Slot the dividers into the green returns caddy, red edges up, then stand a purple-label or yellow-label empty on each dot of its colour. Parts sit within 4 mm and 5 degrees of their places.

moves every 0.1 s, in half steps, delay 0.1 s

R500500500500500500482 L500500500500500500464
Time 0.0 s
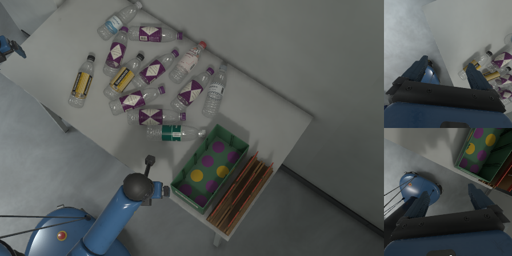C569 R463844327507599515600494498094e410812260 L327844449505599514591490541094e323803363

R512500515506502499500 L517502490500504500500
R529500536514506498460 L545504474502510500460
R550498558524510499460 L571506456504518499460
R571494575534514497460 L587508442504522499460
R584488584538516497460 L581508443502520500460
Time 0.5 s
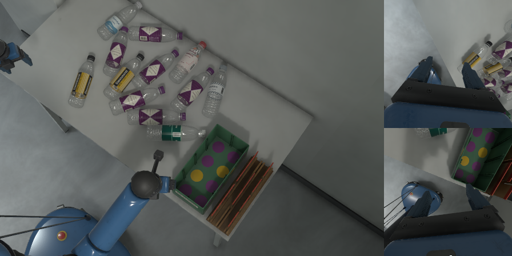C569 R473843339510595531599493490070e415811265 L341845440507599516595489530059e327807354

R592480583540520497460 L560506454502516500460
R593472574540522499462 L534502471502510500500
R587468565540520499500
R575470548534518497500 L500500498500502498500
R557474533524514497500
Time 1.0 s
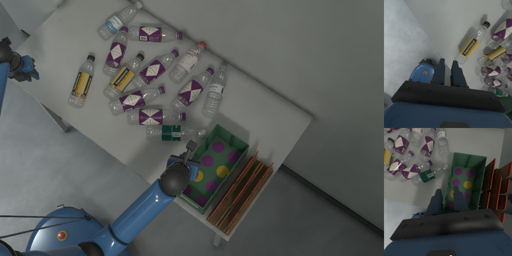C569 R497837357519578559595499470017e426808272 L350846433508598516597488521019e328809348

R535484518514508498500 L500500500
R513492506506504499500
R502498500
hold
hold
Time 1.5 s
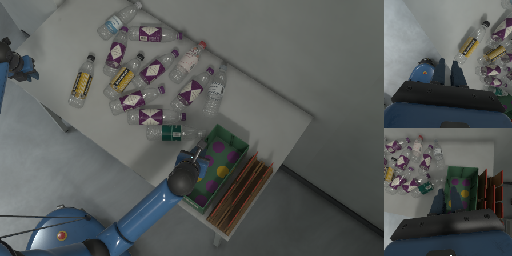C569 R502834359522574563594500467017e428808273 L350846433509598516597488521019e328809348

B501500499
B504500496
B508500492
B511499489
B515499485
B519499481
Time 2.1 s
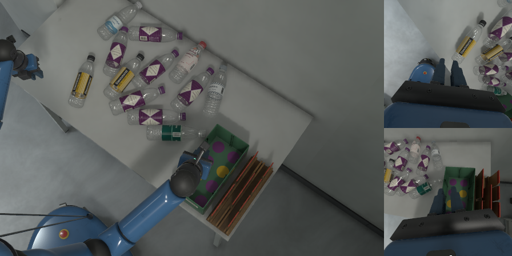C569 R506834358524574562593500464017e431808274 L356846436509598516597488519019e334809352

B522499478
B524499476
B527498473
B529498470
B531498468
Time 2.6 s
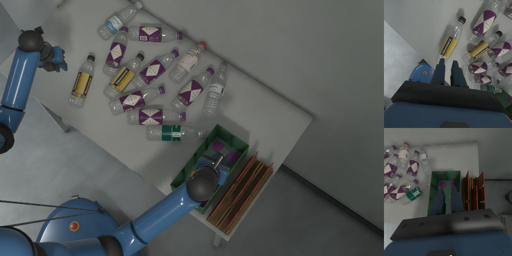C569 R523834353530574560590500455017e441808276 L381846444511598515599488509019e352809364

B533498466
B535497465
B536497463
B537498463
B537498463
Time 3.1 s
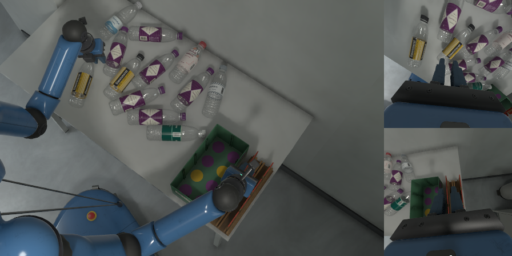C569 R546835342538574555583500444017e454808278 L417846452513598513599488496019e378809377

B536497463
B535497463
B535498464
B534498466
B532498468
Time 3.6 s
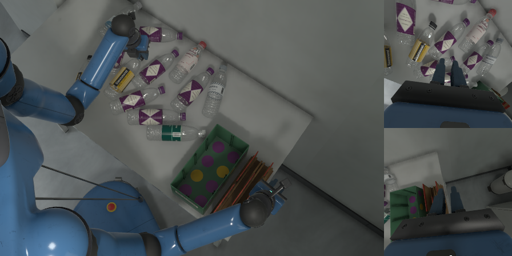C569 R568835328545574550574500433017e467808277 L456846455514598512598488482019e406809386

B530498470
B528498472
B525498474
B522499477
B519499481
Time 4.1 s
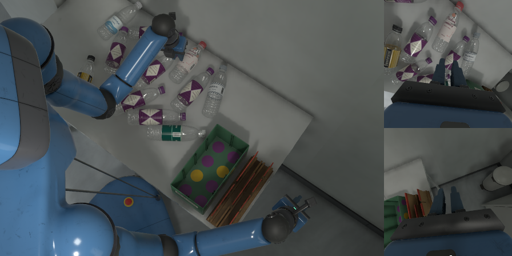C569 R584835315550574544566500425017e477808276 L486846454515598510595488471019e428809390

B515499484
B512499487
B509500491
B505500495
hold
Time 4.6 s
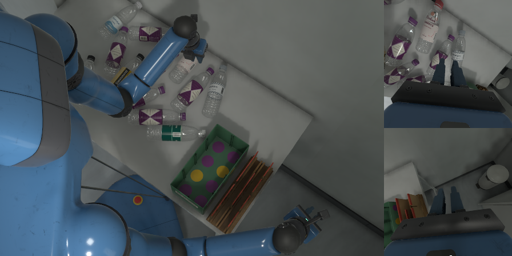C569 R590835309552574542562500422017e482808275 L500846452516598509594488467019e437809391

hold
hold
hold
hold
hold
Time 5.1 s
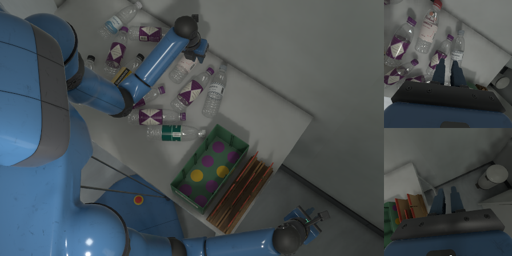C569 R590834308552574542562500422017e481808274 L500846452516598509593488467019e437809391

L524506483503500504500
L547512461503500508500
L566516439505502509500
L578520423510502511500
L581520412512504511500
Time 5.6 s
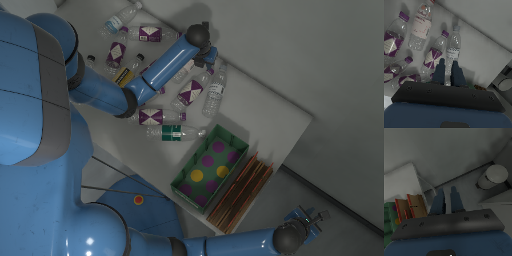C569 R590834309552574542562500422017e481808275 L511849442510599513594495465019e443808388

L577516409513504508500
L572514404515504506500
L565514398515506504500
L559512395516506502500
L552510392516506500500
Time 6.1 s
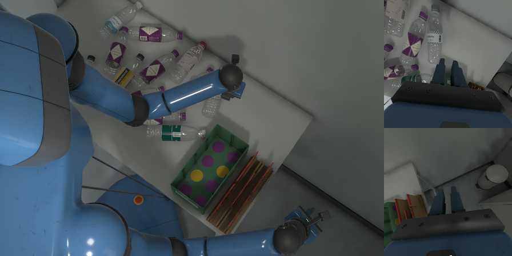C569 R590835308552574542562500422017e481808275 L531854415504596526592507462019e452806380

L548506389516508496500
L541506386517508494500
L535504382517510494500
L529502381515510492500
L520500380515510490500
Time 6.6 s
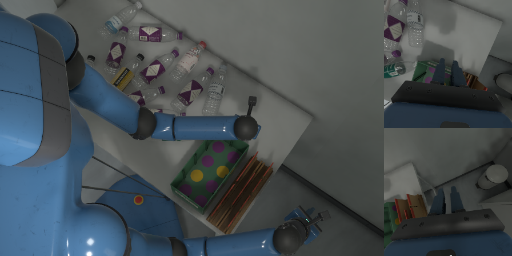C569 R590835308552574542562500422017e481808274 L543855383511590542589510456019e457804367

L514500381515512488500
L508498378512514486500
L502496379512514484500
L496494381510512485500
L491496390508512485500
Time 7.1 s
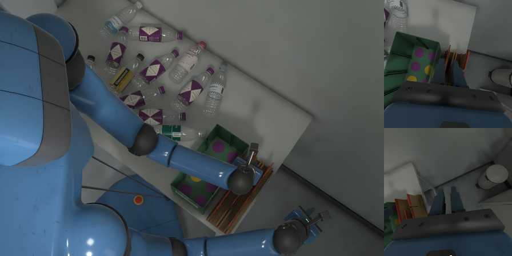C569 R590835308552574542562500422017e481808275 L545855349527581551585505447019e457801353

L491496414506510487500
L492496443503508492500
L496498472
L499500492
L500500500
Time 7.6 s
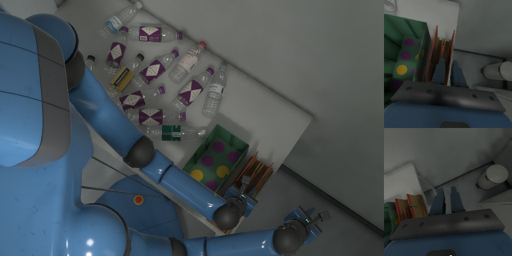C569 R590834308552574542562500422017e481808274 L543854332538577552581500441019e456800348

hold
hold
hold
hold
L514518512498500500500
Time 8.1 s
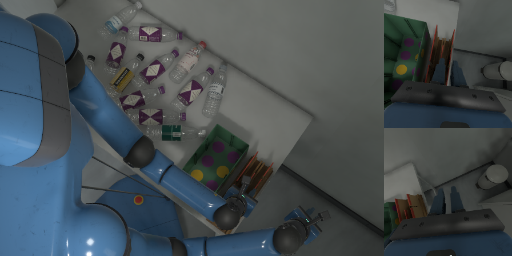C569 R590835308552574542562500422017e481808274 L543854332537577552581500441019e456800348

L527540523494500503500
L534552528493500505500
L534554526493500505500
L523554521
L512552513
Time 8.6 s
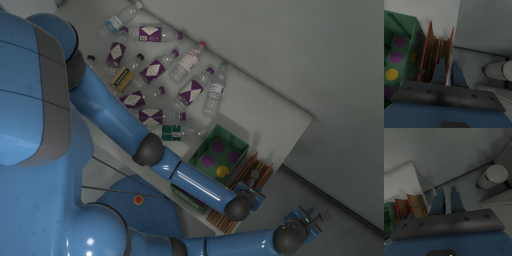C569 R590835309552574542562500422017e481808275 L551868339534581548581500442019e464796348

L505548507498500500500
L503540504
L502522502
hold
hold
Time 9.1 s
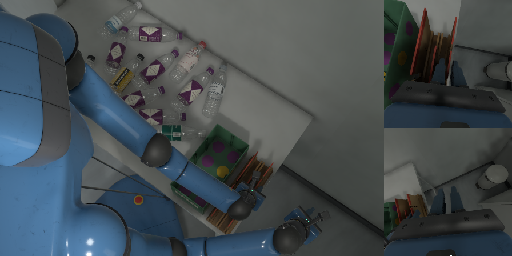C569 R590835308552574542562500422017e481808274 L552876340534581548581500442019e470792346

L500498502500500500482
hold
L498500500
hold
hold
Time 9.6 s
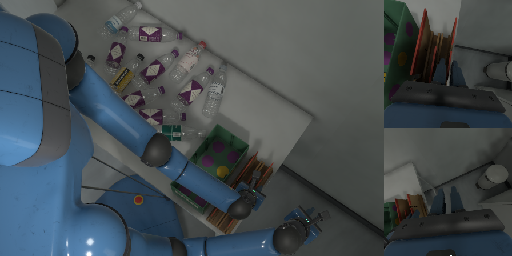C569 R590835308552574542562500422017e481808274 L552876340534581548581500442007e469792346

hold
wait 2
L502464500
L502426500
L498394500
L494378503
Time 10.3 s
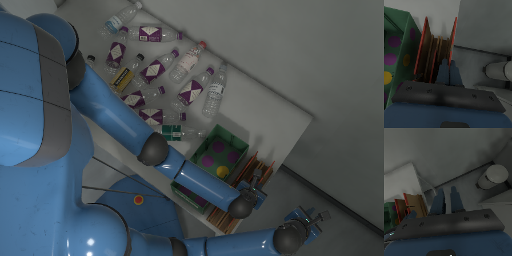C569 R590835308552574542562500422017e481808274 L552866340534581547581500441006e463797350

L474392518
L448420537
L419460559
L399490576
L392504581
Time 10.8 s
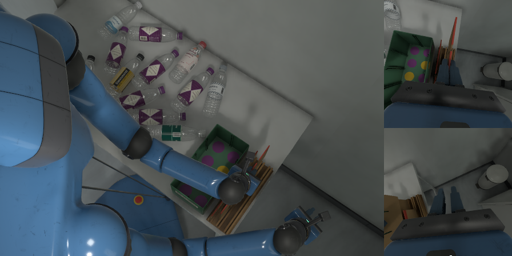C569 R590835308552574542562500422017e481808274 L539845350535581547581500441006e445808361

L397504574
L417504559
L443504540
L472502520
hold
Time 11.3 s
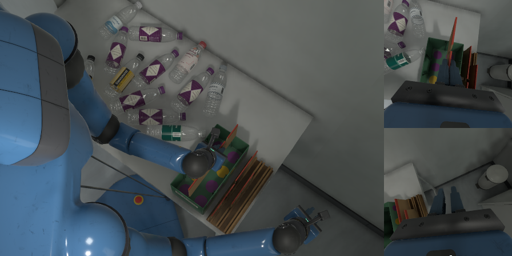C569 R590834309552574542562500422017e481808275 L517846366535581547581500441006e425812371

hold
L500500500
hold
hold
hold
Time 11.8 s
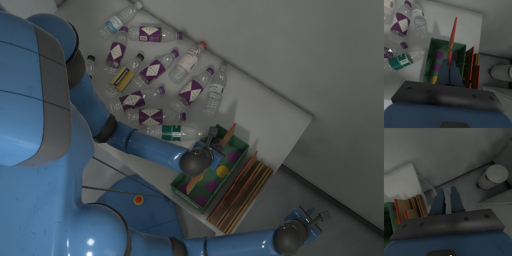C569 R590835308552574542562500422017e481808274 L517846366534581548581500442006e425812371

hold
hold
L500514500
L498530500
L498544500
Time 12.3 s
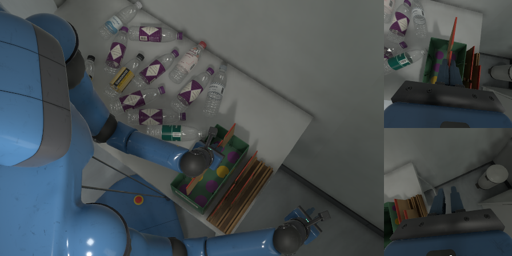C569 R590835308552574542562500422017e481808274 L517849366534581548581500442006e425812371

L498556500500502498500
L500570500
L500582500
L500584500
L500578500498500500500
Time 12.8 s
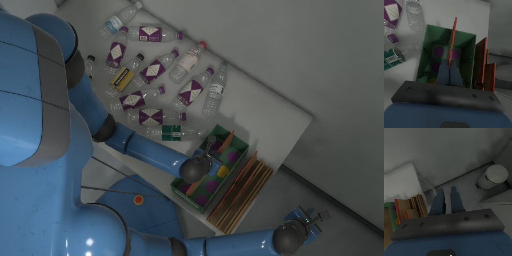C569 R590834308552574542562500422017e481808274 L517869366535580548581500441006e424812371

L500560500
L500540500500500500512
L498520500
L498506500
hold
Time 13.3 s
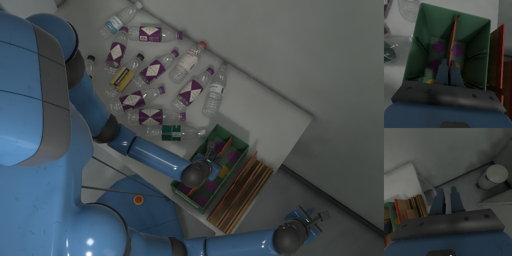C569 R590835308552574542562500422017e481808275 L516879366535581548581500441018e426812371

hold
hold
hold
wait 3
R485510526500496500500 L495470493
R467520557500494502500 L488438485
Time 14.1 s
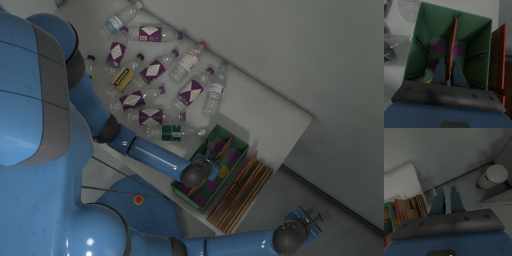C569 R589835311552574542563500422017e481808275 L516876365535581548581500441018e425812371

R448528582498492502500 L484418484
R434534594498488502500 L479412493500496500515
R424536597498486502500 L469432540500484500500
R420536593498486502500 L461460588500472500531
R413536590500486500500 L452474611502466500500
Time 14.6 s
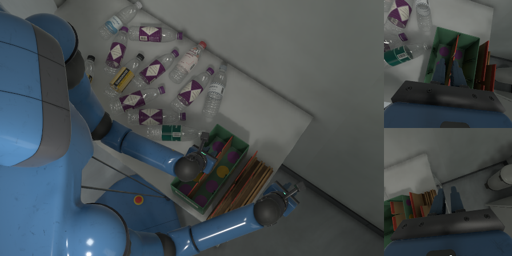C569 R571845335545576546571500430017e471810278 L509858372530581551587499451027e418812374

R408536585500484500500 L444478612502466500538
R407534575500484500500 L432478608502464500500
R410530566500486502500 L425474601504464499526
R426524548500488502500 L416472594504464501500
R448516531500492500500 L409472589502462502515
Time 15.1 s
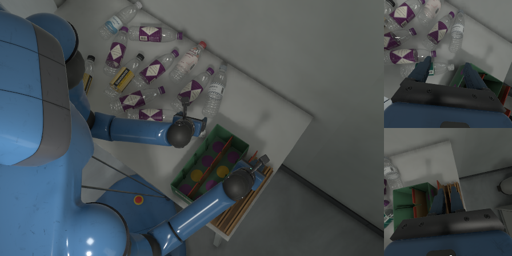C569 R547854355539577551580500439017e461812277 L490851401511580559598500481081e405811375

R472508516500496500500 L402470580502462500500
L396468570504462499500
L391466559504460501500
L388464549502458502500
L390462535502460502500
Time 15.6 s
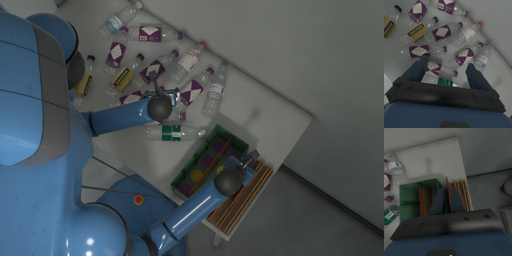C569 R544855357538577552581500441017e460812276 L462842419489580560598500518094e391807367

L392464524502464502500
L415470515502472502500
L441478508502478502500
L468490502
L490498501
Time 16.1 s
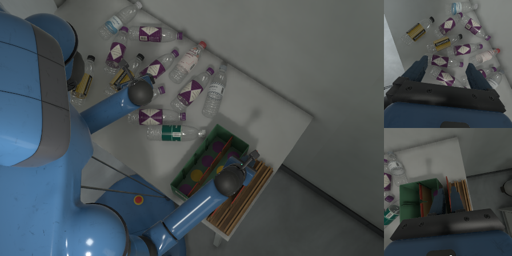C569 R544855357538577552581500441017e460812276 L442836423475579556592500540094e385804358

hold
R500500500
hold
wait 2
R510518517
R521536534
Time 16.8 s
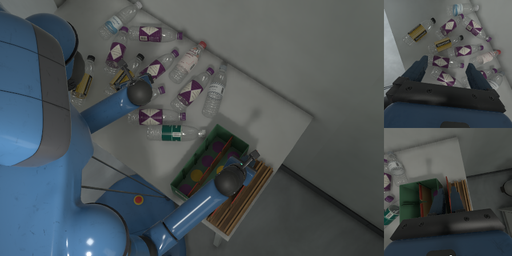C569 R544855358538577552581500441017e461811277 L442836423475579557592500540094e385804358

R525548539
R523552539
R518554528
R510552515
R505546507
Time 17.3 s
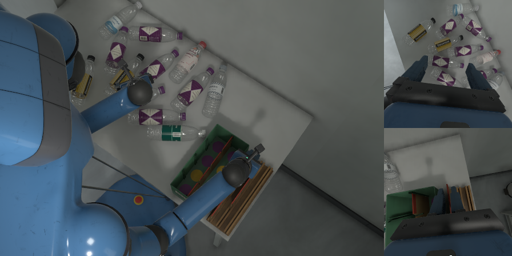C569 R550869367538577552581500441017e469810285 L442836424475579556592500540094e385804358

R503540504
R500522502
R500506502
R500500500
R500500500500500500483
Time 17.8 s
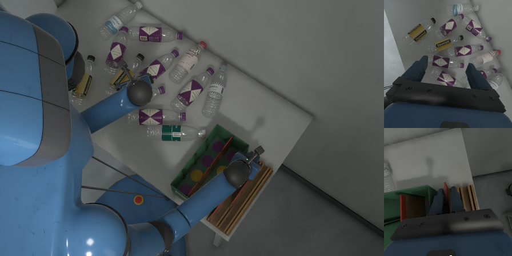C569 R551876368538577552581500441017e471809286 L442836423475579557592500540094e385804358

hold
hold
hold
hold
hold
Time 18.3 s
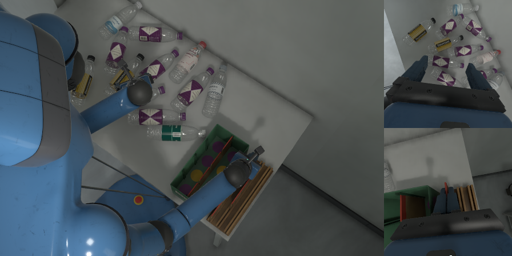C569 R551876368538577552581500441006e471809286 L442836423475579557592500540094e385804358

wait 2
R500466498 L509506523502490502500
R500428500 L519514548504480503500
R500400502 L524516571509472505500
R498384500500498500500 L524512592511466507500
R477394497498482500500 L518504603509464507500
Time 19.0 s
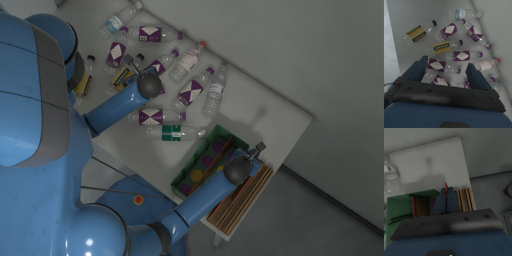C569 R551859368538576552581500441006e468810284 L446839435464575555584500555094e404810363

R453416492498464500500 L510494606509464507500
R421454484500440500500 L501486601509466507500
R394488476500422502500 L496480589507470507500
R383502471502414502500 L493480568507478505500
R381504469502412502500 L494484547504486503500
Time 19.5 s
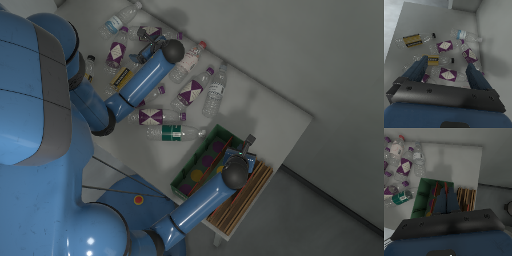C569 R531845364509577563599500487006e463811278 L448836462443568545562500578094e427811381

R381504468500410502500 L495492523
R382502465500410500500
R388502464500416500500 L500500500
R398504465500422502500
R422504472500438502500
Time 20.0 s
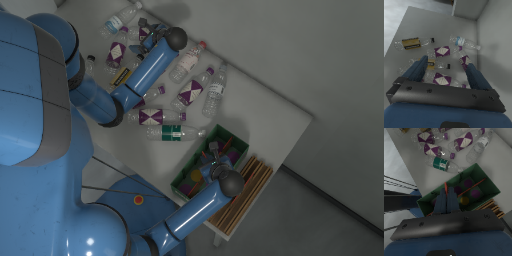C569 R500845355461577550579499562006e460812277 L447835467440567544559500581094e429811383

R447502481500458502500
R472500490500476502500
R492500497
hold
hold
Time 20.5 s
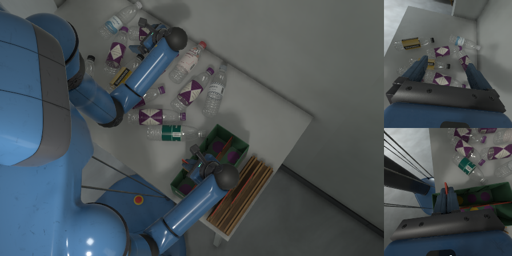C569 R490846351448577538559500581006e461811277 L447835467440567544559500581094e429811383

hold
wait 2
R498514498
R498530498
R498546500
R500558500
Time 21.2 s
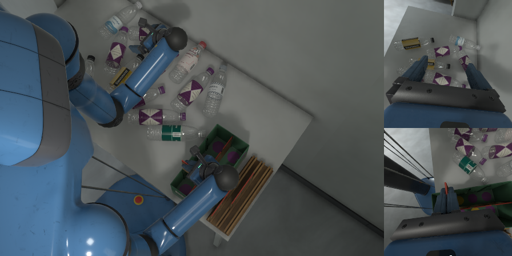C569 R490850351448576538559500581006e460812277 L447835467440567544559500581094e429811383

R500570500
R500580500
R500582500
R500576498
R502558498
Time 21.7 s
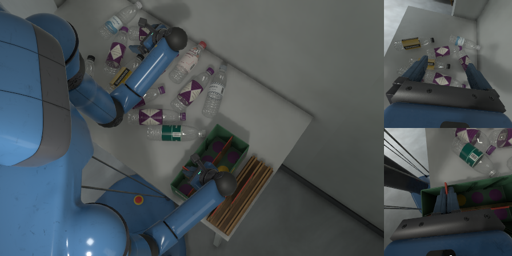C569 R490871351447576538559500581006e461811278 L447835467440567544559500581094e429811383

R502540500498502498512
R500520500
hold
R500502500500500500500
hold
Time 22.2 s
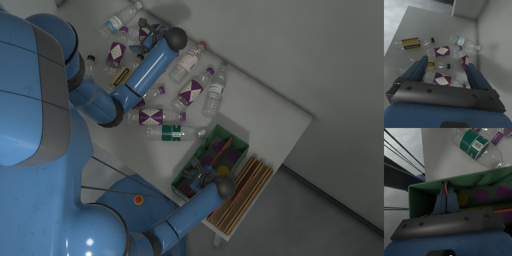C569 R490878351448577538559500581012e462811279 L447835466440567544559500581094e429811383

R500500500
hold
hold
hold
hold
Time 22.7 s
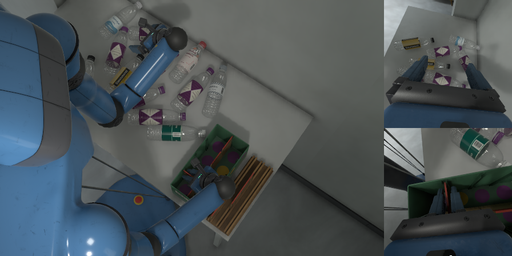C569 R490879351448577538559500581018e462811279 L447835467440567544559500581094e429811383

R507472495
R517442490
R522422485
R526418482498506498500
R534444481489534495500
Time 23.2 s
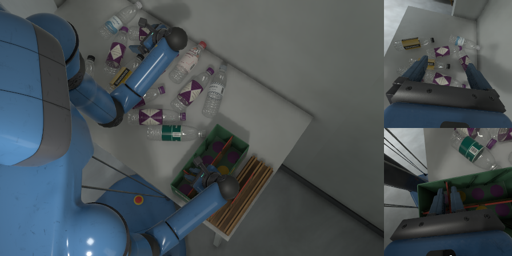C569 R494865349449577538560500580018e461811277 L447835467440567544559500581094e429811383

R540478481483560494500
R545496478485574492500
R547500476487580492500
R547498472493582495500
R548494467499582494500
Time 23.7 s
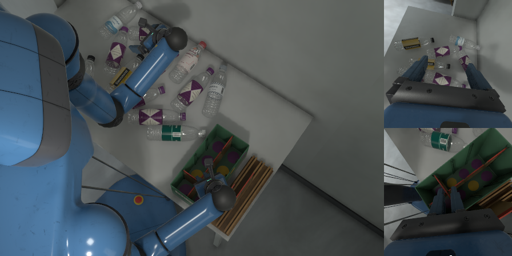C569 R506860342481585550595503530018e448812268 L447835467440567544559500581094e429811383

R550490463503582494500
R549486459507578493500
R545482458513572494500
R539480458515564494500
R528484466513550494500
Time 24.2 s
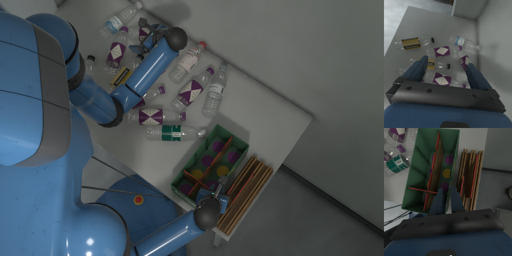C569 R518857331524581554591500459018e433809260 L447835467440567544559500581094e429811383

R519488475509534495500
R510494487506518497500
hold
hold
hold
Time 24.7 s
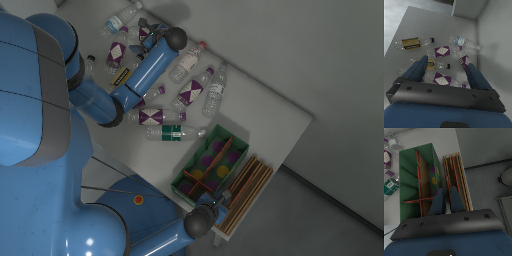C569 R522855327538577552580501440018e429808258 L447835467440567544559500581094e429811383

hold
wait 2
R510518517
R522536531
R529546538
R529552536
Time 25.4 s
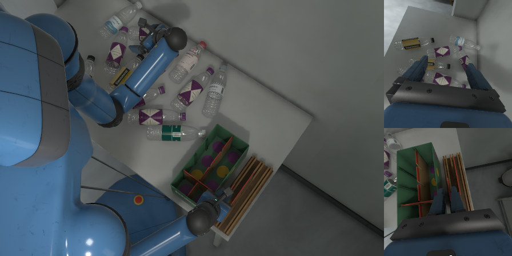C569 R525860331538577552580500440018e436810260 L447835467440567544559500581094e429811383

R522554525
R510552515
R503548508
R503540504
R502522502
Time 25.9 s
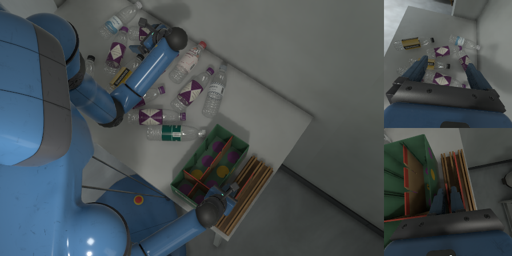C569 R529874337538577552580500440018e442811264 L447835467440567544559500581094e429811383

hold
R500500500
R500500500500500500482
hold
hold
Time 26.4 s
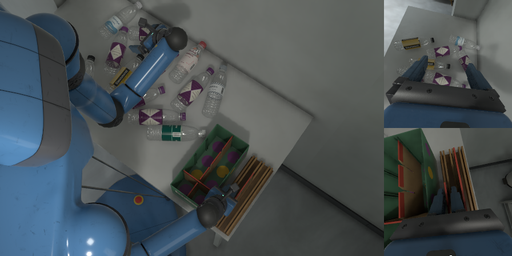C569 R530876337538577552580500440016e443811264 L447835467440567544559500581094e429811383

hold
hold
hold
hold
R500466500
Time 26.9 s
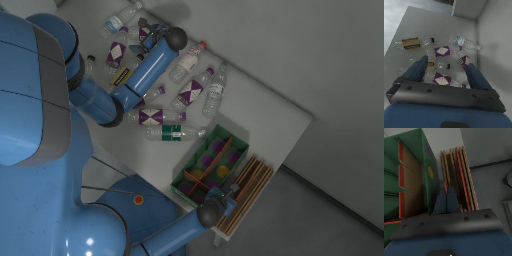C569 R530876337538577552580501440006e443811264 L447835467440567544559500581094e429811383

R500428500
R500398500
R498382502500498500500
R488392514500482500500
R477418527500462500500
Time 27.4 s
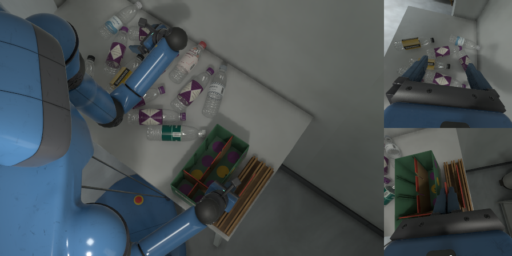C569 R529852337537577553582500442007e441811263 L447835467440567544559500581094e429811383

R464456545500440500500
R451488557500422500500
R445502560500414500500
R443502558500412502500
R443502554500410502500
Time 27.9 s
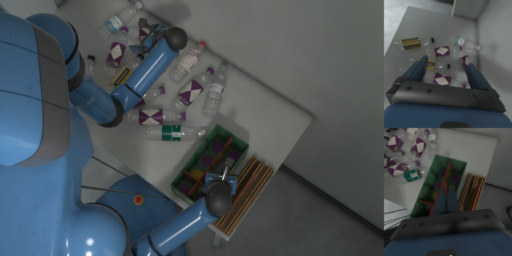C569 R517845351498577564600499503006e454812271 L447835467440567544559500581094e429811383

R444502552500412502500
R448504547500416502500
R453504541500422500500
R462500531500440500500
R475498522500460500500
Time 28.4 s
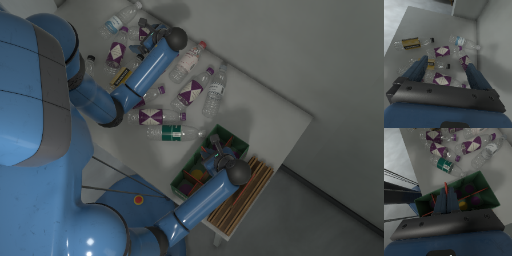C569 R503846363454577544569500572006e471809287 L447835467440567544559500581094e429811383

R487500510500480502500
hold
R500500498502500500500
hold
R500500500500500500500
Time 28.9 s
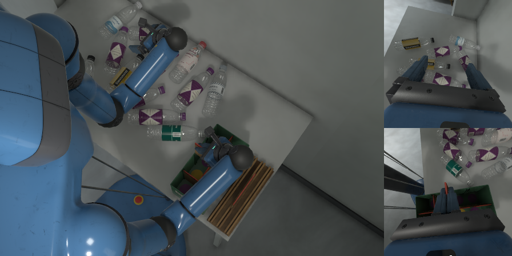C569 R501846365448576538559500581006e473808289 L447835467440567544559500581094e429811383

hold
hold
hold
R500498500
hold
R500502500
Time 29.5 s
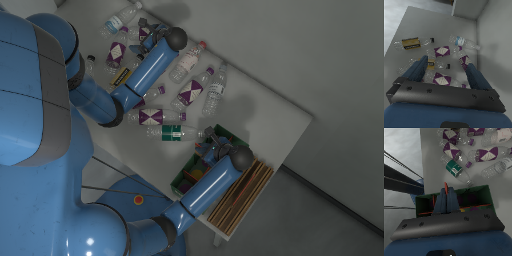C569 R501846365448576538559500581006e473808289 L447835467440567544559500581094e429811383

R498514500
R496528501
R496542501500500498500
R498556500
R500572500
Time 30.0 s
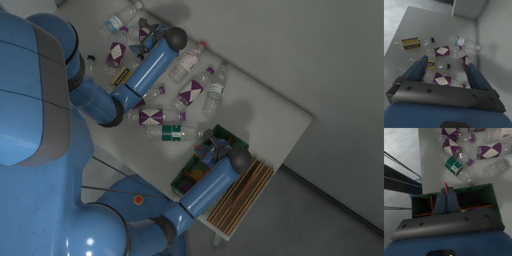C569 R500855366448577538559500581006e472808289 L447835467440567544559500581094e429811383

R500582500
R500582500
R500578500
R502560500
R502540500500500500512
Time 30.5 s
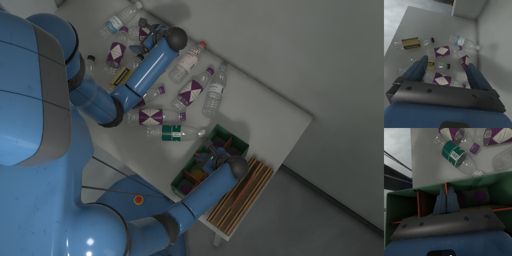C569 R500876366448577538559500581006e475807291 L447835467440567544559500581094e429811383

R500520500
R500506500
hold
hold
hold
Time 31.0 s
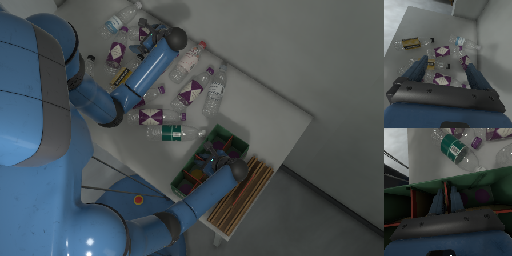C569 R501879366448577538559500581018e476807292 L447835467440567544559500581094e429811383

hold
hold
hold
hold
hold
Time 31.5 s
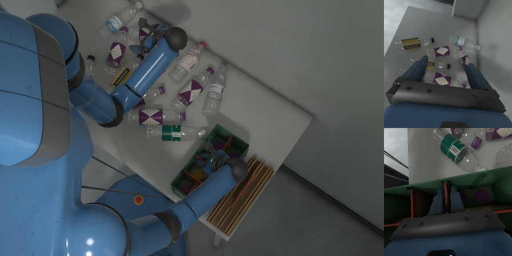C569 R500879366448577538559500581018e476807292 L447835467440567544559500581094e429811383

hold
R498498498
hold
R504484497 L510506499496510501497
R513458492 L530518500488528502500
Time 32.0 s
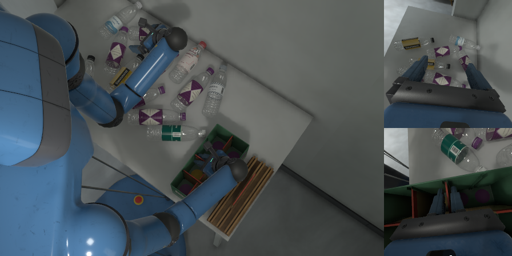C569 R501877365448577538559500581018e476807292 L448835467442568545561501579094e429811383

R518434485 L556532497478548503500
R524418483500502500500 L578544492470566504500
R534430479494520497500 L591550484468578502487
R549462477485548494500 L600552475470584502500
R559488474483570492500 L602548464474586501497
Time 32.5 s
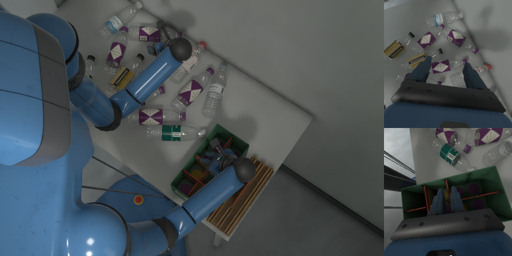C569 R509861360457580542572502569018e472809286 L470847463471579554595519525078e427811380

R563498469485578492500 L603546454478586501500
R562498465489582493500 L600540448484586500500
R561496462495582493500 L593534443488582500500
R561492458501582494500 L578526447492568499500
R560488454507582495500 L557518458496550497500
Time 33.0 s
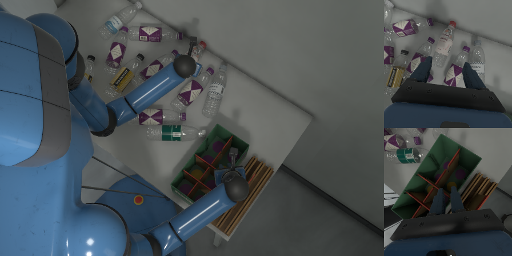C569 R527859350500585552600501499018e460812275 L495858449509586550585519451075e423812376

R558484452511578494500 L535510473497530496500
R552482451513570492500 L515504488498512498500
R543482456513558492500 L502500498
R530486466513542494500
R517492480510526497500
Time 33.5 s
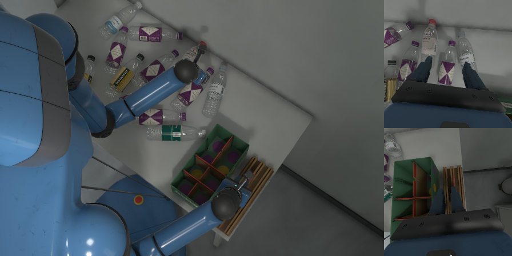C569 R539855338536578552582500443018e448812268 L499859446517587546578517439075e422812375

hold
R502498500
hold
hold
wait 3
R512518515
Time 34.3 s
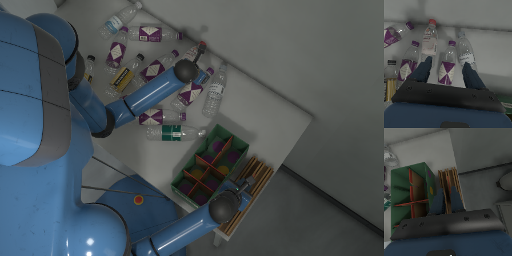C569 R540854337539577551579500439018e448812268 L499859446517587546578517439075e422812375

R524538529
R529548536
R529552536
R522554525
R512552513
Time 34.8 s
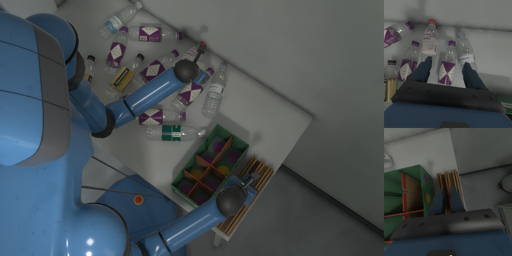C569 R547866345539577551579500439018e457812273 L499859446517587546578517439075e422812375

R505548505
R503540506
R501522504
R500506500
hold
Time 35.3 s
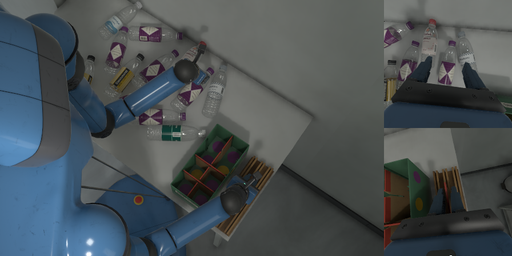C569 R548876347539577551579500439018e460812275 L499859446517587546578517439075e422812375

R500500500500500500482
hold
hold
hold
hold
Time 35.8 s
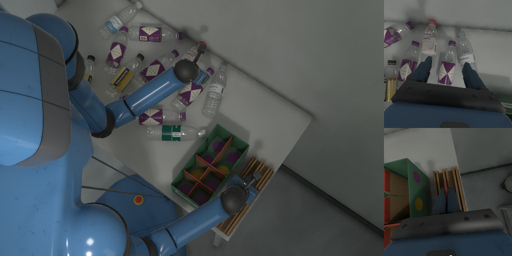C569 R548876347539577551579500439006e460812275 L499859446517587546578517439075e422812375

hold
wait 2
R500466500
R500428500
R500396500
R496382503500496500500
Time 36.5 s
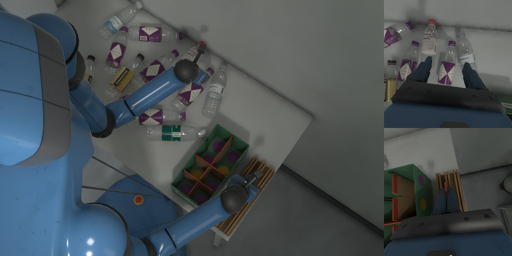C569 R548866347539577551579500439006e458812274 L499859446517587546578517439075e422812375

R484392516500482500500
R470416532500464500500
R452456551500440500500
R436490563500420502500
R430502568500412502500
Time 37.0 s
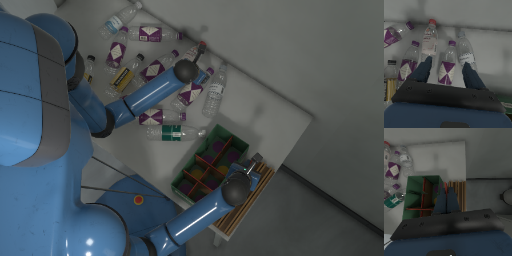C569 R540844355520577561595500470006e463811277 L499859446517587546578517439075e422812375

R428502566500410500500
R428502564500410500500
R427504560500412502500
R431502556500416502500
R438502549502422502500
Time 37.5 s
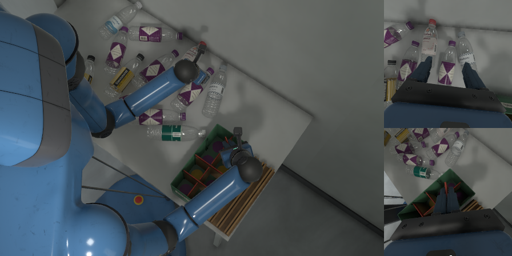C569 R520846372468577555586500550006e479806292 L499859446517587546578517439075e422812375

R452500537502440502500
R469500524500460500500
R483500512500478500500
hold
hold
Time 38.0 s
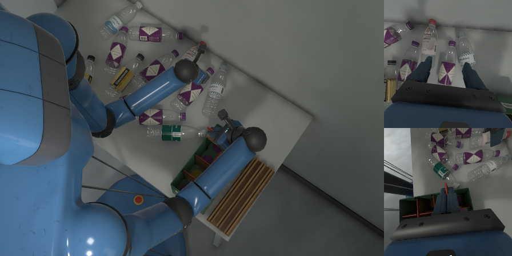C569 R511846380447576537558500581006e485801302 L499859446517587546578517439075e422812375

hold
hold
hold
hold
hold
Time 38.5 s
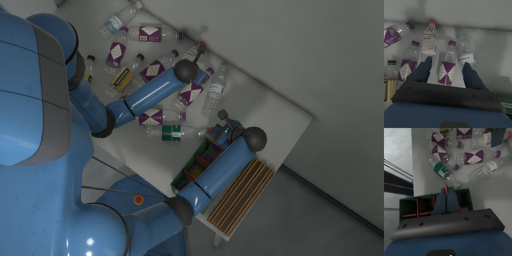C569 R511846380448576538559500581006e485801302 L499859446517587546578517439075e422812375

R500514500500502498500
R500530500
R498544500
R500554500
R500570500
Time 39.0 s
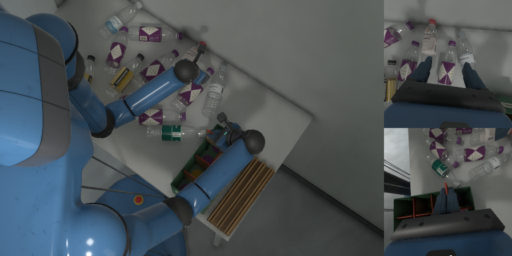C569 R511855380448577538559500581006e485801302 L499859446517587546578517439075e422812375

R500582500
R500584500
R502576500
R500560500
R500540500500500498512
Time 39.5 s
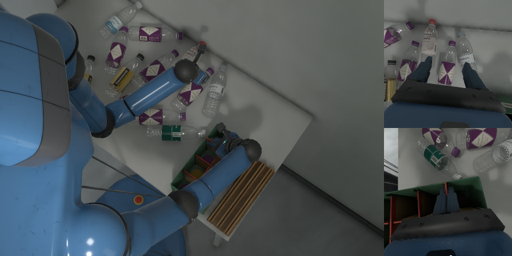C569 R511876380448577538559500581006e490796307 L499859446517587546578517439075e422812375

R500520498
R500506498
hold
hold
hold
hold
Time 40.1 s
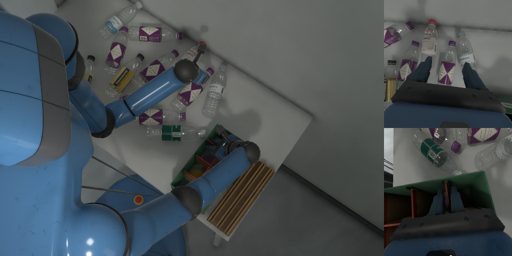C569 R511879380449577538559500581018e491795308 L499859446517587546578517439075e422812375

R507470495
R517438488500500500503
R524416481502502502500
R530408470505506505525
R541416446513522518500
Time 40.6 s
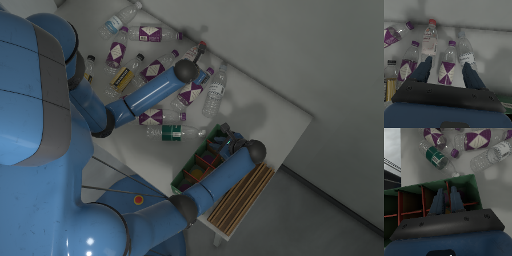C569 R516862376449576540561499579026e487800301 L499859446517587546578517439075e422812375

R550430425522538531540
R550434409531542534526
R544430403535540534534
R535426402534538530500
R527424404536534525513
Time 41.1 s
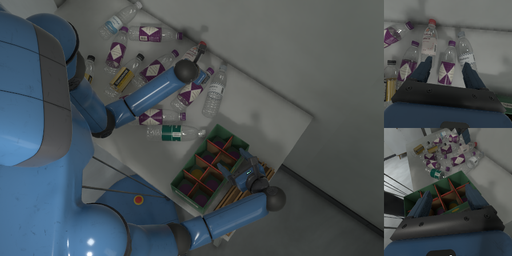C569 R529843351453545576585501552089e481807281 L499859446517587546578517439075e422812375

R519422403537532521500
R513418401537530517500
R503420403536526513500
R496426410534524510500
R492440428527518506500
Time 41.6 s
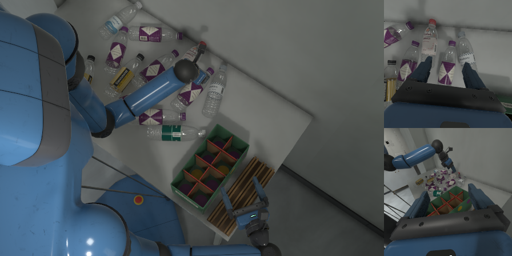C569 R531821325472511595596501528094e467811271 L499859446517587546578517439075e422812375

R491458451521510503500
R495478474512506502500
hold
hold
hold
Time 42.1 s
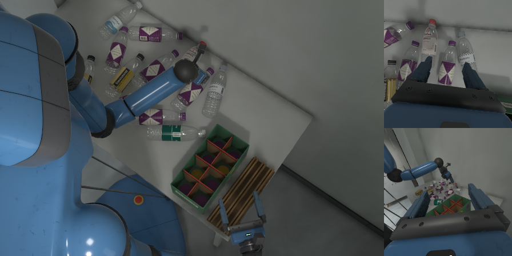C569 R530816319478501597597500522094e463811270 L499859446517587546578517439075e422812375

hold
hold
R500504500 L500504500
R500518500e502518500 L500518500e500518500
R500534500e502536500 L500534500e500536500
R500540500e500544500 L500540500e500544500
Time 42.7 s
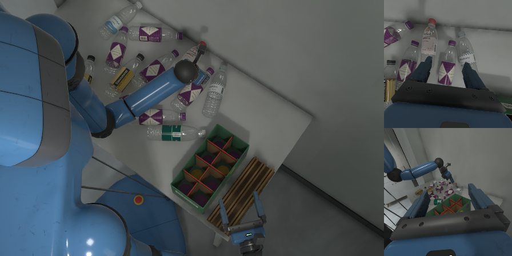C569 R530819318477501597597500523094e464815270 L499862446517587546578517439075e422816375

R500536500e500542500 L500536500e500542500
R500526500e502530500 L500526500e500530500
hold
hold
hold
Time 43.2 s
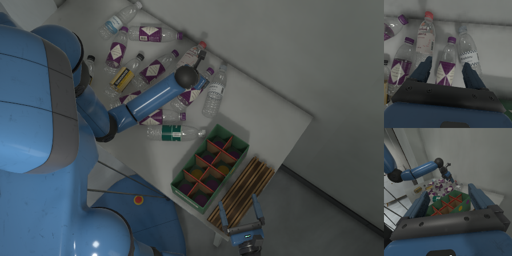C569 R530826319477501597597500523094e464821270 L499869446517587546578517439075e422822375

hold
L481514478500502500500
L462530457
L448538442500502500500
R498500498 L443540437
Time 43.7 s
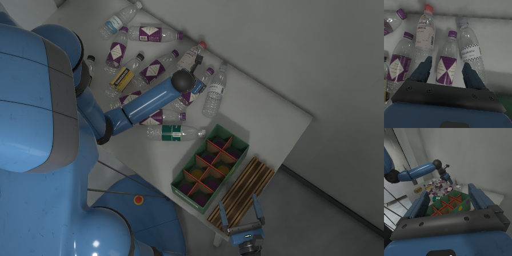C569 R530826319477501597597500523094e463821270 L494873440517587546577517439075e413822370

L448546440500502500500
L458552455500504500500
L480558489
L500558516
L509550525
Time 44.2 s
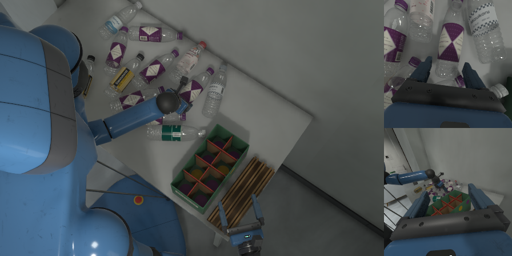C569 R529826318477501597597500523094e463821270 L484887430518587546576518437075e405820365

L509540523
L504522512
L500506502
hold
L500498500500500500486
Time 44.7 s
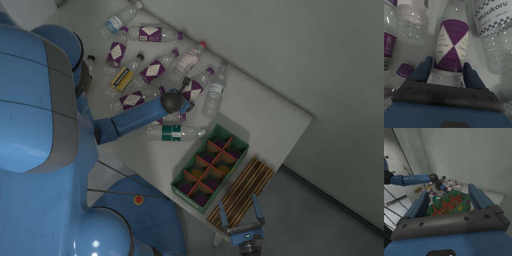C569 R530826319477501597597500523094e463821270 L485895433518587546576517437075e409821367

hold
hold
hold
hold
hold
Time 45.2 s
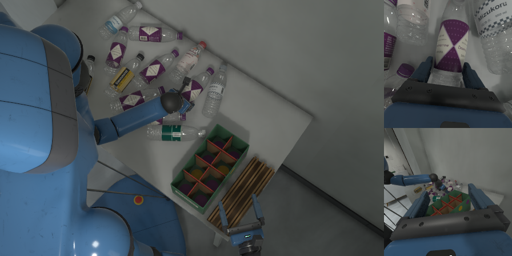C569 R530826319477501597597500523094e463821270 L485894433518587546576517437066e409821367

hold
hold
L488500504500496500500
L479500507500492500511
L485500506
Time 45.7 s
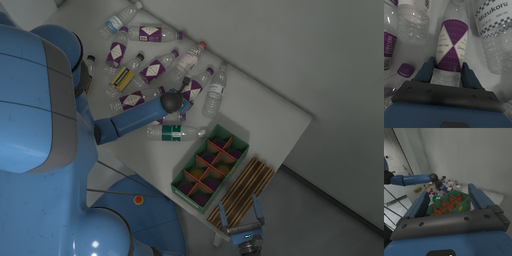C569 R530826319477501597597500523094e463821270 L484894434517587546577517439063e408821366

hold
hold
hold
hold
L497494496
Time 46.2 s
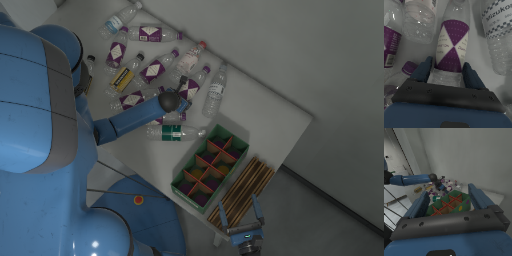C569 R530826318477501597597500523094e463821270 L482894435516587546578517440074e408821366

L494472485
L493450477500500500493
L511440490499498506500
L534444514498498514482
L561456548497496521500
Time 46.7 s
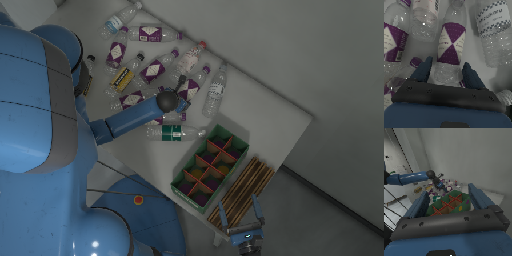C569 R529826318477501597597500523094e463821270 L483884432513588546578520440074e409821367

L577468575495494523480
L577464580493494523500
L566454572493496521500
L547456552494496515500
L531464534497498510500
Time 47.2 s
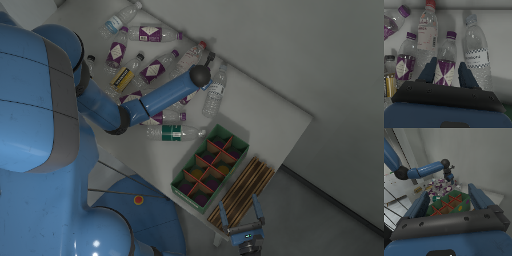C569 R530826319478501597597500522094e463821270 L502873450493591542575532442054e439819385

L514480516
L503492504500500502500
hold
hold
hold
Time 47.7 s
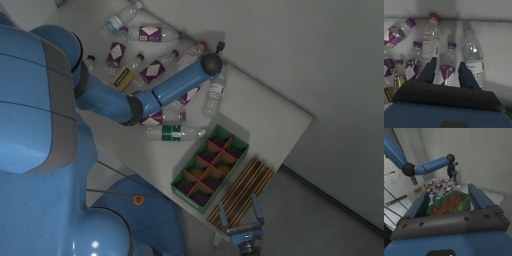C569 R530826318477501597597500523094e463821270 L505869453489591541574535442054e443818388

hold
L500500500
hold
hold
L500500500500500500482
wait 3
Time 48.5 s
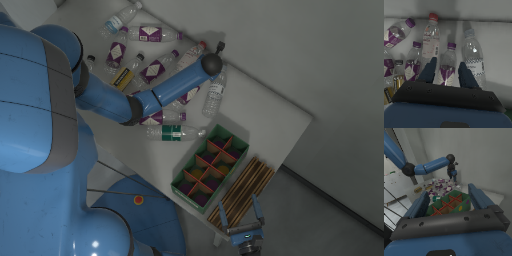C569 R530826319477501597597500523094e463821270 L505869453490591541574535442041e443818388

L500502502
L508522515
L514544528
L515558536
L513564539
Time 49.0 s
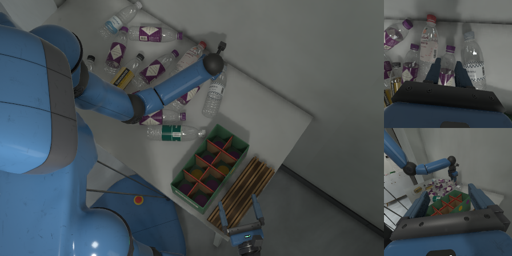C569 R530826318477501597597500523094e463821270 L507876457489591541574535442036e447816391

L505560534
L497554527500502498500
L495542521
L496532515
L496526513
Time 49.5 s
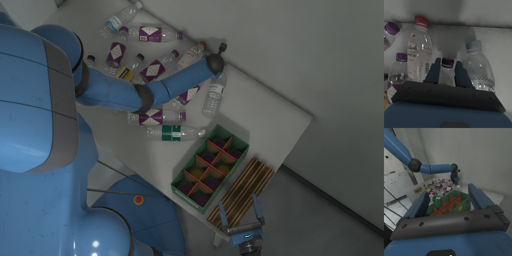C569 R530826319477501597597500523094e463821270 L508891466490591541574534442036e452812397

L497522510
L499512506
hold
hold
L500498498500500500492
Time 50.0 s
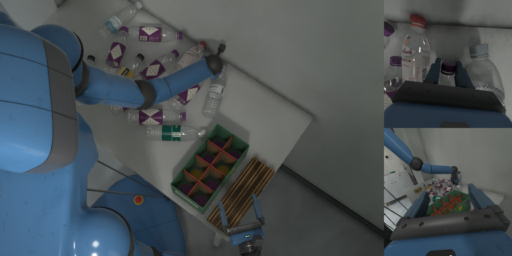C569 R530826319477501597597500523094e463821270 L507895467490591541574534442036e453812399

hold
hold
hold
hold
L500500500
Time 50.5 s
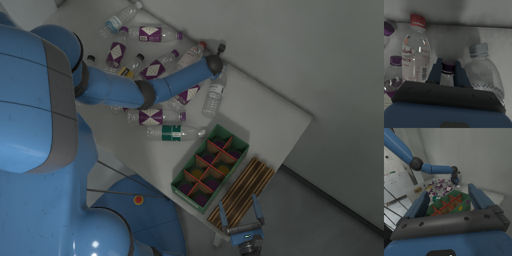C569 R530826319477501597597500523094e463821270 L507895467490591541574534442030e453812399

L500500500500500500497
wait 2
L500468500
L502434500500498498500
L507408495499494494500
L514398486498484488500
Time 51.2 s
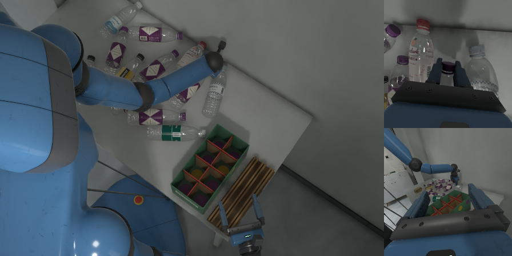C569 R530826319477501597597500523094e463821270 L508885467491591540575533443030e450814396

L539400462492462469500
L562408439483440450500
L567412427477434447500
L564410419471436449500
L555412410467438452500
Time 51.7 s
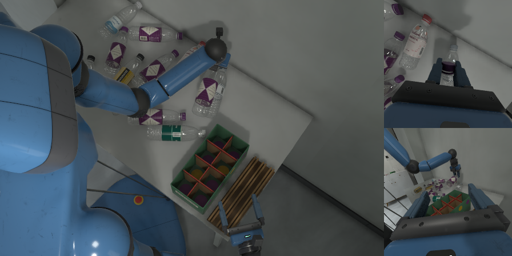C569 R530826319477501597597500523094e463821270 L521859453510596528598495481030e449815392

L547416401462442455500
L540422392456446459500
L535428386449448464500
L528438379443448469500
L521444372438450474500
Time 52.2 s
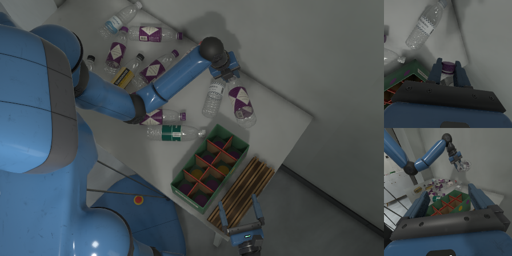C569 R530826318477501597597500523094e463821270 L532837424539592502584464541030e445817387

L513452367431454479500
L506458364425456484500
L500468365418456493500
L495476370415458501500
L490480378414462507500
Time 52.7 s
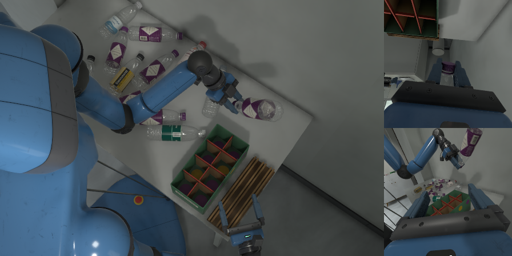C569 R530826318477501597597500523094e463821270 L533826388557575466551500586030e434821379

L487480387411464514500
L480474396410466520500
L475470404409470526500
L471466415407472533500
L468462424408476536500
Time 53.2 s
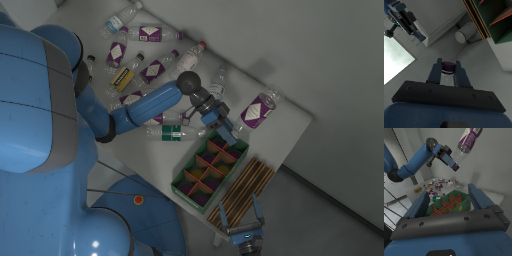C569 R530826318477501597597500523094e463821270 L528819359562544435516574566030e419822373

L465458432409480540500
L464456442409484544500
L464456454410488548500
L463456463410490550500
L462456473410494552500
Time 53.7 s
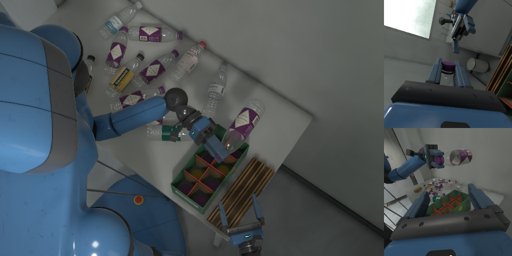C569 R530826318477501597597500523094e463821270 L518808343563509423470594486030e403820370

L463458481408498555500
L466462490409500557500
L469468492413502556500
L469482482422504549500
L473498465437506539500
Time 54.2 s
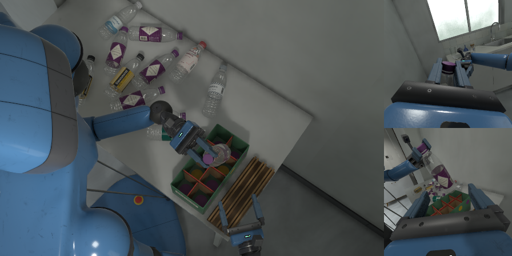C569 R530826318477501597597500523094e463821270 L509797339568480430435527429030e388816370

L480512454463504523500
L488518455
L494514473
L499504490500500500500
L500500498
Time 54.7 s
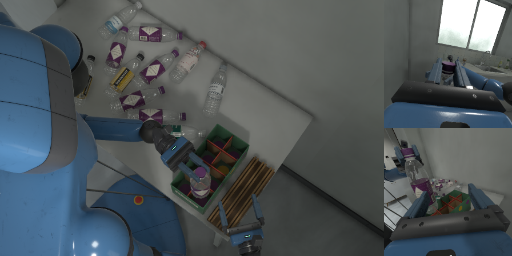C569 R530826319477501597597500523094e463821270 L505800329570474434431500427030e384814378

hold
hold
hold
hold
L502524500
L502550500502500500500
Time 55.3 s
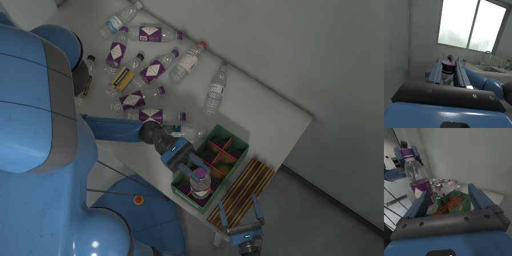C569 R530826318477501597597500523094e463821270 L505802329570474434431500427030e384815378

L500560500
L500560500
L500560500
L500564500
L500576500
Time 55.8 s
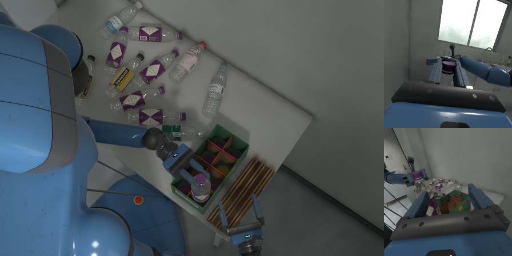C569 R530826318477501597597500523094e463821270 L505820329570474433431501427030e386816377

L500586500
L500588500
L500580500
L500562500
L500542500502500500510
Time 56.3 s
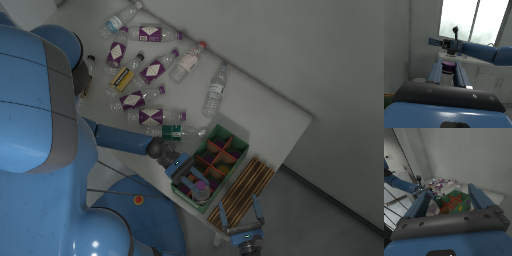C569 R530826318477501597597500523094e463821270 L505841329570474434431501427030e394818376

L498520498
hold
L498504500
hold
hold
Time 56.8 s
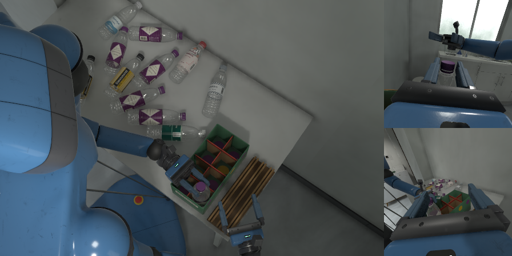C569 R530826318477501597597500523094e463821270 L505844329570474433431502427040e395818376

hold
hold
L477502521
L459504544500502500503
L476502560501502504500
L505502570503504510508
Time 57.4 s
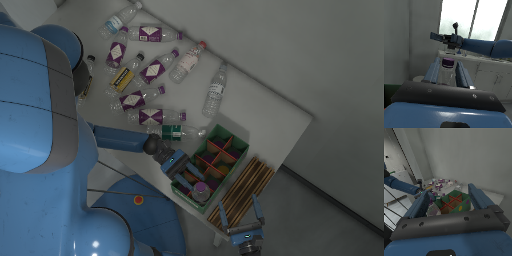C569 R530826319477501597597500523094e463821270 L499845338570476433431501428040e391817371

L538510586507504519500
L560518601510504529507
L560526613511500537500
L546530621510494541503
L527532626508488541500
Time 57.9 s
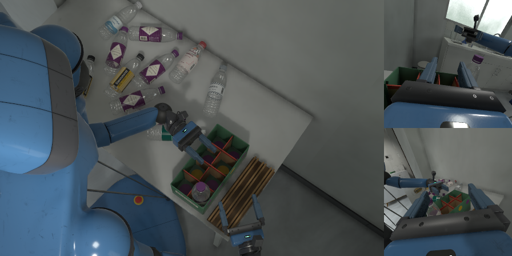C569 R530826318478501597597500522094e463821270 L512850366572501431432487428054e407821365

L513532627506484542500
L503532629506480542500
L495534630504478542500
L485534629502476542500
L477532628500474542500
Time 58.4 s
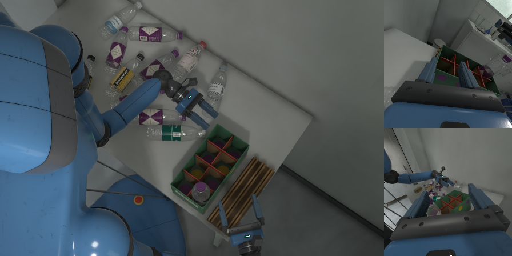C569 R530826318477501597597500523094e463821270 L511860401577533445455466417054e419822372

L468528625499474540500
L460526624497472537500
L452526621497470535500
L447524620497470535500
L441520617495468535500
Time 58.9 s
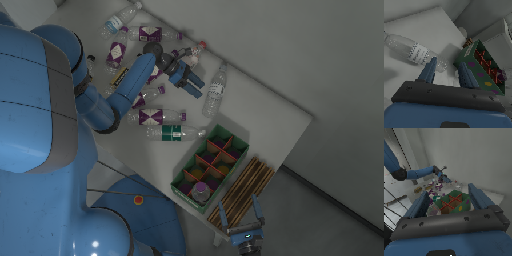C569 R530826318477501597597500523094e463821270 L500867435573559464493454412054e425821384

L434518614495468535500
L428516611494468533500
L424512609494468531500
L419510604494468529500
L414508598494468527500
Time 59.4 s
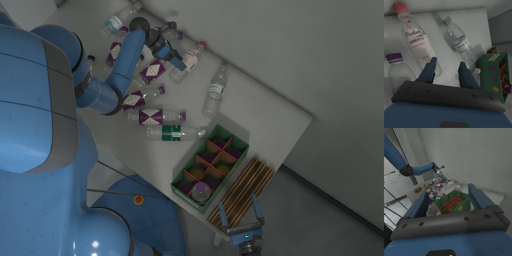C569 R530826318477501597597500523094e463821270 L479871466560577480534452419054e426818400

L411502591494470527500
L414498582493472525500
L432498562494476519500
L451498539496484515500
L474498520499492508500
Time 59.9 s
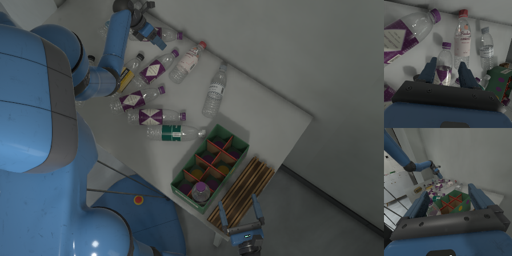C569 R530826319477501597597500523094e463821270 L458872485548587488561457434054e423813413

hold
hold
hold
hold
hold
hold
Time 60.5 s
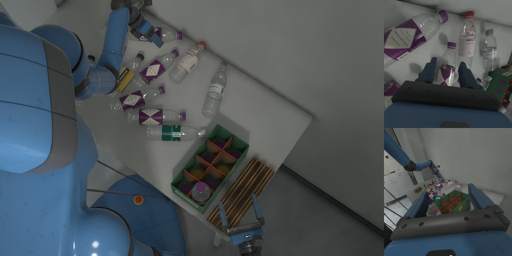C569 R530826319477501597597500523094e463821270 L458872486547588488563458434054e423813413

L500498500500500500486
hold
L500500500
hold
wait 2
L512510500
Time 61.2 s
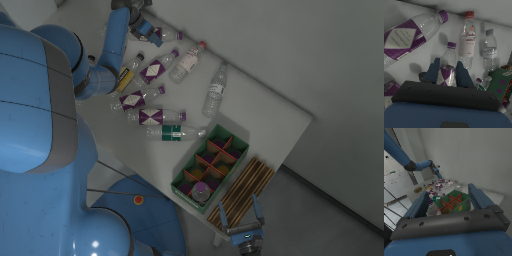C569 R530826319477501597597500523094e463821270 L458872486547588488563458434040e423813413

L535530503
L551546503
L559556502
L553560501
L540558497
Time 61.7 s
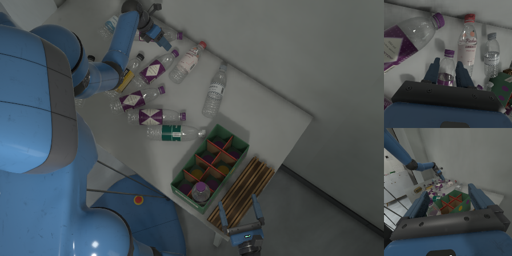C569 R530826318477501597597500523094e463821270 L469883486547588488562458434040e428810418

L529552492
L523544493
L516528496
L506512499
hold
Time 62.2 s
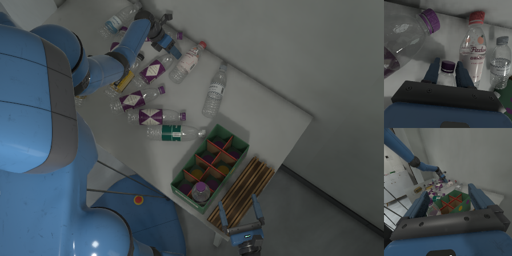C569 R530826319477501597597500523094e463821270 L476894485547588488563458434040e432807423

hold
L500498500500500500487
hold
hold
hold
hold
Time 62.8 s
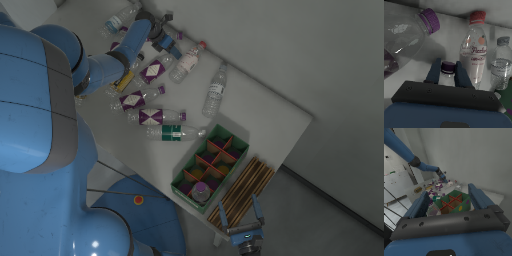C569 R530826319477501597597500523094e463821270 L476894485547588488563458434030e432807423

hold
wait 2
L500466500
L502432500500502500500
L513412492501504496500
L532402484501508490500
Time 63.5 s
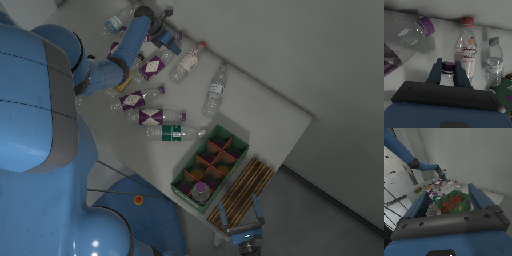C569 R530826319477501597597500523094e463821270 L477882485548587489561458433030e430811416

L568414467503518479500
L599432453506526469500
L609438439505530465500
L606434433505532463500
L601434424507532463500
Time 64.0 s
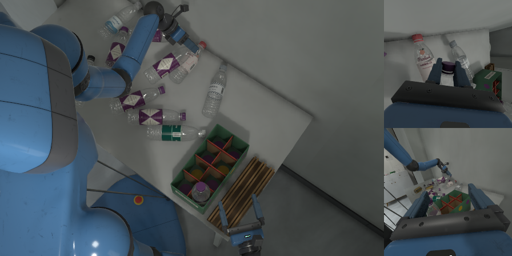C569 R530826319477501597597500523094e463821270 L501862471565573479532449420030e434813409

L594430419507532461500
L585428412505532461500
L576426405503534461500
L569426400503534459500
L561426397503532459500
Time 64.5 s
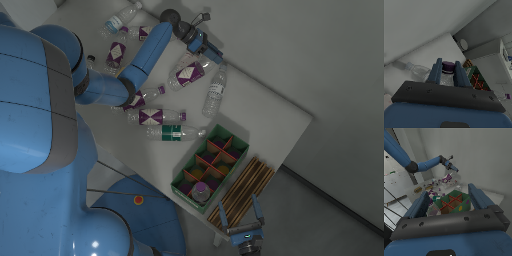C569 R530826319477501597597500523094e463821270 L524842446578548460487450414030e437816401

L550424392502532457500
L541422388502532455500
L533420387500532456500
L523420386500532454500
L511418384498532452500
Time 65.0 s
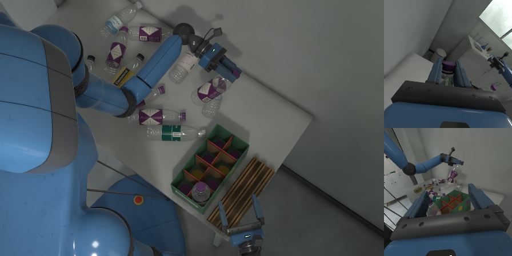C569 R530826318477501597597500523094e463821270 L534821416576517437445466424030e437818393

L501418383496532452500
L491418386493530450500
L483420387489528449500
L487436389488524455500
L498460397491518463500
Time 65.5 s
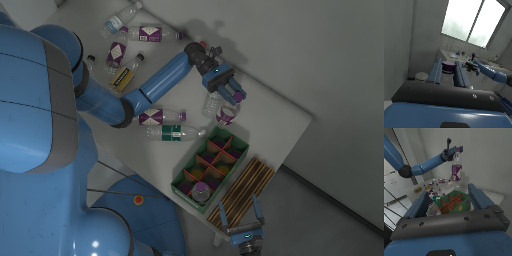C569 R530826319477501597597500523094e463821270 L532800384556481420418493444030e435820385

L514488421493510479500
L523510446497504492500
L517514474
hold
hold
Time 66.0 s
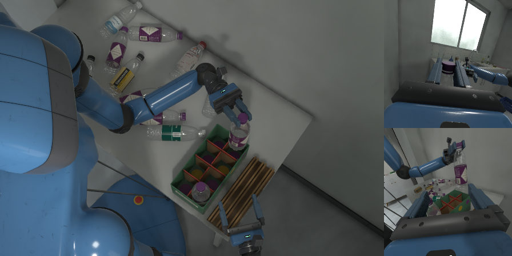C569 R530826318477501597597500523094e463821270 L536800372550474418415500448030e436820382

hold
hold
hold
hold
L500524500
L500550500
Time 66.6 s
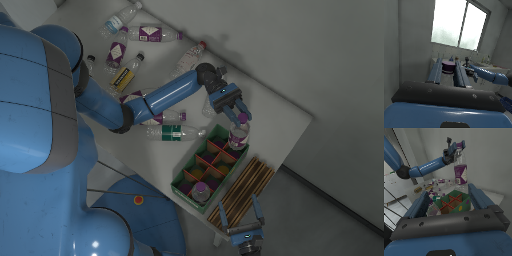C569 R530826318477501597597500523094e463821270 L535802372550474418415500448030e435820382

L500560500
L500560500
L500560500
L500562500
L500574500
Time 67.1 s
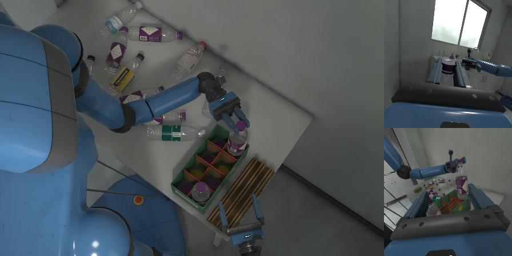C569 R530826318477501597597500523094e463821270 L535819372550473418415500448030e437820383

L500586500
L500588500
L500582500
L500562500
L500542500500500502510
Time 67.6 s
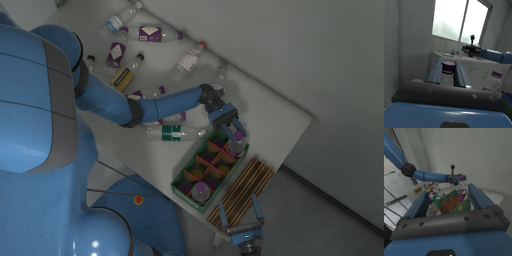C569 R530826319477501597597500523094e463821270 L535841372550473418415500448030e445817387

L500520498
L500506498
hold
hold
hold
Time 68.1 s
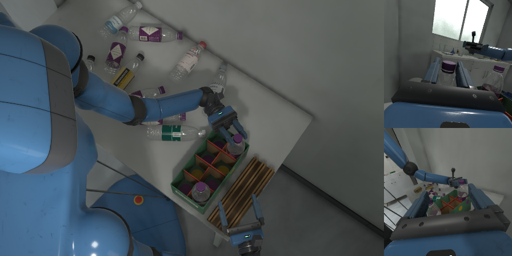C569 R530826318477501597597500523094e463821270 L535844372550474418415499448040e446817388

hold
hold
hold
L483502526
L466504549502502502504
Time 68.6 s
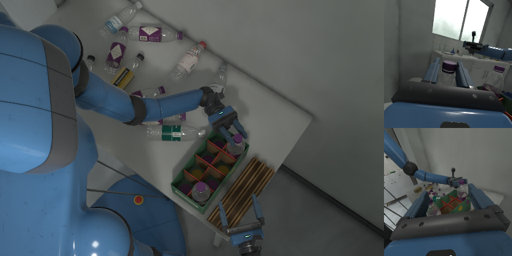C569 R530826318477501597597500523094e463821270 L534844374551474418415499448040e446817389

L452506545510510511500
L443508530517520522510
L443512510527524535500
L445516495534522546504
L447524497539512553500
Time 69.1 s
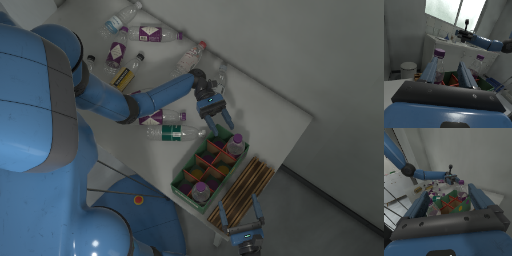C569 R530826319477501597597500523094e463821270 L520847381539503408409486460054e437819387

L451528509540502555500
L452532520539492553500
L452536533539482551500
L451538543539474551500
L448538549541470549500
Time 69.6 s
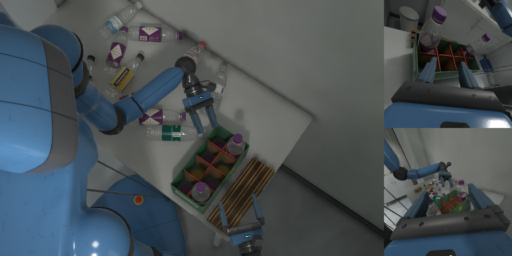C569 R530826319477501597597500523094e463821270 L506856388534555424430461441054e426821379

L445538556540466545500
L442536562540460543500
L437534569540458541500
L429532574540458539500
L427528572539458537500
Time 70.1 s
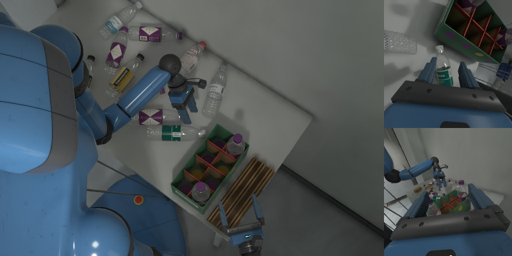C569 R530826318477501597597500523094e463821270 L489866406525590464474470408054e417822371

L430520566536462531500
L442512552529472522500
L460504536520482515500
L480502517511492509500
L495502507504498503500
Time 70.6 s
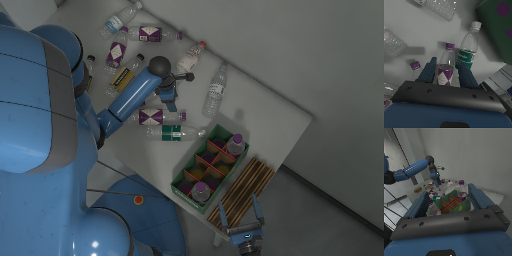C569 R530826318477501597597500523094e463821270 L476869418513599491501491400054e413821367

hold
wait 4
L500498500500500500486
hold
L500500500
hold
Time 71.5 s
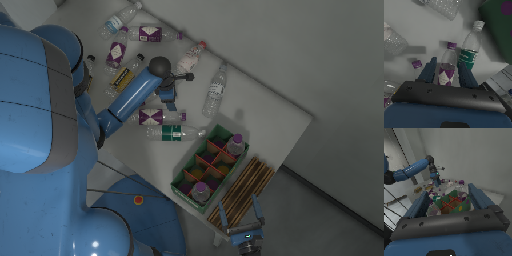C569 R530826318477501597597500523094e463821270 L476869418512599491501491400054e413821367

hold
hold
L507512495
L523536489
L532556486
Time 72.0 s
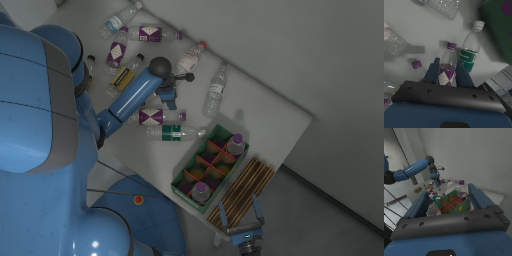C569 R530826318477501597597500523094e463821270 L477871417512599491501491400040e413821367

L534566485
L527568488
L515566492
L507556495
L505546495
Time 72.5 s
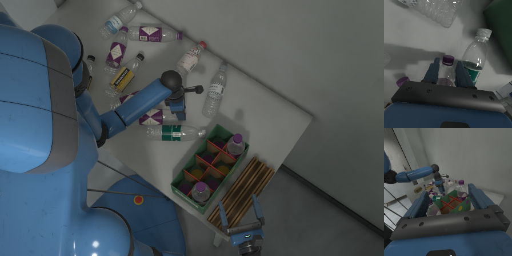C569 R530826319477501597597500523094e463821270 L484889414512599491501491400040e415822370

L503532496
L502514498
hold
hold
L498500500500500500487
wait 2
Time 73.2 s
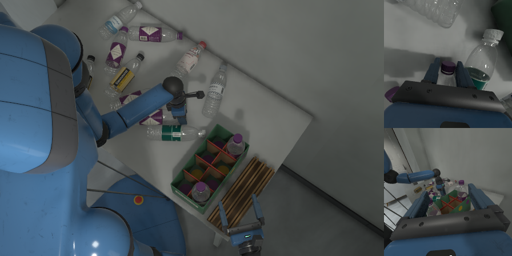C569 R530826318477501597597500523094e463821270 L485895414512599491501491400040e416822370

hold
hold
hold
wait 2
L500468500
L502434498
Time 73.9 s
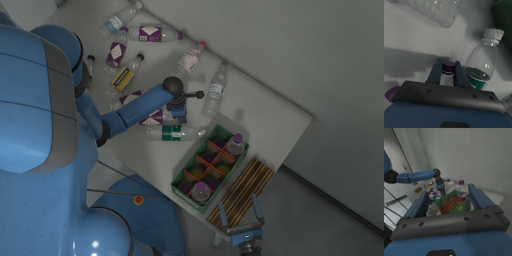C569 R530826319477501597597500523094e463821270 L485894414512599491501491400030e415822370

L509412495499502494500
L522402487498506488500
L552404467494512473500
L578412447492518459500
L584412436492522453500
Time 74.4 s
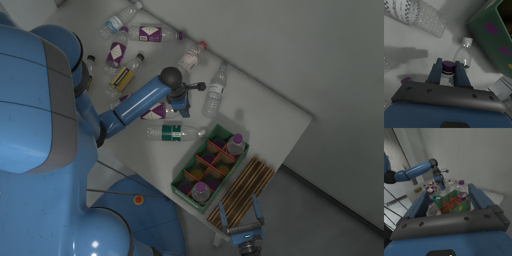C569 R530826318477501597597500523094e463821270 L493870408527596488493489401030e413822368

L578406431489524451500
L569400428487522449500
L559396426487522451500
L546392423487522451500
L538390420485522451500
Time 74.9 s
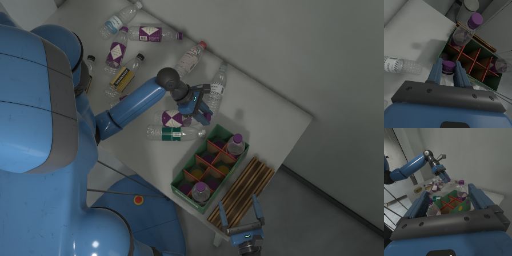C569 R530826318477501597597500523094e463821270 L511843389561574470468489406030e409821367

L527388416485522451500
L517388413483524452500
L507388414481524448500
L497388416479522446500
L485396421474518445500
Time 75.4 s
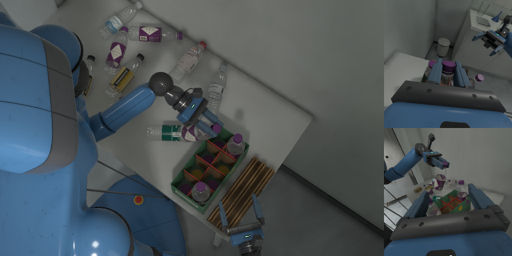C569 R530826318477501597597500523094e463821270 L516813366577534447445496417030e401820365

L481410432471512445500
L488446441472502453500
L499486446475494467500
L510512450484494484500
L515520458
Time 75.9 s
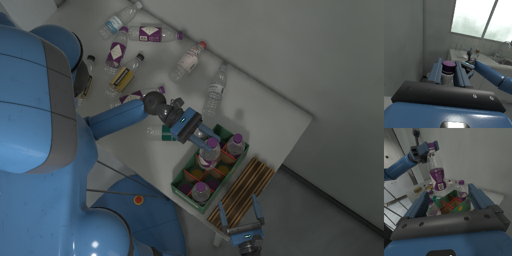C569 R530826318477501597597500523094e463821270 L514798348580490441441500419030e389816368

L511514474500500498500
hold
hold
hold
hold
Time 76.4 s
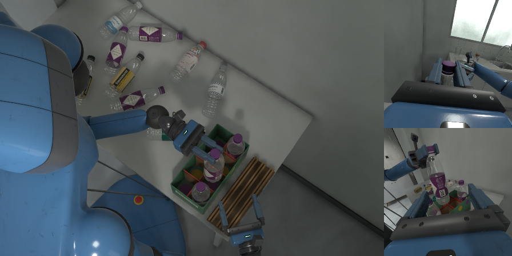C569 R530826318477501597597500523094e463821270 L515801344580488442441500419030e389817370

hold
hold
hold
L500524500
L500550500
L500560500
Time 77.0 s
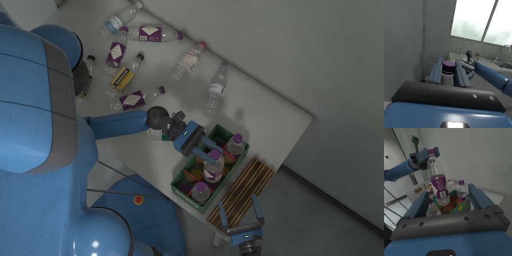C569 R530826318477501597597500523094e463821270 L515806344580488441441500419030e389816370

L500560500502500500500
L500560500
L500562500
L500574500
L500588498
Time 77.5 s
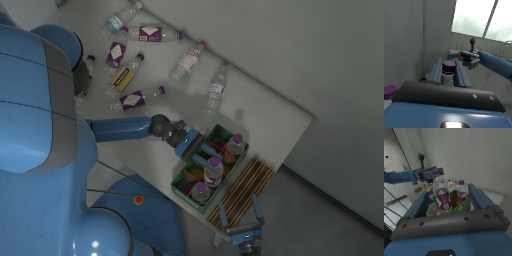C569 R530826318477501597597500523094e463821270 L515824344580488441441501419030e390817370

L500590500
L500580500500500500500
L500562500
L500542500500500500510
L500520500
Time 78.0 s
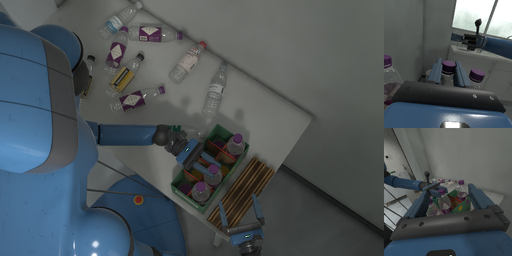C569 R530826319477501597597500523094e463821270 L516844344580487442441501419030e396819371

hold
L498502498
hold
L500500500
hold
hold
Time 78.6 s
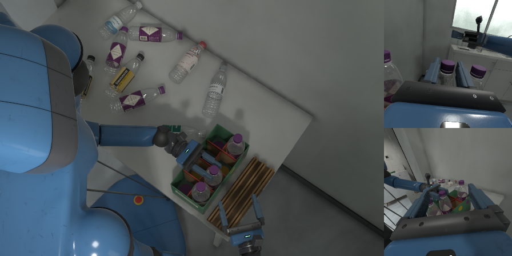C569 R530826319477501597597500523094e463821270 L515844344580488441441501419040e396819371

L472496520
L448494537504502499503
L450488533521508491500
L464484521542518482508
L486492514562526480500
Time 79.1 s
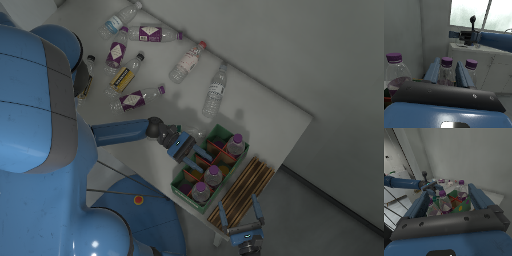C569 R529826318477501597597500523094e463821270 L505842350575493435437518425048e392817363

L502506516576530480504
L505520534581530485500
L499532555580526493500
L494542575577522500500
L488550594574518508500
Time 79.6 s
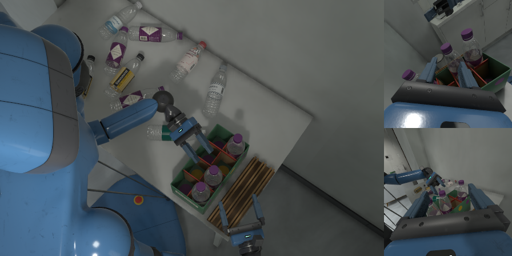C569 R530826318477501597597500523094e463821270 L505849362558538428427564476052e403820363

L483556611571514515500
L476558622567510519503
L467556630562508524500
L457552631556506527500
L449546630550504530500
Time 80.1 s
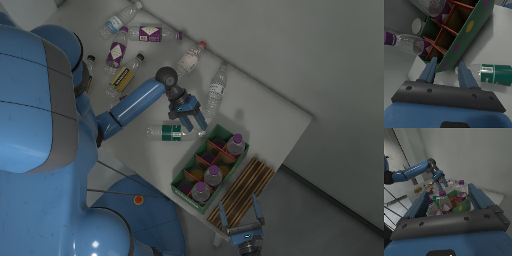C569 R530826318477501597597500523094e463821270 L497864396540583460416550520052e413822368

L440542627547506532500
L432540622541506537500
L423536617538506539500
L414530612534510540500
L408526609530512542500
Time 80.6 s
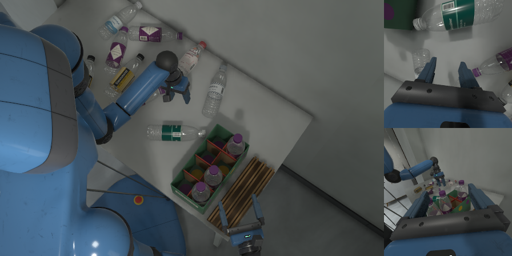C569 R530826318477501597597500523094e463821270 L478874430507600493408509538055e420822374

L401518602524512547500
L394508597521512550500
L391496589517514550500
L395488579513512551500
L417484558508510541500
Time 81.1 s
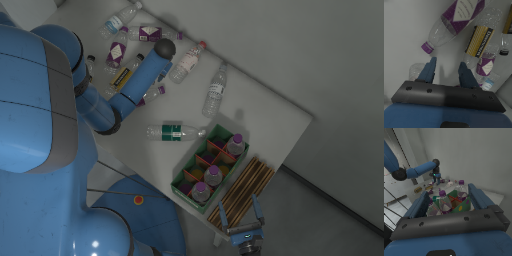C569 R530826319477501597597500523094e463821270 L449874456463592512420462546055e426821382

L441486538504508530500
L470492520502504516500
hold
L500500500
hold
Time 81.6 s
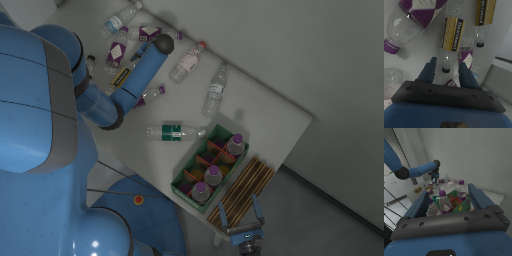C569 R530826318477501597597500523094e463821270 L441872461451586515427450547055e427821385

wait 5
L500502500
hold
hold
hold
L506516529500500500489
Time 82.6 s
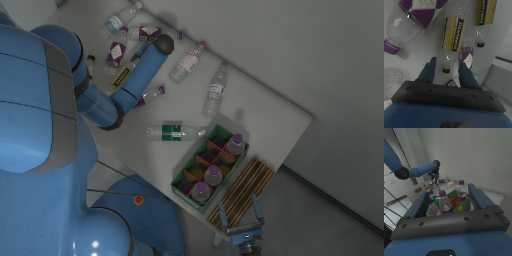C569 R530826319477501597597500523094e463821270 L441873461451586515427450548055e427821385

L510534561500500500485
L510544577500502500500
L506550578
L491556554
L475560527
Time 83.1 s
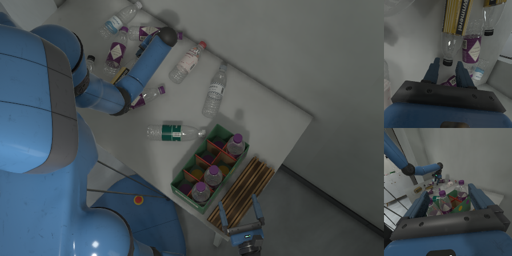C569 R530826319478501597597500523094e463821270 L443884478451586515428450548040e434816401

L469554512
L474542505
L486522502
L496506501
hold
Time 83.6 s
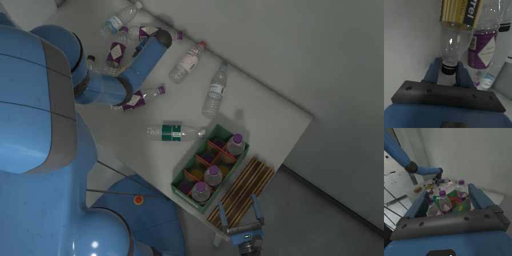C569 R530826318477501597597500523094e463821270 L437895481451586516428450548040e434816404

L500500500500500500487
hold
hold
hold
hold
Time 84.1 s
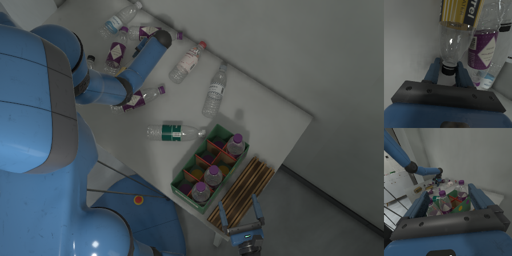C569 R530826318477501597597500523094e463821270 L437895481451586516428450548030e434816404

hold
hold
hold
L500468500
L502434500
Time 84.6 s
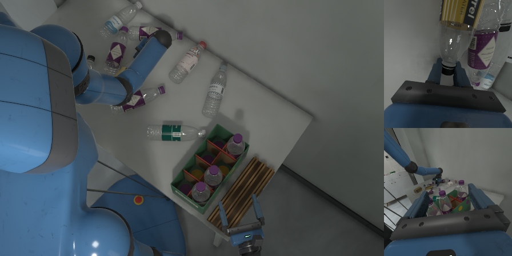C569 R530826319477501597597500523094e463821270 L437892481451586516428450548030e433816403

L514414498499502496500
L532408496499506490500
L571422488497512476500
L606444480493518465500
L622448474493524461500
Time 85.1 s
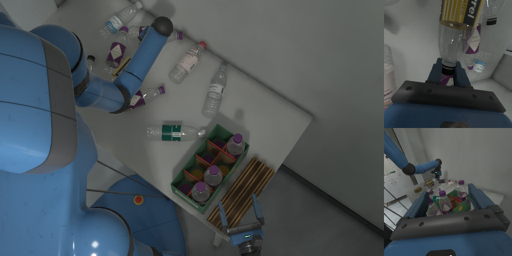C569 R530826318477501597597500523094e463821270 L452871478468593518425464555030e433818397

L623446467493528461500
L618442460493530461500
L612438451493532461500
L607434441493534463500
L604434434495538462500
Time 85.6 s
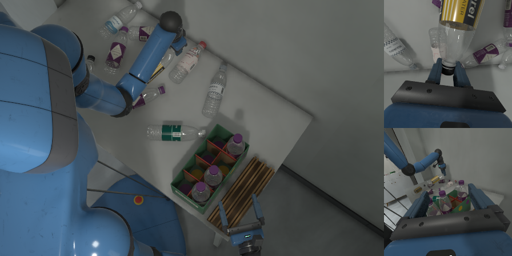C569 R530826319477501597597500523094e463821270 L483855466508599515437493577030e434818394

L599434426495542462500
L592436417495544464500
L585438408495546464500
L580440401495548462500
L571442394495550462500
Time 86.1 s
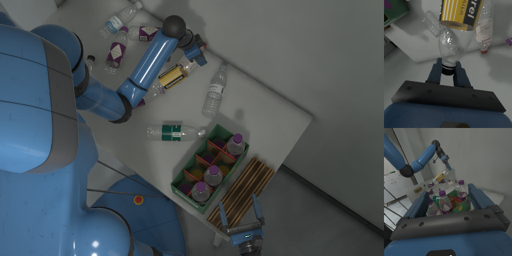C569 R530826319477501597597500523094e463821270 L507837443544590501475512596030e434820389

L564444387497550462500
L555444382497550460500
L546444379494548458500
L538444376494546456500
L529444373492546455500
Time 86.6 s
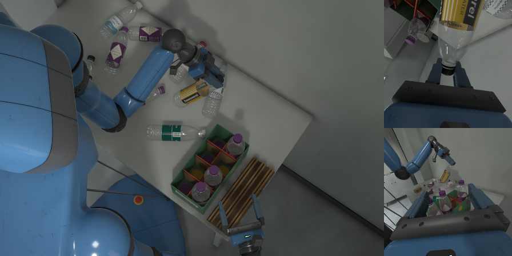C569 R530826319477501597597500523094e463821270 L521822411568568472524515596030e428821381

L519440370490544453500
L509436372488540453500
L498430377485538451500
L490428380483534450500
L495442386482526456500
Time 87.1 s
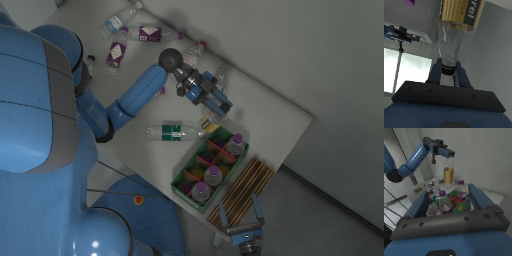C569 R530826318477501597597500523094e463821270 L522804377574531440562505579030e419822373

L506462394485518466500
L517490419491510481500
L521510449495504495500
L517512476498502498500
hold
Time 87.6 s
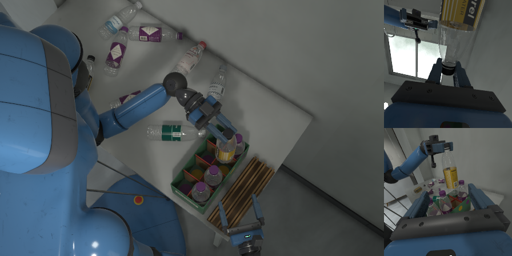C569 R530826318477501597597500523094e463821270 L526801358572514432569500572030e414822371

hold
L498500500
hold
hold
hold
L500526500498500502500
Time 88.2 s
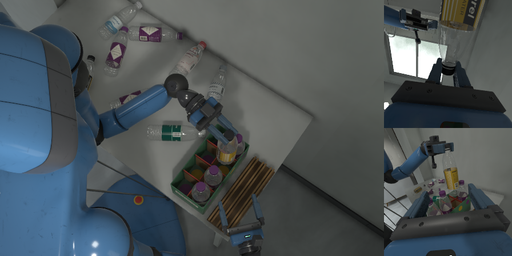C569 R530826318477501597597500523094e463821270 L526801358572514432569500572030e414822371

L500552500496500503500
L500558498
L500558498498500502500
L500560500
L500564500
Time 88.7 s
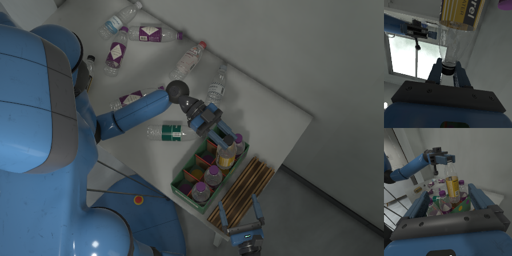C569 R530826318477501597597500523094e463821270 L526815358571513431569503572030e410821370

L500576500
L498586500
L498588500
L500582500
L500562500
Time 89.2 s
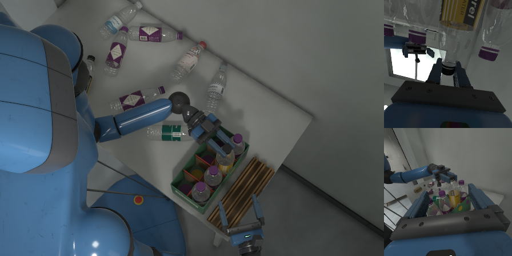C569 R530826319477501597597500523094e463821270 L526837358571513431569502572030e410821370

L500542500500500502510
L500520500
L500506500
hold
hold
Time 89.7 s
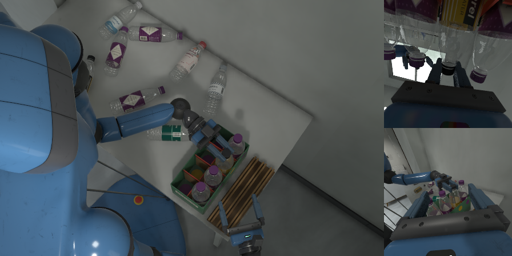C569 R530826318477501597597500523094e463821270 L526845358571514431569503572040e411821370

hold
hold
hold
L477488521
L456482548502498500509
L459498574511494507500
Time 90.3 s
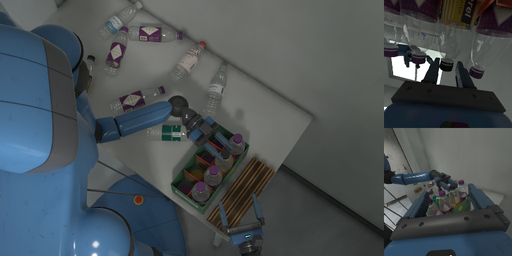C569 R530826318477501597597500523094e463821270 L521843363572514432569502573040e408821368

L476522596520492515522
L497544615527486525500
L511558628532482530524
L510560632533478532500
L500556635533476532500
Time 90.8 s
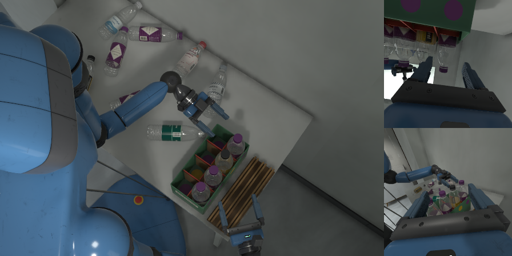C569 R530826318478501597597500523094e463821270 L520855394573546450558497581072e417822371

L486550635531476532500
L476546636529476533500
L468540637526474531500
L460536637524474531503
L449532634522472531500
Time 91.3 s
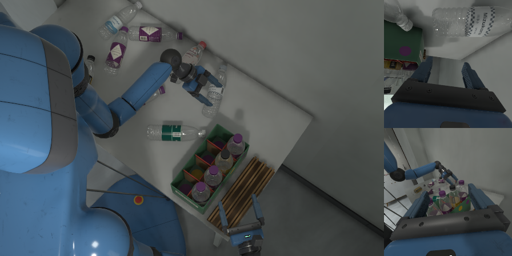C569 R530826318477501597597500523094e463821270 L513867431564575481540489591072e425821380

L443526633522472531500
L435522630522474531500
L426518625522474531500
L417514620520474532500
L413510617518474532500
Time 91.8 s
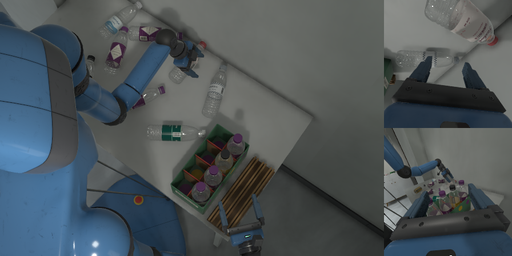C569 R530826318477501597597500523094e463821270 L495873465541591510522480596075e430820391

L406504611518474532500
L401500606518476530500
L398496596516478530500
L401492588516478530500
L418490567513482524500
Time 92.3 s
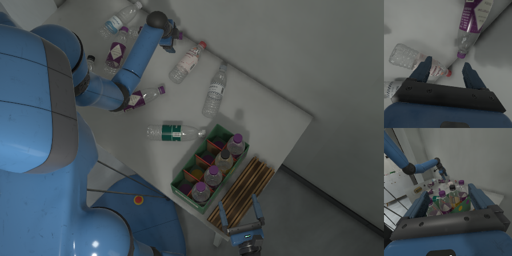C569 R530826319477501597597500523094e463821270 L469873493511595530508469595075e431817402

L441490544508488517500
L469494522
L491496507503498504500
hold
hold
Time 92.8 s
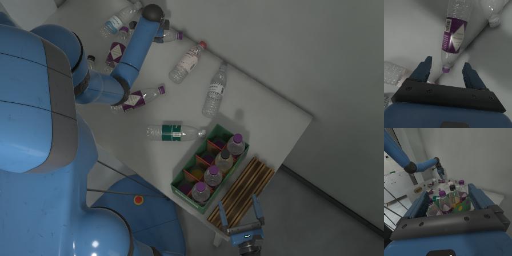C569 R530826319477501597597500523094e463821270 L461871499502594534505466594075e431816404

L500500500
hold
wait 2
L502522514494502501500
L506544529488502500500
L506558533488502500500
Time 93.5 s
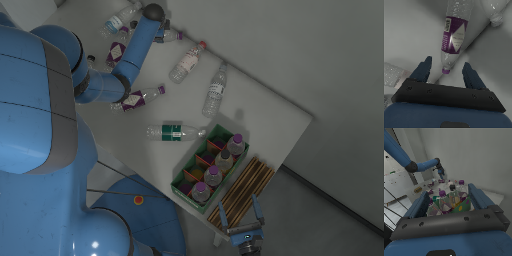C569 R530826318477501597597500523094e463821270 L461876502502595530506470595075e433813410

L504564532490502501500
L501560524494502501500
L500552516
L499546510
L501536508
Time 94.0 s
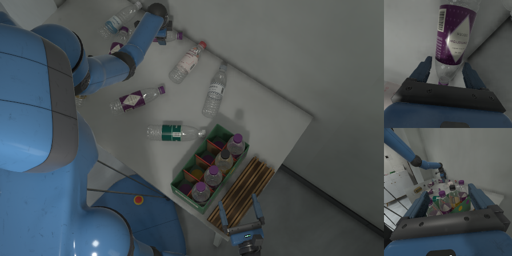C569 R530826319477501597597500523094e463821270 L462892509502597525507475596075e437805424

L501522504
hold
hold
L500498500500500500484
hold
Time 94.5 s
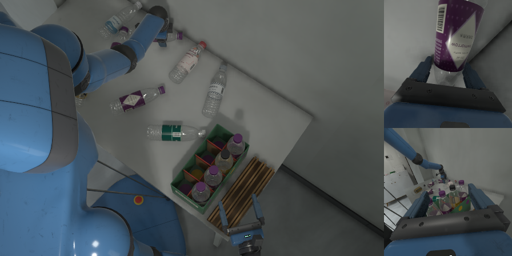C569 R530826319477501597597500523094e463821270 L462895509502597525507475596075e438803426

hold
hold
hold
hold
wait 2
L500468500
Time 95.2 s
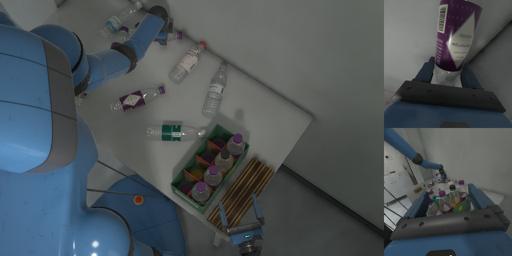C569 R530826319477501597597500523094e463821270 L462895509502597525507475596061e438803426

L502434498
L513412490501502496500
L529408478503502490500
L560426452504506481500
L587450428503510473500
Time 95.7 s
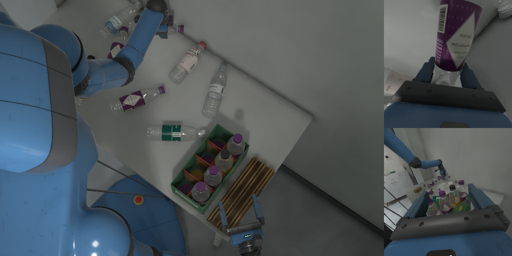C569 R530826319477501597597500523094e463821270 L467876506507596527507472596061e435811413

L598460414502512467500
L595460409501514466500
L588460402500516468500
L583458398500516468500
L581456394497518466500
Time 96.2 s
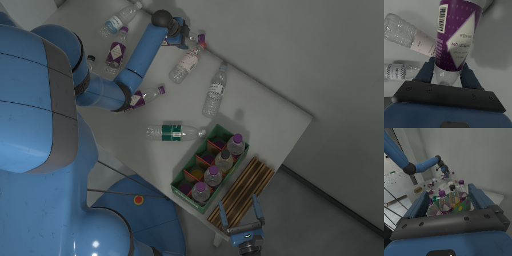C569 R530826319477501597597500523094e463821270 L492864481538589525511468594061e431819394

L576456391497520466500
L572456388495520466500
L567456384493520465500
L561454383493520465500
L555452380491520463500
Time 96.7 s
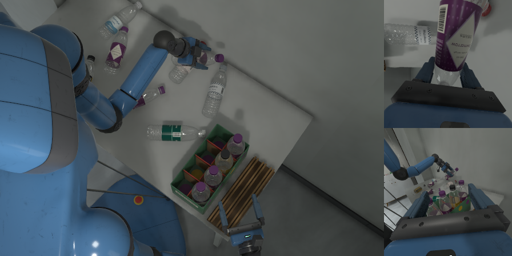C569 R530826319477501597597500523094e463821270 L511852450567573513517467593061e423822378

L548450377489520461500
L544448375487518461500
L536444374483516462500
L526440375481516460500
L514434377476514459500
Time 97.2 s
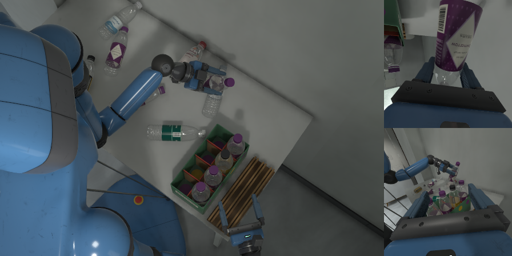C569 R530826318477501597597500523094e463821270 L522838417588546493522472593061e411821365

L502430379470512460500
L488426383467508462500
L477424388465506464500
L464442394466506470500
L457468403471504480500
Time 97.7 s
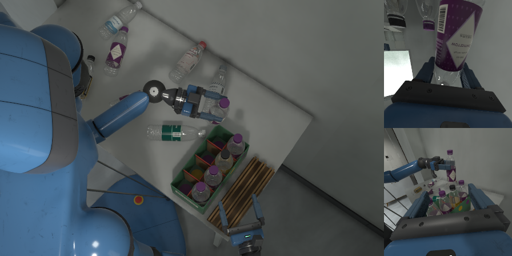C569 R530826318477501597597500523094e463821270 L520818385597509478523491597061e390816358

L464494424482502488500
L475512447
L486512474
hold
hold
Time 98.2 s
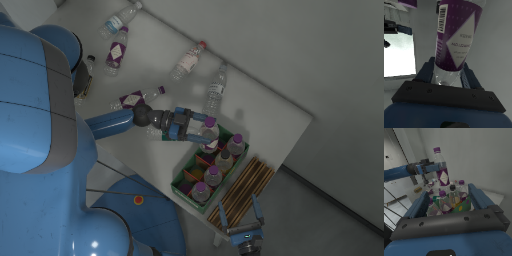C569 R530826319477501597597500523094e463821270 L512818370597500477523500597061e378811362

hold
L500500498
hold
hold
hold
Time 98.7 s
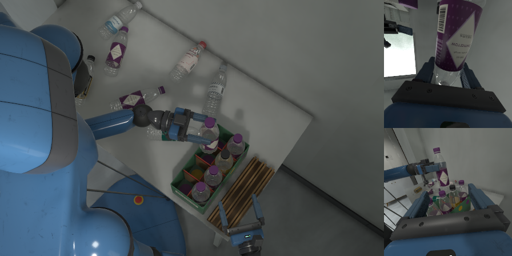C569 R530826318477501597597500523094e463821270 L512818370597500476524500597061e379811362

L500526500498500500500
L500552500496500501500
L500558500
L500558502
L500560500
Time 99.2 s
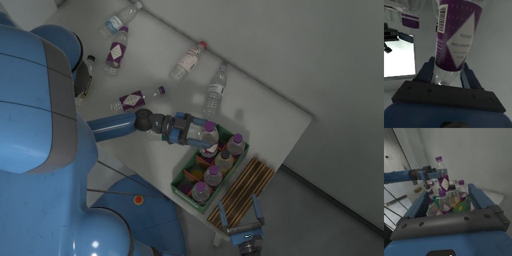C569 R530826318477501597597500523094e463821270 L512830370597500476524502597061e380812362

L500564500
L498576500
L500586500
L500588500
L500580500
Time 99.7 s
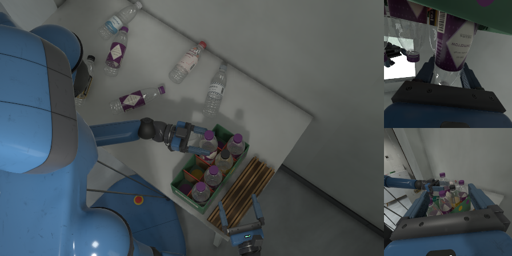C569 R530826318477501597597500523094e463821270 L512851370597499476524502597061e387815364

L500562500
L500542500500500500513
L500522498
hold
hold
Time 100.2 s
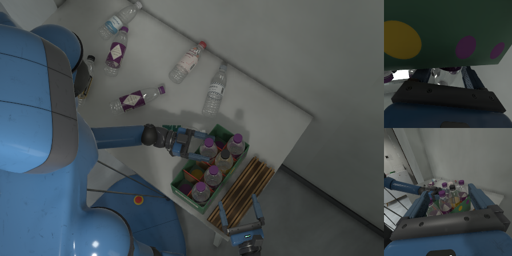C569 R530826318477501597597500523094e463821270 L512862370597499476524502597074e392817365

hold
hold
L469492508
L447480513500502498496
L478446505501512492500
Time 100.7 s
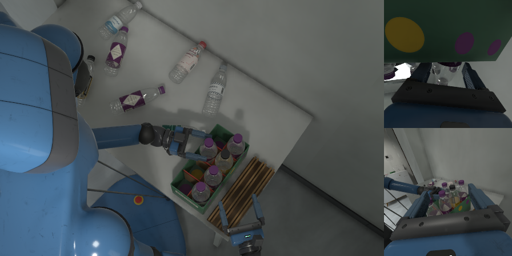C569 R530826319477501597597500523094e463821270 L506860371597499476524501597074e388815361

L527408494502526486491
L557392488506534485500
L567390485511536488492
L562392484516538498500
L556398484524538511497
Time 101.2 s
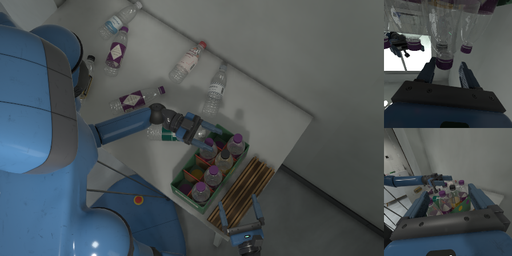C569 R530826319477501597597500523094e463821270 L519832368585494447552491585057e400819363

L544424498530530528500
L535458518532514544500
L522498541529494553500
L508530557526478557500
L489560566520468556500
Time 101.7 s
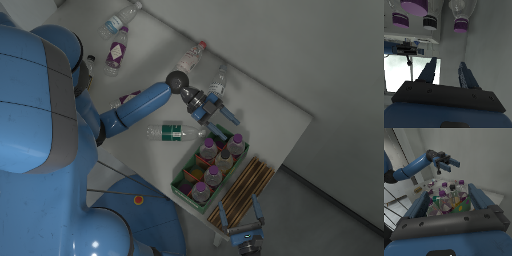C569 R530826318477501597597500523094e463821270 L527824375573541446561494579054e416822371

L471580566518462556500
L452598561515460554500
L437608555513460553500
L424608551515460550500
L414602552519460548500
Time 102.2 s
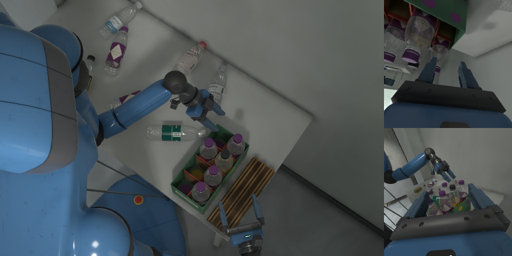C569 R530826318477501597597500523094e463821270 L514850392556581480528504596054e411821369

L404594553520460546500
L396584554522460543500
L388572555526460543500
L380560556530458542500
L376546557534458540500
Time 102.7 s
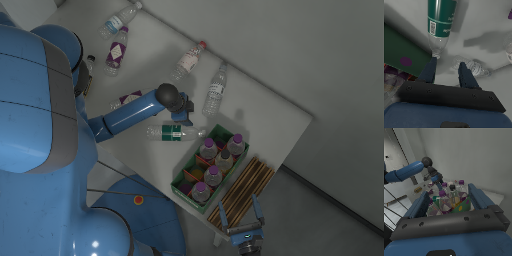C569 R530826318477501597597500523094e463821270 L485872407519597516490486598054e401820365

L374532557537460537500
L376516553541464533500
L385504548540468529500
L412496536533476522500
L443494524524484515500
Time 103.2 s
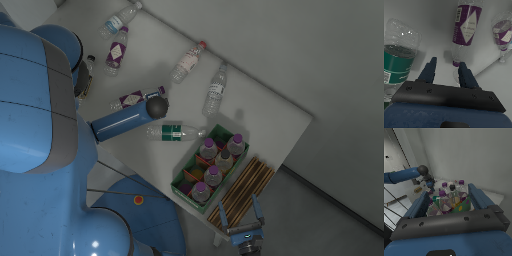C569 R530826318477501597597500523094e463821270 L455875421483586549469448580054e391817361

L471496512513492508500
hold
hold
L500500498
hold
hold
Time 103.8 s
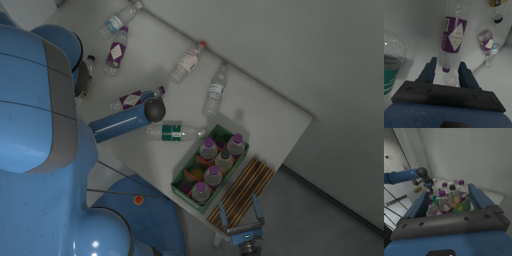C569 R530826319477501597597500523094e463821270 L451874423478582553468442575054e390816361

hold
L517510518500500500493
L535522538500500500486
L549528548
L553530551
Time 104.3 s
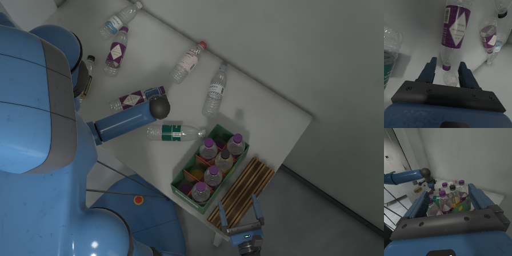C569 R530826318477501597597500523094e463821270 L457879429478582553468442575043e399819363

L541536551
L522542547
L503544538
L490544530
L487540524
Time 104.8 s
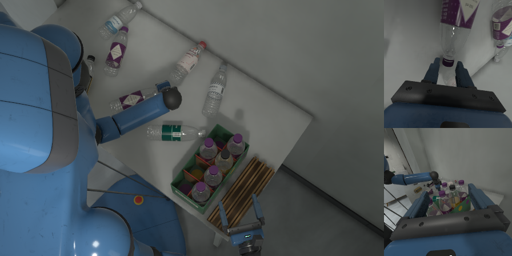C569 R530826319477501597597500523094e463821270 L463890441478582553468443576040e411821368

L490532519
L495516511
L501504504
hold
L500498500500500500487
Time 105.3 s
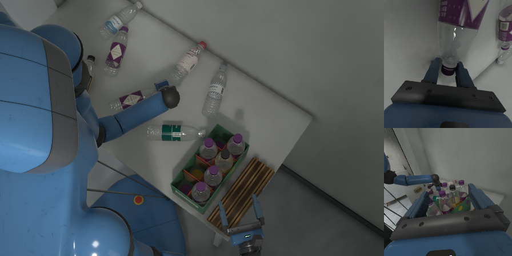C569 R530826319477501597597500523094e463821270 L462895444478582553469442576040e413822368

hold
hold
hold
hold
hold
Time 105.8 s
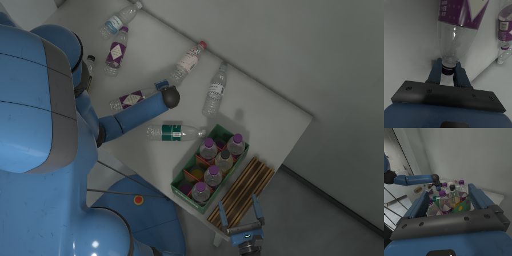C569 R530826318477501597597500523094e463821270 L461894444478582553469442576030e413822368

L500470498
L504438497498502498500
L526426486488506487500
L553428471478510475500
L579438459471516466500
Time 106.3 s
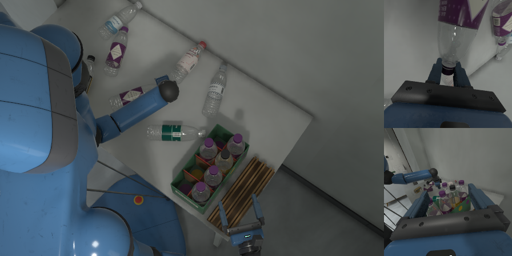C569 R530826318477501597597500523094e463821270 L467880441489588547467453581030e410821366

L596450451466522458500
L601448444468528454500
L601438440469530452500
L596428437473534451500
L592418435477536449500
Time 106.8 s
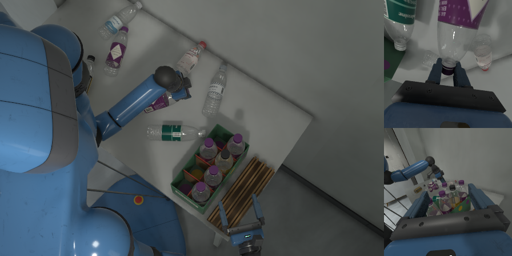C569 R530826319477501597597500523094e463821270 L494863425536592516479491597030e411821366

L584412434481536448500
L578404435485536446500
L568396436486534443500
L558390438488532443500
L547382441488530443500
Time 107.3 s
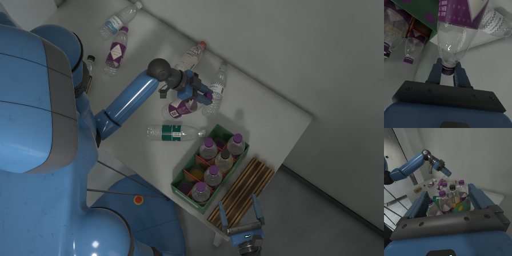C569 R530826319477501597597500523094e463821270 L513836407576563486513507599030e410821365

L537378445490526441500
L526376454490522439500
L517378459490518439500
L512396454490512443500
L511424446492506453500
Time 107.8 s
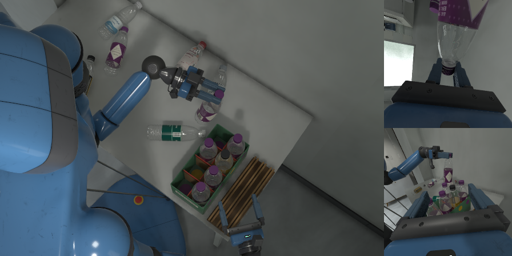C569 R530826319477501597597500523094e463821270 L520804393593513466534502594030e408821363

L513466446494504471500
L514500454
L510510472
hold
hold
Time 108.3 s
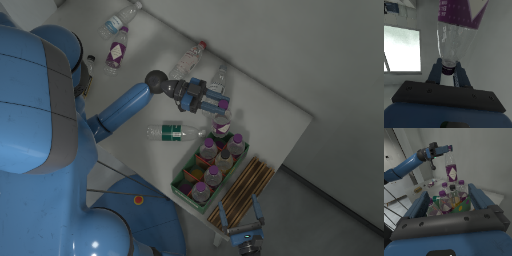C569 R530826318477501597597500523094e463821270 L522801384593500464536500593030e403820362

hold
hold
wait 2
L500526500
L500552500498500500500
L500558500
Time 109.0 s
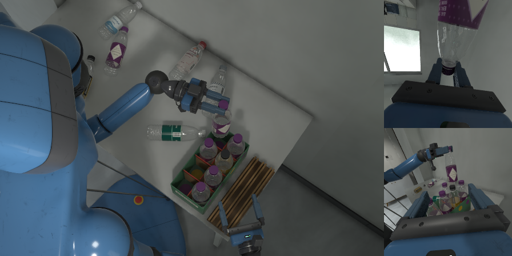C569 R530826318477501597597500523094e463821270 L522805384593500464536500593030e402819362

L500558500
L500560500
L500564498
L500576500
L500588500
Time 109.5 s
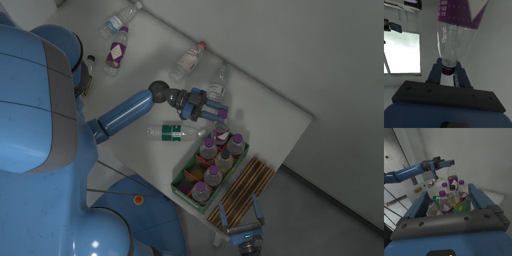C569 R530826318477501597597500523094e463821270 L523822383593500464536501593030e401819361

L498588500
L498580500
L500562500
L500542500500500500511
L500520500
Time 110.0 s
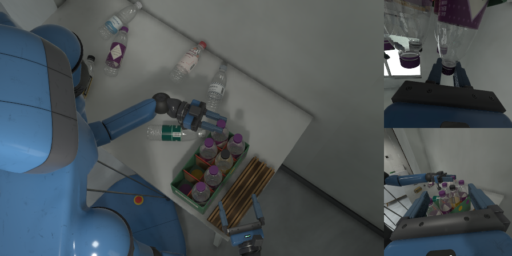C569 R530826319477501597597500523094e463821270 L523843384593499464536501593030e404820363

L500506500
hold
hold
hold
hold
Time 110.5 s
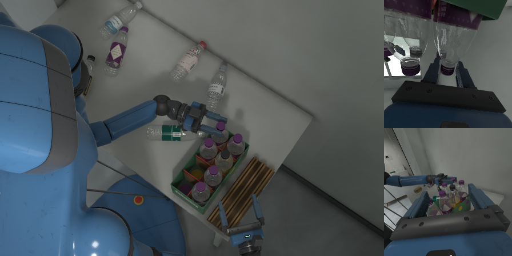C569 R530826318477501597597500523094e463821270 L523845384593499464536501593041e404820363

hold
L488468504
L482438513501500504523
L494434543501504520500
L506450576501508538533
L505484610499496553500
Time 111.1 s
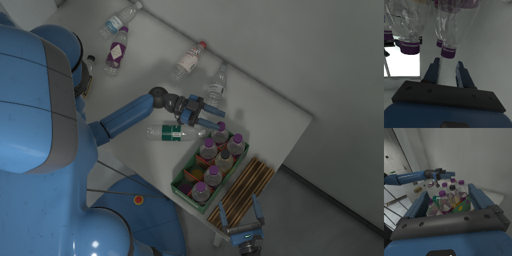C569 R529826318477501597597500523094e463821270 L521833390592509462538504592042e408821363

L495516630498480561500
L482536634496470557500
L469544631495464551500
L456550625494462547500
L449554620494462543500
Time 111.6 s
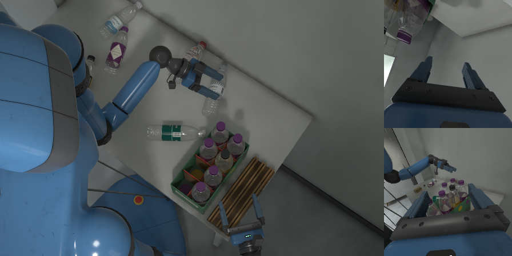C569 R530826319477501597597500523094e463821270 L516840425582554480509521597074e421822375

L443558617493460541500
L436560611491460540500
L427560607491460540500
L418558600493460537500
L409556593493460537500
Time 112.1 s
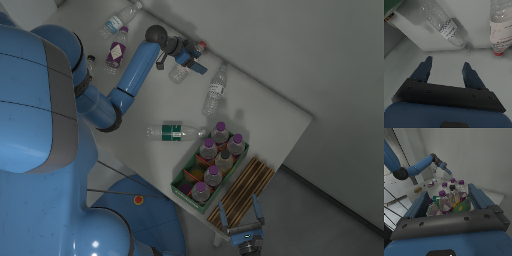C569 R530826319477501597597500523094e463821270 L499855456559581502464523591074e426821386

L405552587493460537500
L398546580493460537500
L389540575493460535500
L384534568493458535500
L379528561493458537500
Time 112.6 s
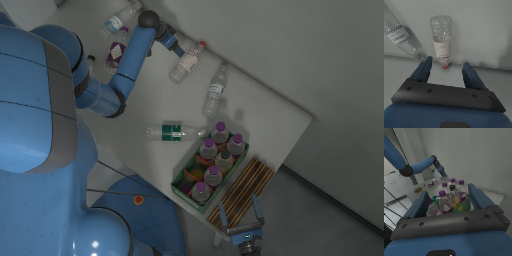C569 R530826318477501597597500523094e463821270 L470867480526596513427511568074e428818398

L374522553493458537500
L369514548493458537500
L370508538495458535500
L377502529496462533500
L404498519496470527500
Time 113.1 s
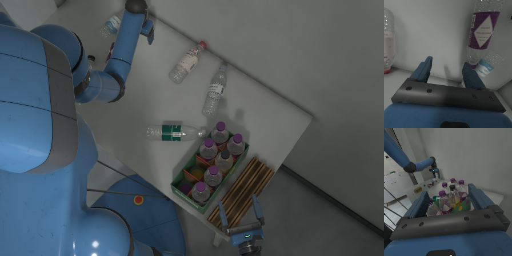C569 R530826319477501597597500523094e463821270 L435871493488599510407485533074e426814410

L433496511497480521500
L466500505499490510500
hold
hold
L502500498
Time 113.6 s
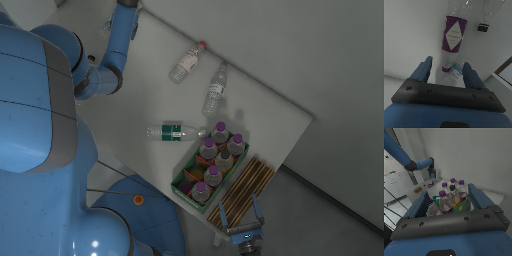C569 R530826319477501597597500523094e463821270 L422871495475597506405474520074e426813413

hold
L500500500
hold
hold
L490524503
L481550509
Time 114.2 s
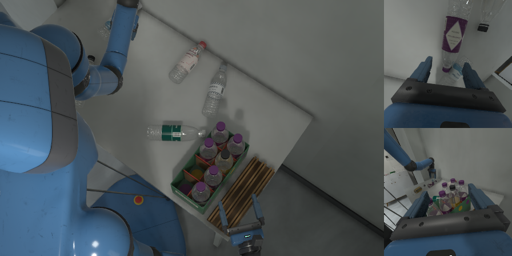C569 R530826318477501597597500523094e463821270 L422873496475597506406474521074e425813413

L479562509
L479564507500500500500
L480562505
L484554504
L488544504
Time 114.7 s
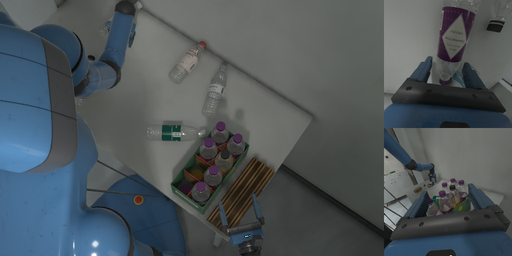C569 R530826319477501597597500523094e463821270 L416890498475597505406474521074e424810418

L490536501
L494520501
hold
hold
L500500498500500500486
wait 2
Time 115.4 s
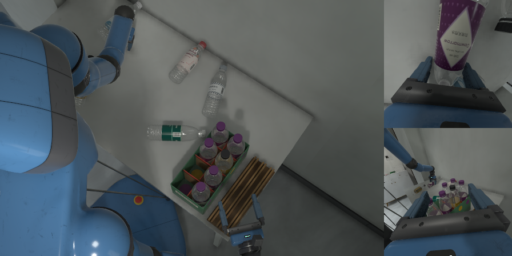C569 R530826318477501597597500523094e463821270 L415895498475597506406474521074e424809420

hold
hold
hold
hold
hold
L500466500500500500497
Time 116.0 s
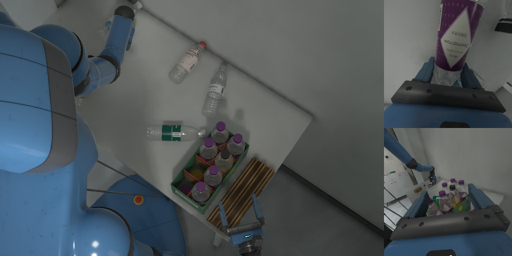C569 R530826319477501597597500523094e463821270 L415895498475597506406474521061e424809420

L504432499
L520414497501504496500
L544412494503510490500
L585438485504518481500
L620468474505526475500
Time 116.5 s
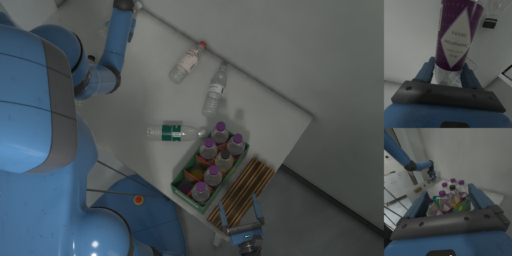C569 R530826318477501597597500523094e463821270 L425875496483598509406481527061e425813411

L634478464504530471500
L634474458506532469500
L630470448506534467500
L625466439504534467500
L618460430504536469500
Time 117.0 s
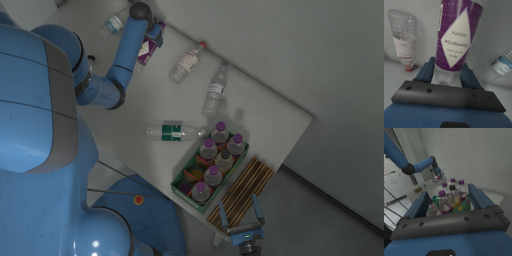C569 R530826319477501597597500523094e463821270 L461868483515598514416505554060e428818399

L613454424504536469500
L606450417502536469500
L599448412502536469500
L590444403502538469500
L581442398502538471500
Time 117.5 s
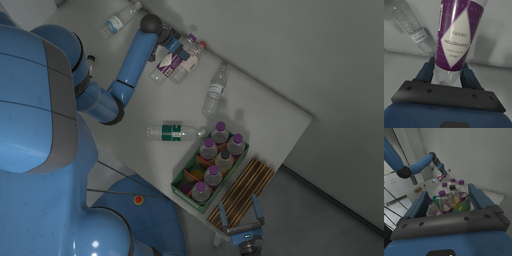C569 R530826319477501597597500523094e463821270 L488854460544589507443522579060e426821386

L573438393502538471500
L564436389502538471500
L553432386500538472500
L545432381500540472500
L534434378500540472500
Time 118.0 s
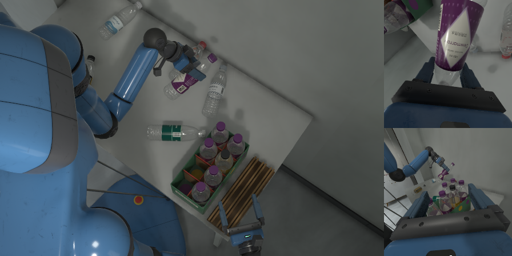C569 R530826319477501597597500523094e463821270 L504837429565575489481530594060e421822376

L527434373500542472500
L519438370500544470500
L511442367500546468500
L502446365497548466500
L496452361497550462500
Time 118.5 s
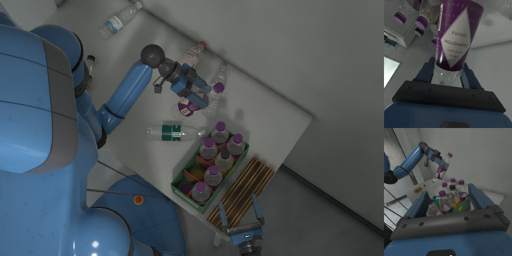C569 R530826318477501597597500523094e463821270 L508821394573556461528528592060e412821367

L487458360494550456500
L479464361492550453500
L470474365489546445500
L462486370484540442500
L453504387483526450500
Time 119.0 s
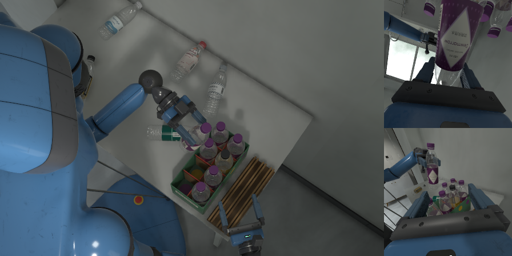C569 R530826318477501597597500523094e463821270 L501813356566518427573509568060e395817359

L445520404485514462500
L450526428491506477500
L461524453
L481514476
hold
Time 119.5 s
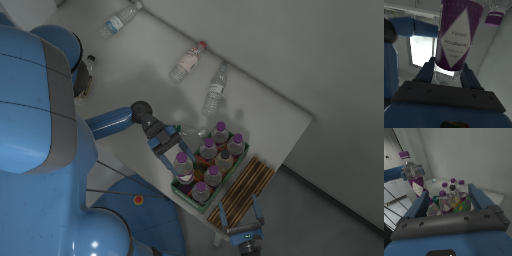C569 R529826318477501597597500523094e463821270 L490818339563500422578499563060e378811359

hold
hold
hold
L498500500
hold
hold
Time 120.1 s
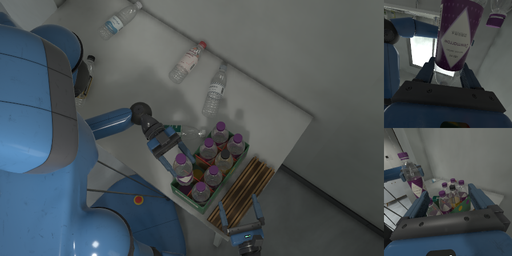C569 R530826318477501597597500523094e463821270 L490818339563500422578499563060e378811359

hold
L500524500
L500550498498500500500
L500560498
L500560500
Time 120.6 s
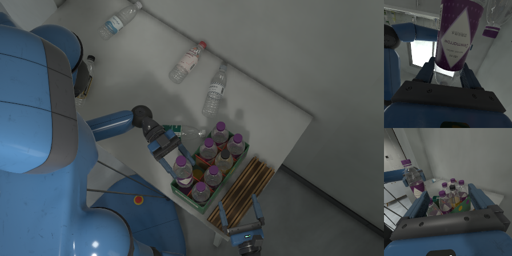C569 R530826318477501597597500523094e463821270 L490827339563499422578500563060e379811360

L500560500
L500562500
L500574500
L500588500
L500588500
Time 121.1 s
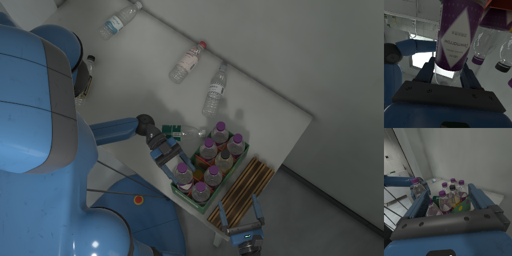C569 R530826318477501597597500523094e463821270 L490847339563499422578500563060e385814361

L500580500
L500562500
L500542500500500500514
L500520498
L500506498502500502500
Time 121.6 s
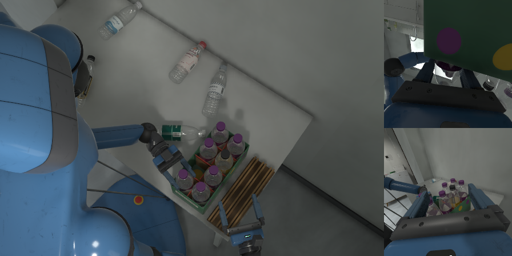C569 R530826319477501597597500523094e463821270 L490861339563498422578500563060e391817364

hold
L498502500
hold
hold
hold
L496468503
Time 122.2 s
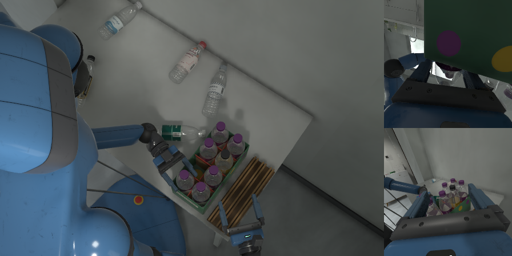C569 R530826319477501597597500523094e463821270 L490862339563500422578500563074e391817364

L493434507
L491412509
L494400513500500500495
L507404525503502506500
L524416543508504515484
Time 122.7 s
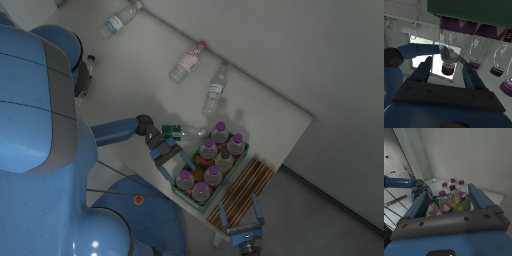C569 R530826318477501597597500523094e463821270 L489841342562501422578501563073e384813357

L542446573514500532500
L548480603520492548496
L541502624521480554500
L528516633520468556500
L512526634517460554500
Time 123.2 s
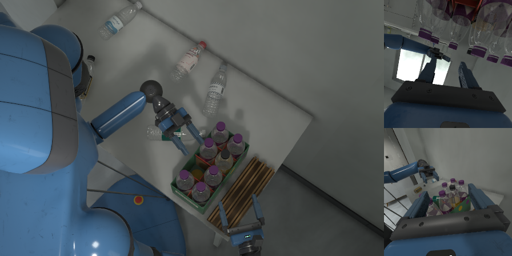C569 R530826318477501597597500523094e463821270 L499833368562538431568518571054e403819359

L498534633515454550500
L485540633513448549500
L475546630510446545500
L462554624508446543500
L451560618508446541500
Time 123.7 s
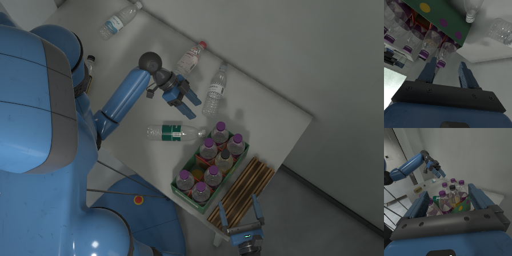C569 R530826318477501597597500523094e463821270 L496843404560573467517529594054e413821365

L438562609507448539500
L427564601507450537500
L418564594509450537500
L411562587509452537500
L401558578507452539500
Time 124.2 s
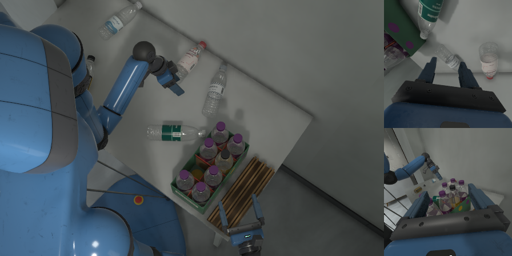C569 R530826318477501597597500523094e463821270 L477859433538592497461519590054e416822367

L392554571507452539500
L385548564509454539500
L378542557509456539500
L373536545509456539500
L368530538510456541500
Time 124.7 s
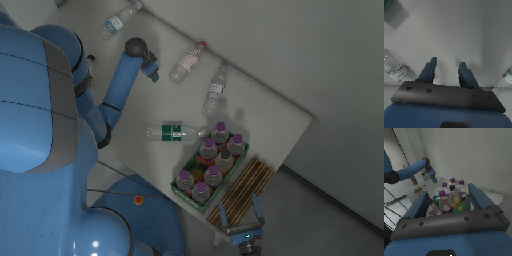C569 R530826319477501597597500523094e463821270 L446872452501599514423492564054e418822369

L365522530510458541500
L364514522510460543500
L366506512510462543500
L376500505508464541500
L401498499506472533500
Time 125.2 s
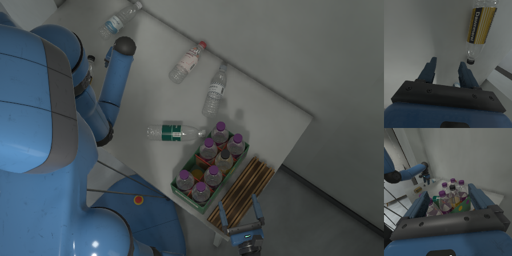C569 R530826319477501597597500523094e463821270 L409875459458590515415456528054e419822372

L433498497505482524500
L467500496502492514500
hold
L500502498
hold
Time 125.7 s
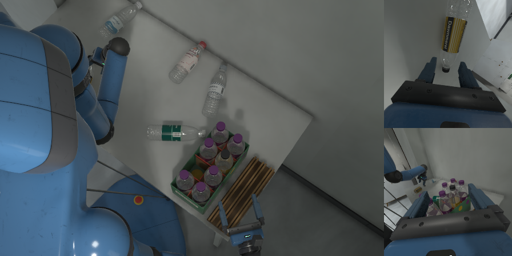C569 R530826318477501597597500523094e463821270 L397874458444582511420442516054e420822373

L500500500
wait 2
L495510525500500500493
L490520550500500500486
L487528566
L485532573
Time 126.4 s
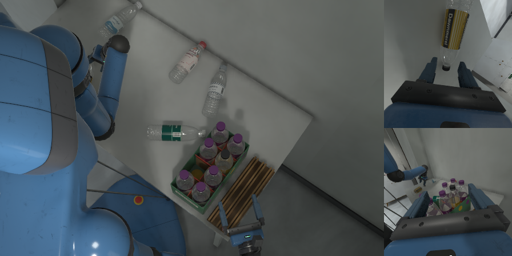C569 R530826318477501597597500523094e463821270 L395877465443582511420442516040e421822382

L480538563
L474542546
L471544524
L471544510
L472540504
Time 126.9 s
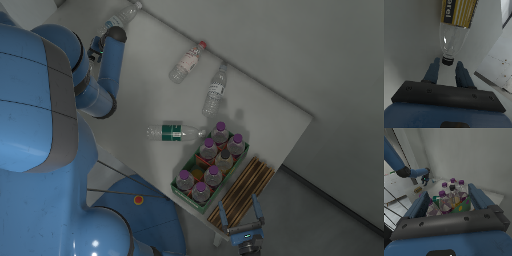C569 R530826319477501597597500523094e463821270 L389889479443582511420442516040e420819396

L478532505
L488518502
hold
hold
L500498500500500500487
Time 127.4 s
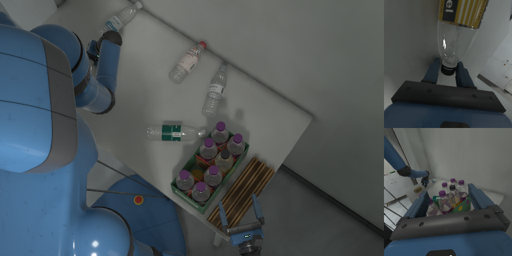C569 R530826319477501597597500523094e463821270 L385895479443582511420442516040e419819398

hold
hold
hold
hold
hold
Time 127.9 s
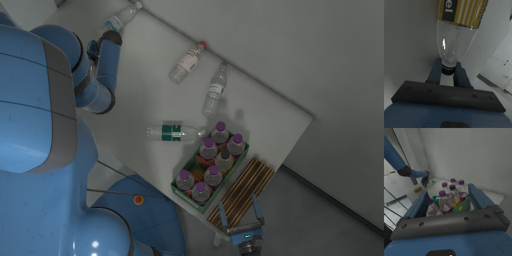C569 R530826319477501597597500523094e463821270 L385895479443582511420442516030e419819398

hold
L500500500500500500497
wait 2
L502468500
L508438499499502496500
L542436498498508486500
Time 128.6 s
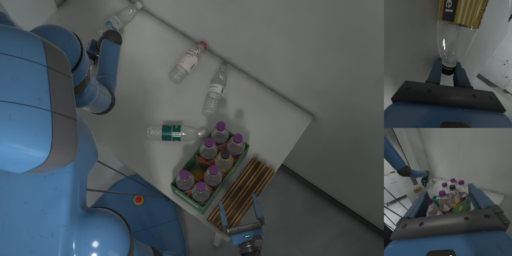C569 R530826319477501597597500523094e463821270 L385890480444582511420443516030e419819395

L581448499499516476500
L611470497497522466500
L630492493495528460500
L637498486495532460500
L639492479495532460500
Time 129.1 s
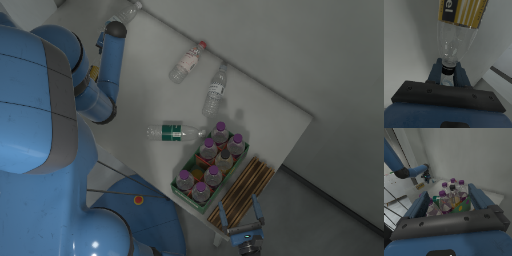C569 R530826318477501597597500523094e463821270 L412881478471594517412467534030e421821388

L635484472495534460500
L633478466495536460500
L629472456493536461500
L627466451495536462500
L622462443495538462500
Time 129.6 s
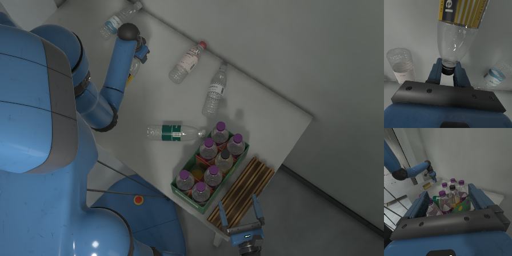C569 R530826318477501597597500523094e463821270 L448875468512598515422500563030e422822382

L617458436495540462500
L610452429495542462500
L605450421495542462500
L598444416495542462500
L589442409497542462500
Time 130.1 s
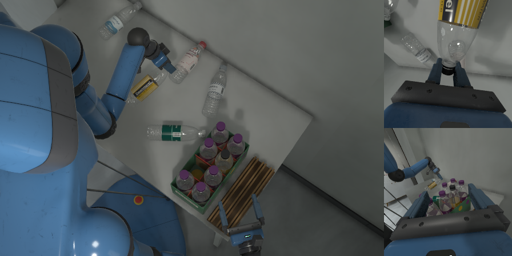C569 R530826319477501597597500523094e463821270 L478862449547588499456524587030e421822376

L580438405497544462500
L571434400497544462500
L563428397497544460500
L552426392495544460500
L542424391494544458500
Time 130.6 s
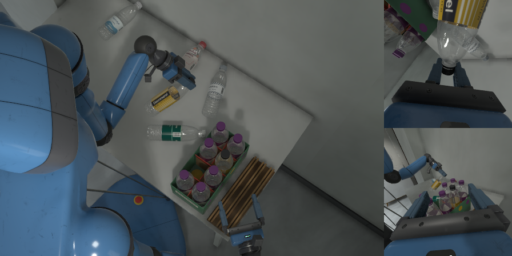C569 R530826319477501597597500523094e463821270 L498844422569567473504533594030e417822370

L534420389494544458500
L521418388494542458500
L509416388494542456500
L497414389492542455500
L487410391492542455500
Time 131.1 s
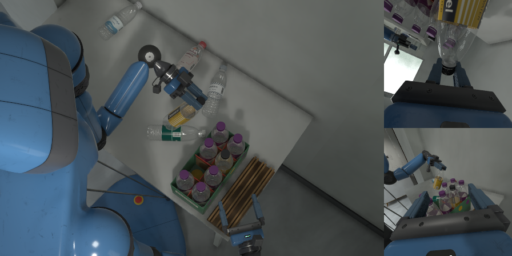C569 R530826319477501597597500523094e463821270 L504822391572537442553525581030e413821365

L474408395490540455500
L466412400490538455500
L475430400490534459500
L489454405490528467500
L506486425493516481500
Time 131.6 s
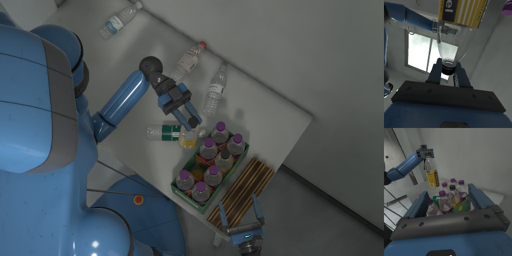C569 R530826318477501597597500523094e463821270 L498800363556505417583503556030e405820362

L520508451
L517512476
L507506493498500500500
hold
hold
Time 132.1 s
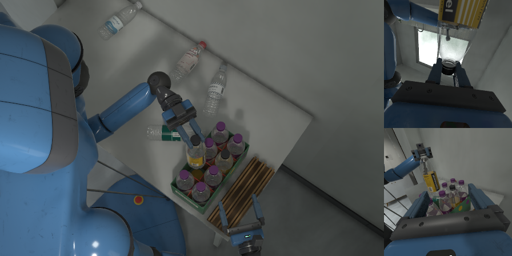C569 R530826319477501597597500523094e463821270 L500801353552500415585500552030e403820363

hold
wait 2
L500526500
L500552500
L500560500
L500558500
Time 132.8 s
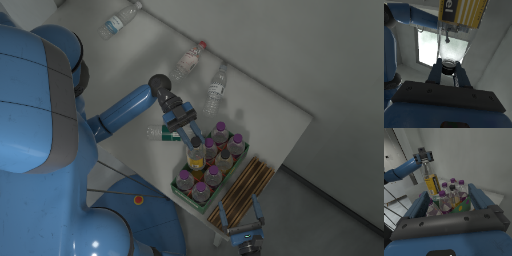C569 R530826318477501597597500523094e463821270 L500808354552500415585500552030e402819363

L500558498500500502500
L500562498
L498576500
L498588500
L500588500
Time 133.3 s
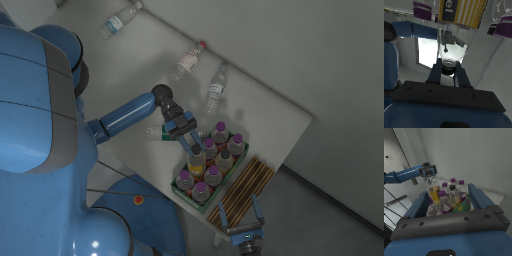C569 R530826318477501597597500523094e463821270 L500827353552500415585501552030e402819363

L500580500
L500562500
L500542500500500500511
L500520500
hold
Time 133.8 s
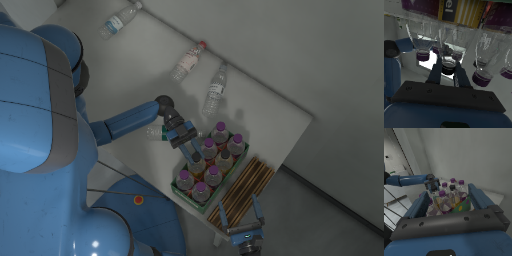C569 R530826319477501597597500523094e463821270 L500844353552500415585501552030e404820364

hold
hold
hold
L500500500
L497500504
L483494526
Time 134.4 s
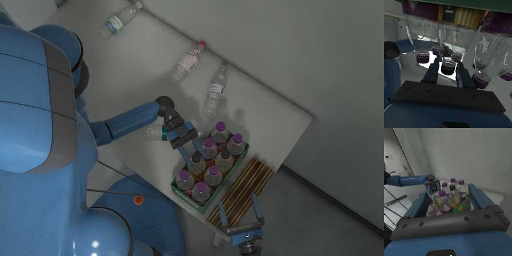C569 R530826318477501597597500523094e463821270 L500845353552500415585501552041e404820364

L471490552502500502500
L467500569510498515500
L468512579518496530540
L477526582526490543540
L483534583531484552540
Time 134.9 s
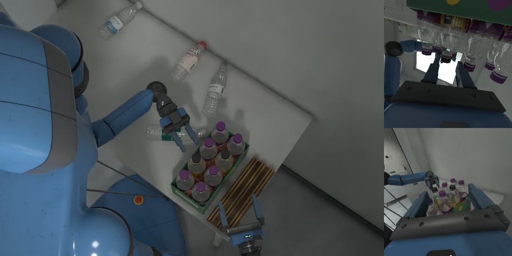C569 R530826318477501597597500523094e463821270 L493846370553516417583508555041e409820361

L481534583529478555540
L477528582527474551540
L479518567521476540539
L482510547514482526500
L491504525508490513500
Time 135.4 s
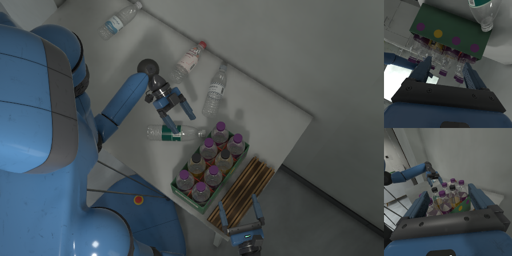C569 R530826318477501597597500523094e463821270 L487853390552557437562525574091e412821362

hold
L500500500
hold
L500500500
hold
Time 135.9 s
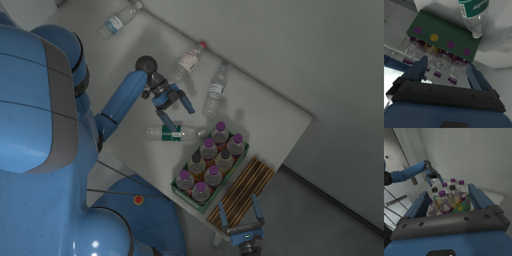C569 R530826318477501597597500523094e463821270 L487853392552560439559525576094e412821362

hold
hold
hold
hold
hold
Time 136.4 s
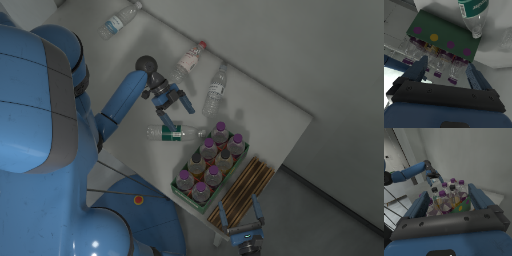C569 R530826319477501597597500523094e463821270 L487853393552560439559525576094e412821362

done
